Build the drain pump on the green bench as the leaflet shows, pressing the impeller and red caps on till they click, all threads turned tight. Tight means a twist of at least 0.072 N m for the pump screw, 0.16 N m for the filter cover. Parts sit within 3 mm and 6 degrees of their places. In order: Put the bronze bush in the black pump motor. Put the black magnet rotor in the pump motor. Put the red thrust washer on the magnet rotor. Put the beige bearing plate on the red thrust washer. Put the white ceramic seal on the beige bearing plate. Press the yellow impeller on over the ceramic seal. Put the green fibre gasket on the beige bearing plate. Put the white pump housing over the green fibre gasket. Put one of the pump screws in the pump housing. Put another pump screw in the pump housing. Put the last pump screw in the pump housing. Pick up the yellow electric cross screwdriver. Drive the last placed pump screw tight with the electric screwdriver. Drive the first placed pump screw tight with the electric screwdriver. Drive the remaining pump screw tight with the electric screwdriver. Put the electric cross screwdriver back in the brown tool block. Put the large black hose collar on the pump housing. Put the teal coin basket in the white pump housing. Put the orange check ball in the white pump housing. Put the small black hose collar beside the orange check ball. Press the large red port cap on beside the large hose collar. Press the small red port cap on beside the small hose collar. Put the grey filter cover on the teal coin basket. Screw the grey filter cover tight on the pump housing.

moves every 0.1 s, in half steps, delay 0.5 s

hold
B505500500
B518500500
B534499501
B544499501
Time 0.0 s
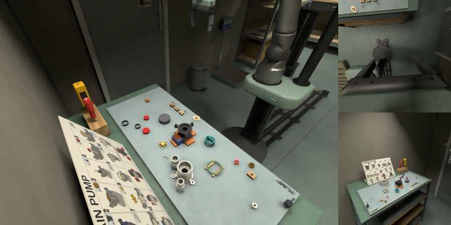C541 R542564487500600500440500580110e631500474

B546500501
B540500501
B526499501
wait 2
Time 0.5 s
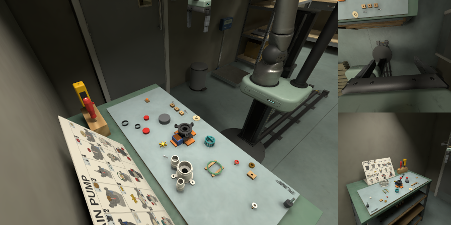C541 R531564479500600500440500580110e621500467

hold
hold
hold
hold
hold
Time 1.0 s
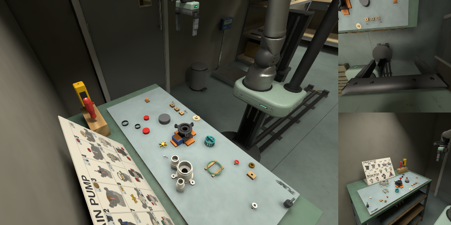C541 R522564472500600500440500580110e611500460

R508508479
R516518455
R527528433
R530536421
R532540413
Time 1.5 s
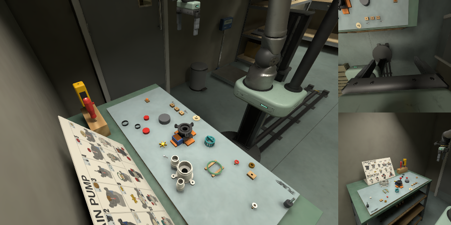C541 R522564472500600500440500580110e612500460

R533542409500500500460
R535544410500500500460
R535544410498500499460
R533544409498500499467
R533544409
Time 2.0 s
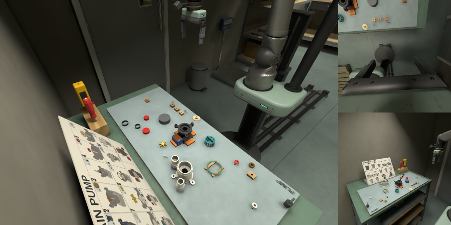C541 R528571456500600500440500580110e617499460

R535546410
R534546412
R532546411
R532546411
R532546411
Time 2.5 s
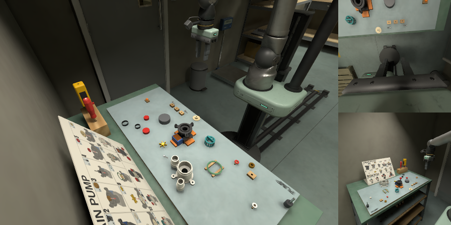C541 R538583431500600500440500580037e620499458

R532546411
R532546411
R532548411
R534548412
R534546412
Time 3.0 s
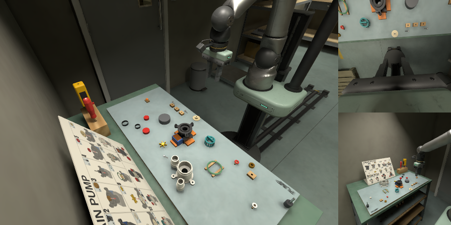C541 R548597404500600500440500580037e615500451

R532546411
R532548411
R532548413
R534548414
R532550413
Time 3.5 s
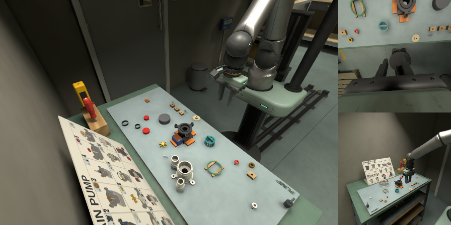C541 R557610380500600500440500580037e606504439

R532550413
R532550413
R531548417
R525540432
R519530451
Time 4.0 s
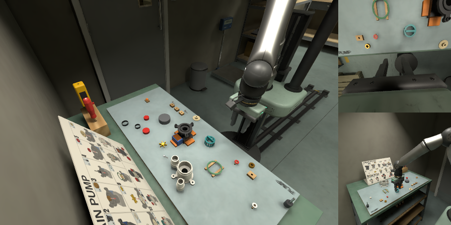C541 R567624355500600500440500580037e599512421

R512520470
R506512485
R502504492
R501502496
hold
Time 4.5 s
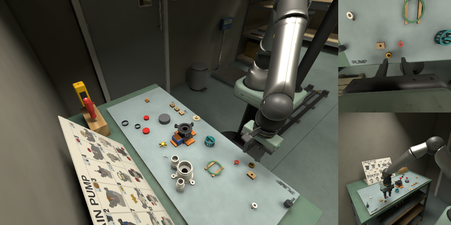C541 R574636336500600500440500580037e597523404

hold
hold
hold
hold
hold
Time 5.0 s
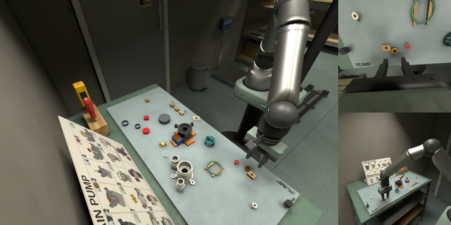C541 R575637333500600500440500580037e597525402

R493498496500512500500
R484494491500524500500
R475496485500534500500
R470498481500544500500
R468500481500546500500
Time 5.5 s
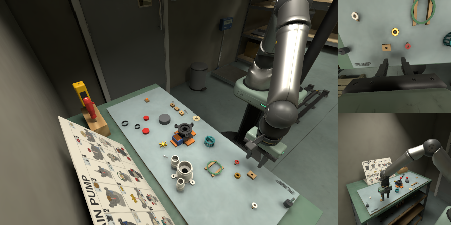C541 R575637333500600500440500580037e597524402

R470500481500544500500
R476502487500534500500
R484504490500524500500
R489504493500514500500
R495504497500508500500
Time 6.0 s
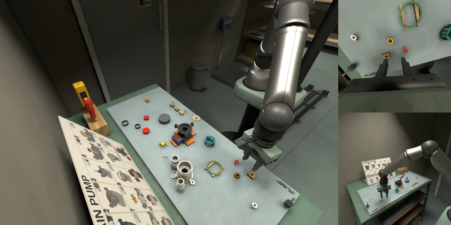C541 R568637329500600500470500595037e597528399

R496502499
hold
hold
hold
hold
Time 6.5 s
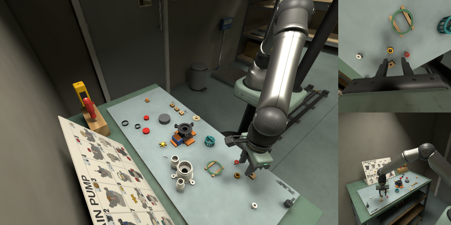C541 R564637327500600500491500600037e596531396

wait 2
R488498492500492500500
R476496487500486500500
R475500487500484500500
R482502489500486500500
R489502493500492500500
R493500496500496500500
R494500498
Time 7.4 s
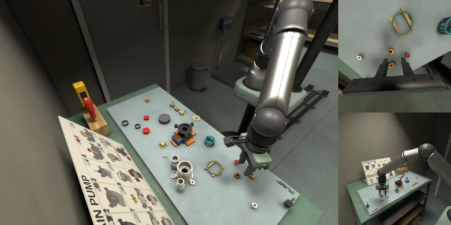C541 R562637325500600500487500599037e594532396

R496502499500498500500
hold
hold
hold
hold
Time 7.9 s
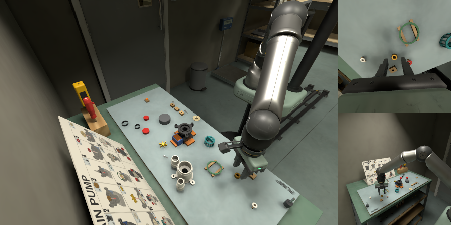C541 R558637323500600500479500598037e592535395

hold
R502516501
R502530501
R502530501
R500518500
R500510500
R501506498
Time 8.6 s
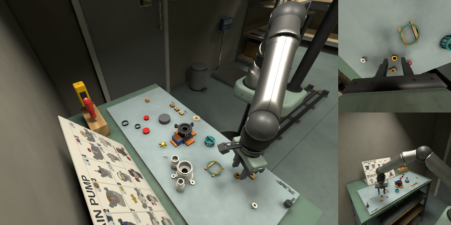C541 R558639323500600500478500598037e592535394

hold
hold
R500500500500500500497
hold
R500500500500500500497
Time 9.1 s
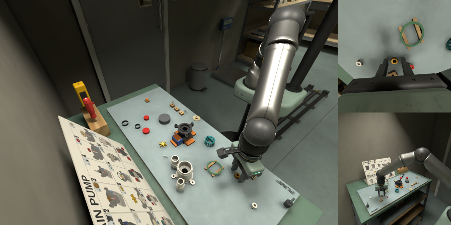C541 R559644323500600500478500598037e591537393

hold
R500500500500500500497
hold
R500500500500500500497
hold
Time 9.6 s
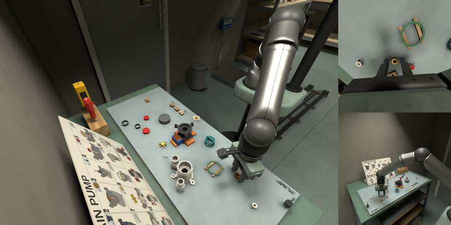C541 R559644323500600500478500598031e591537393

R500500500500500500497
hold
R500500500500500500497
hold
R500500500500500500497
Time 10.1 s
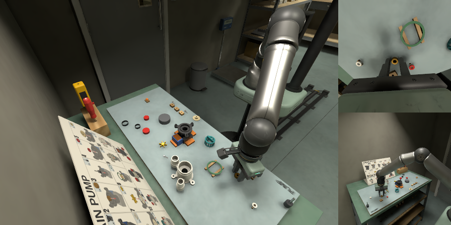C541 R559644323500600500478500598025e591537393

hold
hold
R500500500500500500497
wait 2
R499486502
R495472505
R476460527
R453456550
R440454567
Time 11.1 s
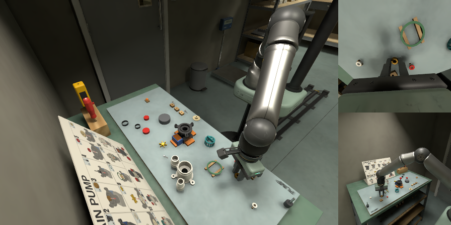C541 R559644323500600500478500598020e591537393

R435458573
R432462577
R429466578
R429470578
R429474578
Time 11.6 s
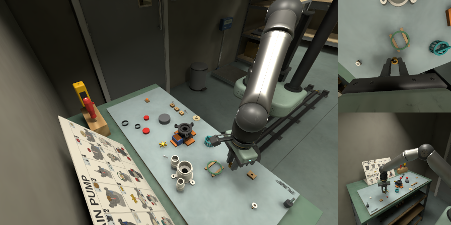C541 R550633333500600500478500598020e589530401

R429480578
R432486577
R440496567
R453506551
R471512530
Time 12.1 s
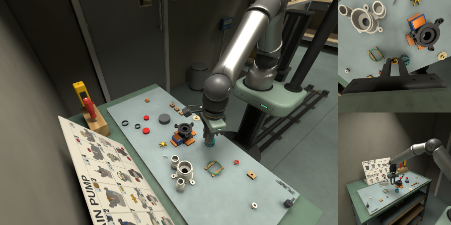C541 R532625352500600500478500598020e584524412

R486510515
R494506507
R497504503
hold
hold
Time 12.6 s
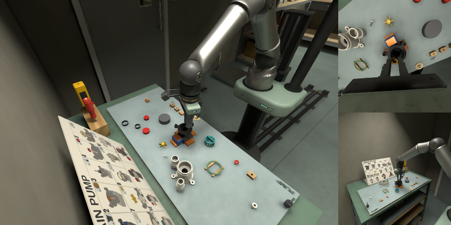C541 R516624370500600500478500598020e577523421

hold
hold
hold
R499510498
R497520495
R497518497
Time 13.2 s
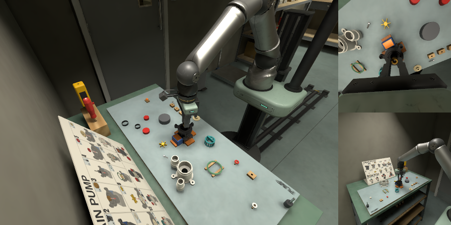C541 R515625371500600500478500598020e577524421

R498512499
hold
hold
hold
R500500500500500500510
hold
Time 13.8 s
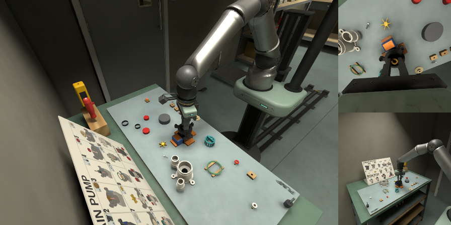C541 R514628370500600500478500598020e575525420

hold
hold
hold
R500492500
R503482497
R520468480500498500500
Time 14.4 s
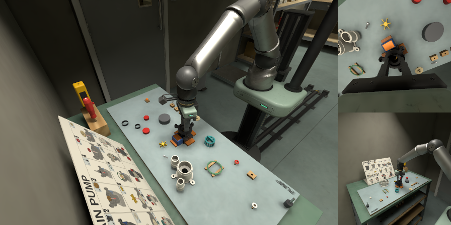C541 R514629370500600500478500598030e575525420

R539460463500494500500
R556462447500490500500e528484495
R567472435500488500492
R571484428500488500500
R574492427500488500500
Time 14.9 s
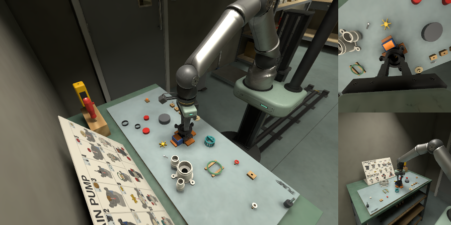C541 R515626369500600500478500598030e577524420

R573496429500488500500
R573500429500488500500
R574504427500488500500
R573506429500488500500
R575508429500488500500
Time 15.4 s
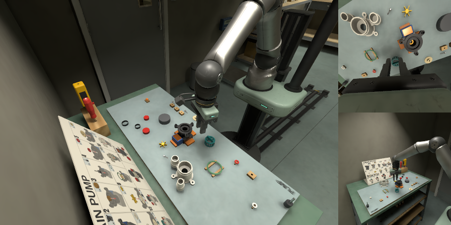C541 R530618355500600500469500595022e584521417

R573510429498488499500
R573514429498488499500
R573514429500488500500
R573516429500488500500
R573516429500490500500
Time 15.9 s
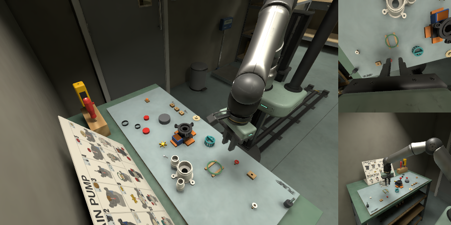C541 R553619333500600500458500591022e592524405

R571518430500490500500
R568520433498488499500
R553518448498490499500
R540512461500494500500
R525508476500496500500
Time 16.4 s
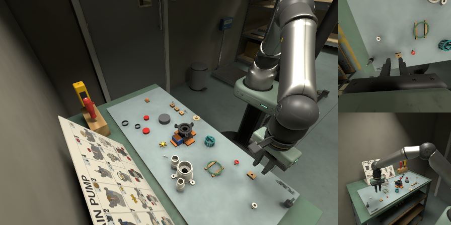C541 R573623314500600500448500585022e599533393

R514506487
R503502495
R501500496
R501500498
hold
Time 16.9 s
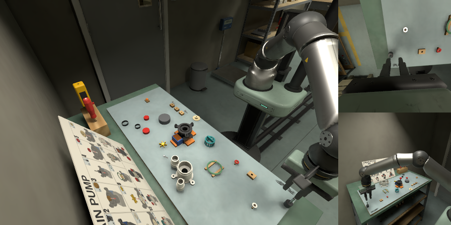C541 R588627299500600500441500581022e604542384

hold
hold
hold
R499514502
R499528502
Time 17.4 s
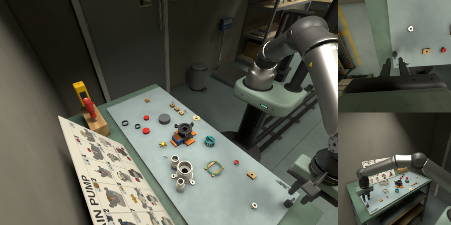C541 R589627298500600500440500580022e604543383

R498530499
R500522500
R500516500
R500510500
R500506500
R500504500
R500502500500500500497
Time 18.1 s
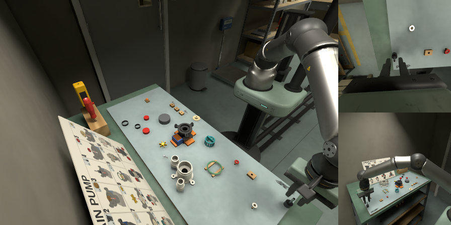C541 R589633298500600500440500580022e604544382

hold
R500500500500500500497
hold
R500500500500500500497
hold
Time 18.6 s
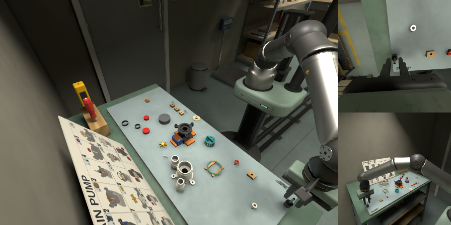C541 R589635298500600500440500580020e604545382

R500500500500500500497
hold
R500500500500500500497
hold
hold
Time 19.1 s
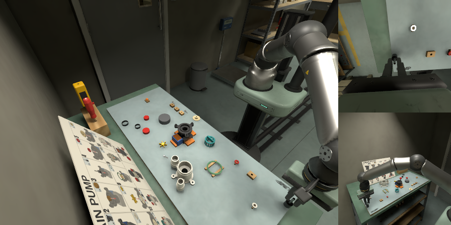C541 R589635298500600500440500580013e604545382

hold
R500500500500500500497
hold
hold
R500484500500500500507
R495470505
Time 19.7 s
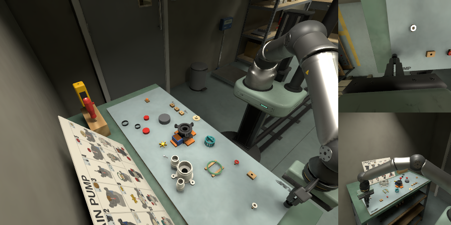C541 R589635298500600500440500580005e604545382

R472466528
R446470554
R430472568
R426474573
R424478575
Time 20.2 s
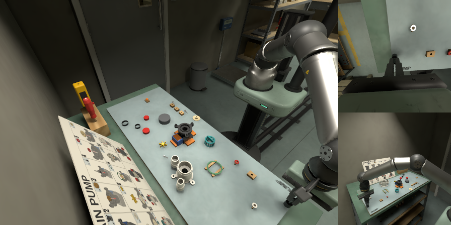C541 R589632298500600500440500580005e604543383

R421478576
R421480576
R423480577
R421482576e467476551
R421482576
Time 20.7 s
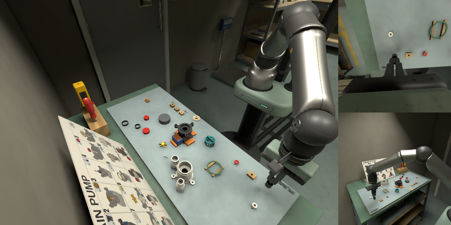C541 R573625314500600500440500580005e596531396

R421484576
R423484577
R421486576
R421488576
R421490576
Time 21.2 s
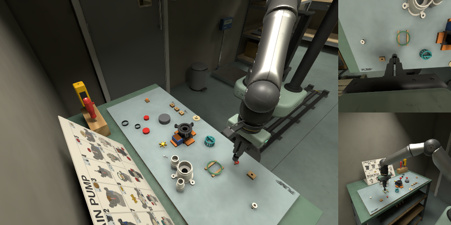C541 R551620335500600500440500580005e588523410

R424492573
R436498561
R450504548
R468504533
R483504518
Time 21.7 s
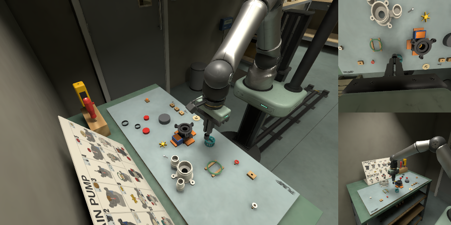C541 R531616354500600500440500580005e583521419

R494504507
R498502501
hold
R500500500
hold
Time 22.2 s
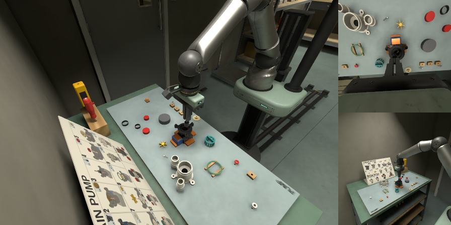C541 R515616369500600500440500580005e577521425

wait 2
R500512500
R500524500
R500524500
R500516500
R500512500
R500512500
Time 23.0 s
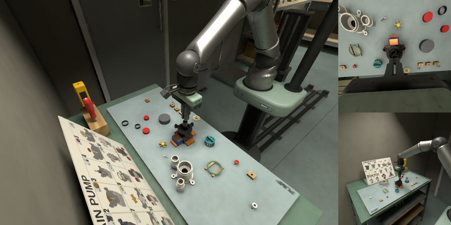C541 R514616370500600500440500580005e576522425

R500516500
R500520500
R500520500
R500518500
R500516500
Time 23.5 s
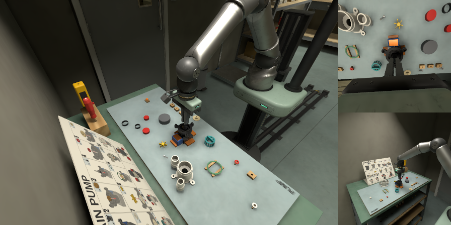C541 R514621370500600500440500580005e575523424

R500514500
hold
R500502500
hold
hold
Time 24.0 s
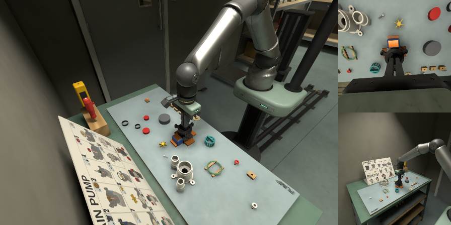C541 R514627370500600500440500580005e573525423

R501500498500500500510
hold
R500500500
hold
R500490500
R500472500
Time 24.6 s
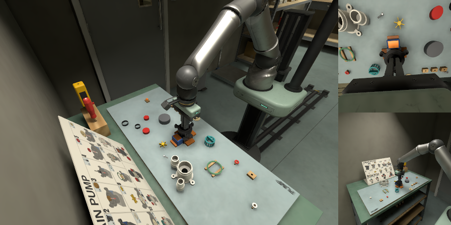C541 R514628370500600500440500580005e573525423

R517466490
R543474470
R567490452500500500518
R577504444
R582514443
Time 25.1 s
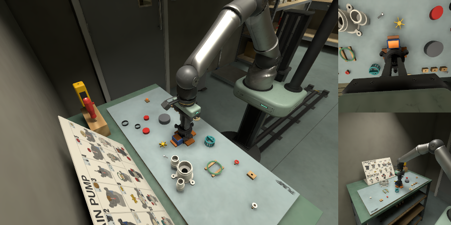C541 R514628370500600500440500580015e573525423

R580520443
R580526443
R580530443
R577532444
R574534448500502500500
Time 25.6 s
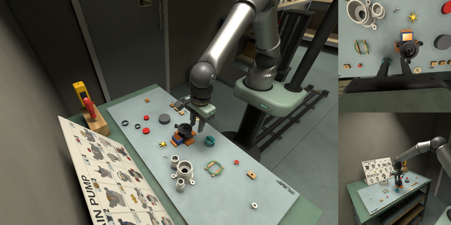C541 R530623359500600500440500580033e582521419

R564532455
R548528467
R530522479
R516512488
R508506494
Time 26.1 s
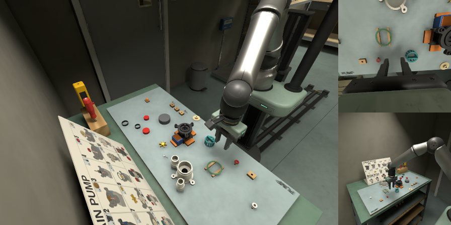C541 R552631344500600500441500580033e589523409

R503504497
hold
hold
hold
hold
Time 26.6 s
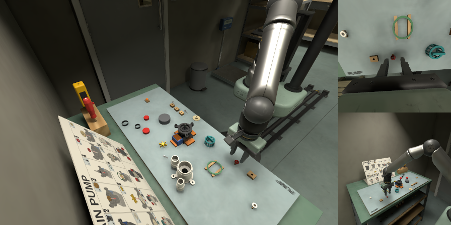C541 R561637337500600500441500581033e592525405

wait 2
R501518498
R501532498
R501530498
R500518500
R502512501
R500508500
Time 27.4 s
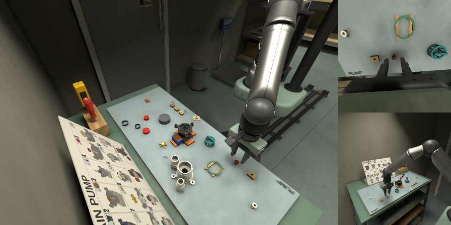C541 R562639337500600500441500581033e591526403

hold
hold
R501498498500500500497
hold
R500500500500500500497
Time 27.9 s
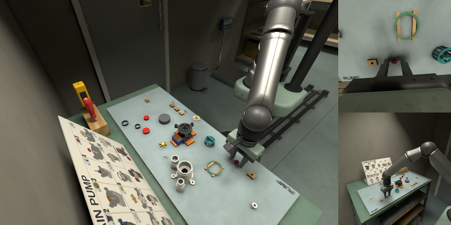C541 R562644337500600500441500581033e590529401

hold
R500500500500500500497
hold
R500500500500500500497
hold
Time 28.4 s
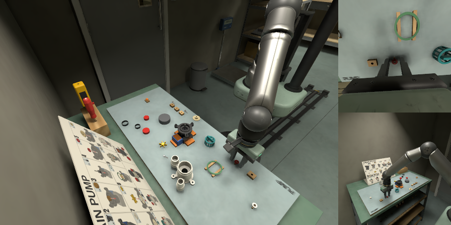C541 R562644336500600500441500581027e590529401

R500500500500500500497
hold
R500500500500500500497
hold
R500500500500500500497
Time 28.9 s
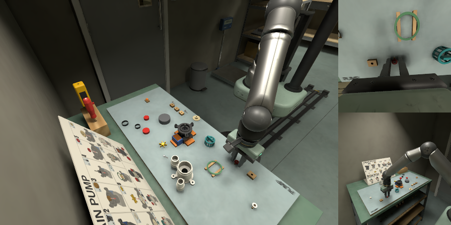C541 R562644336500600500441500581021e590529401

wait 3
R500486500
R497472503
R474462520
R448460538
R431458550
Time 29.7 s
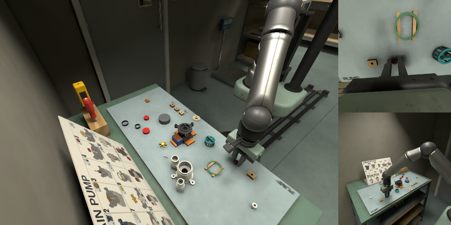C541 R562644336500600500441500581016e590529401

R427460555
R423462556
R420464557
R421466555
R421470555
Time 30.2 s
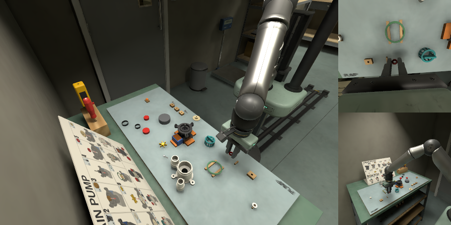C541 R552634344500600500441500581016e588524409

R420476557
R425480554
R438490545
R454500533
R472506519
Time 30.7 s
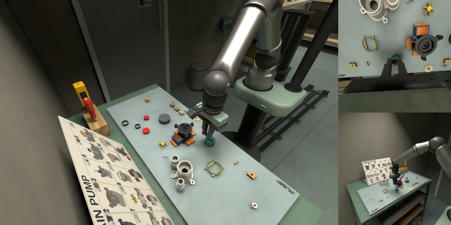C541 R530624359500600500441500581016e582521419

R487506511
R495504505
R497502503
hold
hold
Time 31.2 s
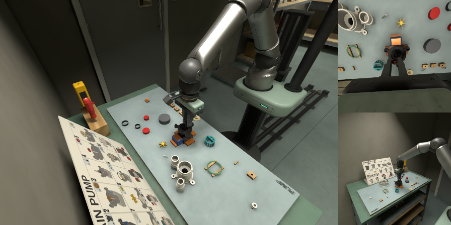C541 R515622369500600500441500581016e576523423

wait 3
R499508498
R499516498
R498516499
R500512500e491506504
R500516500
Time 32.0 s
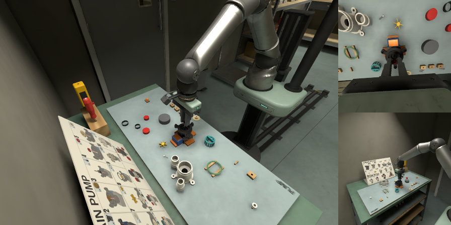C541 R514623370500600500441500581016e575523424

R500520500
R500514500
hold
hold
hold
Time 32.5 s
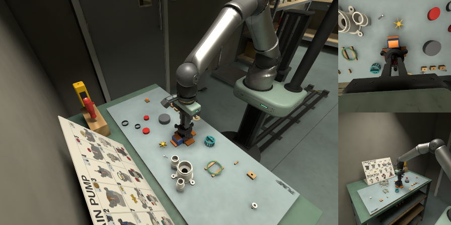C541 R514627370500600500441500581016e573525423

R500500500500500500510
hold
hold
hold
R500490500
R500470500
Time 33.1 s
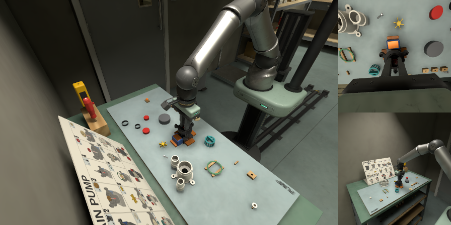C541 R514629370500600500441500581017e573526423

R508458515500500500506
R524458542
R539480564
R545512579
R546542581501498498500
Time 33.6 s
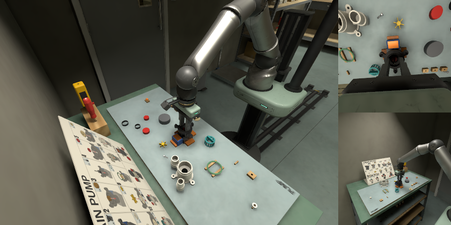C541 R514628370500600500441500581026e573525423

R545556580
R541556569
R531548554
R521534537
R511522520
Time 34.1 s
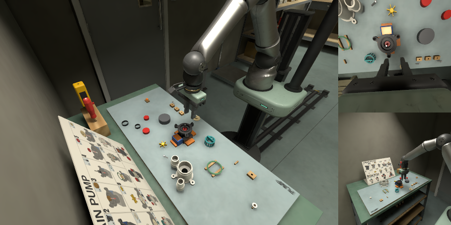C541 R523623385500600500441500581032e582515434

R506512508
R503506505500500500500
hold
R500500500
hold
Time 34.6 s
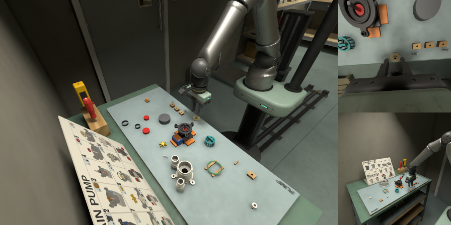C541 R531636400500600500440500580032e583513437

hold
hold
hold
R499518498
R499532496
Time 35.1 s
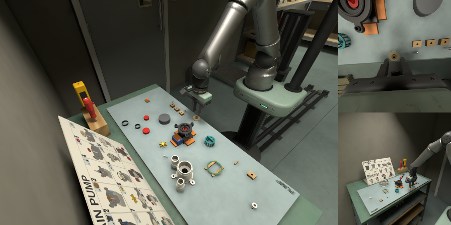C541 R532637401500600500440500580032e583513437

R499530496
R500520500
R500510500
R500506500
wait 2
R500500500500500500497
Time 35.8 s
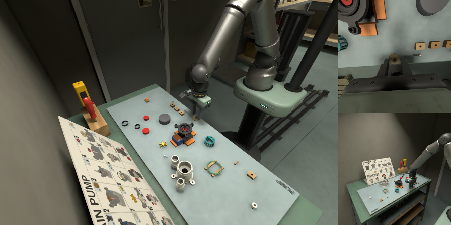C541 R532643400500600500440500580032e579516435

hold
R500500500500500500497
R500500500500500500497
R500500500500500500497
R500500500500500500497
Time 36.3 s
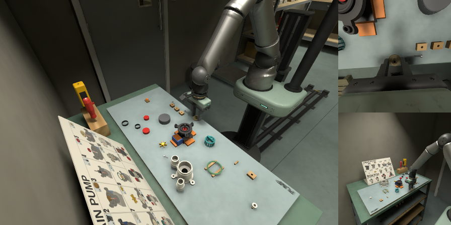C541 R532644400500600500440500580032e579516435

R500500500500500500497
R500500500500500500497
R500500500500500500497
R500500500500500500497
R500500500500500500497
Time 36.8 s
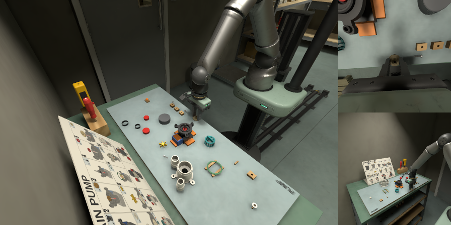C541 R532644400500600500440500580023e579516435

R500500500500500500497
R500500500500500500497
hold
R500500500500500500497
hold
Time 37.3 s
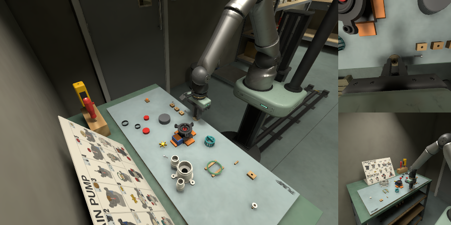C541 R532644400500600500440500580017e579516435

hold
R500486500
R499470498
R492450485
R483438471
R473434453
R466438441
R462446434
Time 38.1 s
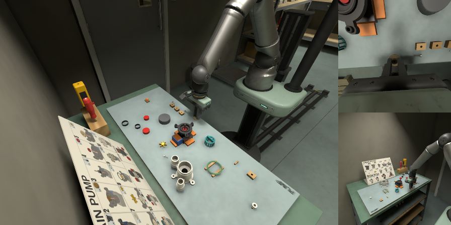C541 R531641400500600500440500580015e581515436

R461452431
R459464431
R462478434
R471496447
R481508464
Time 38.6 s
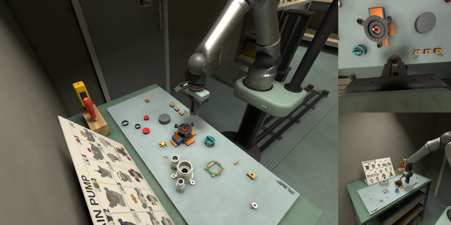C541 R524624387500600500440500580015e582514434

R489512480
R494510492
hold
R498502499
hold
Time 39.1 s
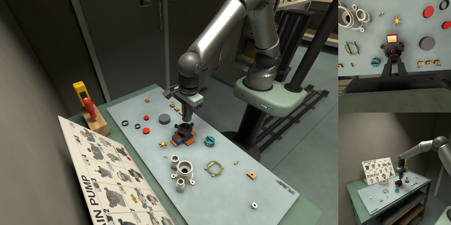C541 R515619371500600500440500580015e576522425

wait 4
R501508498
R501518498
R500522500
R500522500
R500526500
R500530500
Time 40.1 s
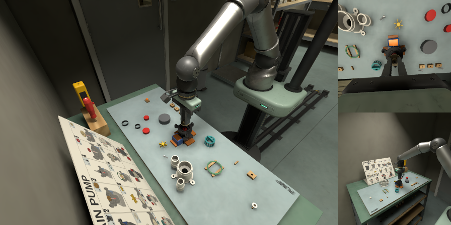C541 R514621370500600500440500580015e575523424

R502520501
hold
hold
hold
R500500500500500500510
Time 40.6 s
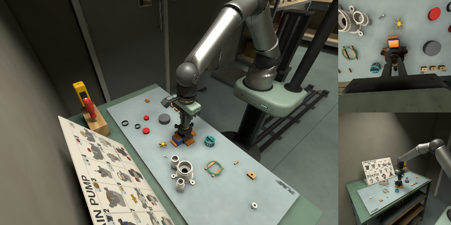C541 R514627370500600500440500580015e573525423

hold
hold
R498502499
R498498499
R498482499
R501460496
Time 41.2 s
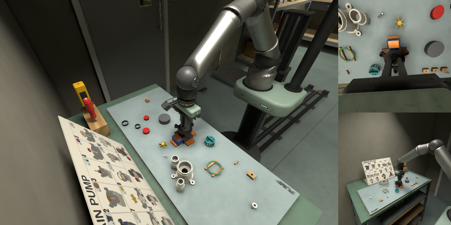C541 R515629370500600500440500580025e573525423

R514444479
R527440460500500500506
R541454439
R550472424
R554492415
R556504416
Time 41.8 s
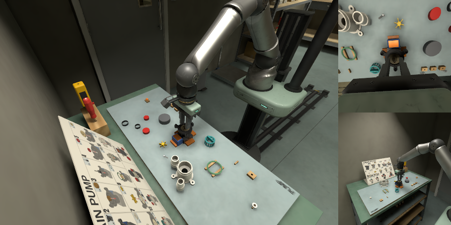C541 R515623369500600500441500580025e576523423

R557514418
R555522418
R554526417
R554530417
R555532420
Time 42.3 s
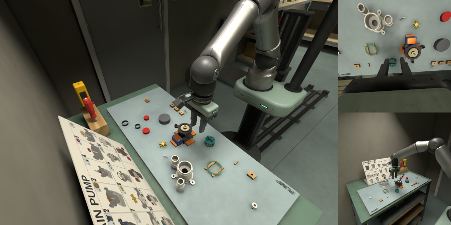C541 R528614350500600500440500580031e581524415

R552534421
R552536421
R552540421
R552540423
R548540428
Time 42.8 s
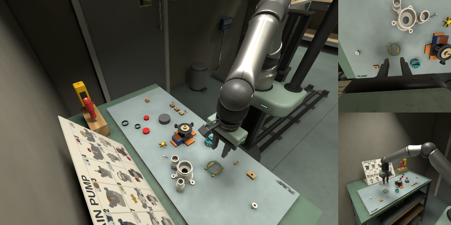C541 R543621327500600500440500580031e585533400

R538534442498502499500
R528526458
R517514474
R510508486
R503504495
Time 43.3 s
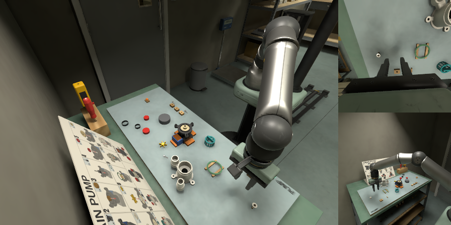C541 R558631306500600500441500580031e590549385

hold
R501500498
hold
hold
hold
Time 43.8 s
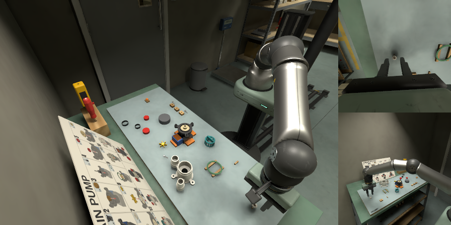C541 R564636298500600500441500581031e592555380

hold
R499518502
R501532502
R501530502
R499518502
R500510500
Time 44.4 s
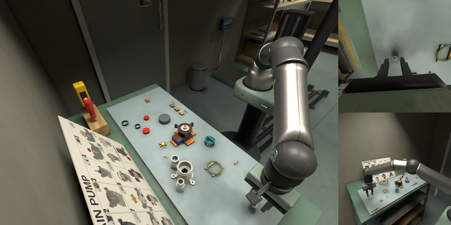C541 R564637297500600500441501581031e592556380

R500506500
R500504500
hold
R500500500500500500497
hold
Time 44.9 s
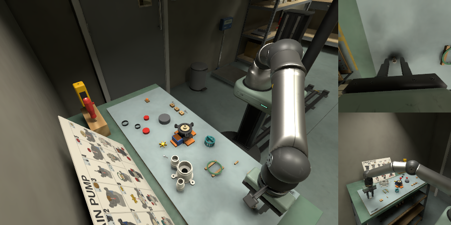C541 R564643298500600500441500581031e592557380

R500500500500500500497
hold
R500500500500500500497
hold
R500500500500500500497
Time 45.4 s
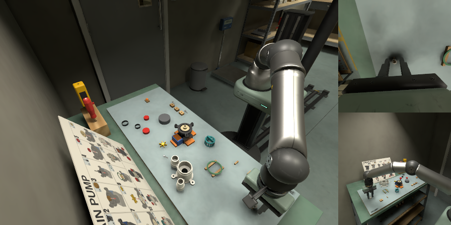C541 R564643298500600500441501581028e592558380

hold
R500500500500500500497
hold
R500500500500500500497
hold
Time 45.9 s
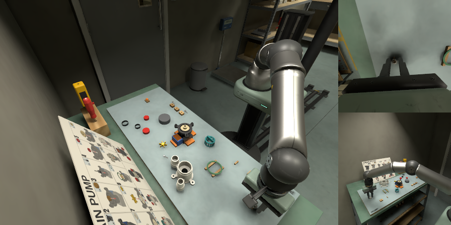C541 R564643298500600500441501581019e592558380

R500500500500500500497
hold
hold
hold
R500486500
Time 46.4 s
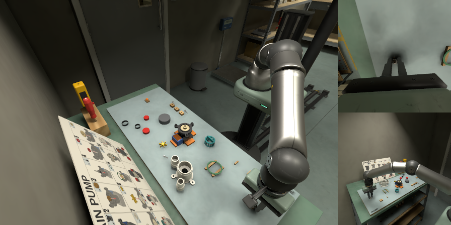C541 R564643298500600500441501581014e592558380

R497472505
R480464530
R462464558
R448466577e471434554
R445470582e470438558
R442472586e474444557
R441472588502500501500e478450558
R441476588
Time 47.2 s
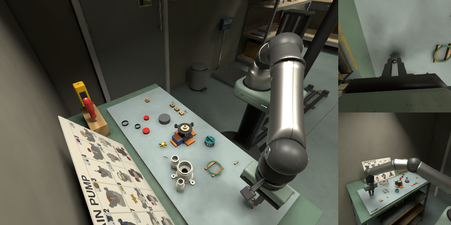C541 R559636304500600500441501581014e590549385

R443478586
R441478588
R441480588
R441482588
R442482586
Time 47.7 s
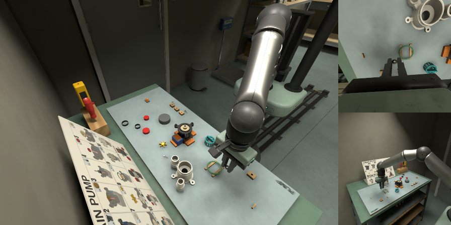C541 R543629328500600500441500581014e583534401

R441486588
R444488584
R452492570
R464498555
R477502533
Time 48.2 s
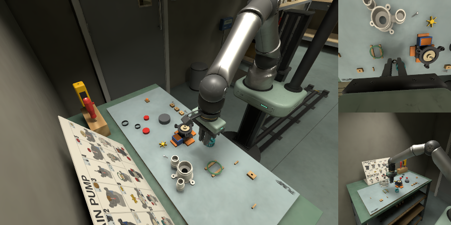C541 R527623352500600500441500581014e578526415

R487502517
R494502507
R497502505
hold
R500500500
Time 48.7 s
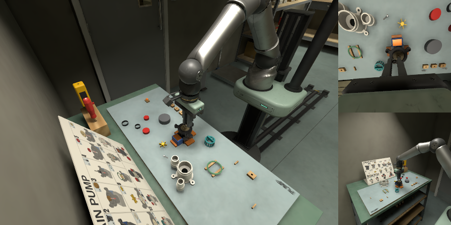C541 R515622369500600500441500581014e575523424

hold
hold
hold
R500508500
R500514500
R500516500
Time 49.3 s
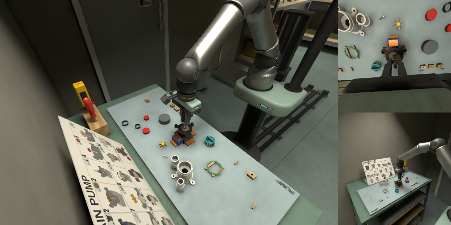C541 R514622370500600500441500581014e575523424

R500514500
R500516500
R500518500
R500512500
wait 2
R500500500500500500510
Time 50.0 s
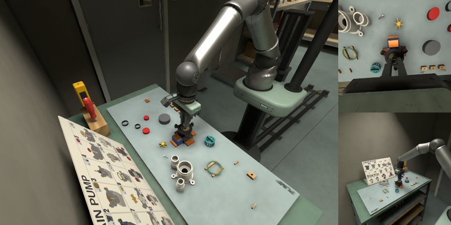C541 R514626370500600500441500581014e573525423

hold
hold
hold
R500498500
R501484498
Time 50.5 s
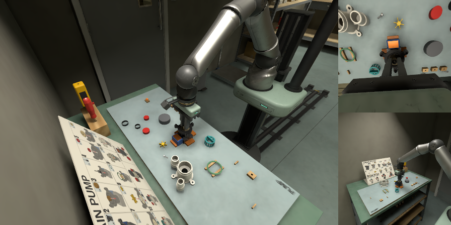C541 R514628370500600500441500581024e573525423

R500468494500498500522
R492464467500494500500
R481472439500490500500
R464504428500484500500
R444534439500478500500
R429554472500478500500
R426560507500482500500
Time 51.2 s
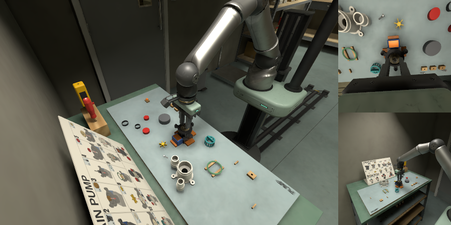C541 R514624369500600500441500581039e574524424

R437550524498488501500
R456540525498492501500
R474522518499494502500
R485514510
R493506504
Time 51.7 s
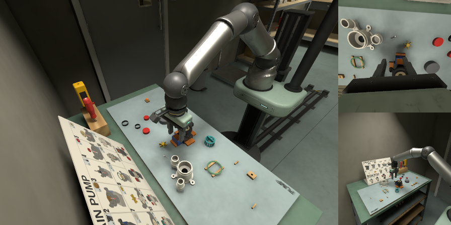C541 R500629355500600501428500569046e561544414

R497502503500500500500
hold
hold
hold
hold
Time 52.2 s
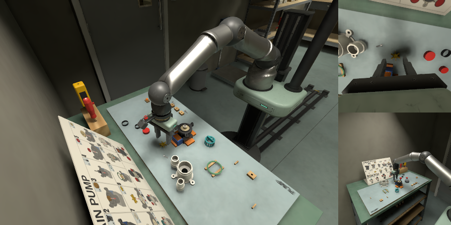C541 R491637360500600500423500564046e557548415

hold
R499516498500504500500
R497532497500506500500
R499534498
R501524498
R501516498
R500512500
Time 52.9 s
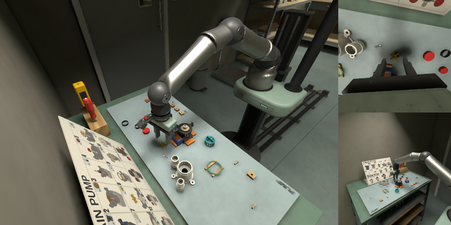C541 R491638360500600500424500565046e557549415

R500508500
hold
R500502500
R500500500500500500497
hold
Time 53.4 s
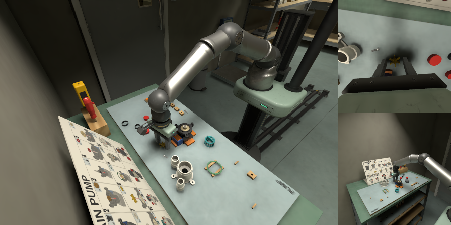C541 R491645360500600500425500566046e555553414

R500500500500500500497
hold
R500500500500500500497
hold
R500500500500500500497
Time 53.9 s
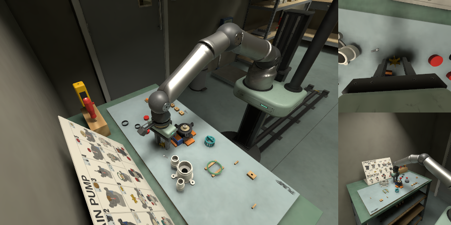C541 R491645360500600500425500566043e555553414

hold
R500500500500500500497
hold
R500500500500500500497
hold
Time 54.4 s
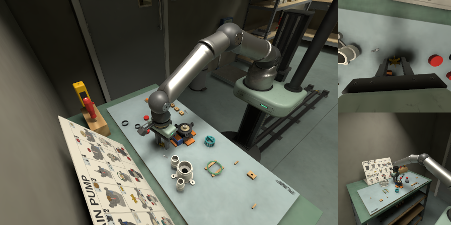C541 R491645360500600500425500566035e555553414

R500500500500500500497
hold
hold
hold
R500486500
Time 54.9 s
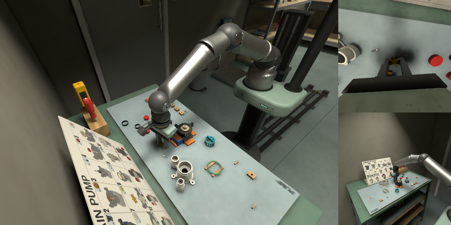C541 R491645360500600500425500566030e555553414

R502468501
R507442504500498500500
R515424506500496500500
R530412512500490500500
R545416518500482500500
R565440528500474500500
R578470534501470498500
R571494530501474498500
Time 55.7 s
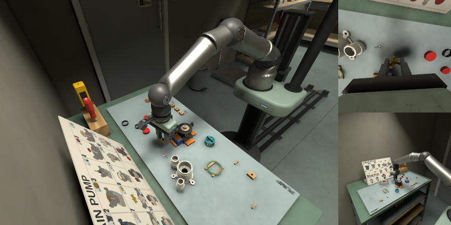C541 R492634361500600500424500565030e558546416

R552506522501480498500
R532510513502488499500
R516508509502494501500
R507504504
R503500503
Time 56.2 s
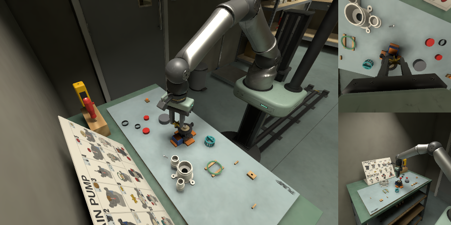C541 R509620368500600499412500547030e570527425

hold
hold
hold
hold
hold
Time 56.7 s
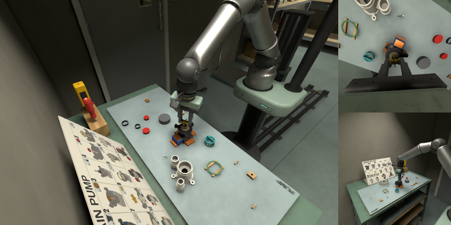C541 R514622370500600500409500541030e572524427

R500510500500498500490
R500518500500498500490
R500522500500500500490
R502518501
R502510501
R500504500
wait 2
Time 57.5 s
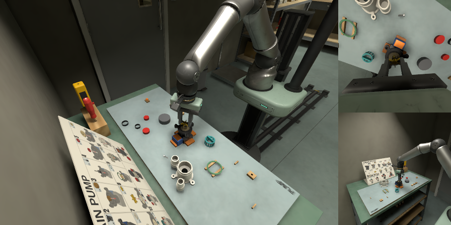C541 R514625370500600500409500540029e572525426

R500506500
R500510500
R500514500
R500518500
R500518500
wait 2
R500510500
R500502500499500498510
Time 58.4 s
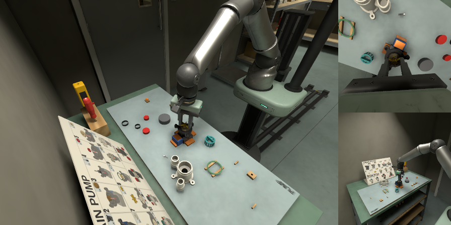C541 R514626370499600500409499540029e571525426

hold
R500500500500500500500
hold
R500496500
R500486500
R503474495500502500500e504492509
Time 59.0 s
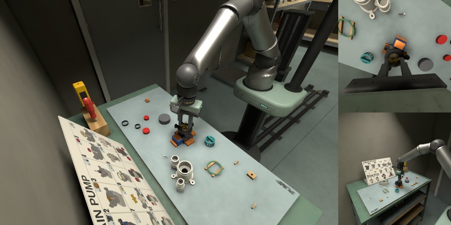C541 R514627370501600500409501540039e571525426

R516462473500510500500
R531462448500520500534
R545486427500526500500
R551516419500532500500
R552536417500532500500
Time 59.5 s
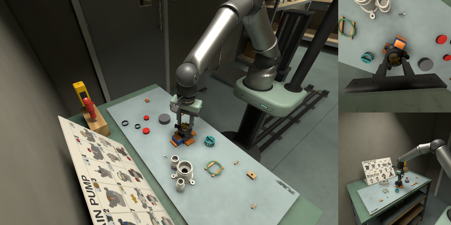C541 R514625370500600500409500541039e571524427

R551544419500530500500
R548550422500530500500
R547552428500528500500
R538546442498522501500
R526536457498516501500
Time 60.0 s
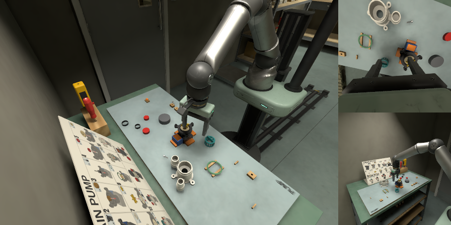C541 R525622353500600500420500560073e576527416

R516524473500510500500
R508516486500506500500
R503506495
R502502499
hold
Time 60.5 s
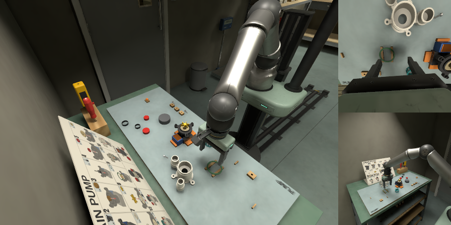C541 R537634334500600500438500578073e579535402

hold
hold
hold
hold
R502516499
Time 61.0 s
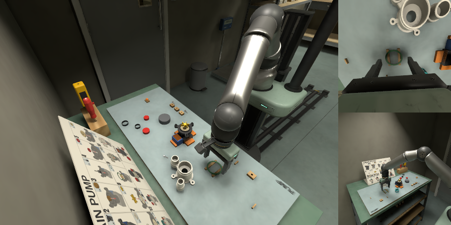C541 R539637331500600500441500581073e580537401

R502530499
R502530499
R500518500
R500510500
R500506500
hold
R500502500500500500497
hold
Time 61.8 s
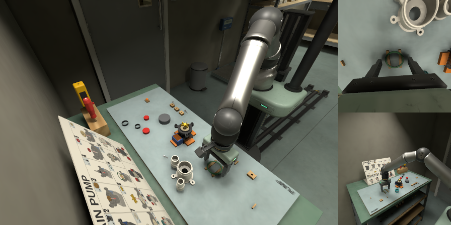C541 R539643331500600500441500581073e579539399

R500500500500500500497
hold
R500500500500500500497
hold
R500500500500500500497
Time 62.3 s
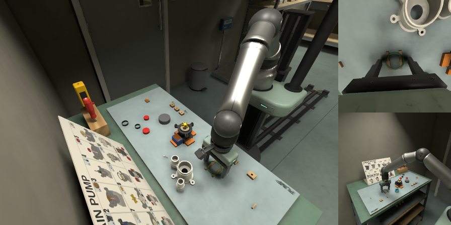C541 R539644331500600500441500581070e579540399

hold
R500500500500500500497
hold
R500500500500500500497
hold
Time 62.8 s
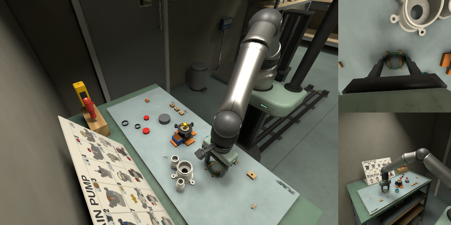C541 R539644331500600500441500581061e579540399

R500500500500500500497
hold
hold
hold
R500486500
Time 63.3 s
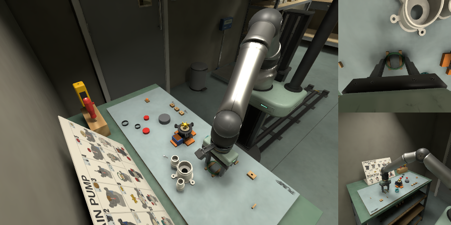C541 R539644331500600500441500581056e579540399

R497470505
R485454525
R471442546
R460438564
R453442572
R450448578
R449454580
R449464581
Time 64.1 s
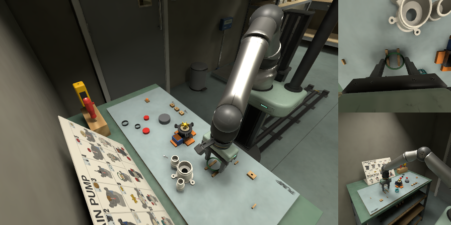C541 R538638333500600500441500581056e579536402

R449474581
R456488569
R467504551
R480512530
R490512514
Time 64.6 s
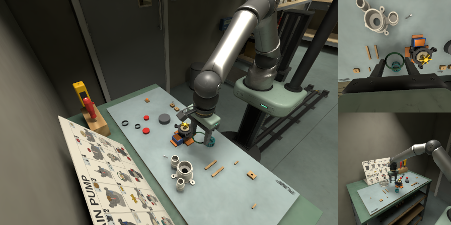C541 R524621355500600499441500581056e578524419

R497508503
hold
R500502500
hold
hold
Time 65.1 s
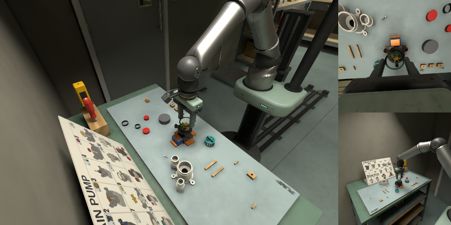C541 R514621370500600500441500581056e575523424

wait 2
R500514500
R500528500
R500534500
R500530500
R500522500
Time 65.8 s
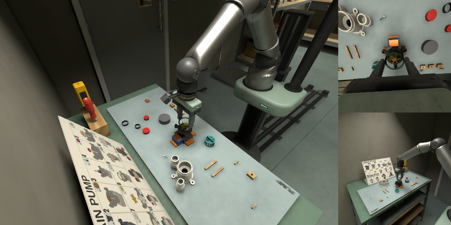C541 R514622370500600500441500581056e575523424

R500514500
R500508500
hold
hold
R500500500500502500510
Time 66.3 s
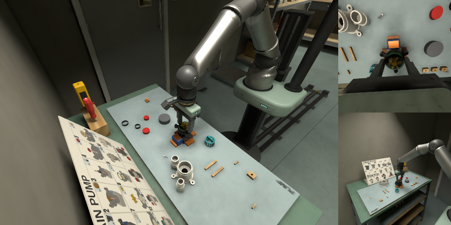C541 R514629370500600500441500581056e573525423

hold
hold
hold
R500494500
R500484500
R500472500
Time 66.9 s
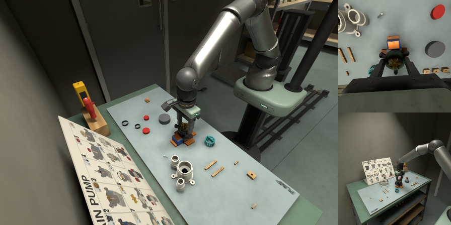C541 R514630370500600500442500581066e573526422

R500464500
R498460483500492500500
R496462455500476500500
R495474428501464498503
R493490411500456500500
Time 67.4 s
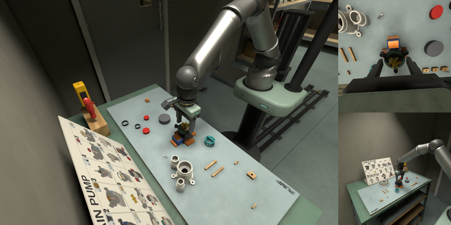C541 R514627370500600500442500581066e574525423

R493508405500452500500
R493518403500450500500
R491524404500452500500
R492526409499456502500
R494526424499462502500
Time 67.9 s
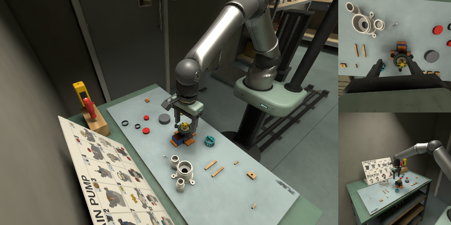C541 R513619356500600500423500564069e572529418

R496522445500472500500
R497518466500482500500
R498512479498490501500
R499506489498496501500
R499502496500498500500
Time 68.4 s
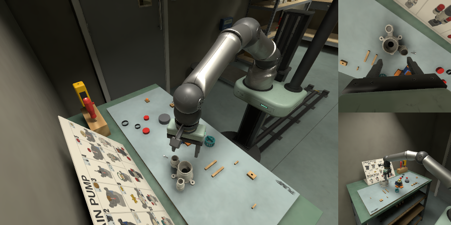C541 R512624333500600500404500529069e566547404

hold
hold
hold
R500502500
hold
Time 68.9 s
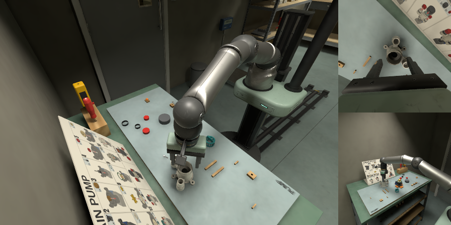C541 R511627325500600500401500516069e565559397

R500500500
hold
hold
R500520500
R500540500500498500500
R500546500
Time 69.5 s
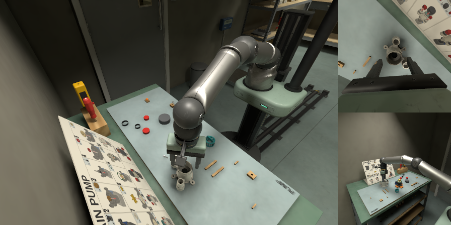C541 R511628325500600500401500516069e565559397

R500540500
R500530500
R500518500
R500508500
R500506500
hold
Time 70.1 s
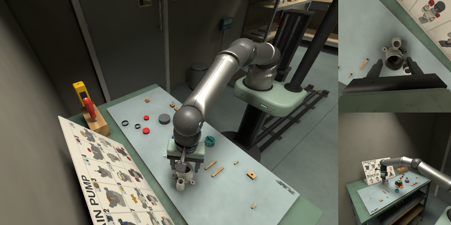C541 R511635325500600500401500515069e565561396

hold
R500500500500500500493
hold
R500500500500500500493
hold
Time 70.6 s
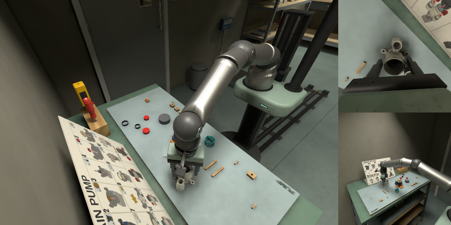C541 R511639325500600500401500515069e564563396

R500500500500500500493
hold
hold
hold
R500486500500500500493
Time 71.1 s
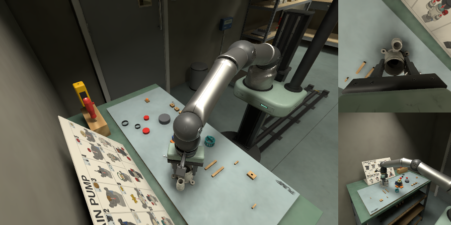C541 R511639325500600500401500515055e564563396

R499470504500502500504
R500456515500520500500
R501450525500540500500
R502452532500550500500
R501458535500554500500
R500466537500556500500
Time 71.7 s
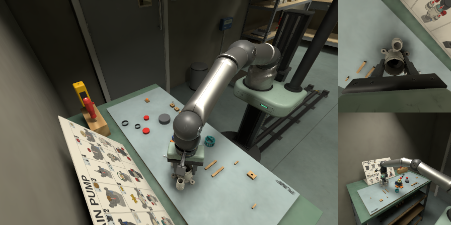C541 R511636325500600500401500516053e564561397

R503470536500556500500
R503474536500554500500
R503476536500554500500e510464525
R501476535500556500500e508468523
R501478535501556498500
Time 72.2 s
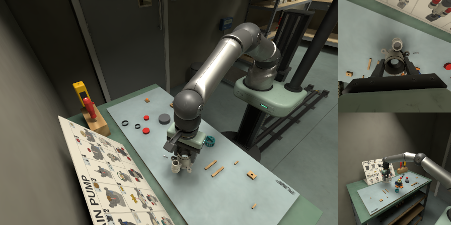C541 R511625334500600500419500559053e567547403

R503480536501554498500
R500484537500554500500
R501484535500556500500
R503484536500556500500
R503486536502554501500
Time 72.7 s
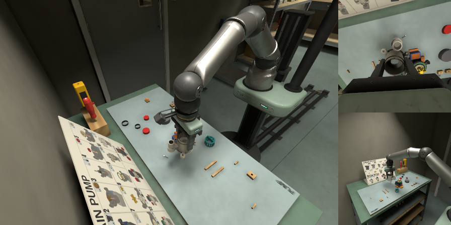C541 R512618344500600500460500592053e571537409

R501488535502554501500
R501490535500554500500
R501490535500556500500
R503492536500556500500
R503496536500554500500
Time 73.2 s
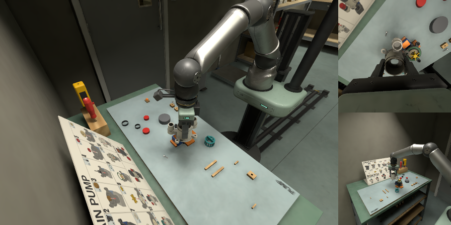C541 R512614354500600500512500599053e576529413

R500498537500554500500
R501500535501556498500
R503504536501554498500
R501508534500552500500
R501512527500542500500
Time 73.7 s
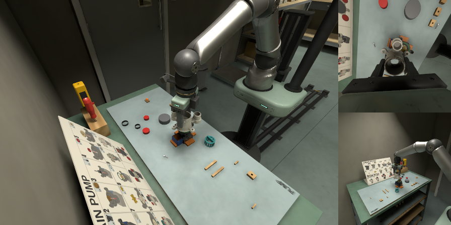C541 R512612364500600500561500579053e580524416

R501514521502532501500
R501512513502520501500
R500508506500510500500
R499504502
R499502502500502500500
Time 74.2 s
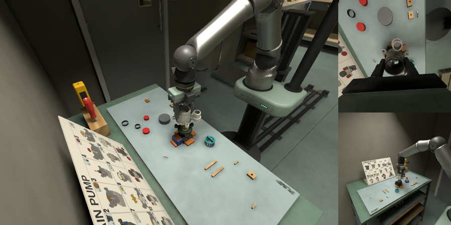C541 R513613373500600500590500544053e583521418

hold
hold
hold
hold
hold
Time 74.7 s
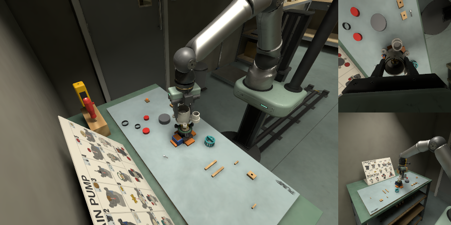C541 R513616375500600500595500531053e584521418

R506502485
R509504473
R509512473
R506522485
R502528492
R501526496
R500520500
R500512500
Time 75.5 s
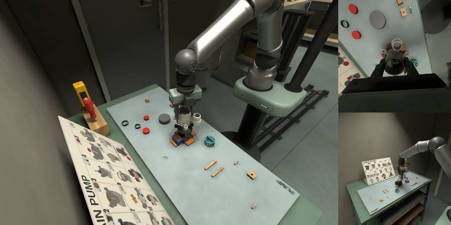C541 R514617371500600500595500531053e584522415

R500506500
hold
R500500500500502500500
hold
R500500500500500500500
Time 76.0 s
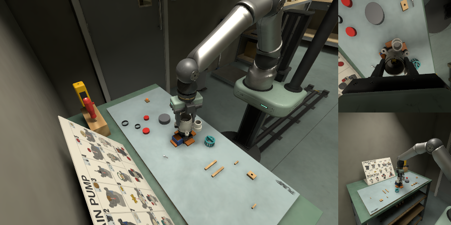C541 R514623370500600500595500531053e582524414

R500502500500500500510
hold
hold
hold
R500496500
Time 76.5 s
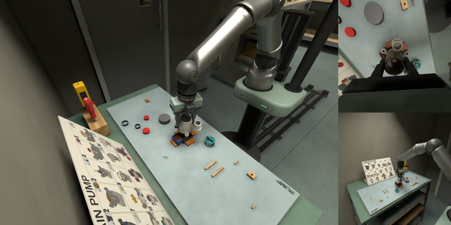C541 R514623370500600500595500530053e583524414

R500484500
R500470500
R500460500
R499456504500496500500
R496462515500478500500
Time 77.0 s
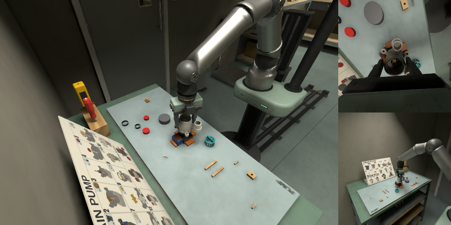C541 R514623370500600500595500530063e583524414

R495470528500460500500
R495480534500450500500
R494490538500446500500
R492498537500444500500
R491500539500442500500
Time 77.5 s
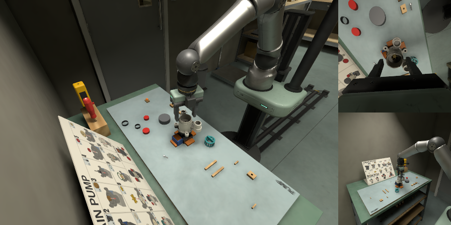C541 R514613371500600500593500537063e585521417

R494502538500442500500
R494504538500444500500
R494508538501444498500
R491510539501444498500
R491510539500444500500
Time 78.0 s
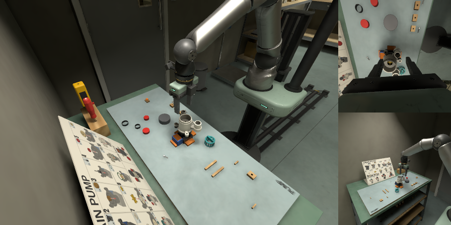C541 R512611380500600500567500574063e584518423

R494510538499444502500
R494510538500444500500
R491512539500444500500
R491514539500444500500
R494514538502442501500
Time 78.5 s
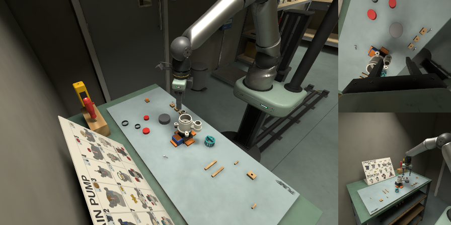C541 R510612391500600500518500598063e582516431

R494514538502442501500
R494516538500444500500
R491516539500444500500
R492518537500444500500
R494518538500444500500
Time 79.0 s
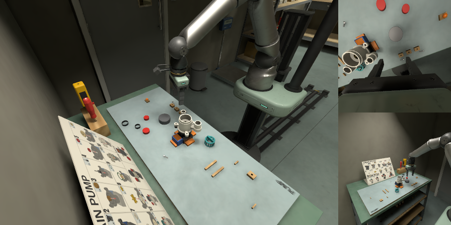C541 R508616403500600500459500591063e579515439

R493518540500444500500
R493520540500444500500
R492520537500444500500
R492520537500444500500
R493522540500442500500e482508535
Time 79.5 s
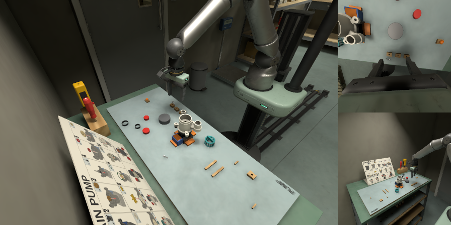C541 R506621413500600500418500557063e576515446

R494526538500444500500e482510537
R494526538500444500500
R492528537500444500500
R492528537500446500500
R494526529500456500500
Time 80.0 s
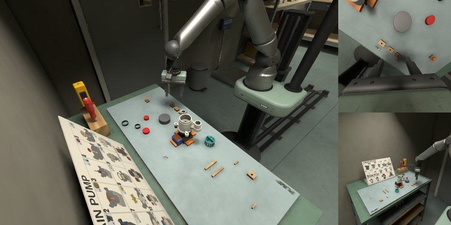C541 R504627424500600500400500506063e572517454

R496524522499468502500
R498518514500478500500
R499510510500488500500
hold
R499502502500498500500
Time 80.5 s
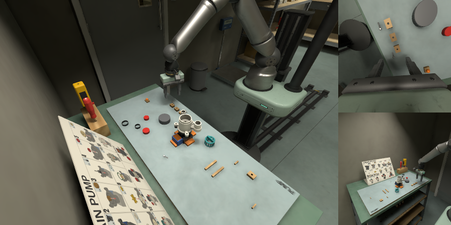C541 R502633433500600500408500460063e568519461

hold
hold
hold
hold
hold
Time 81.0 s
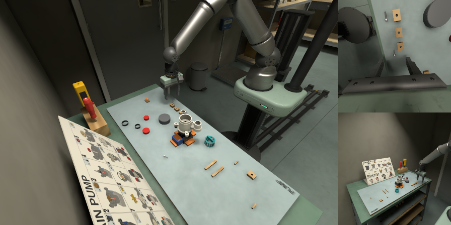C541 R502637436500600500415500447063e566521464

R502516499500504500497
R503532497500506500496
R501534498
R500526500500500500497
R502518501
R500512500500500500497
R500506500
R500504500499500502497
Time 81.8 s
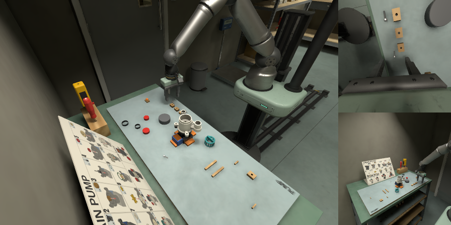C541 R502641435500600500414500449059e564523464

hold
R500500500500500500497
hold
R500500500500500500497
hold
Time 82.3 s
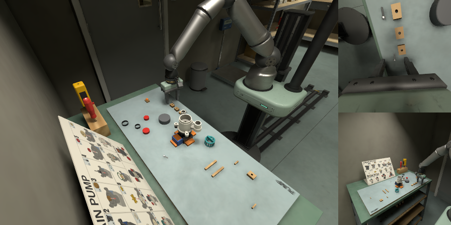C541 R502645436501600500414500449053e562525463

R500500500500500500497
hold
R500500500500500500497
hold
R500500500500500500497
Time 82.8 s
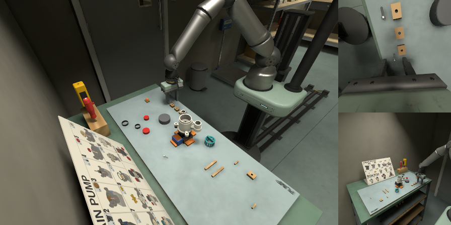C541 R502645436500600499414500449044e562525463

hold
R500500500500500500497
hold
R500500500500500500497
hold
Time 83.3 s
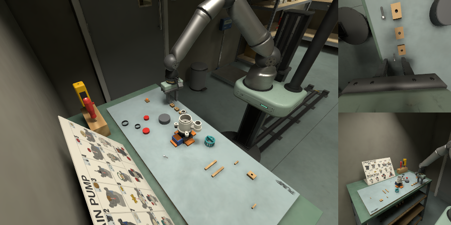C541 R502645436500600499414500449035e562525463

R500500500500500500497
hold
R500500500500500500497
hold
R500500500500500500497
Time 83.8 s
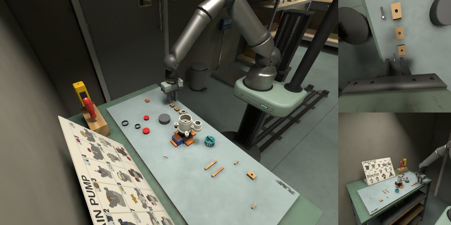C541 R502645436500600499414500449029e562525463

hold
R500500500500500500497
hold
R500500500500500500497
hold
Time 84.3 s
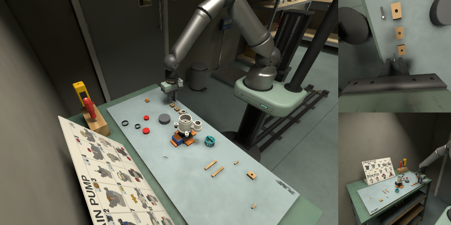C541 R502645436500600499414500449020e562525463

R500500500500500500497
hold
R500500500500500500497
hold
hold
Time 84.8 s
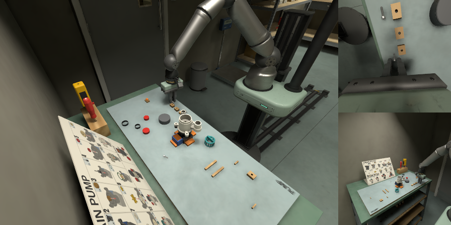C541 R502645436500600499414500449014e562525463

R500496500
R502478501
R505458503
R509452505
R511458507
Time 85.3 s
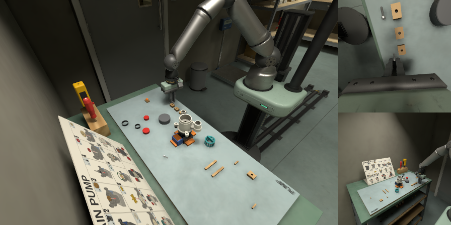C541 R502645436500600499414500449008e562525463

R507476506
hold
R498502499501500498500
hold
R500500500
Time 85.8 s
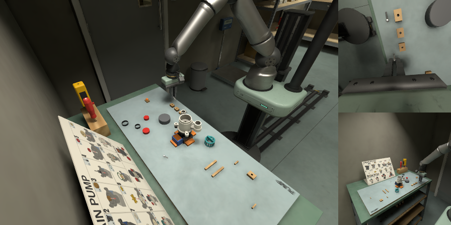C541 R504636437500600500414499449008e568520464

hold
hold
R501488482509500506497
R504474464518498511505
R507466452524498513500
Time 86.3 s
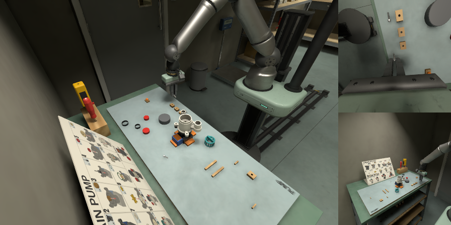C541 R504635437500600500414500449008e569519465

R506464448527498516500
R507462444528496518500
R507464444528496518500
R507464444527498516500
R507464442527498516500
R507464442528496518500
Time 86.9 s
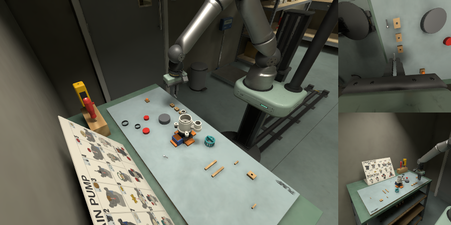C541 R505629429492599513414500448008e574516453

R507466442528496518500
R508468440528498518500
R506468439528498518500
R508468438530496519500
R508468438530496520500
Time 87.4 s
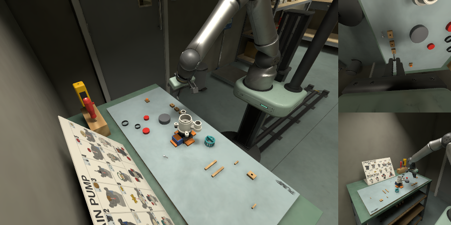C541 R507620415478591535416500446008e579515440

R509472436528498520500
R509474436530498520500
R507478436530496520500
R510482432530496520500
R510488432530496520500
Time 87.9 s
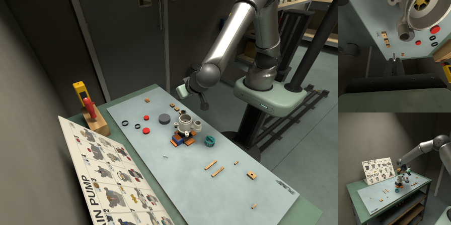C541 R509610396460571558418500443008e582521420

R510494432530496520500
R510506434530498520500
R508522438528498520500
R505540450522496516500
R503552466516496510500e514572450
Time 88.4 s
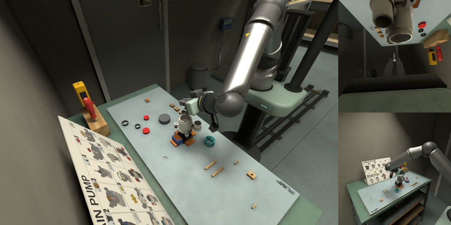C541 R512603378447544573419500441008e584534401

R503556482507498506500
R502552494
R498538501
R499522502
R500510500
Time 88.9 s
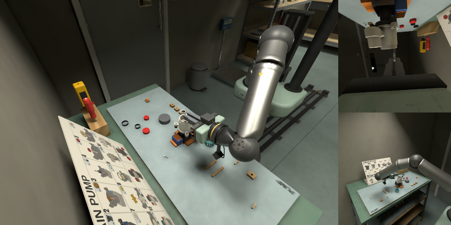C541 R514609362440515578421501439008e587555383

R500504500
hold
hold
R500500500
hold
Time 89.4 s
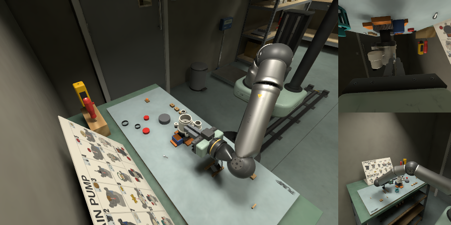C541 R515619361439513578421500438008e587561381

hold
R500506500
R500512500
R500514500
R500510500
hold
R500502500
hold
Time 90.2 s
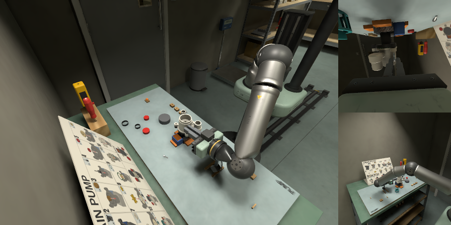C541 R515621361439513578421500439008e586562380

hold
R500504500500500500490
R500508500
R500510500
R500508500500500500510
R500504500500500500507
hold
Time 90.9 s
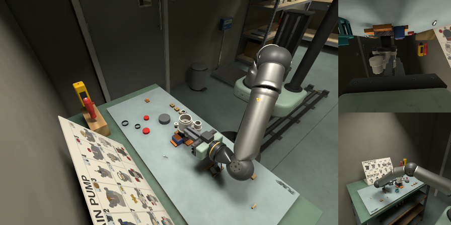C541 R515622361439513578421500439008e586563380

hold
R500498500
R503492495
R509484490
R512476487
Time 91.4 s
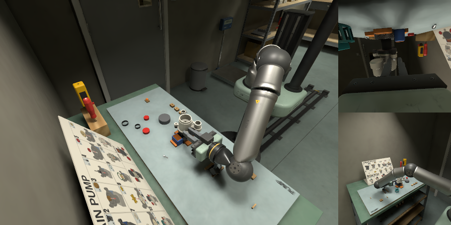C541 R515624361439513578421500439015e586564380

R510470486499500498500
R501462488485500488500
R494458492468500475500
R489466495457500468500
R489482493454498465500
R490492491454498465500
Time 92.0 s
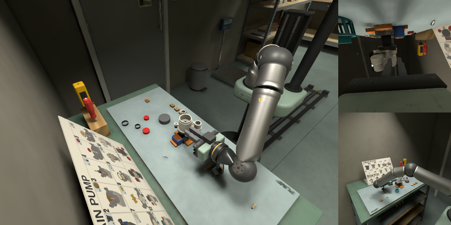C541 R517620359439513578421500439015e588562380

R490496491454498465540
R491500489454498463540
R491502489454498463531
R491506487454496463500
R489510487454496463500
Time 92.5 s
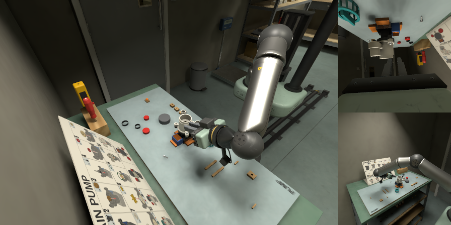C541 R515612356447553566422500438015e583544393

R487512486454496463500
R481516487456494463500
R465532484463488467500
R448550484472480474500
R440568486486474484500
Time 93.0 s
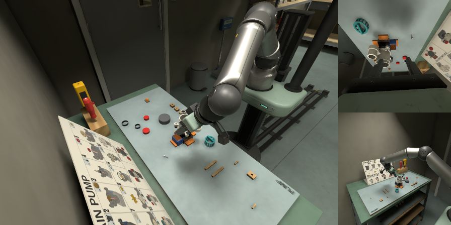C541 R512613353472590534424500435064e573535409

R437576489495472495500
R447570490500476500500
R460556493499480502500
R474536497499486502500
R486520498500492500500
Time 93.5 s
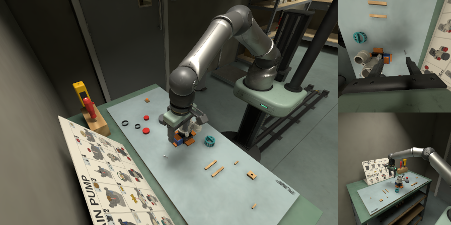C541 R503621348499600501432500426064e557547417

R494508498
R498504499
hold
hold
hold
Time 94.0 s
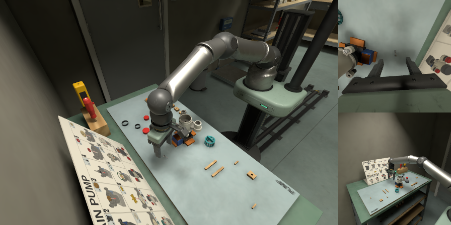C541 R492636347500600500447500415064e552562412

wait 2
R501514498500490500497
R501528498500482500496
R499534498500484500500
R498528499499492502497
R500522500
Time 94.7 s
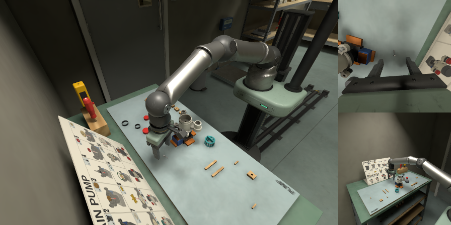C541 R491637346500600500448500415064e552563412

R500512500500500500497
R500508500
R500504500500500500497
hold
R500500500500500500497
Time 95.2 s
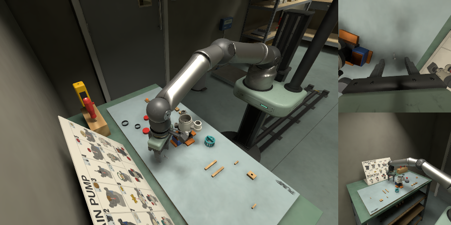C541 R491644346500600500457500410057e551566412

hold
R500500500500500500497
hold
R500500500500500500497
hold
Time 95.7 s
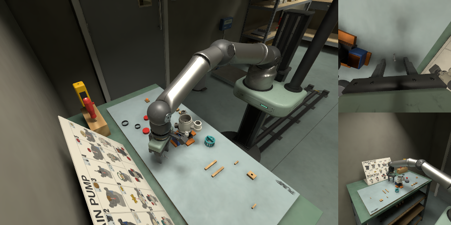C541 R491645346500600500457500410048e550567411

R500500500500500500497
hold
R500500500500500500497
hold
R500500500500500500497
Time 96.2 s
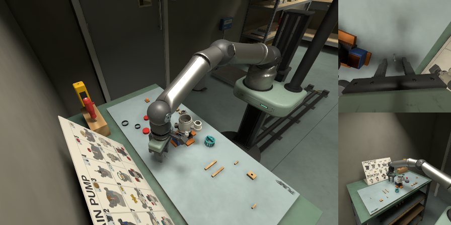C541 R491645346500600500457500410042e550567411

hold
R500500500500500500497
hold
R500500500500500500497
hold
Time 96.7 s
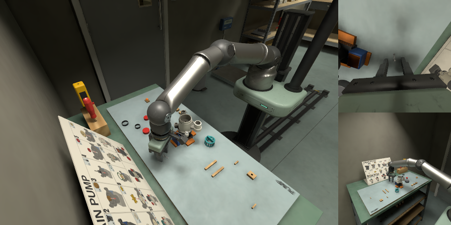C541 R491645346500600500457500410033e550567411

R500500500500500500497
hold
R500500500500500500497
hold
R500500500500500500497
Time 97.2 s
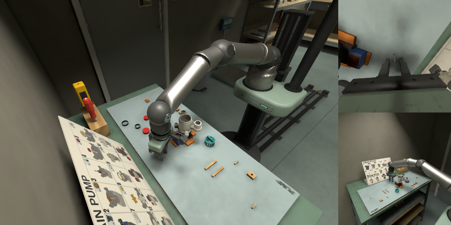C541 R491645346500600500457500410027e550567411

hold
R500500500500500500497
hold
R500500500500500500497
hold
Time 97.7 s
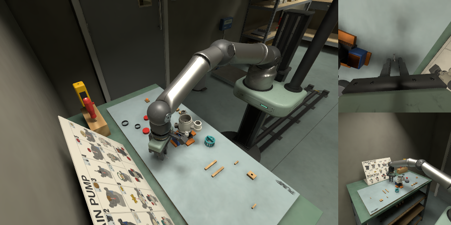C541 R491645346500600500457500410018e550567411

R500500500500500500497
hold
hold
R500488500
R500466500
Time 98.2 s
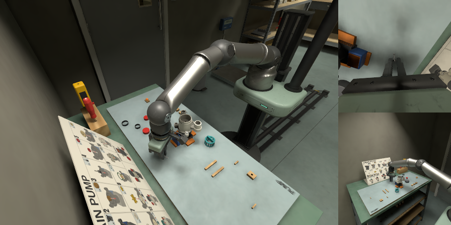C541 R491645346500600500457500410012e550567411

R500452500
R502454501
R500468500
R500484500
hold
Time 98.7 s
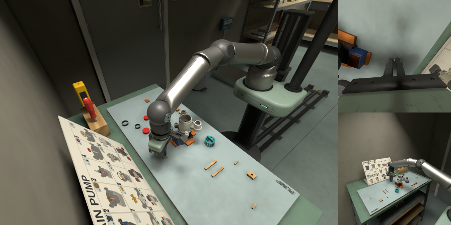C541 R491643346500600500457500410009e551565412

hold
R508484508506494510497e508466515
R516462519510488523500
R527436532513484535500
R531426539517480544500
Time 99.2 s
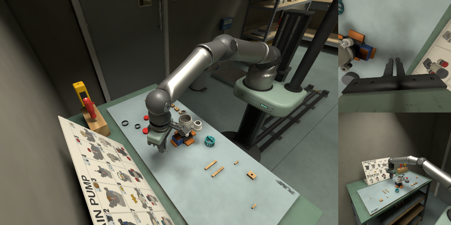C541 R491635346500600500457500410009e552562412

R535420540518478548500
R537420541517478550500
R537424541516478550500
R538430537514478549500
R538438537511478551500
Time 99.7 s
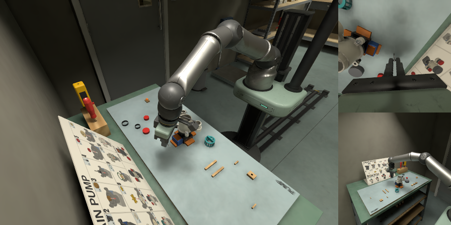C541 R495625351479598507466500406008e562540418

R540448538509478552500
R540460536506478553500e567462522
R541476534504478553500e544476514
R539504533502480552500e520494495
R539534531500480552500
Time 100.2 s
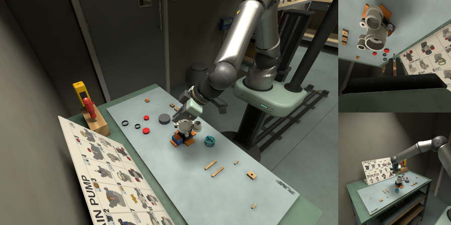C541 R505604362434575510487501401008e588515424

R534564522499482541500
R525582513498486531500
R514580508497492520500
R509564506499496510500
R505540503
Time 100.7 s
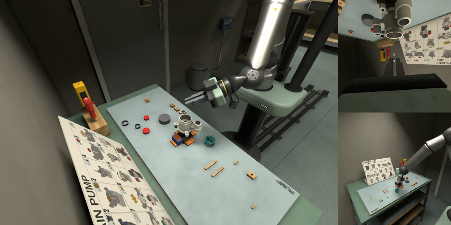C541 R516599372406534495507504400008e598510425

R502524501499500502500
R500510500499500502500
R499504502
hold
hold
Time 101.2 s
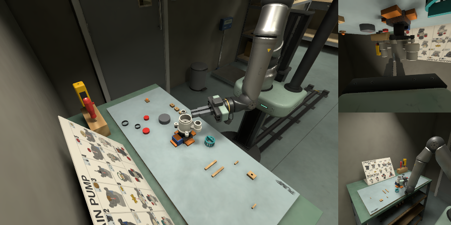C541 R522617376402513485515505401008e588524409

hold
hold
hold
R500506500
R498512499
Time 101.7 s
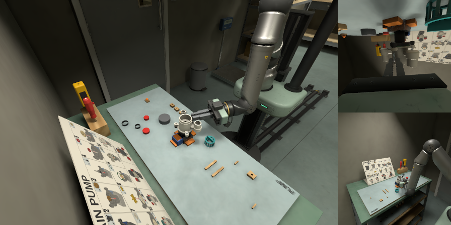C541 R522620376402512485515504401008e587525408

R498514499
R500510500
hold
R500502500
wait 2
R500504500
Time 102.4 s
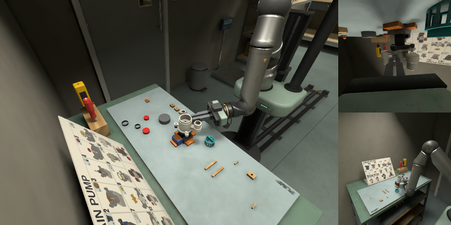C541 R521622376402512485515504401008e586527407

R500508500
R500510500
R500512500500500500507
hold
hold
hold
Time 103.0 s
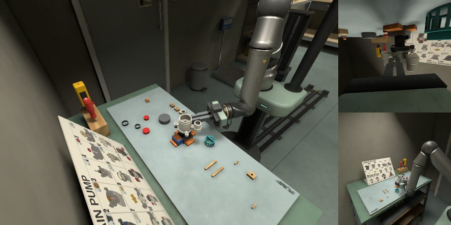C541 R522623376402512485515504401008e585528406

R500498500
R506492500
R512484501
R518476503
R517468505501502498500
R506454516502510486500
R495444532501520473540
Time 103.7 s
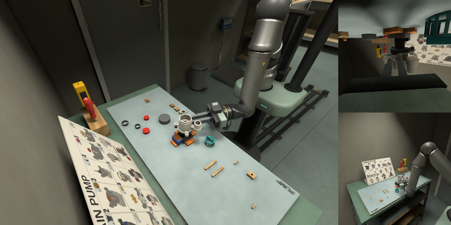C541 R522624376402512485515504401015e585529405

R490458545500528463540
R489480547499534456540
R489498547496534455500
R489510547492534454500
R491518547489536456500
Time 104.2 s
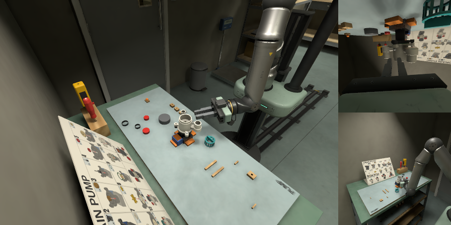C541 R525614379402519491510504401015e594516417

R494524546487536457500
R494528544485534457500
R494530544482534458500
R495534542480534459500
R495538540477536461500
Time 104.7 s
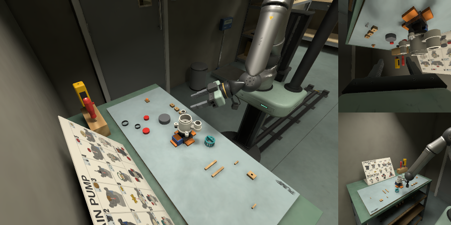C541 R522611390417553515484502401064e599509429

R495540540473536462500
R496542538471534463500
R496544536470534467500e444518547
R494546531471534469500e445522551
R495542528473528476500
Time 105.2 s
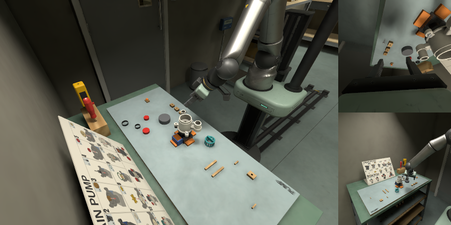C541 R520620403456586526450501413064e591509437

R497534520478522484500
R499522512486514490500
R498514508493506494500
R499508502497502497500
R499504502499502498500
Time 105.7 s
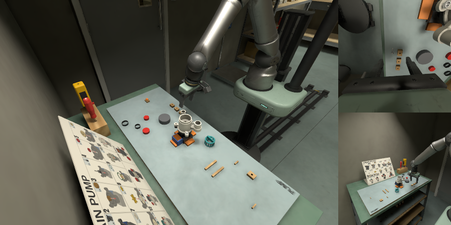C541 R518631413490599512427500432064e579513447

hold
hold
hold
hold
hold
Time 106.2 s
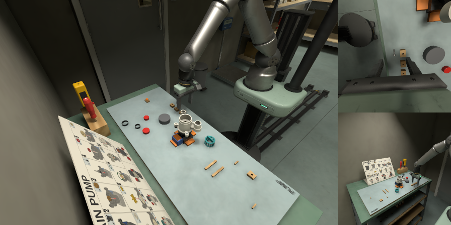C541 R518637416500600500419500441064e573517453

R500500500500500500497
R500500500500500500496
R500500500500500500497
hold
R500500500500500500497
hold
R500500500500500500497
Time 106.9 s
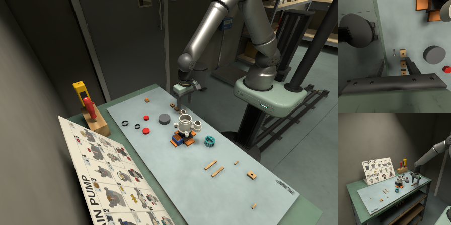C541 R518637416500600500419500442060e573517453

hold
R500500500500500500497
hold
R500500500500500500497
hold
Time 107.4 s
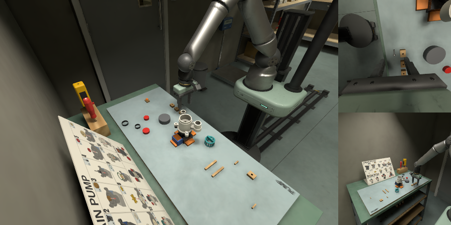C541 R518637416500600500419500442052e573517453

R500500500500500500497
hold
R500500500500500500497
hold
R500500500500500500497
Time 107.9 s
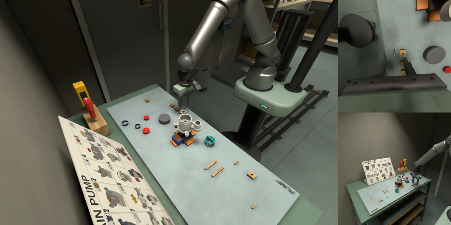C541 R518637416500600500419500442046e573517453

hold
R500500500500500500497
hold
R500500500500500500497
hold
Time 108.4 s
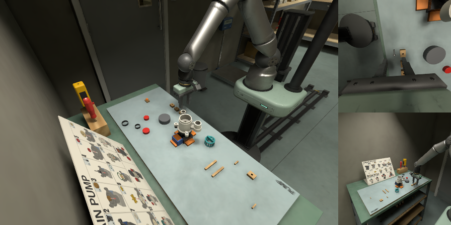C541 R518637416500600500419500442037e573517453

R500500500500500500497
hold
R500500500500500500497
hold
R500500500500500500497
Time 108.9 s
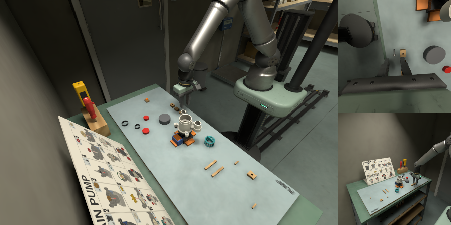C541 R518637416500600500419500442031e573517453

hold
R500500500500500500497
hold
R500500500500500500497
hold
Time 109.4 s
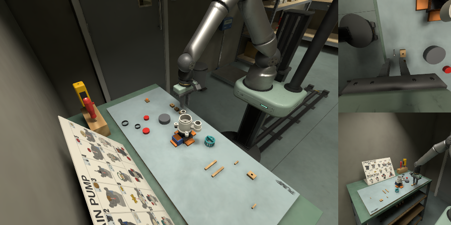C541 R518637416500600500419500442022e573517453

R500510500
R502526499
R502532499
R500530500
R500524500
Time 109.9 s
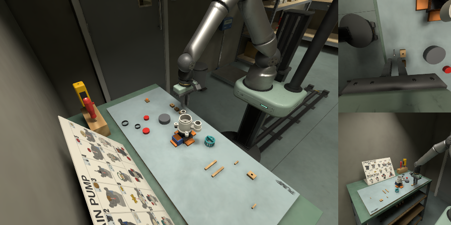C541 R518637416500600500419500442016e573517453

R500516500
R502508501
R500504500
R500502500
hold
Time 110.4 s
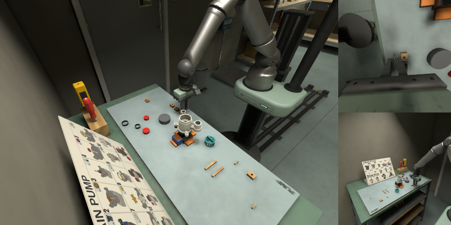C541 R518644416500600500419500442016e569520451

R500500500500500500497
R500500500500500500496
hold
R500500500500500500497
hold
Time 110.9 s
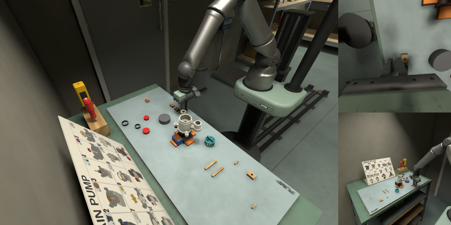C541 R518645416500600500419500442016e568520451

hold
R500496500
R500478500
R500458500
R500452500
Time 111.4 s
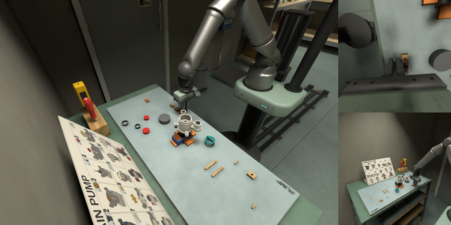C541 R518645416500600500419500442009e568520451

R500458500
R500476500
hold
hold
R497496495500512500497
R496490491500526500500
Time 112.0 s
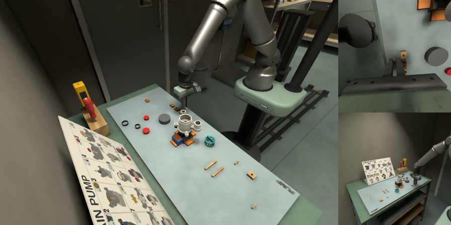C541 R518638416500600500419500442009e572517452

R495486486500540500500
R492482485500550500500
R490480483500554500500
R490480483500556500500
R493480481500556500500
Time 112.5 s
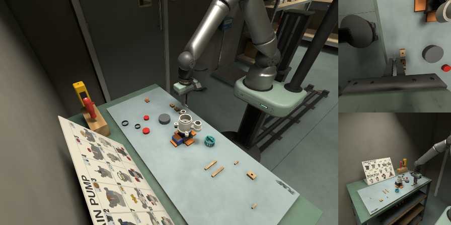C541 R518634415500600500415500447008e574515452

R493480481500556500500
R491482481500556500500
R491482481500556500500
R491482481500556500500
R491482479500556500500
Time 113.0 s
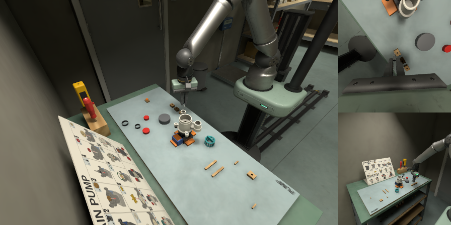C541 R516629410500600500400500493008e577515447

R491484481502556499500
R493484481505554497500
R493484481506554493500
R493484479506556491500
R493486481508554488500
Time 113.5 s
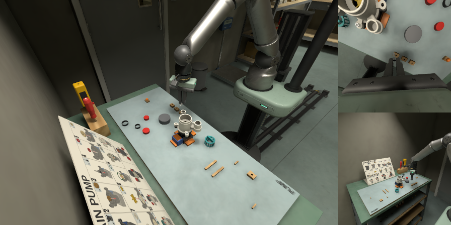C541 R513624405500600500411500546008e579514441

R495486480509552484500
R497486481508552479500
R497488481506550477500
R498488479505548474500
R500490477502546469500
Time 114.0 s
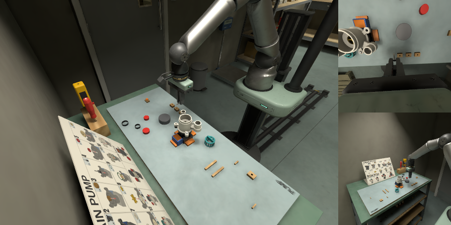C541 R511619400506600504447500585008e577518435

R500490477499546466500
R498490477497544466500
R497490474493542465500
R497492472489542464500
R497494474487540463500
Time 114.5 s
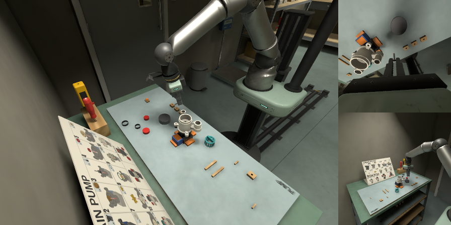C541 R510616395527596503488500599008e570525430

R497494472483538462500
R495496472479538461500
R495496474477536463500
R493500473473534464500
R491504473468534464500
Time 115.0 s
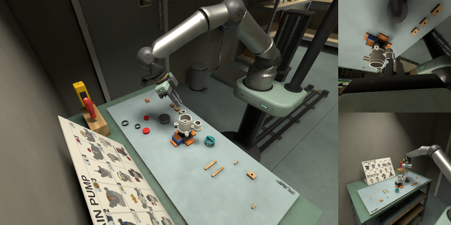C541 R510613387556580479534501594008e556539432

R488512474468530466500
R490518475467526468500
R491526479469522475500
R493530486476516481500
R496524491487508488500
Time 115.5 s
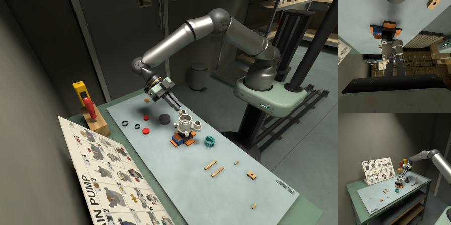C541 R508612379567549444564501577008e547548440

R497516495493502496500
R501508498496502499500
hold
hold
hold
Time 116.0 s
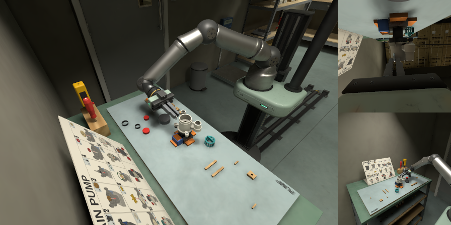C541 R506618374561515422578502562008e540559445

hold
hold
hold
R500508500
R500514500
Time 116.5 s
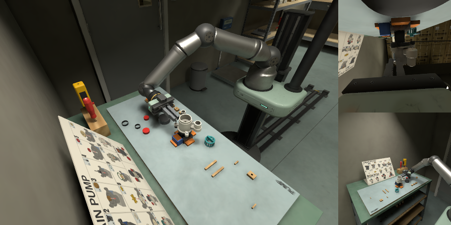C541 R506620373560513421579502561008e540560446

R500514500
R500510500
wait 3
R500504500
R500508500
R500510500
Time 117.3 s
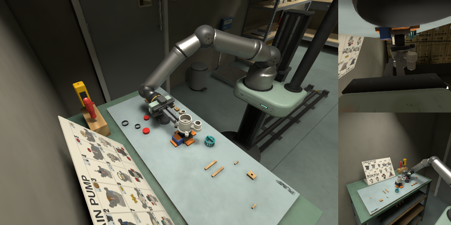C541 R506622373560513421579502561008e539562445

R500508500500500500507
hold
R500500500
R497492503
R493484511
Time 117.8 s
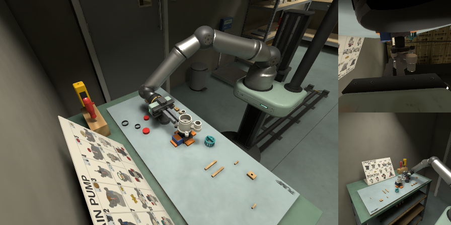C541 R506624373560513421579502561008e539563445

R490476514
R488474515501498502500
R482484514517498513500
R477496515533496523500
R475502514541494532500
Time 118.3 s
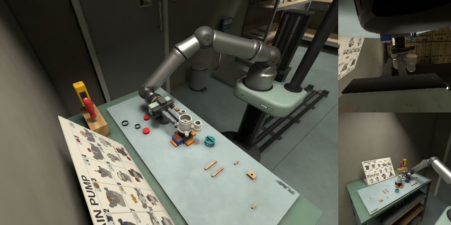C541 R505623374560513421579502561015e539563446

R473508515544494535500
R471506515544492537500
R471504517543492539500
R468504518543492539500
R468504520543490539500
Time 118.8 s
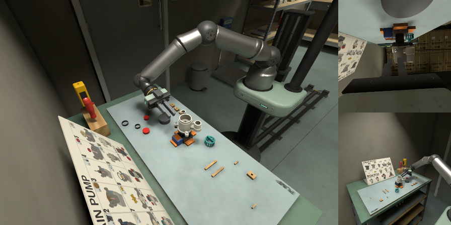C541 R500619378559538428577502564015e542555443

R466504520541490540500
R466502520541490540540
R466500520540490542540
R464500519540488542540
R463498521538488543519
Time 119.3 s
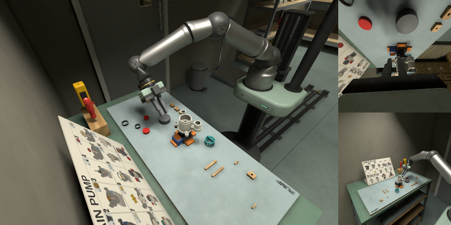C541 R491621383541581457571501570015e550546432

R459498520537488545500
R459494520536488545500
R459494520536486545500
R459492522533486546500
R457492520533486548500
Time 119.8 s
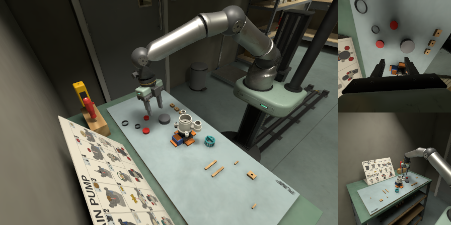C541 R482621388511599491564500577055e558541423

R455492519531484548500
R454492517528482549500
R454490518526482550500
R452488516526480550500
R450486516522480549500
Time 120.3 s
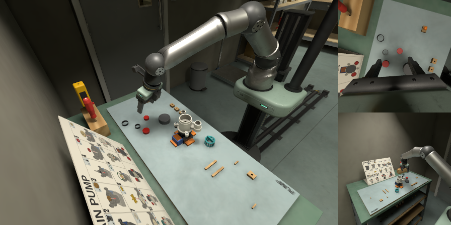C541 R469618394463590523552500585074e572536408

R448486517519478551500
R445486518516474548500
R442484515512470547500
R431482519507462541500
R422484518505454536500
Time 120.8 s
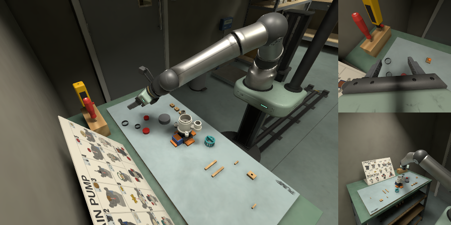C541 R457615398426560530538500593074e582542395

R415486525502450523500
R411492522501444511500
R412494528499442504500
R416500527498442501500
R431500525500450500500
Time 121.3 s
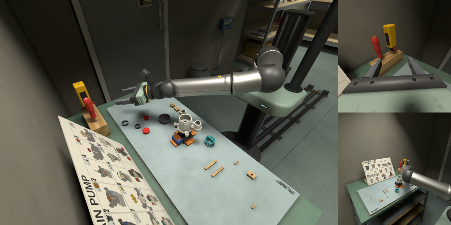C541 R438609403402518504504501600074e582584377

R450502524500462500500
R469502514500474500500
R482504512498486499500
R492504506498494499500
R497502503500496500500
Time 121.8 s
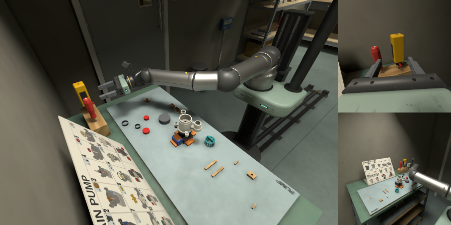C541 R415607408412514455455500589074e552589403

hold
hold
hold
hold
hold
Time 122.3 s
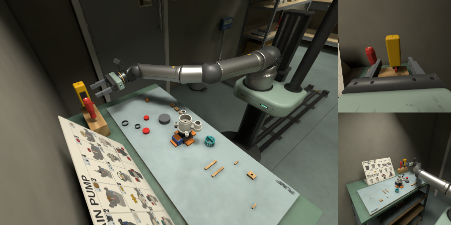C541 R410608409418514444443500582074e544591414

R486510490
R470520480
R462526473
R460522471
R466516474
R474512483
R482506489
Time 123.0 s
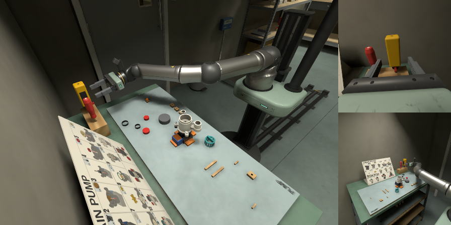C541 R409608409419514443443500582074e543591416

R489502493
R493502494
hold
hold
hold
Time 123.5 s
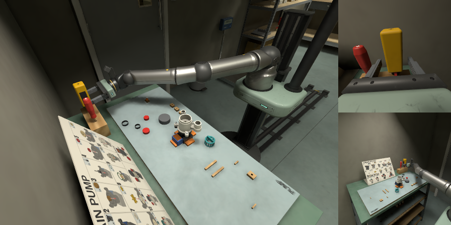C541 R400614402419514443443500582074e537597430

R500500500500500500460
R500500500500500500460
R500500500500500500460
R500500500500500500490
R500500500500500500490
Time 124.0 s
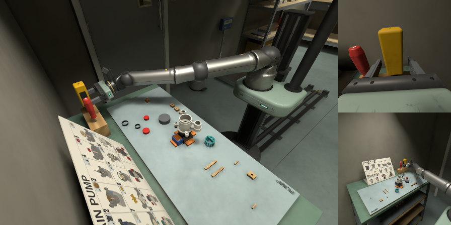C541 R398614401419514443443500582074e536598435

R500500500500500500490
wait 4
R500478500
R500454500
R500430500
R500422500
R500434500
R500452500
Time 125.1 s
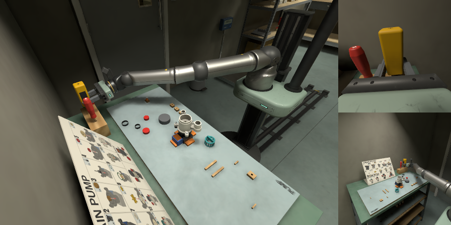C541 R398614401419514443443500582042e536597434

R499474502499500502500
hold
hold
hold
R521490493e517496445
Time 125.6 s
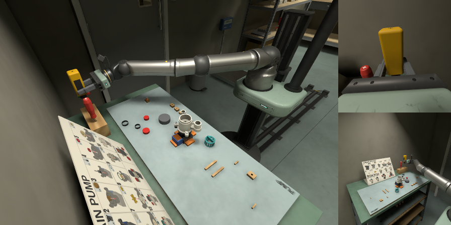C541 R398597400419515443443500582042e536589434

R545484485
R571478474
R585482475
R597484470e574476387
R602488468e577482399
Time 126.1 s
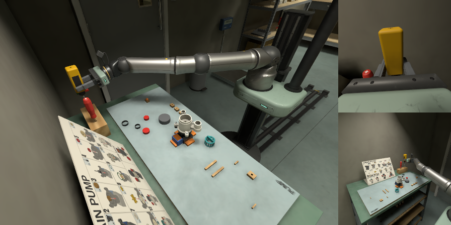C541 R398595401419514443443500582042e538588430

R604490468e578482411
R604490468e581476423
R602494468501500498500e583480431
R602494469e585484438
R603496470e587484445
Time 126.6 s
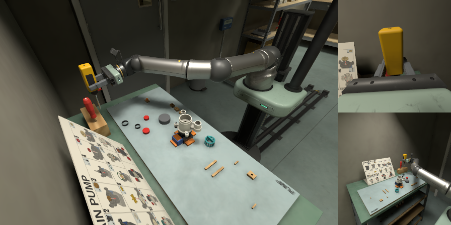C541 R420591395419514443443500582042e557581398

R604494468e590486450
R604496468e593490455
R602498468e595490462
R604498468e600492467
R604500468e603494472
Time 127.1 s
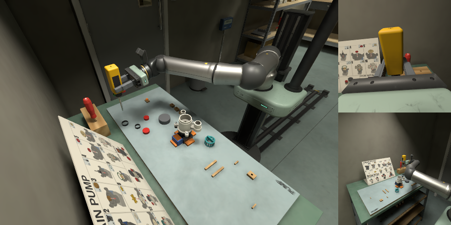C541 R449589387419515444443500582042e580576379

R602502469e603494478
R599502471e604496485
R586502474e591500492
R563504480e569502496
R539504488501500498500e544502499
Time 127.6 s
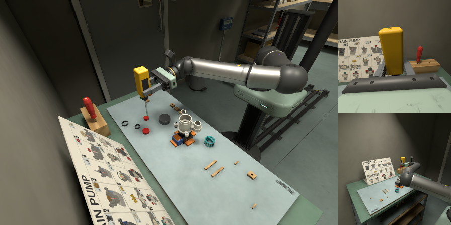C541 R477589379419515444443500582042e608574369

R523502492
R511502497
R504500499
hold
hold
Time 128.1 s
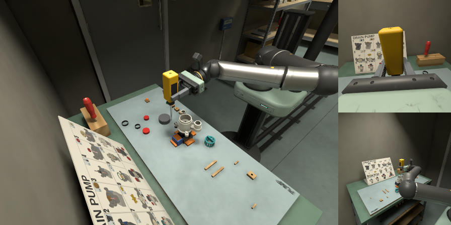C541 R499590372419515444443500582042e629574367

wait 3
R500504500
R500510500
R500510500
R500508500
R500508500
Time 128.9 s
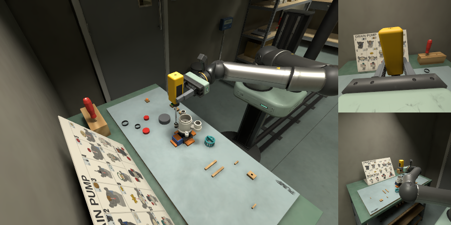C541 R502591372419515444443501582042e631574367

hold
R499508498500498500500
hold
R499508498
hold
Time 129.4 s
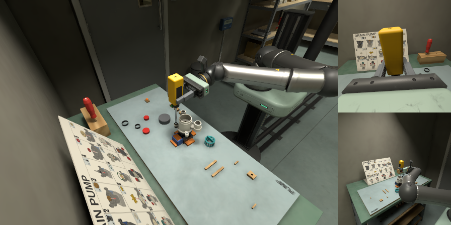C541 R502593372419516444443500582042e631575367

hold
R499510498
hold
hold
hold
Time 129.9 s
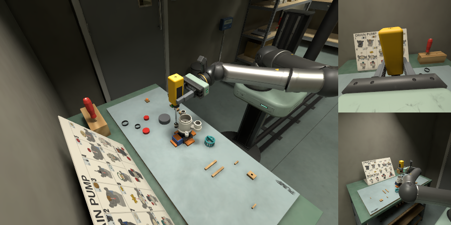C541 R502593372419516443442500582042e630575367

hold
hold
hold
hold
hold
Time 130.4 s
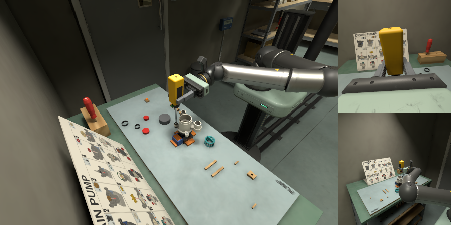C541 R502593372419515443442500582042e630575367

hold
hold
hold
hold
R499506498
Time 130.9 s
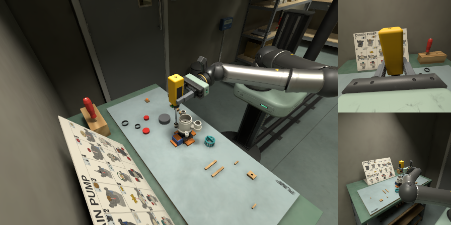C541 R502593372419515443442500582042e630575367

hold
hold
hold
R499506498
hold
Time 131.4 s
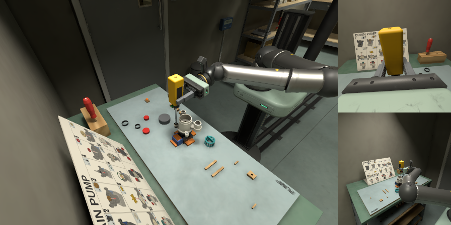C541 R502593372419516443442500582042e630575367

R499508498
hold
hold
hold
hold
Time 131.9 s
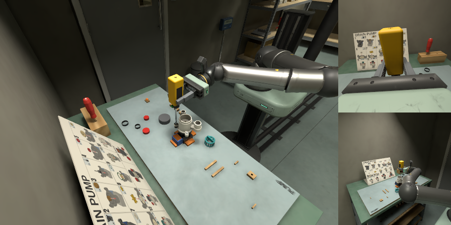C541 R502593372419516443442500582042e630575367

hold
R499508498
hold
hold
hold
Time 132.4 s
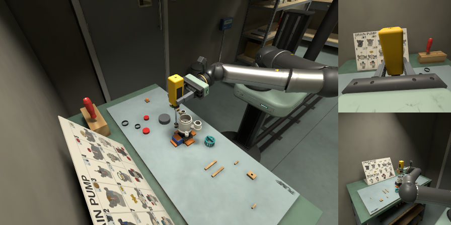C541 R502593372419516443442500582042e630575367

R499508498
hold
hold
R499508498
hold
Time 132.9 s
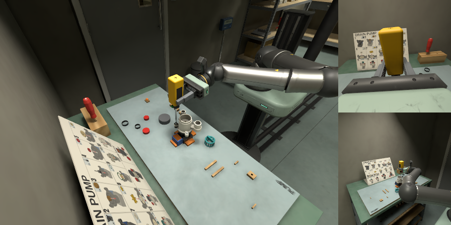C541 R502593372419516443442500582042e630575367

hold
R499508498
hold
hold
R499508498
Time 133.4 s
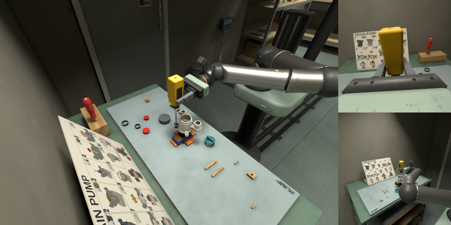C541 R502594372419515443442500582042e630575367

hold
R499508498
hold
hold
hold
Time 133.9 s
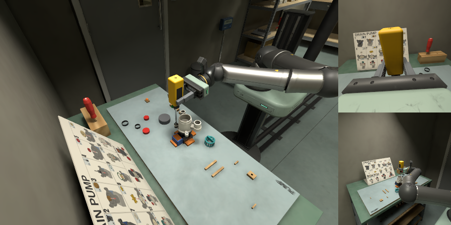C541 R502594372419515443442500582042e630575367

R499508498
hold
hold
hold
hold
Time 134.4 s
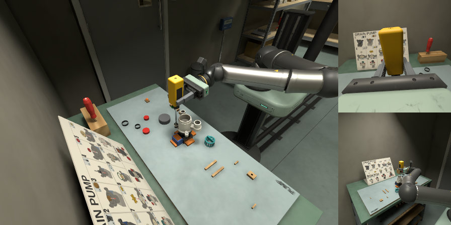C541 R502594372419516443442500582042e630576366

hold
hold
hold
hold
hold
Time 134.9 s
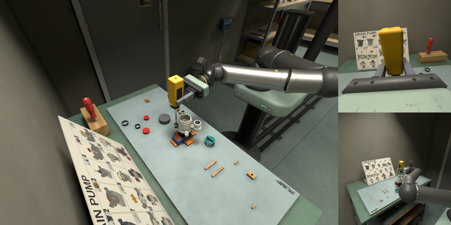C541 R502594372420516442442500581042e630576367

hold
hold
hold
hold
hold
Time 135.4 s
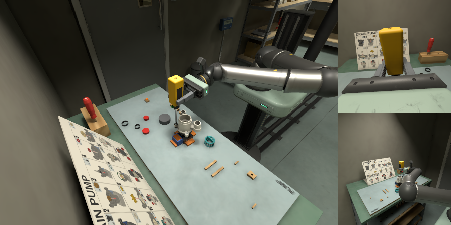C541 R502594372420516442441500581042e629575367

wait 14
R498504499
R498502499
R499502498498492499500e482506499
R501500498498484499500
R501496498500486500500
R501494498499494502500
R501490498
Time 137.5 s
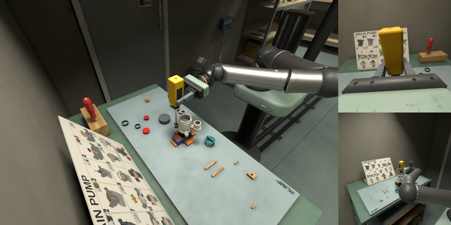C541 R502594372420516442442500581042e630576367

R500488500
R500482500
R500472500
R502444499e511468507
R503416495e516458510
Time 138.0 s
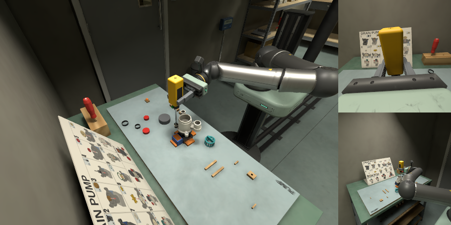C541 R502594372425516436435500576042e625575367

R509400488e525448515
R513404481e533448517
R529448462e547480509
R537502448e557518497
R534556449e549548488
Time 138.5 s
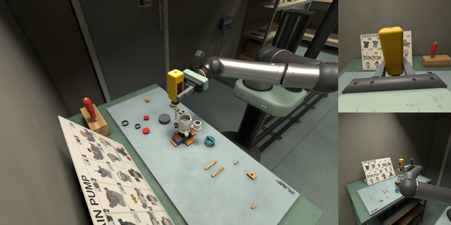C541 R502583371425515436435500576042e627568368

R524586465e533566484
R514584479e518562486
R510568486e508544492
R505544495e503530495
R502524499e499518498
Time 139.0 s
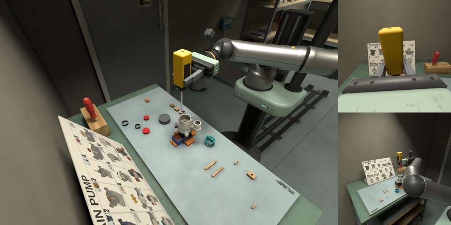C541 R509571362425515436435500576042e639566369

R502510501e498508499
R500504500e500502500
hold
hold
hold
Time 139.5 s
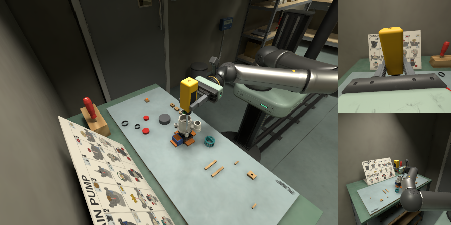C541 R512590357425515436435500576042e642578367

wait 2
R502504501
R502510501
R502510501
R500508500
R500506500
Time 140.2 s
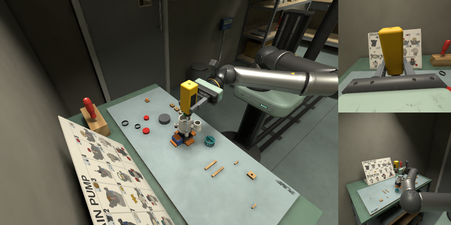C541 R512591357425515436435500576042e642578367

R500506500501500498500
R498508499
Re499510498
hold
hold
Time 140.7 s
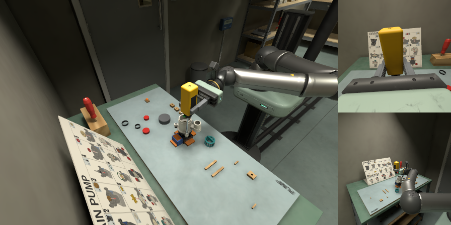C541 R512593357425515436435500576042e642579367

hold
R501510498
hold
hold
hold
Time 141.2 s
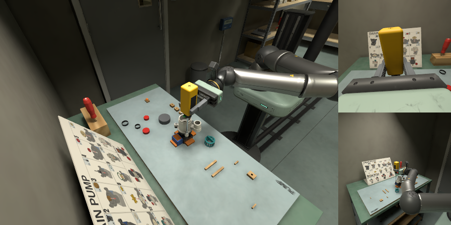C541 R512593357425515436435501576042e642580367

hold
R498508499
hold
hold
hold
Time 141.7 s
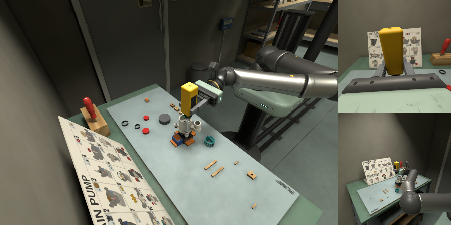C541 R512593357425515436435500576042e642580367

hold
hold
hold
hold
hold
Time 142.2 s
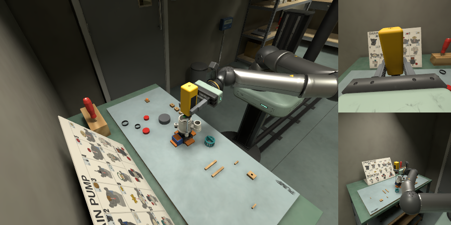C541 R512593357425515436435501576042e642580367

hold
hold
hold
hold
hold
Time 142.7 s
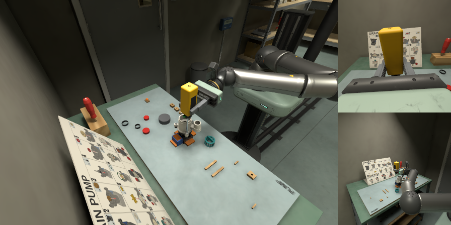C541 R512593357425515436435501576042e642580367

hold
R501508498
hold
hold
hold
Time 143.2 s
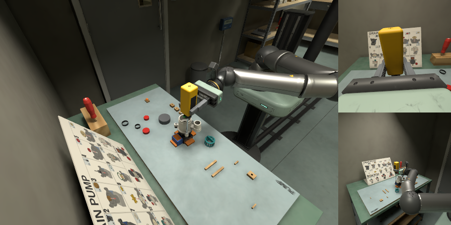C541 R512593357425515436435501576042e642580367

hold
hold
R498508499
hold
hold
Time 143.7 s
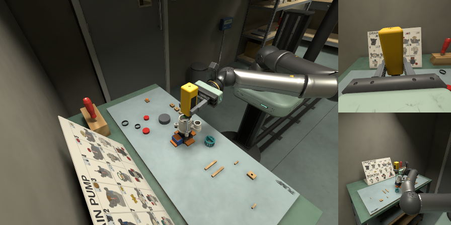C541 R512593357425515436435500576042e642580367

hold
hold
R501508498
hold
hold
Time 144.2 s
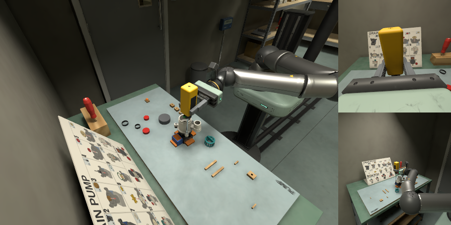C541 R512593357425515436435501576042e642580367

R498508499
hold
hold
hold
hold
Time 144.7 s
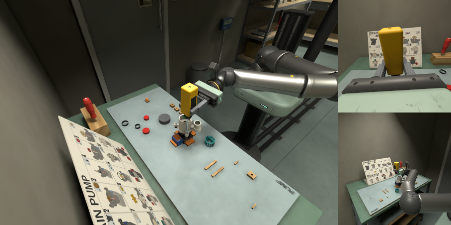C541 R512593357425515436435500576042e642580367

R498508499
hold
hold
hold
R498508499
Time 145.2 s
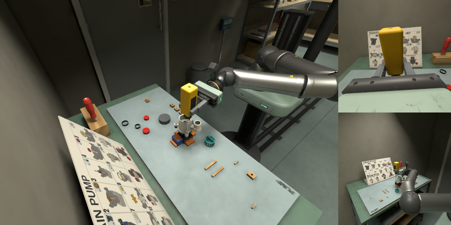C541 R512594357425516436435501576042e642580367

hold
hold
R498510499
hold
hold
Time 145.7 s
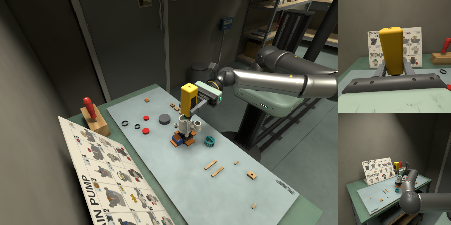C541 R512594357425515435435501576042e642580367

hold
hold
hold
hold
hold
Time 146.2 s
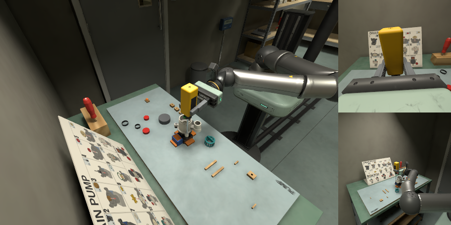C541 R512594357425515435435501576042e642581367

hold
hold
R498506499
R498502499500502500500
R501502498500494500500
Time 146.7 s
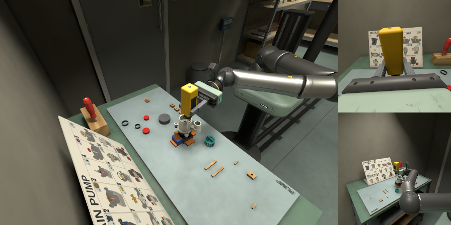C541 R512594357426515434434500575042e641581367

R501500498500486500500
R501498498500488500500
R501494498500494500500
R501490498
R500488500e500498500
R499482502e502496501
R501470502e503484503
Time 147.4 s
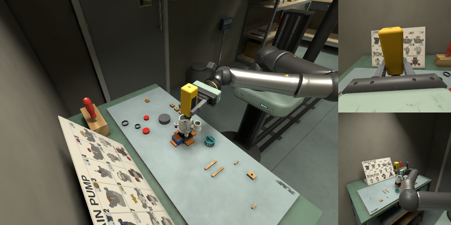C541 R512594357431516430429500570042e637579366

R501444502e504464507
R503418505e505450512
R507402514e506440516
R512404524e507440519
R521450543e509462513
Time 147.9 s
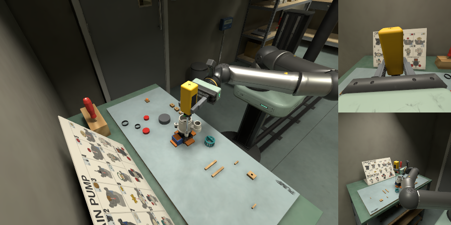C541 R512589357431516429428500569042e637577367

R527508559e505490503
R525556552e498518493
R519584538e491536487
R511584522e489540487
R505568514e491534489
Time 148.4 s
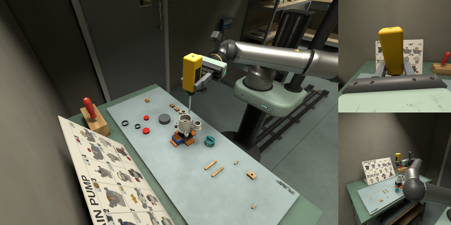C541 R515568361431516429428500569042e639565370

R502544509e494524492
R503524505e497512497
R502510501e498504499
Re500502500
R500500500
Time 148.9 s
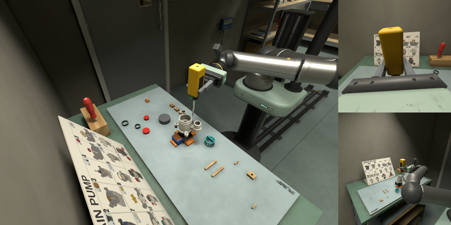C541 R520587372431515429428500569042e638571368

hold
hold
hold
hold
R500504500
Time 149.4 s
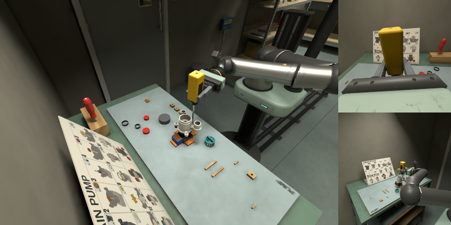C541 R520591373431516429428500569042e637573368

R501510498
R500512500
R500508500
R500506500501500498500
R499506498
R499506498
R499508498
hold
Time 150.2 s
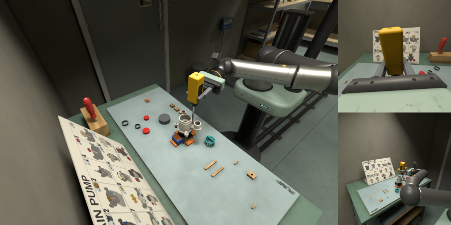C541 R520592373431516429428500569042e637574367

hold
hold
hold
R499508496
hold
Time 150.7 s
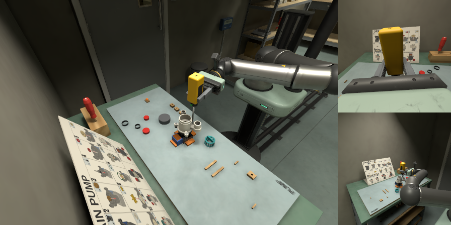C541 R520593373431516429428500569042e637574367

hold
R499508498
hold
hold
hold
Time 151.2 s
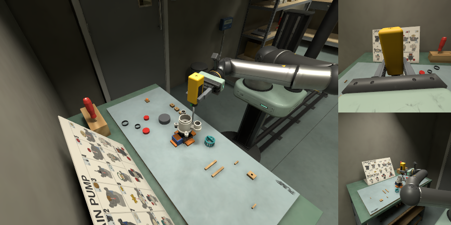C541 R520593373431516429428500570042e637574367

hold
hold
hold
hold
hold
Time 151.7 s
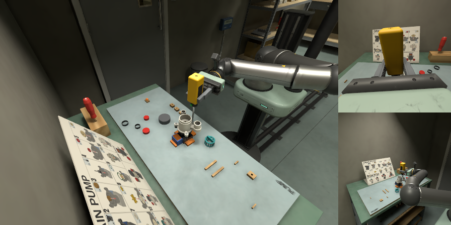C541 R520593373431516429428500569042e637574367

hold
hold
hold
hold
hold
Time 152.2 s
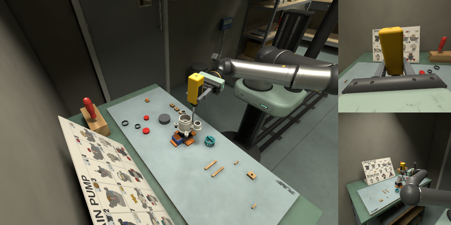C541 R520593373431516429428500570042e637574367

hold
hold
hold
hold
hold
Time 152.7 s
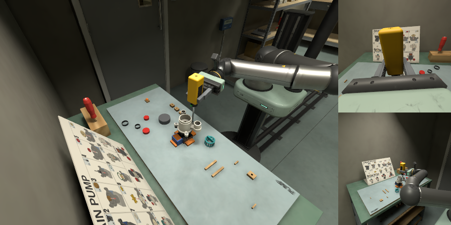C541 R520593373431516429428500570042e637574367

hold
R499506498
hold
R501508498
Re499514498
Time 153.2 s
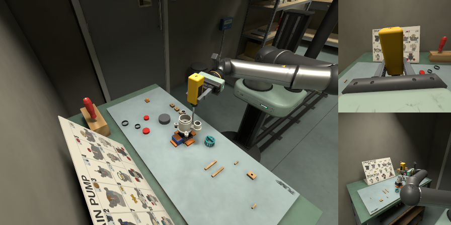C541 R520593373431516429428500570042e637574367

hold
hold
R499508498
hold
hold
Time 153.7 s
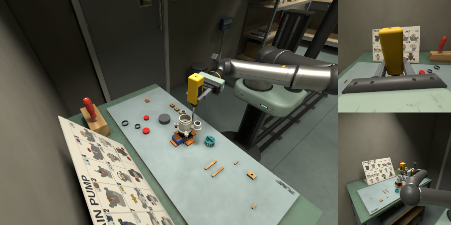C541 R520593373431516429428500570042e637575367

hold
hold
hold
R499508498
hold
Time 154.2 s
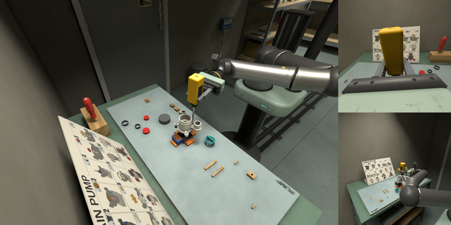C541 R520593373431516429428500569042e637575367

hold
hold
hold
hold
R499506498
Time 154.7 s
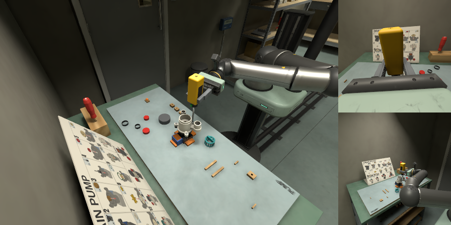C541 R520594373431516429428500569042e637575367

hold
hold
R499508498
hold
hold
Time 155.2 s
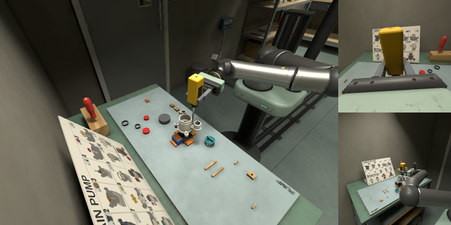C541 R520594373432516429428500569042e636575367

hold
hold
hold
hold
hold
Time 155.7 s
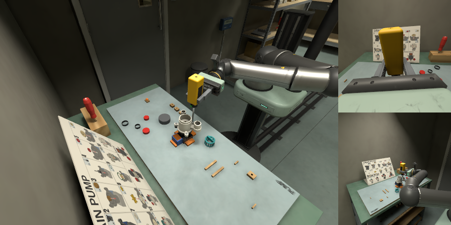C541 R520594373432516429428500569042e636575367

hold
R499506498
R501502498500502500500
R501500498500494500500
R502500499498486499500
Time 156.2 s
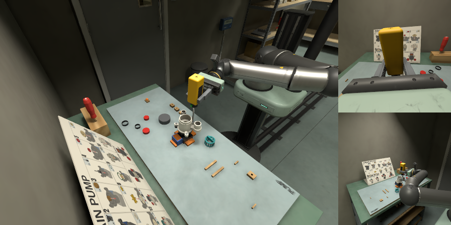C541 R520594373433515427427500568042e635575367

R502496499498486499500
R501492498
R501490498
R500488500
R499482502
R497472505e500492500
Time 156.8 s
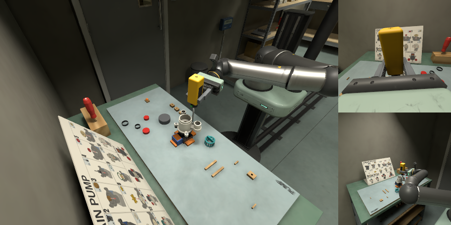C541 R520594373437516424423500563042e631574367

R482454520500502500500
R465440538500504500500
R445442558e427464511
R430452566499504502500e404472518
R419468571499506502500e398474524
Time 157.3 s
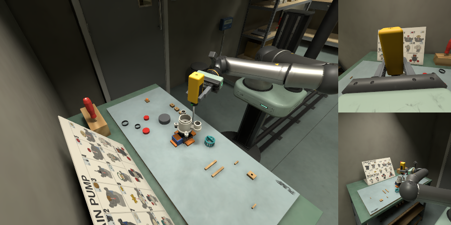C541 R520590373439516423422501562042e630572367

R417478571498508499500e399484529
R412490565498508499500e400492533
R407496562500508500500e403498536
R404502557500508500500e409504538
R402508550499508502500e415510539
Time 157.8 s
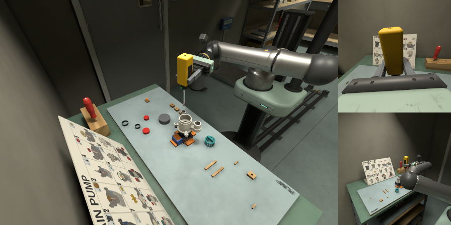C541 R506577386436516425424500565042e609563372

R400514541499508502500e421516541
R397518534500508500500e424522542
R395520528500508500500e431524541
R393522521499508502500e434526544
R393526512499508502500e440528544
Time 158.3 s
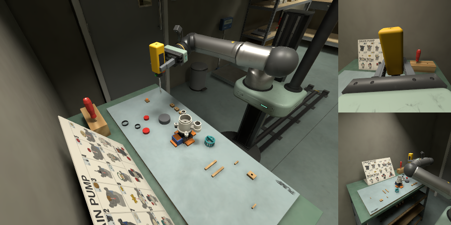C541 R481575402431516429428501570042e583563382

R393526504500508500500e445534543
R393526498500508500500
R394528492499508502500
R396530486499508502500e450536553
R396530478500508500500e451540559
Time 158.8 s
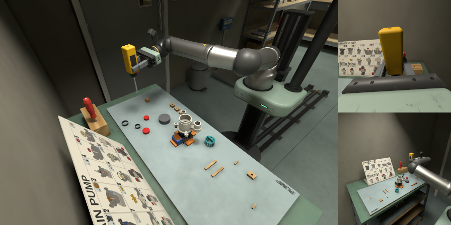C541 R451581410427515434433500574042e563570394

R398532472500508500500e451542567
R405528470499508502500e452538578
R422524473498506501500e457532582
R442518478498504499500e463530583
R465510484
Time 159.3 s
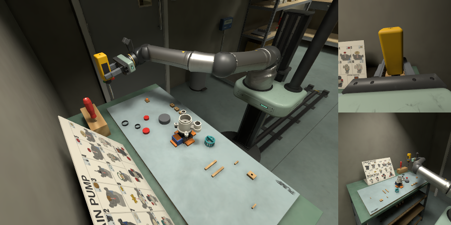C541 R421589409423516439438500578042e548579410

R480506488499502502500
R492502490
R495502495
hold
hold
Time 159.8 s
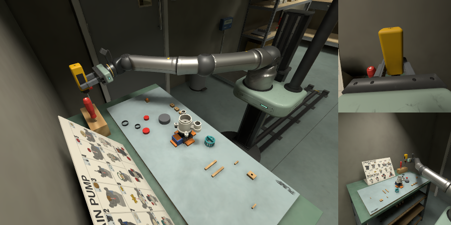C541 R400595402420516443442501582042e537588432

hold
hold
hold
R501498498
R501504498500500500508
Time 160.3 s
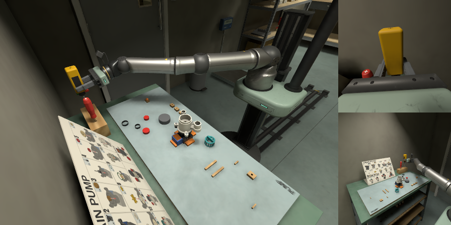C541 R398596401419515443443500582042e536589435

R500514500
R500520500
R500520500
R501528498
R501542498
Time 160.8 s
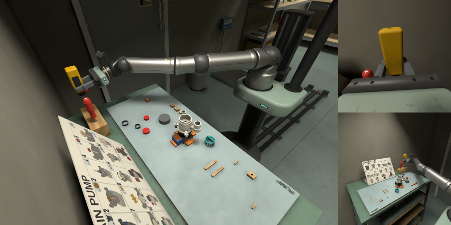C541 R398596401419515443443500582042e536589435

R500550500
R500546500
R502540501
R499528502
R500516500
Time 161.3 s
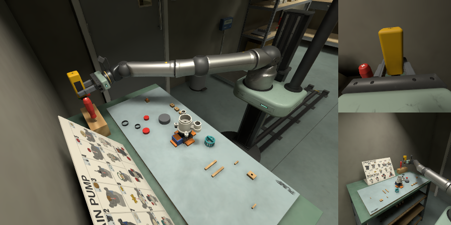C541 R398605400419515443443500582042e536593435

hold
hold
hold
hold
hold
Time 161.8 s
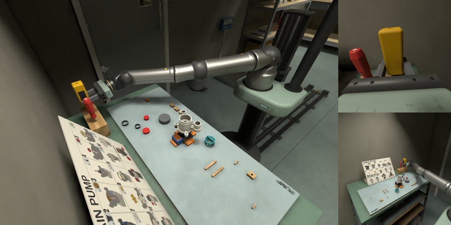C541 R398614401419515443443501582042e535598437

hold
R502498501
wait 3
R500500500500500500524
hold
hold
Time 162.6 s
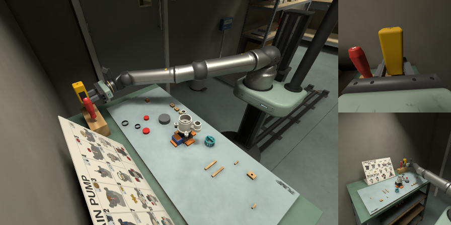C541 R398614400419515443443500582042e536598436

hold
R503498503
R517492513
R533486523
R546482529e528476420
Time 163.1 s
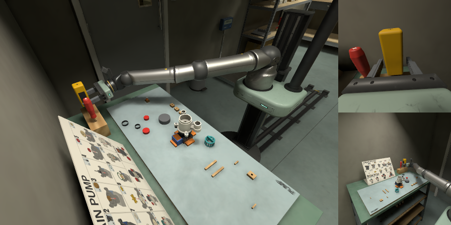C541 R398614400419515443443500582066e535598436

R551480534501500498500e530482429
R550480530503502497500e529480439
R543484524503504495500e525472453
R525494513e514462479
Re503448505
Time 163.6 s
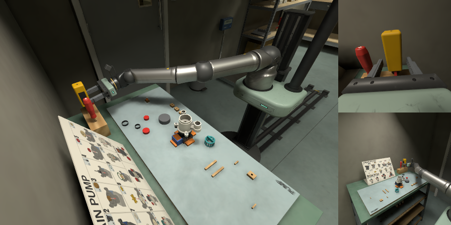C541 R404612405419515443443501582066e540593422

Re497442520
Re496446524
Re499444527
R501500502e496450530
Re497454532
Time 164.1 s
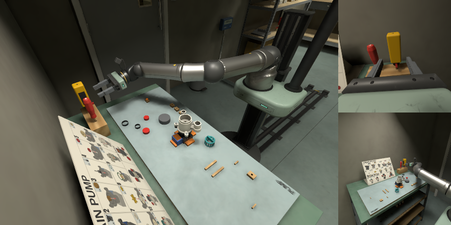C541 R413608410419518445444501583066e546587412

Re496456536
Re495460540
R500500500e495464542
Re494468544
Re496472546
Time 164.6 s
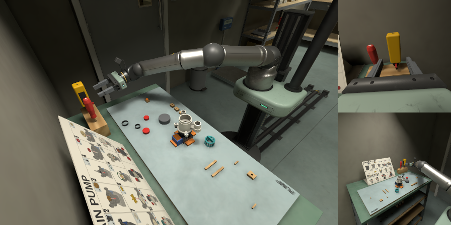C541 R413609410418518445444501583066e544570421

Re496476546
Re495478548
R500500500e495482550
Re495486550
Re495490550
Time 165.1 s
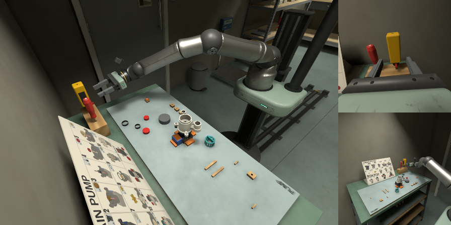C541 R413608410418518445444501583066e543562430

Re495494550
Re497498551
Re497500551
Re495504550
R502502499502500499482e498504547
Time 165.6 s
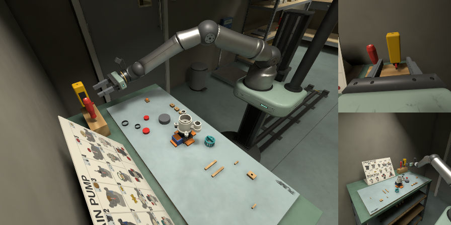C541 R413609410418518445444501583066e541556446

R513512491510510484500e509478513
R528526481519522468500e522452473
R539534471522528458500e525452455
R540544476521530454500
R542544476519530453500
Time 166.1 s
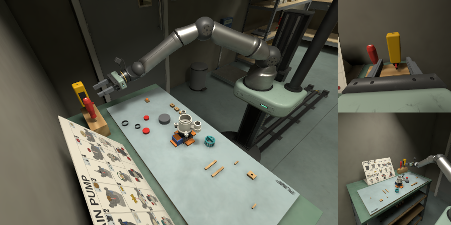C541 R413609410418519445444501583066e540556457

R544544475517530453500
R544546475514530450500
R547546473512530449500
R549548474507530450500
R549548474505528452500
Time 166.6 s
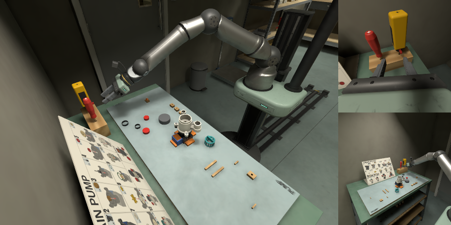C541 R423618404423557472467501594048e545548451

R542544476503524457500
R532536482503520466500
R522524487502512478500
R512516493499506487500
R507508498
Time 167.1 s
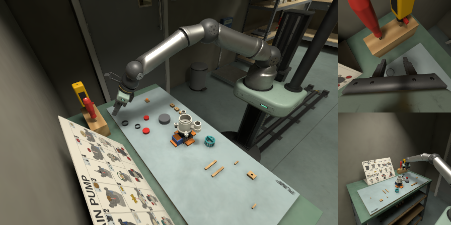C541 R436631397453588497495501600048e541559441

R502504499501502498500
R499500502
hold
hold
R500500500
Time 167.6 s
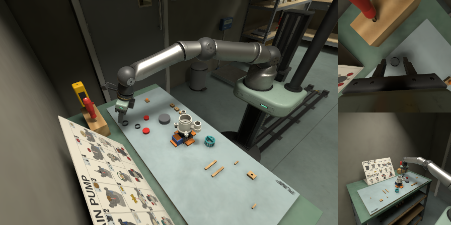C541 R441637394471596501505500600048e539571433

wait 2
R502514499
R504528499
R502530501
R500522500
R500516500
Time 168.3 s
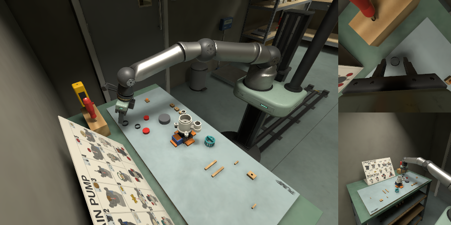C541 R441637394471596502506500600048e539572433

R500510500
R500506500
R500504500
hold
R500502500500500500497
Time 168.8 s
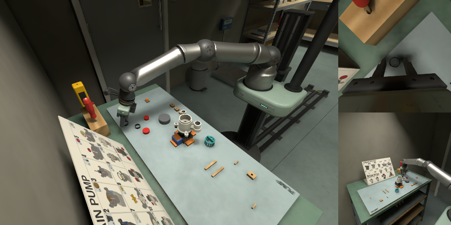C541 R442643394471596502506500600048e539573433

hold
R500500500500500500497
hold
R500500500500500500497
hold
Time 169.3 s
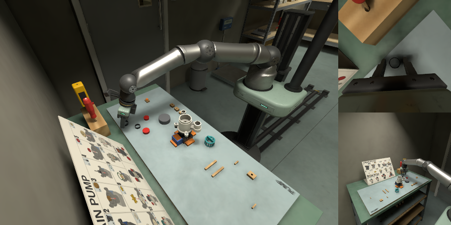C541 R442644394471596502506500600045e538574433

R500500500500500500497
hold
R500500500500500500497
hold
R500500500500500500497
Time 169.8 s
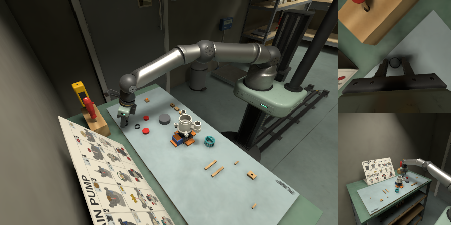C541 R442644394471596502506500600039e538574433

hold
R500500500500500500497
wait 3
R500486500
R505472497
R530458489500502500500
R559452481500504500500e523406521
R578446473500506500500e534398520
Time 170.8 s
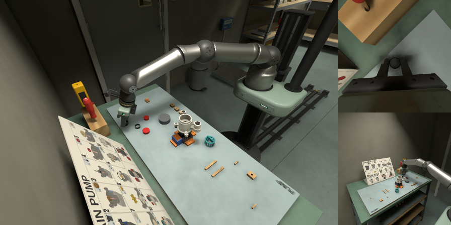C541 R442644394471596502506500600032e538574433

R583446469500506500500
R585446469500506500500
R587448470501508498500
R587448468499508498500
R588450466499506498500
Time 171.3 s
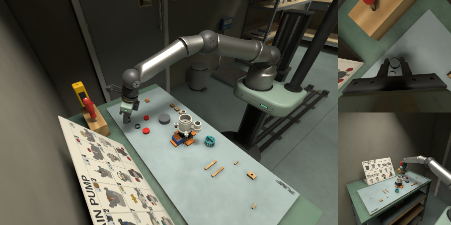C541 R450635391470596502508500600032e544556437

R589454468501506498500
R590456466501506498500
R592458467500508500500e551452497
R592462467500508500500
R594470465501506498500
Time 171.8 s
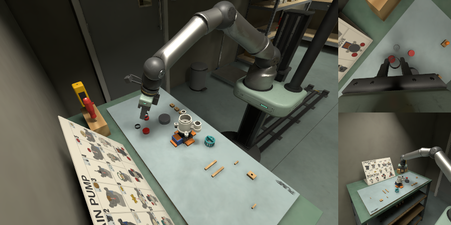C541 R474620382471595504514501599032e558534436

R597478464501506498500
R596492466501508498500
R589506468501508498500
R569522475
R546530483500502500500
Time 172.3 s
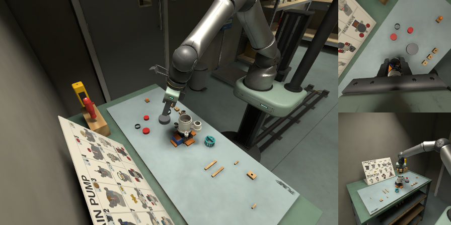C541 R497610375471595506520501598032e570522435

R523528492500502500500
R512518495
R504510499
hold
hold
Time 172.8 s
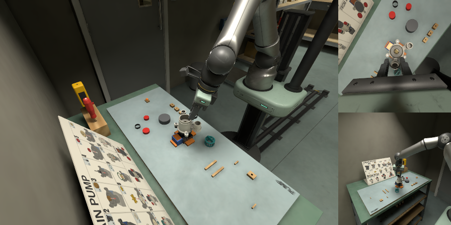C541 R523610366472596508526500597032e582516431

hold
hold
hold
hold
R500510500
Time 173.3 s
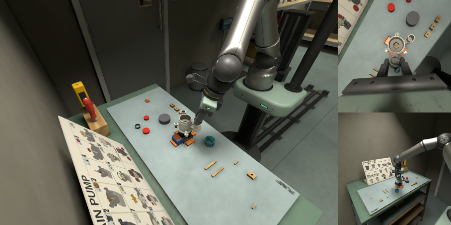C541 R525613365472596508527500596032e582516430

R500518500
R500520500
R500518500
R500524500
R500528500e486510496
R500518500
R500506500
hold
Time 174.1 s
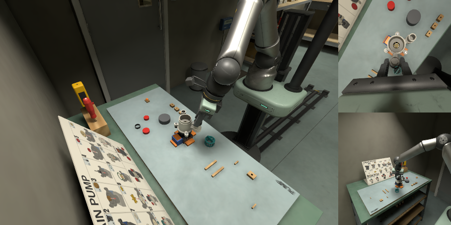C541 R525617365472596508527500596032e581517429

hold
R500500500500500500510
hold
hold
hold
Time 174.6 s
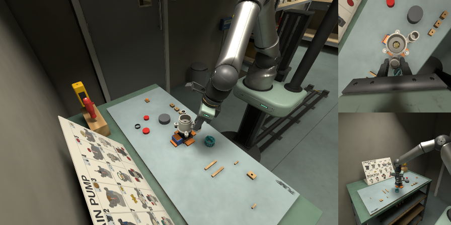C541 R525621365472596508527500596032e579519428

R500498500
R500490500
R500480500
R500472500
R500470500500498500500
R505476497501480498500
R509480496499460496500
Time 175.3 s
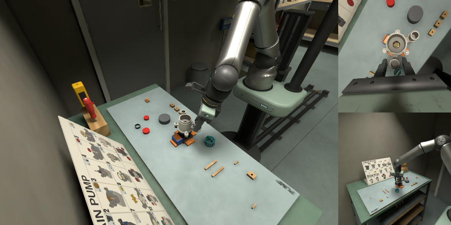C541 R525621365472596508527500596042e579518428

R509484496500450494500
R512488495500446492476
R512490493500444492500
R512490495502444494500e483500531
R514494495502446494500e480504530
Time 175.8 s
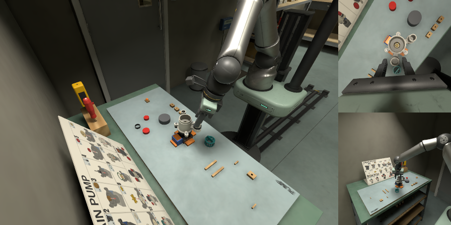C541 R526614364472596505516500599042e582515432

R514496495502446492500
R514496495504444493500
R514498495503444495500
R513500497503444495500
R513502499505444495500
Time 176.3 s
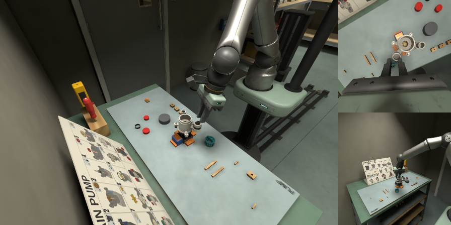C541 R529611363479597492465500594018e578515441

R513504497507446496500
R513506497507446498500e470522511
R513508499505444497500
R513510499507444498500
R513514497507444498500
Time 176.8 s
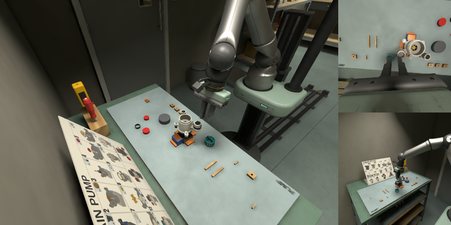C541 R532610362489599488425500567018e574517445

R513518497506444500500
R510524501506446500500
R513528499508446500500
R511540499508446502500e471530492
R508550500505448503500
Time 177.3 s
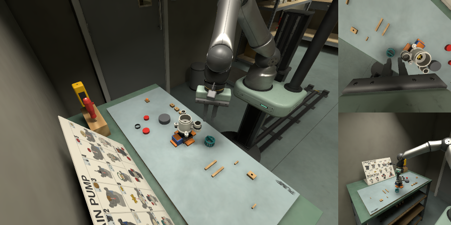C541 R536612362498600491402500520018e566522447

R508552500504458501500
R506548500504472501500
R502536499501484502500
R502522501
R499508502500498500500
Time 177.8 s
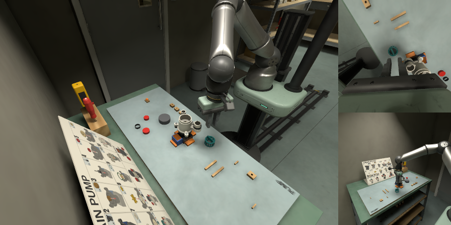C541 R539621361501600498407500462018e558531445

R500502500
hold
R500502500
hold
hold
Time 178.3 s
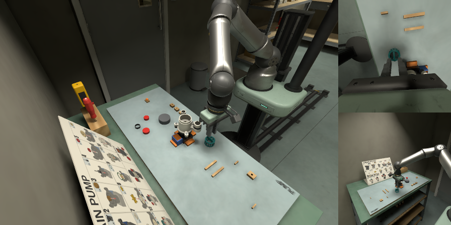C541 R540631362500600500416500445018e555535443

hold
R500514500500500500504
R502528499
R502530499
R501524498
R500518500
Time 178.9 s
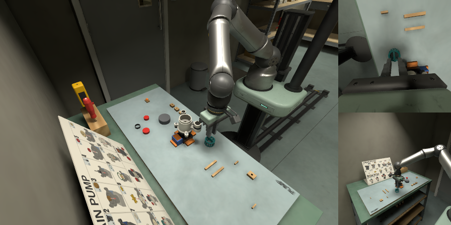C541 R540631361500600500417500445018e555535443

R500510500
R500506500
hold
hold
R500500500500500500497
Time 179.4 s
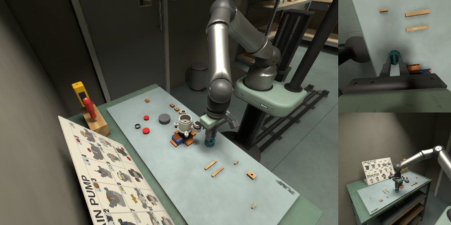C541 R541637361500600500417500445022e553538441

hold
R500500500500500500497
hold
R500500500500500500497
hold
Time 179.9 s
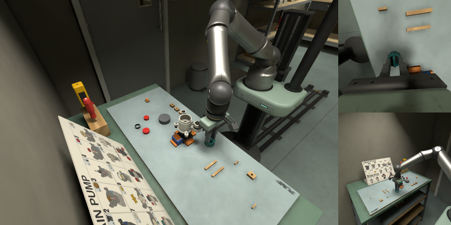C541 R541639361500600500417500445022e553538440

R500500500500500500497
hold
R500500500500500500497
hold
hold
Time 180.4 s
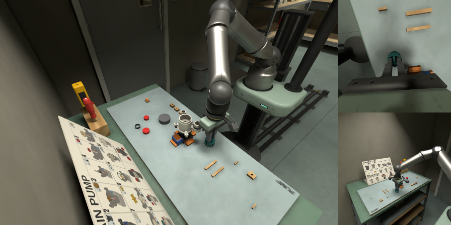C541 R541639361500600500417500445013e553538440

hold
R500486500
R499470504e505490514
R493448525e511476534
R486430546e521462551
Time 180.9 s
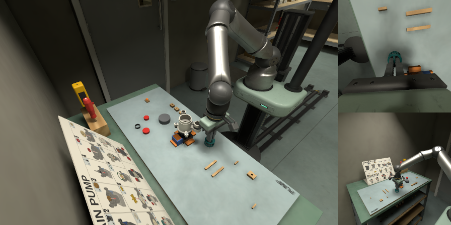C541 R541639361500600500417500445005e553538440

R479418554e527458559
R469414554e528462557
R457412544e523472546
R448414531500498500500e513484530
R434426507
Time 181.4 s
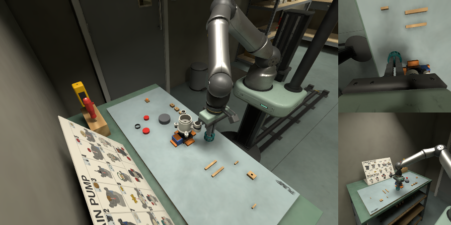C541 R539628366500600500417500445005e556532448

R423444485
R433482472
R452516470
R472526480
R488518491
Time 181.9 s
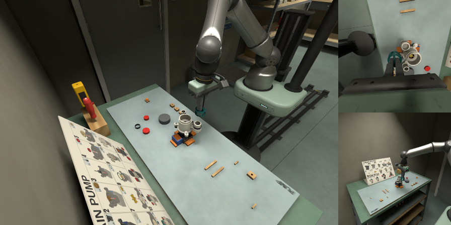C541 R526604376500600499417499444005e560526458

R497508497
R499506498
hold
hold
hold
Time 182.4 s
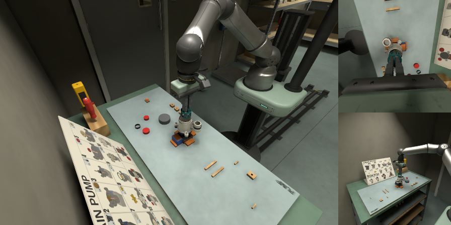C541 R515605370500600500417500444005e555533451

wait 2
R500508500
R500516500
R500516500
R500514500
R500518500
R500524500
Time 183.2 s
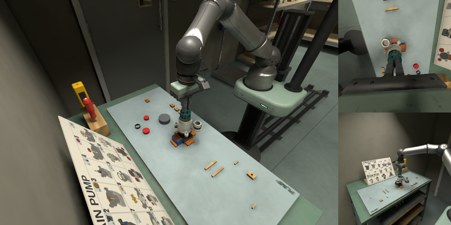C541 R514606370500600500417500444005e555534450

R500526500e489514501
R500524500
R499516502
hold
hold
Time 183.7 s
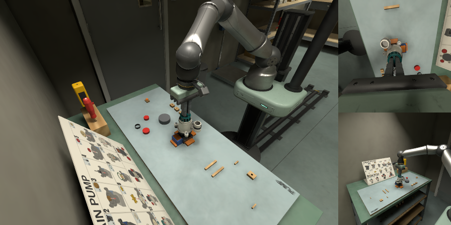C541 R514612370500600500417500444005e553535450

hold
R500500500500500500510
R500500500500500500508
hold
hold
R500492500
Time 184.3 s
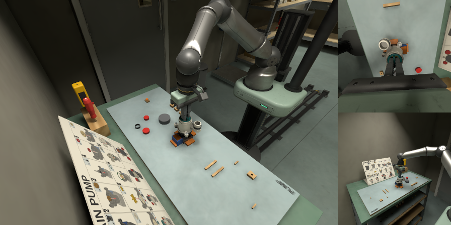C541 R514615370500600500417500444005e552537450

R500480500
R490474516500510500500
R469478545500528500500
R452488570501544498517
R443502580501552498500e502496540
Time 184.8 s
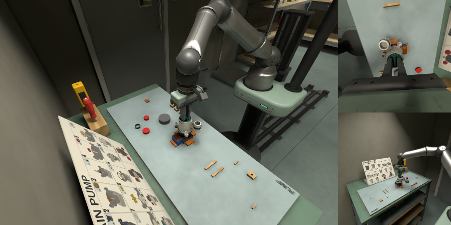C541 R514615370500600500417500444013e552537450

R440516583500554500500e497502541
R439524587500554500500e496504538
R442528586500554500500e495506534
R442530584500552500500e494510529
R443532582502552501500e491514527
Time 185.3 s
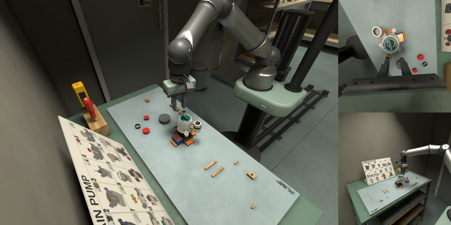C541 R507610381500600500406500466030e554534455

R443534582502554501500e489518524
R443536582500552500500e487522524
R443538582500552500500e485526523
R443540580500550500500
R446542578500550500500
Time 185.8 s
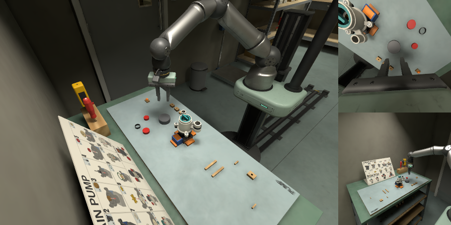C541 R488618407500600500402500522030e552536466

R452536570499544502500
R463530554501534502500
R474522536502524501500
R484514521500514500500
R493508511500506500500
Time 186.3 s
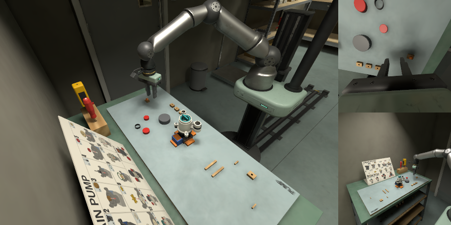C541 R473629429501600500425501566030e547544472

hold
R499502502
hold
R500500500500502500500
hold
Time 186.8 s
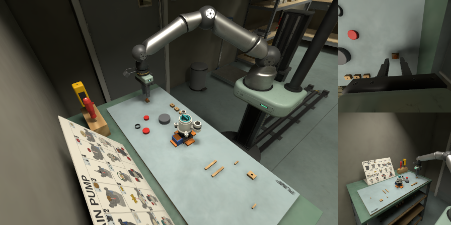C541 R466634438500600500440500580030e545549473

hold
hold
R500514500
R500530500
R500532500
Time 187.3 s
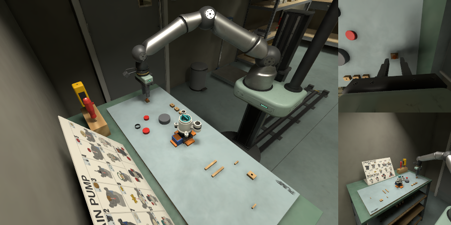C541 R466635438500600500441500580030e545549473

R500526500e494514507
R500518500
R500512500
hold
R500504500
R500502500500500500497
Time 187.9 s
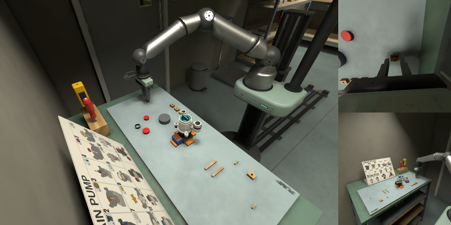C541 R466640438500600500441500580030e543552474

hold
R500500500500500500497
hold
R500500500500500500497
hold
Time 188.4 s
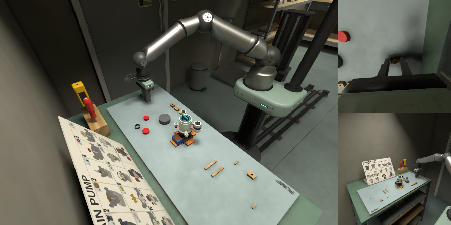C541 R466643438500600500441500580029e543552474

R500500500500500500497
hold
R500500500500500500497
hold
R500500500500500500497
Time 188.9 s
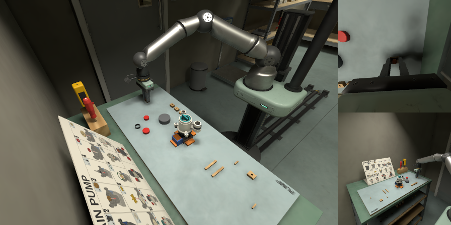C541 R466643438500600500440500580021e543552474

hold
R500500500500500500497
hold
hold
R500486500
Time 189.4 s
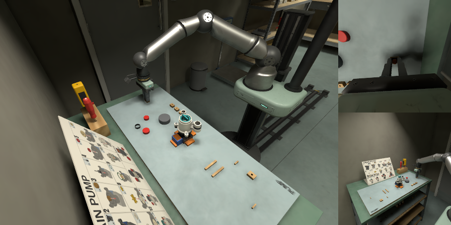C541 R466643438500600500440500580015e543552474

R505472495500498500500
R524460473500492500500
R543456449500486500500
R554452432500480500500
R559452427500478500500e527454485
R564454426500478500500e528458483
R564456424500478500500e527460478
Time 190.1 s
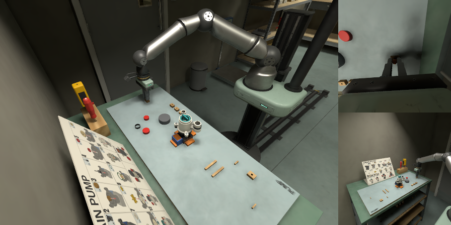C541 R466640438500600500440500580014e544551474

R565458420500478500500e525464476
R564460424501478498500
R564462424501478498500
R565464420500478500500
R565470420500478500500
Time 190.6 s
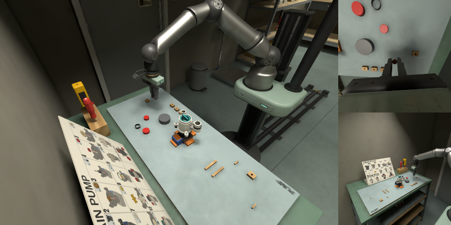C541 R483626418500600500425500566014e553536468

R564476424499478498500e514488473
R555486434499480498500e506494477
R540494451500486500500e503496480
R525502468500492500500
R515506483500496500500
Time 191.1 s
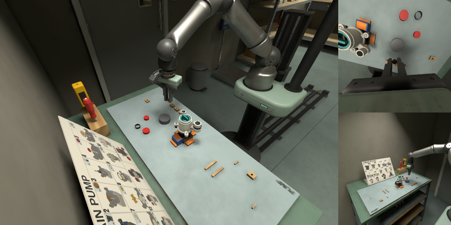C541 R499616399499600500414499551014e558529462

R506504493500498500500
hold
R500502500
hold
R500500500
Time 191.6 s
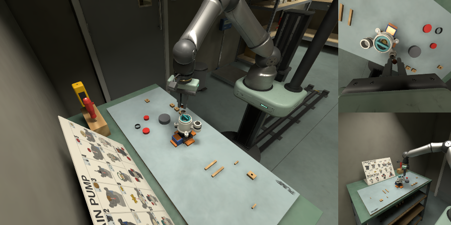C541 R513613383500600500407500537014e560527455

hold
hold
R501508498
R499516498
R499516498
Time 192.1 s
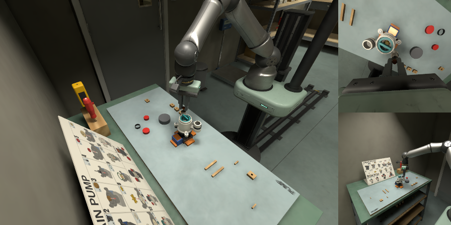C541 R513613382500600500407500536014e560527454

R500512500
hold
hold
hold
R500500500500500500510
hold
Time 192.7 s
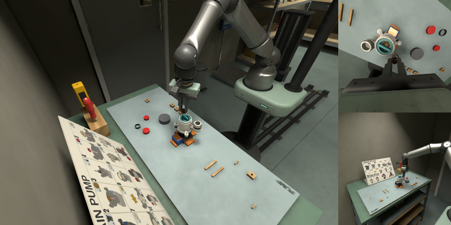C541 R513616382500600500407500536014e559528454

hold
hold
R500492500
R498480499
R483468502498502499500
R453464506498506501500
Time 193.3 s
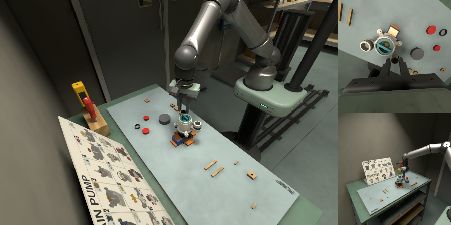C541 R513617382500600500407500536024e559528454

R425480509498510501519
R411510509496514501500
R404534509496516501500e453560489
R404546511497514503500e452566487
R408554510497514503500
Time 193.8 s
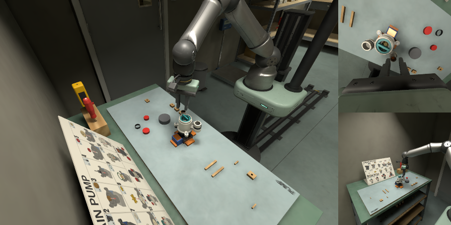C541 R508610383499600499408500538024e559528454

R411558509497514503500
R412562509497512503500
R417564509497512505500
R428558507497512505500
R443546505497508503500
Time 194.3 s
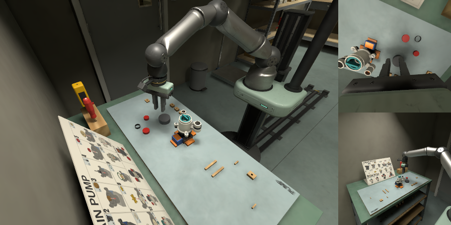C541 R483619385498600496414501550035e547544450

R460532502498506501500
R477520502
R490510499
R496504501
hold
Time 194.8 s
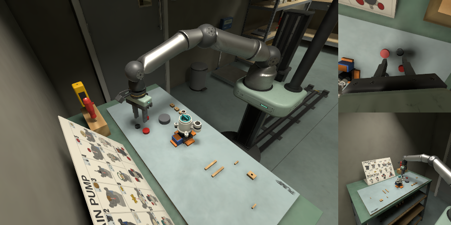C541 R463634387496600493419500559043e539564442

hold
hold
hold
hold
hold
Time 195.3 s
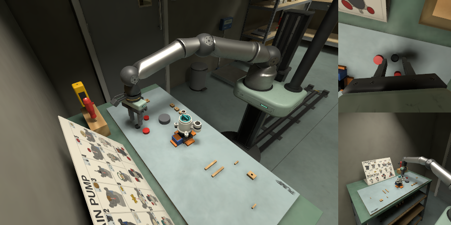C541 R459637388495600493420500560043e538569440

R499516498
R499530498
R500530500
R499522502
R500516500
R501512498
hold
R499504502
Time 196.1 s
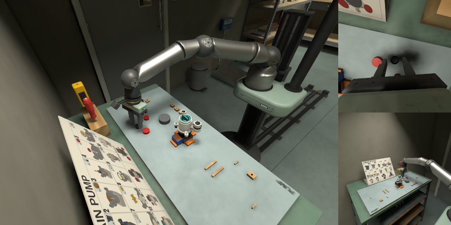C541 R459642387495600493420500560043e538571439

R500502500500500500497
hold
R500500500500500500497
hold
R500500500500500500497
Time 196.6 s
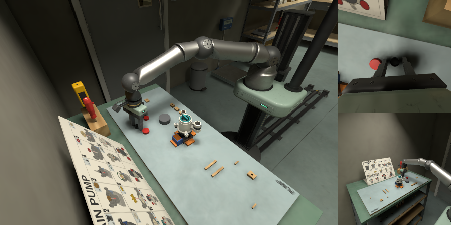C541 R459645387495600493420500560043e537572439

hold
R500500500500500500497
hold
R500500500500500500497
hold
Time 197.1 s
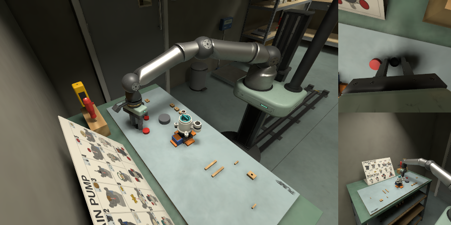C541 R459645387495600493420500560033e537572439

R500500500500500500497
hold
R500500500500500500497
hold
hold
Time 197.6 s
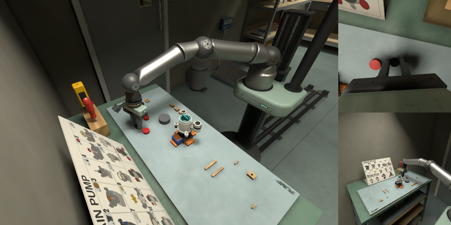C541 R459645387495600493420500560028e537572439

hold
R500486500
R504470501
R519450497500496500500
R538436496500492500500e516434531
R555428494500490500500e522422541
R566428493500488500500
R573430491500486500500
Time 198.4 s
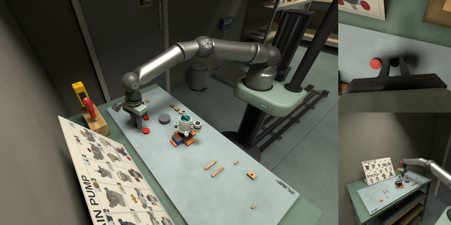C541 R459643387495600493420500560025e537571439

R577434490500484500500
R581440491501484498500
R583444491501482498500
R586450490501482498500e540444527
R590460489501482498500
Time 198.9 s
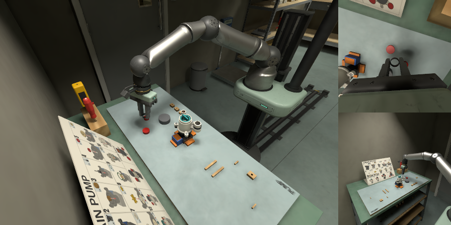C541 R475623386495600492415499552025e544549449

R592480488499482498500
R588500489499482498500
R562518494500488500500
R536530495500492500500
R517526498
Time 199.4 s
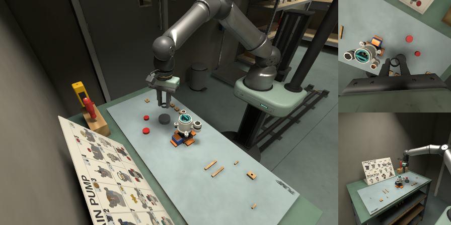C541 R498609383496600492407499537025e556531456

R506516500
R502506499
R502504499
hold
hold
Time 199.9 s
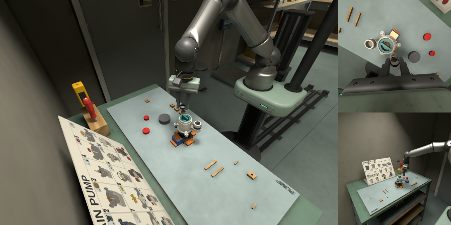C541 R513613382497600491404500528025e561526459

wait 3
R499508502
R499518502
R500522500
R501522498
R500526500
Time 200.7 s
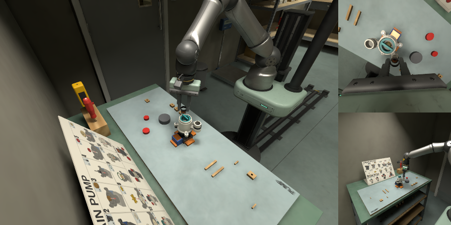C541 R513614382497600491404500528025e561526459

R500528500
R500518500
hold
hold
R500500500500500500510
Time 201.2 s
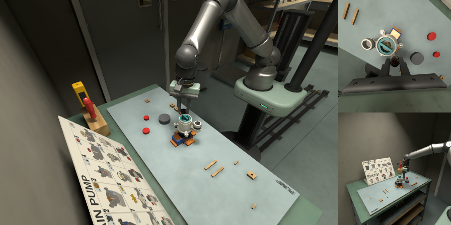C541 R513619382498600491404500528025e559528458

Re495504505
hold
hold
R502498501
R500490500
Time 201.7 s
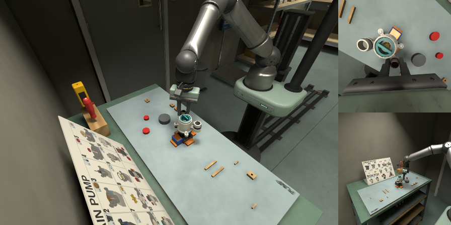C541 R513622382497600491404500528028e559528458

R500480500
R500470500
R496464499
R480452499502510499500
R459446499502522499514
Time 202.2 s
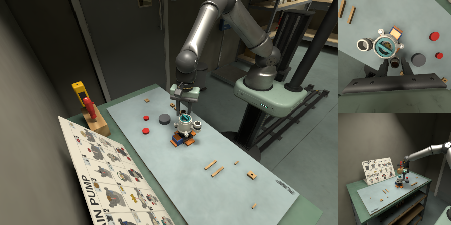C541 R513622382498600491404500528035e558528458

R436472497502534499500
R418508498504544499500
R412540497505546497500e453560458
R418554496505544497500e451570460
R422564497503540497500
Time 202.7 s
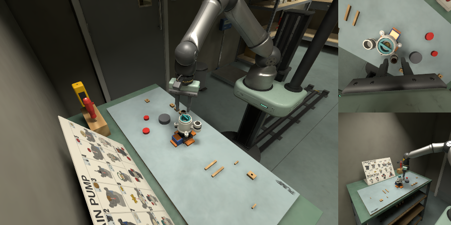C541 R511613382498600492405500531035e560526458

R426566497502538499500
R432568498502536499500
R441566496502532499500
R453554498502526501500
R468538497502518501500
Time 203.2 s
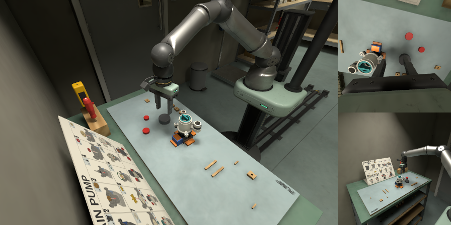C541 R489618381498600497426501567049e549542446

R480522499500510500500
R490514499500504500500
R496506501500502500500
R498502499
hold
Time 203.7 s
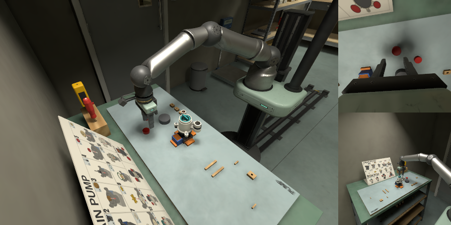C541 R473634380500600500449500586049e542560435

hold
R500500500
hold
hold
R500516500
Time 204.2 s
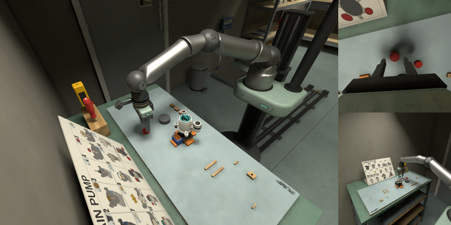C541 R471637380500600500452500588049e541563434

R498532499
R498534499
R501526498
R502518499
R500512500
R499506502
R500504500
hold
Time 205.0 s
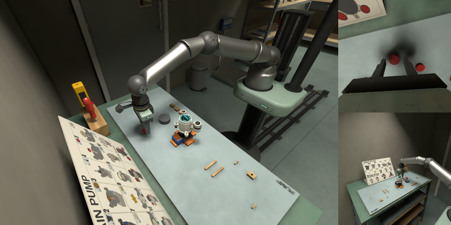C541 R470643380500600500452500588049e540566434

R500500500500500500497
R500500500
R500500500500500500497
hold
R500500500500500500497
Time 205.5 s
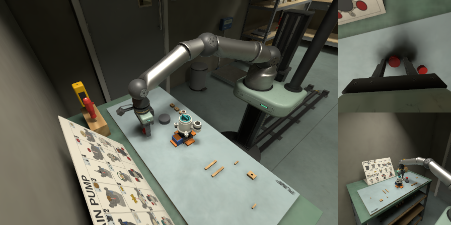C541 R471645380500600500452500588049e540567434

hold
R500500500500500500497
hold
R500500500500500500497
hold
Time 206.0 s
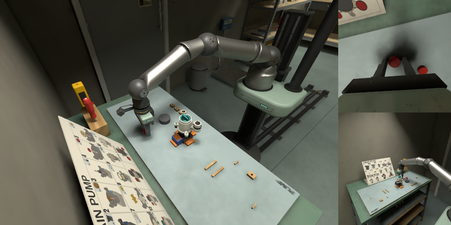C541 R471645380500600500452500588044e540567434

R500500500500500500497
hold
R500500500500500500497
hold
hold
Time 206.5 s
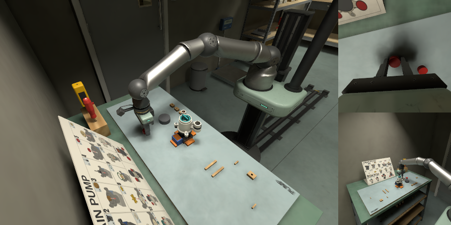C541 R471645380500600500452500588035e540567434

hold
R500486500
R502470499500502500500
R522448494500508500500
R545434487500512500500e520434518
R558420485500514500500e528424520
R560416483500516500500e535424516
R565416480500516500500
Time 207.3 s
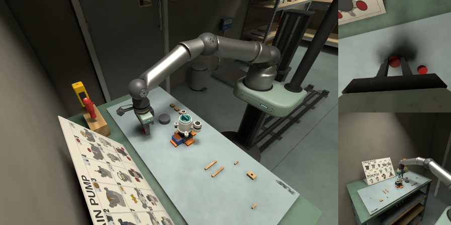C541 R470643380500600500452500588033e541565434

R567416481501518498500
R567418481501518498500
R570422480500518500500
R575428477500520500500
R581434476501522498500
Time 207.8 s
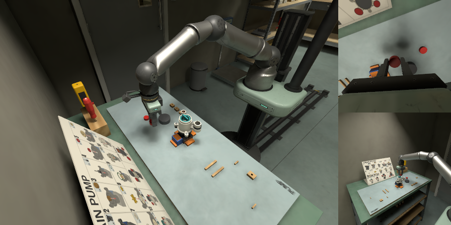C541 R484623376499600500463500593033e549545438

R587454476501522498500e546452504
R590480475501524498500
R579526478500522500500
R561564481500516500500
R536572489499510498500
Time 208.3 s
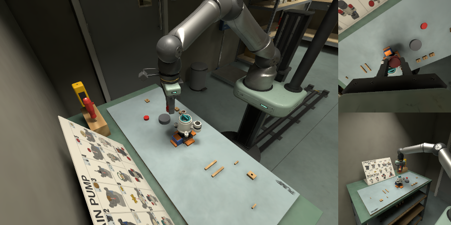C541 R504602370499600500481500598033e563527439

R518560495
R509540498500502500500
R504522499
R501510498
R498504499
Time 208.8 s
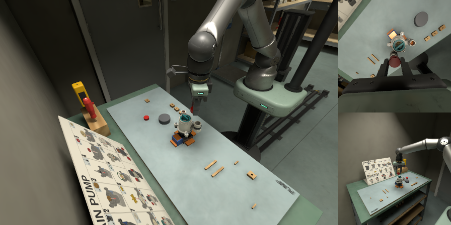C541 R524606365500600500500500600033e570521438

hold
hold
hold
hold
hold
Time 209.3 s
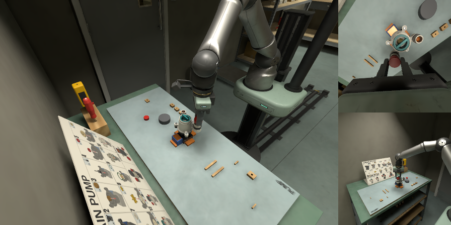C541 R526614364500600500501500600033e569522436

R500508500500500500490
R499514502500500500490
R499514502500500500490
R500510500
R500512500
R500516500
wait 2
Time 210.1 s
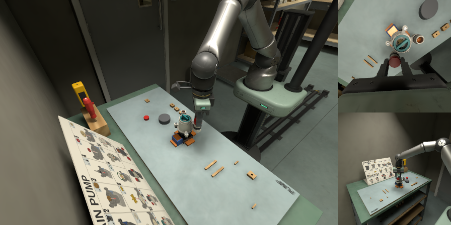C541 R526616364500600500501500600032e569523436

R500502500
hold
R500504500
R500508500e493506504
R500514500
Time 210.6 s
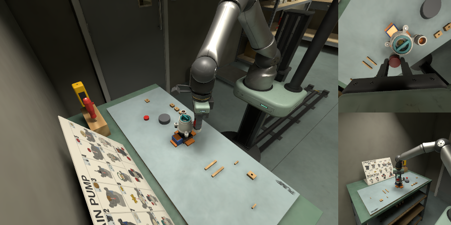C541 R526619364500600500501500600032e568524436

R499518502
R499518502
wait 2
R498520501
hold
R498522501
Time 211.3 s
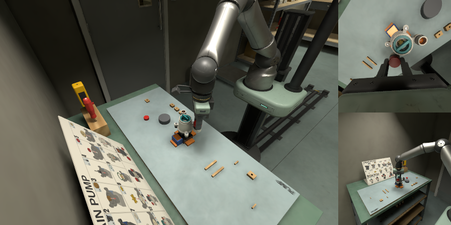C541 R526619364500600500501500600032e567524436

hold
hold
R497512503
R499504502500500500510
R499502502
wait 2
R500496500
R500484500
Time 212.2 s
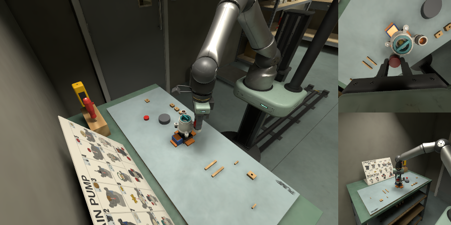C541 R526619364500600500501500600032e567524436

R496470501
R482452512500494500500
R464442525500488500500
R441456540500482500500
R425480548501476498500
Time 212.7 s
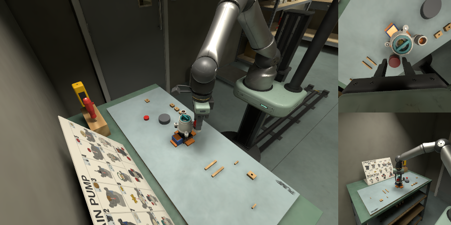C541 R526618364500600500501500600042e568524437

R417502552501472498500e459528528
R419518555500472500500e457534530
R421530555499474502500e458536526
R422538551500476500500e459540520
R424542550500476500500e458546518
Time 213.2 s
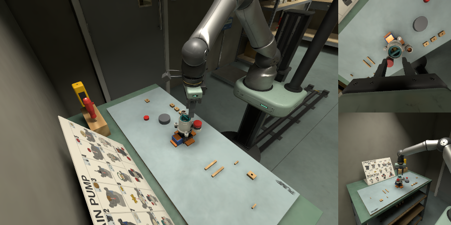C541 R514607372500600500488500599042e566523442

R427548549501476502500e458550518
R429552547499476502500e458552516
R430556545500478500500
R434558544500480500500
R442558538499480502500
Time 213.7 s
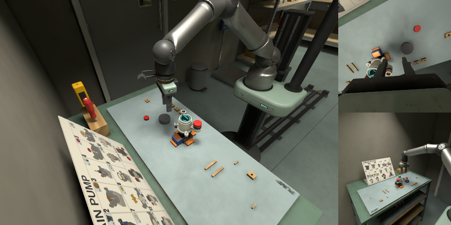C541 R492615387501600500463501593042e554534448

R457550530499486502500
R470538521502492501500
R482524512502494501500
R492514506
R497506503
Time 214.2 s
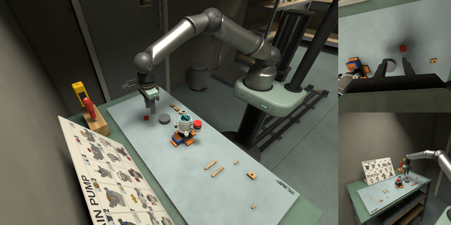C541 R473630399500600500444501583042e544550451

R498504499499500502500
hold
hold
hold
hold
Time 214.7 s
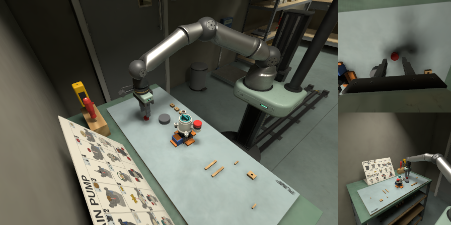C541 R469637402500600500440500580042e541555451

hold
R500516500
R500530500
R500534500
R500528500
R500518500
R500510500
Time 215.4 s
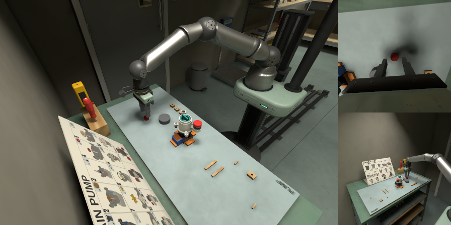C541 R469638402500600500440500580042e541556451

R500506500
R500506500
hold
hold
R500500500500500500497
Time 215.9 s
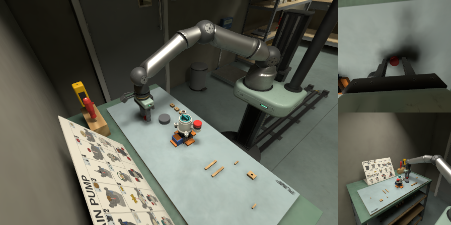C541 R468644402500600500440500580042e540558451

hold
R500500500500500500497
hold
R500500500500500500497
hold
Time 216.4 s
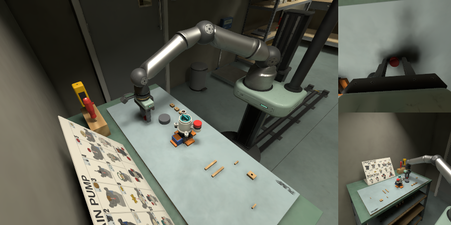C541 R469645402500600500440500580039e540559451

R500500500500500500497
hold
R500500500500500500497
hold
R500500500500500500497
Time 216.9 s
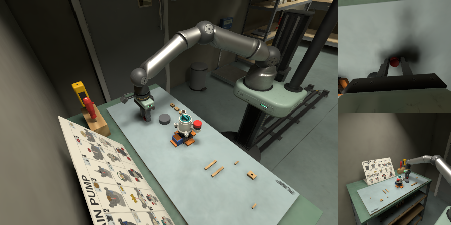C541 R469645402500600500440500580033e540559451

hold
R500500500500500500497
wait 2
R500486500
R505470497500498500500e504488507
R523454490500490500500
R546446482500484500500
R561438473500478500500
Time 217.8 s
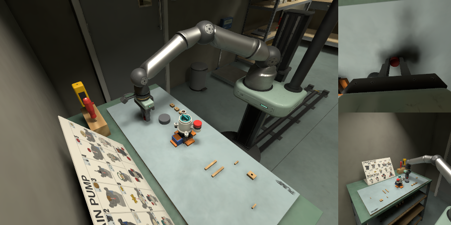C541 R469645402500600500440500580026e540559451

R569438469501474498500
R573438468501474498500
R573440468500474500500
R575444468500472500500e535450509
R578450465501472498500
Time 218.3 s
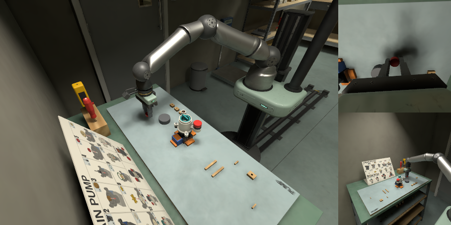C541 R476634399499600500434500575026e545548453

R578456465501472498500
R575466467501472498500
R561484473500478500500
R543502480498484499500
R524510488499490498500
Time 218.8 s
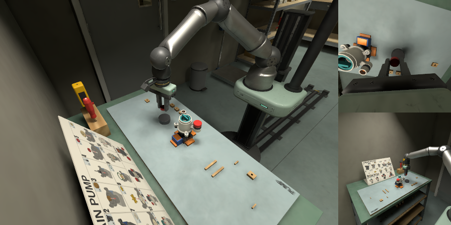C541 R496618390499600500416499555026e555533455

R510510494
R505506497
hold
R500502500
R500502500
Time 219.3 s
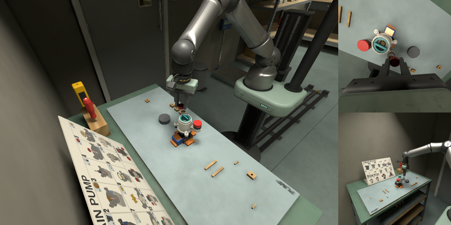C541 R512613383499600500407500537026e560527455

R500500500500498500500
hold
hold
hold
R500508500500500500490
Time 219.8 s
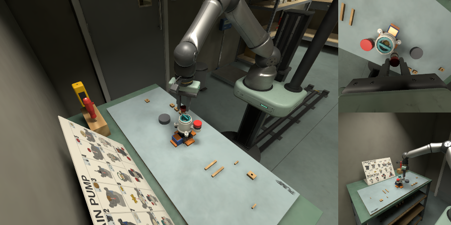C541 R513614383500600500407500536026e560527454

R501514498500500500490
R501514498500500500490
R500512500
R500514500
R500514500e491508502
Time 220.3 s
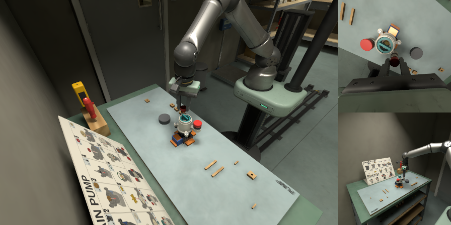C541 R513615383500600500406500535026e560527454

R500510500e493506502
Re498502499
hold
hold
R500506500
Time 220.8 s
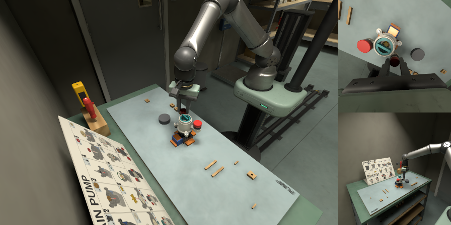C541 R513619382500600500406500535026e559529454

R500510500
R500514500
R501518498
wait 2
R500510500
R500502500500500500510
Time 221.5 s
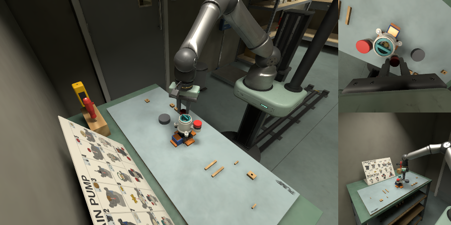C541 R513619382500600499406500535026e558529454

hold
hold
hold
R500496500
R500484500
R495470503500504500538
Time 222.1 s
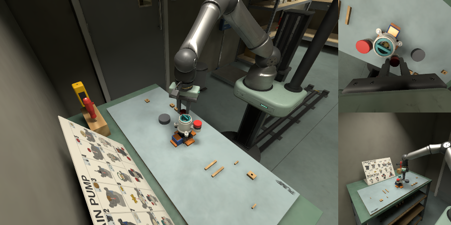C541 R513619382500600500406500535036e559529454

R471462521500516500500
R446466539500530500500e498502516
R430492553501540498500e485516517
R425526554500544500500e474526512
R438562545500536500500
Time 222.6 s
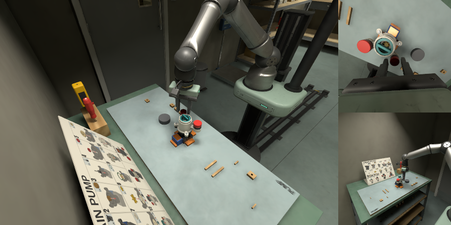C541 R513616383500600500407500536038e560527454

R456582534500526500500
R472580519500516500500
R485564508499508502500
R495542503
R499524502
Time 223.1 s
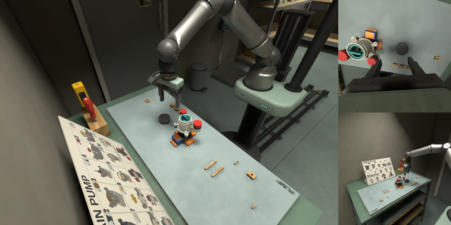C541 R496619395500600500424501565074e555532458

R499510502
R500504500
hold
hold
hold
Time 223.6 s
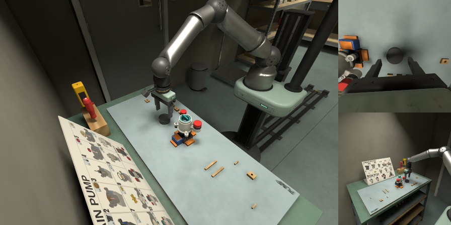C541 R492634398500600500430500571074e550539457

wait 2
R500516500
R500532500
R500536500e487520501
R500530500
R499520502
R500512500
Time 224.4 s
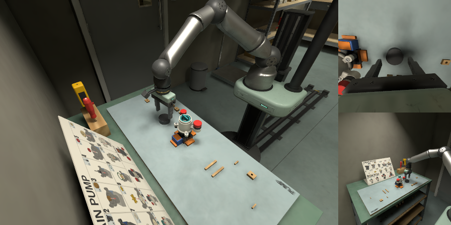C541 R492635398500600499429500571074e550539457

hold
R500504500
R500502500500500500497
hold
R500500500500500500497
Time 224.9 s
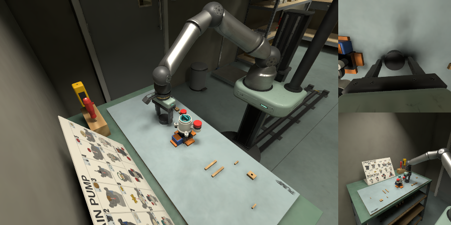C541 R492642398500600500429500571074e548543457

hold
R500500500500500500497
hold
R500500500500500500497
hold
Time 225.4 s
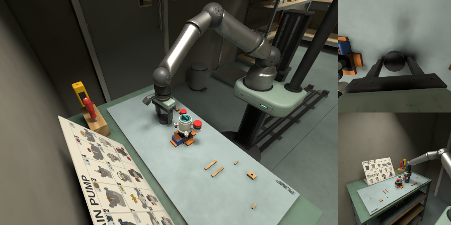C541 R492643398500600500429500571068e547543456

R500500500500500500497
hold
R500500500500500500497
hold
R500500500500500500497
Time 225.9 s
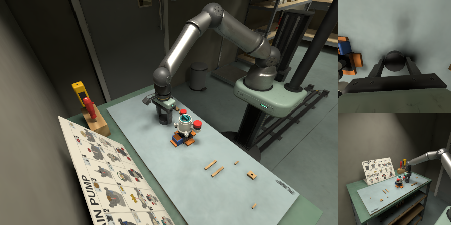C541 R492643398500600500429500571062e547543456

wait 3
R500486500
R500470500
R505446495
R509426488
R516414478
R523412469e527466493
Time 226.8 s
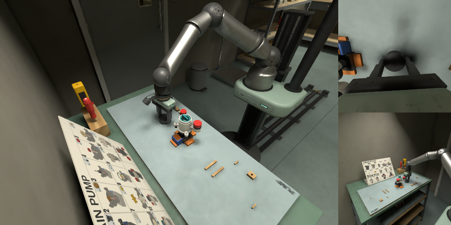C541 R492642398500600500429500571057e548542457

R531416461e526468488
R537422456e526470480
R544432446e526474474
R548442438e523478469
R551460435e520484466
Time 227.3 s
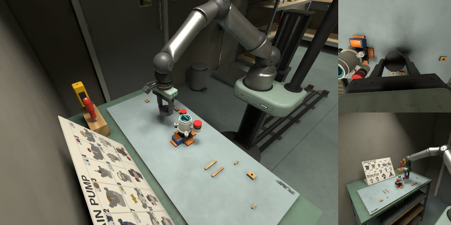C541 R495622393500600499429500571057e554534456

R553482436e513492466
R541504449
R525518468
R512520485
R506514493
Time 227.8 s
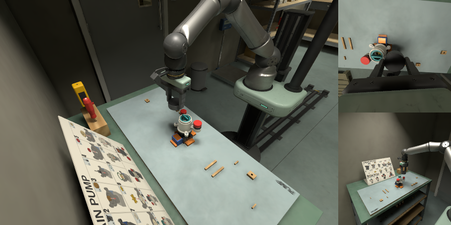C541 R508605378500600500429500571057e561527449

hold
R501502498
hold
hold
hold
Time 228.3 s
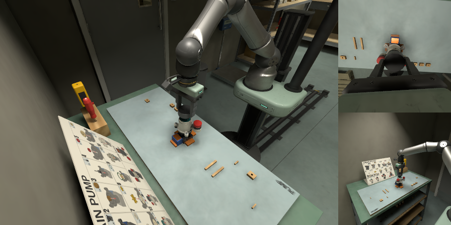C541 R514608370500600500429500571057e562527444

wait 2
R500512500
R500520500
R500520500
R500516500
R500514500
R500510500
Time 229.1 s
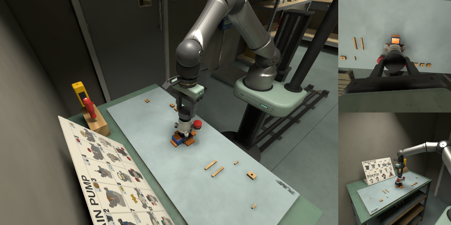C541 R514609370500600500429500571057e562527444

hold
R500502500
hold
hold
R500502500500530500500
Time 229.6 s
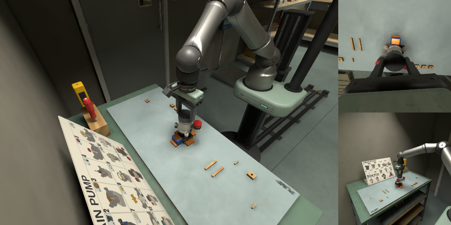C541 R514613370500600500429500571057e561528444

R500502500500560500500
R500502500500580500500e512492485
R500502500500592500500
R500502500500598500500
R500502500500598500500
R500502500500598500500e515490481
R500502500500598500500
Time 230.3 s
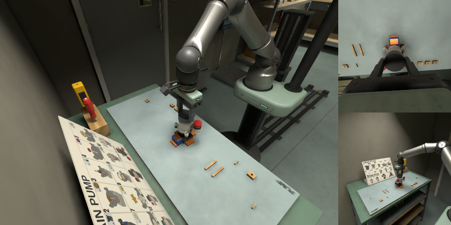C541 R514613370500600499453500588057e563527442

R500502500500598500500
R500502500500598500500
R500502500500598500500
R500502500500598500500e512496485
R500502500500596500500
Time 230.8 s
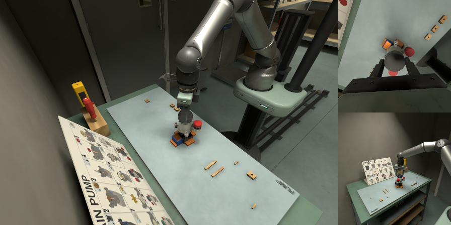C541 R514613370500600500543500590057e568524436

R500502500500596500500
R500502500500592500500
R500502500500582500500
R500502500500560500500
R500502500500538500500
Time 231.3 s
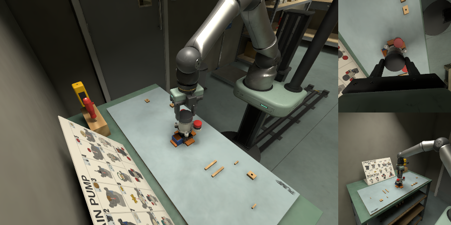C541 R514614370500600500598500519057e573522431

R500502500500518500500
hold
hold
R500502500500498500512
hold
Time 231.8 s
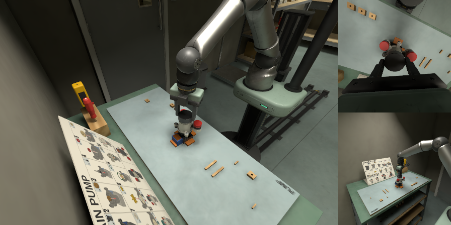C541 R514614370500600500586500449057e576521427

hold
hold
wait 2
R500500500500494500500
R500500500500468500500e491502512
R500500500500438500500
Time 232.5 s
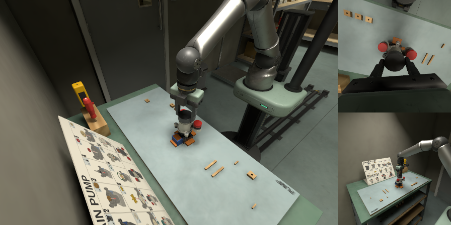C541 R514614370500600500583500444069e576521427

R498500501500416500500
R500500500500402500500
R500500500500396500500
R500500500500394500500e479506525
R500500500500394500500
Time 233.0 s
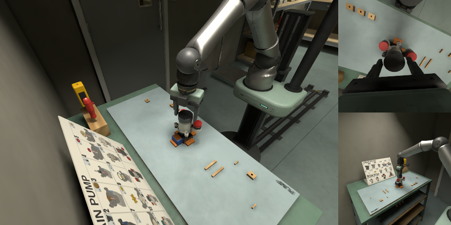C541 R514614370500600500594500466069e575521429

R499500502500394500500
R501500498500394500500
R500500500500394500500e477512523
R500500500500396500500
R499500502500396500500
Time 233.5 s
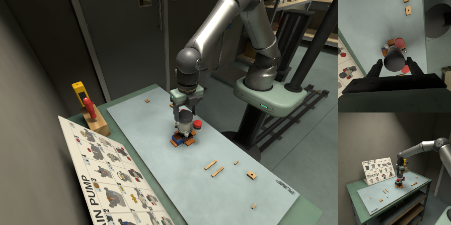C541 R514614370500600500580500560069e570523434

R500500500500394500500
R500500500500394500500e475518522
R500500500500396500500
R498500499500396500500
R501500498500394500500
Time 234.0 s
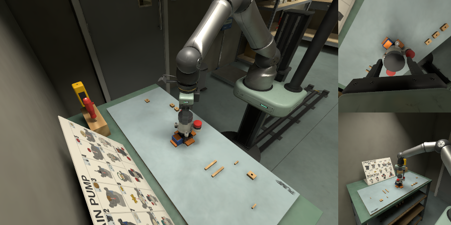C541 R514614370500600500492500600069e565526440

R500500500502394501500e476522520
R500500500502396501500
R500500500500396500500
R500500500500394500500
R499500502500394500500e474528518
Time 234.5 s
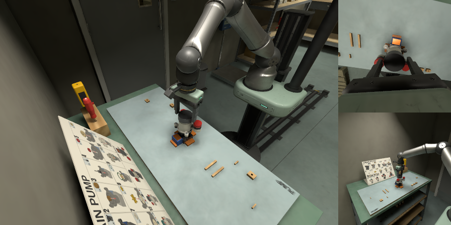C541 R514614370500600499411500546069e559530445

R501500498500394500500
R500502500500394500500
R500500500500396500500e480528513
R500500500500396500500
R500500500500402500500
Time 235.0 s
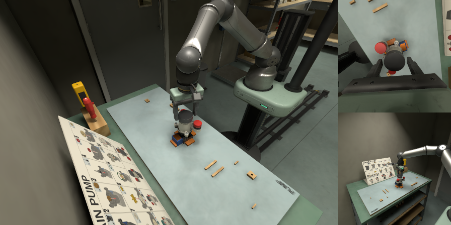C541 R514614370500600500414500449069e552537450

R502500499500412500500e483524510
R500500500500436500500
R498502499500460500496
R500500500500480500500
R500500500500494500496
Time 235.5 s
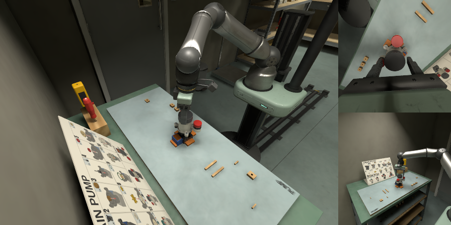C541 R514614370500600500495500400069e547544454

hold
R501500498500500500496
R500500500
R500500500500500500496
hold
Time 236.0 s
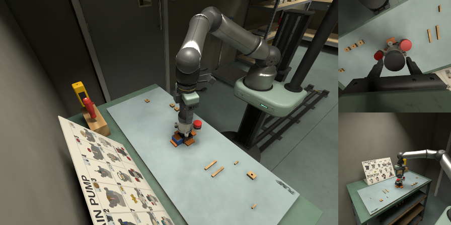C541 R514614370500600500530500405061e545546455

R500500500500506500500
R500500500500532500500
R500500500500562500500
R500500500500584500500e512482493
R500500500500598500500
R500500500500604500500
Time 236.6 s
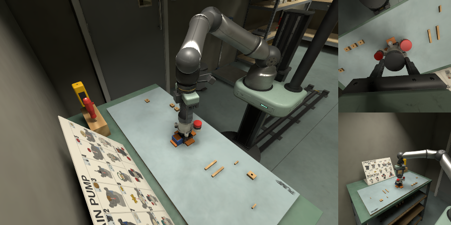C541 R514614370500600500530500405057e545546455

R500500500500604500500e518474488
R500500500500604500500
R500500500500604500500
R500500500500604500500e521478485
R500500500500604500500
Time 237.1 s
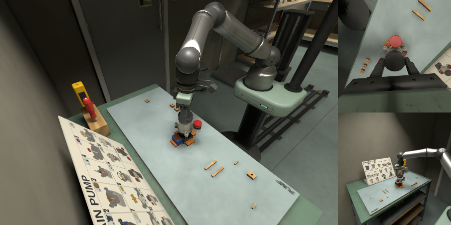C541 R514614370500600500451500413057e549540452

R500500500500604500500
R500500500500606500500e520478480
R500500500502606501500
R498500499502604501500
R498500499500604500500e519484482
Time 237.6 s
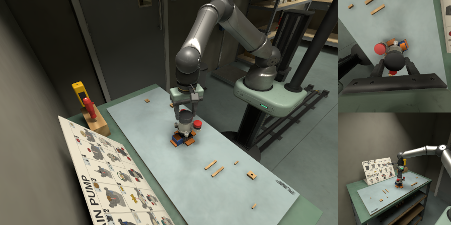C541 R514614370501600500401501484057e554535449

R498500499499604502500
R498500499501604502500
R498500499502604501500e520488480
R498500499500604500500
R500500500500604500500
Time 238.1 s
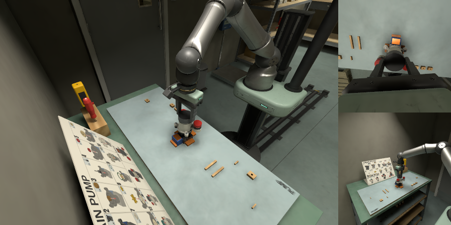C541 R514614370501600500441501581057e561528443

R500500500502604501500
R500500500502604501500e518492480
R500500500502604501500
R499500502500604500500
R499500502500606500500
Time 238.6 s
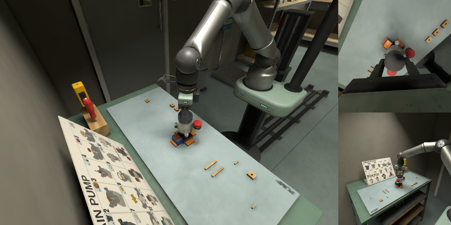C541 R514614370500600499536500593057e567524437

R500500500502604501500e515496481
R500500500502598501500
R499500502500588500500
R500500500500564500500
R500500500500540500500
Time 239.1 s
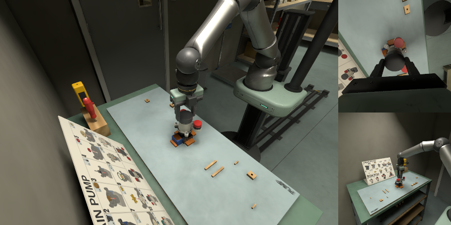C541 R514614370500600499598500519057e572522431

R500500500500520500500
hold
hold
R500500500500500500512
hold
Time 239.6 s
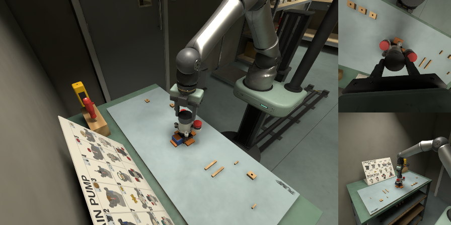C541 R514614370500600500587500451057e575521427

hold
hold
R500500500500494500500
R500500500500468500500
R499500502500438500500
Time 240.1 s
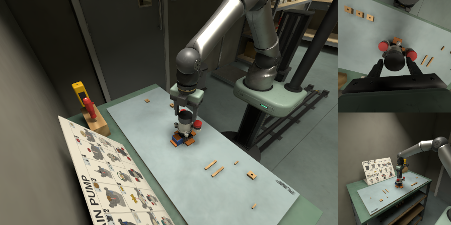C541 R514614370500600500586500449069e575521427

R500500500500416500500
R500500500500402500500e479506523
R500500500500396500500
R499500502500396500500
R502500499500396500500
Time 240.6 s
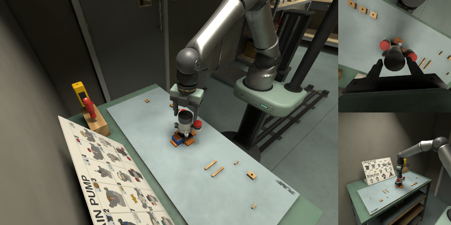C541 R514614370500600500596500471069e575522428

R501500498500396500500
R500500500500396500500e477512525
R500500500500396500500
R499500502500396500500
R500500500500396500500
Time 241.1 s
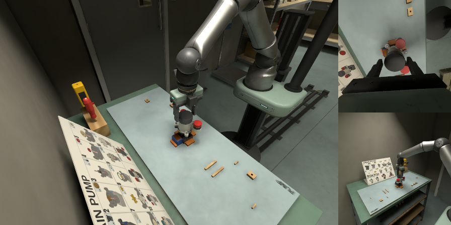C541 R514614370500600500578500563069e570523434

R500502500501396498500e476516520
R500500500500396500500
R500500500500396500500
R500500500502396501500e476520520
R498502499500396500500
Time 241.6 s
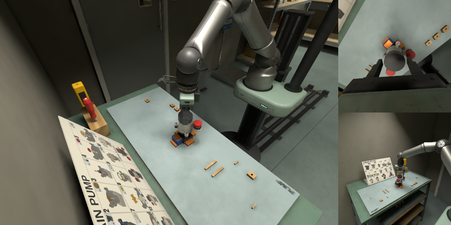C541 R514614370500600500489500599069e564526440

R500500500500394500500
R502500501500394500500
R500500500500396500500e476524520
R498500499500396500500
R500500500500396500500
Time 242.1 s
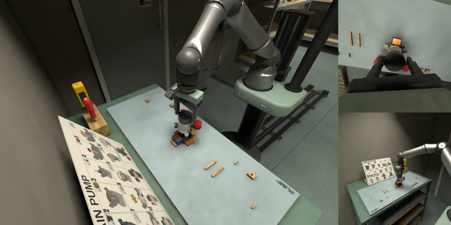C541 R514614370500600500415500553069e559530444

R501500498500396500500e479528517
R499502502500396500500
R500502500500396500500
R501500498499396502500e482526514
R500500500500402500500
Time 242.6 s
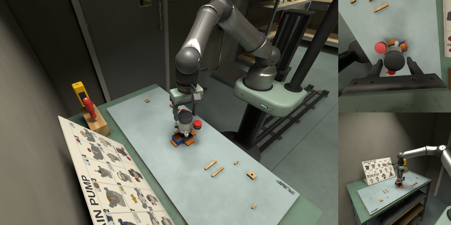C541 R514614370500600500415500448069e552537450

R499500502500412500500
R500500500500436500500
R500500500500460500496
R500500500500482500500
R500500500500496500496e495508503
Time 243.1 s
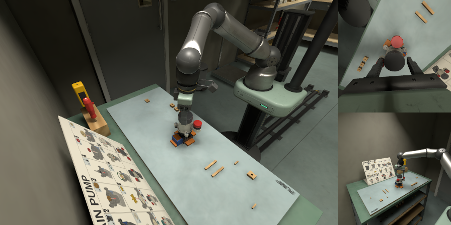C541 R514614370500600500487500401069e548543453

hold
R500502500500500500496
hold
R500500500500500500496
hold
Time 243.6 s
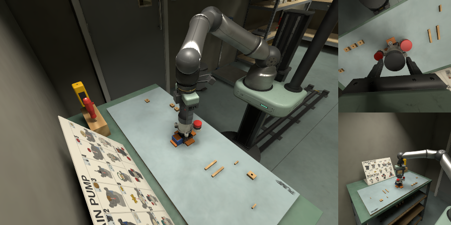C541 R514614370500600500530500405060e545546455

R502500501500506500500
R502500501500532500500
R500500500500560500500
R500500500500584500500
R500500500500598500500e515478492
R500500500500604500500
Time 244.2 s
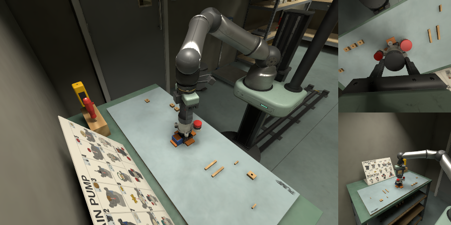C541 R514614370500600500528500404057e545547455

R500500500500604500500
R501500498500604500500
R501500498500604500500e518478486
R501500498500604500500
R500500500500606500500
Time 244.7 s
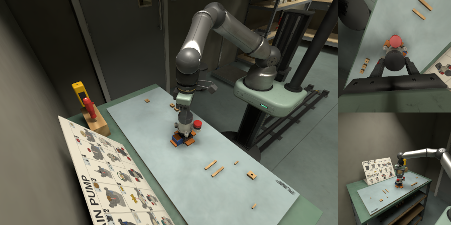C541 R514614370500600500451500413057e549541452

R500500500499604502500e521478485
R500500500500604500500
R498500499500604500500
R499500498501604502500
R498500499500604500500e522482481
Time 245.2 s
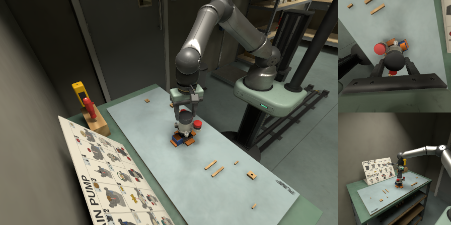C541 R514614370500600500400500494057e555534448

R498500499500606500500
R498500499500606500500
R498500499501604502500e519486482
R498500499502604501500
R498500501500604500500
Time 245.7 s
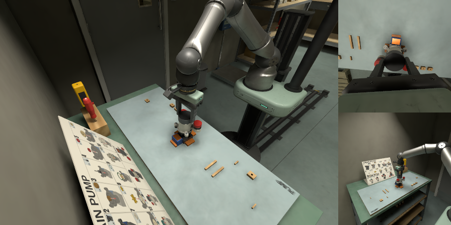C541 R514614370501600500441500581057e561528443

R500500500502604501500
R500500500502604501500
R498500501502606501500e517492482
R499500502502604501500
R499500502500604500500
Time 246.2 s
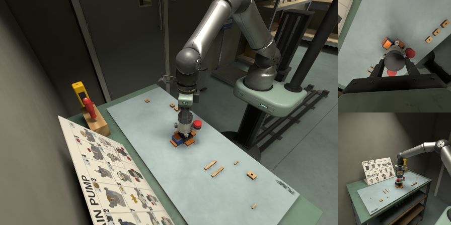C541 R514615370501600500527500596057e565525438

R500500500500604500500
R500500500500598500500
R500500500500588500500e512498487
R499500502500564500500
R499500502500540500500
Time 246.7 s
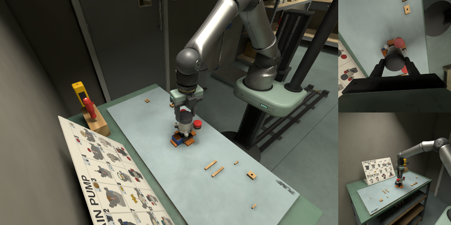C541 R514615370500600500598500520057e572522431

R500500500500520500500
hold
hold
R499500502500500500512
hold
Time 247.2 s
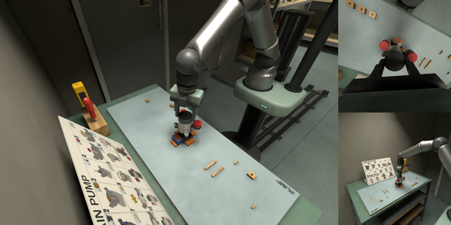C541 R514615370500600499589500454057e575522428

hold
hold
R501500498500494500500
R501500498500468500500
R500500500500440500500
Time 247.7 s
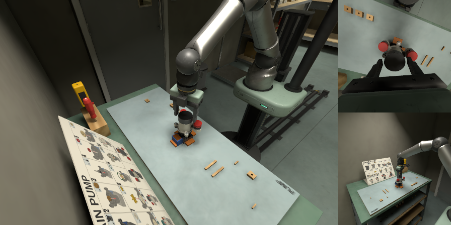C541 R514615370500600500586500449069e575521427

R500500500500416500500
R500500500500402500500e482504522
R500500500500396500500
R499500502500396500500
R502500501500396500500e480508521
R502500501500396500500
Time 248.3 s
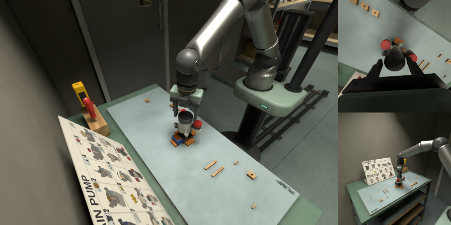C541 R514615370500600500598500479069e574522429

R500500500500396500500
R501500498500396500500e478512521
R500500500500396500500
R499502502500396500500
R500500500500396500500
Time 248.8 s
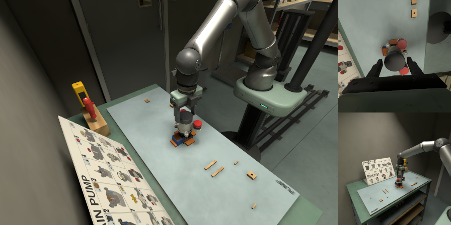C541 R514615370500600500571500571069e568524435

R500500500500396500500e475518522
R500500500500396500500
R500500500500396500500
R501500498500396500500e476522518
R500500500502396501500
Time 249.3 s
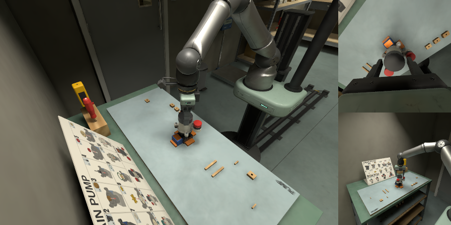C541 R514615370500600500479500598069e563527441

R500502500500394500500
R500500500500396500500e476524518
R498500499500396500500
R500500500500396500500
R502500501500396500500e479526517
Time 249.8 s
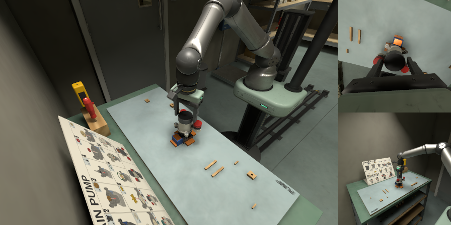C541 R514615370500600500410500544069e558531446

R499500502500396500500
R498502499500396500500
R501502498499396502500e480528513
R500500500500402500500
R500500500500412500500
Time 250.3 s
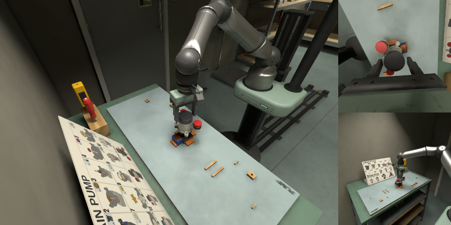C541 R514615370500600500420500440069e551539451

R500500500500436500500
R500500500500460500496
R500500500500480500500
R500500500500494500496
R500500500500500500496
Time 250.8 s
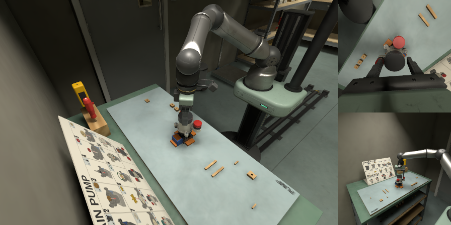C541 R514615370500600500504500400069e546546454

R500502500500502500496
R500500500500502500496
R500500500500500500496
hold
R500500500500506500500
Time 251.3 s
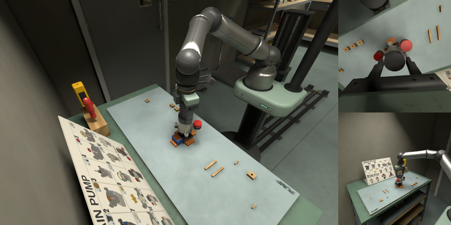C541 R514615370500600500531500405061e545547455

R500500500500532500496e502498501
R500500500500560500500
R500500500500584500500
R500500500500598500500
R500500500500604500500e517476490
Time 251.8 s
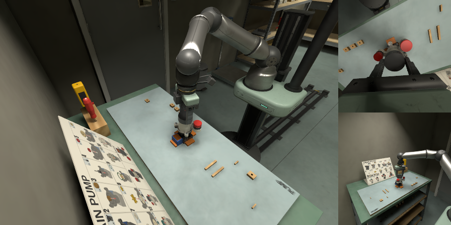C541 R514615370500600500529500404057e545547455

R500500500500604500500
R500500500500604500500
R500500500500604500500e520474487
R500500500500604500500
R500500500500606500500
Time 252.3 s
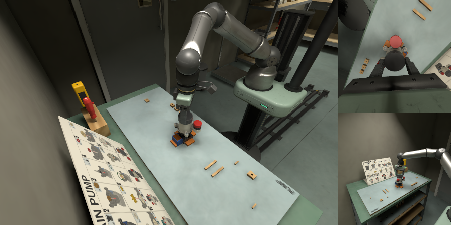C541 R514615370500600500460500408057e548542453

R500500500500604500500e519478482
R500500500500604500500
R500500500502604501500
R500500500502606501500e520482480
R500500500500606500500
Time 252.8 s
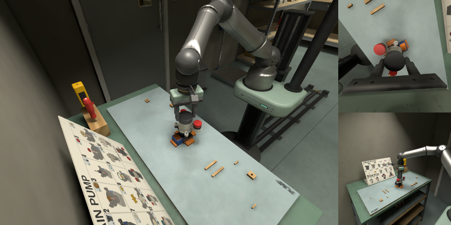C541 R514615370501600500400500494057e555534448

R498500499500604500500
R500500500502604501500
R500500500500604500500e520488480
R500500500502604501500
R500500500502604501500
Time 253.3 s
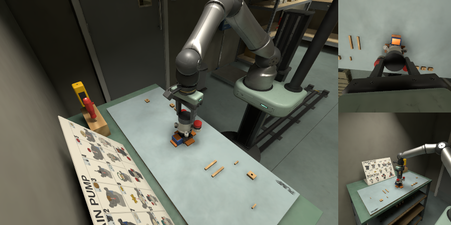C541 R514615370501600499441501581057e560529443

R500500500502604501500e517490482
R499500502500604500500
R499500502500604500500
R500500500502606501500
R500500500502606501500
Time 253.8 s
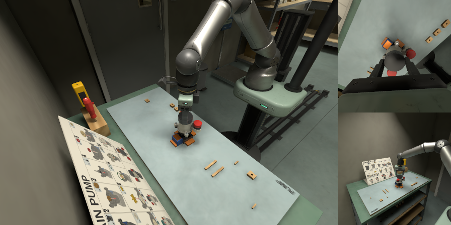C541 R514615370500600500536500593057e567525437

R500500500500604500500e515496483
R500500500500598500500
R500500500500592500500
R500500500500568500500
R500500500500544500500
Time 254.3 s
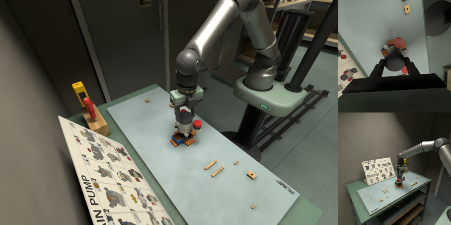C541 R514615370500600500598500520057e572522431

R500500500500524500500
hold
hold
R500500500500502500515
hold
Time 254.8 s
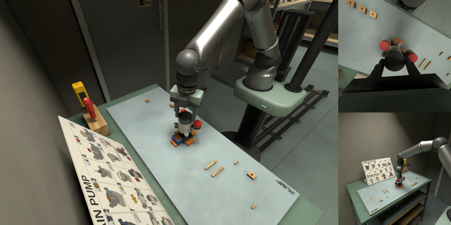C541 R514615370500600500590500456058e575522428

hold
hold
R500496500
R500476500
R503452503500500500517
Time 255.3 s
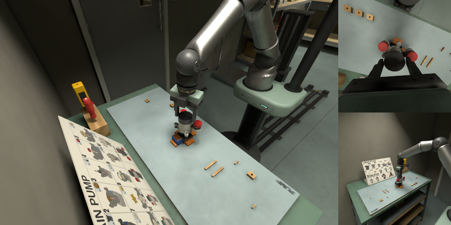C541 R514615370500600500587500450073e575522427

R515430512
R529418522
R543416532
R548422536
R544438530
R531454523
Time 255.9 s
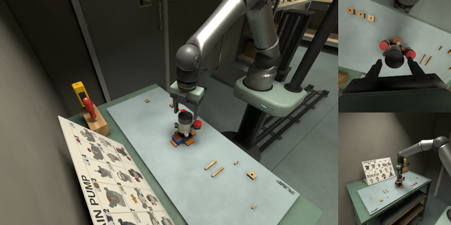C541 R515610370500600500586500450081e577520428

R519470513
R510484509
R505492503
R503496503
R502498501
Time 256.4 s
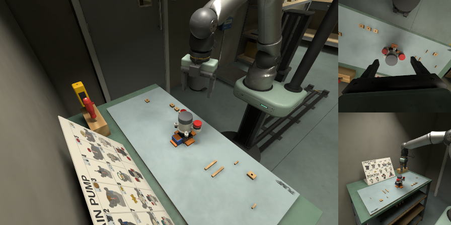C541 R525589378500600500586500449090e591509437

hold
hold
hold
hold
hold
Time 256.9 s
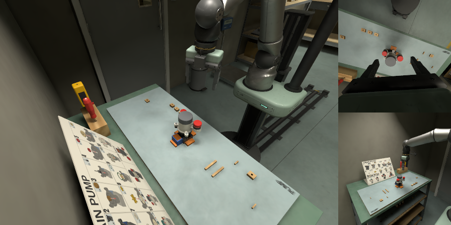C541 R528584381500600500586500450090e595507439

hold
hold
hold
hold
hold
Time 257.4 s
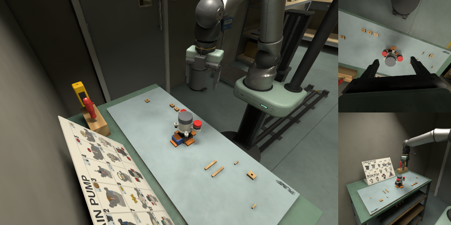C541 R528584380500600500586500450090e595507439

hold
hold
hold
hold
hold
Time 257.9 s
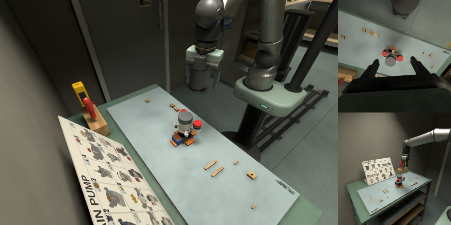C541 R528584380500600500586500450090e595507439

done
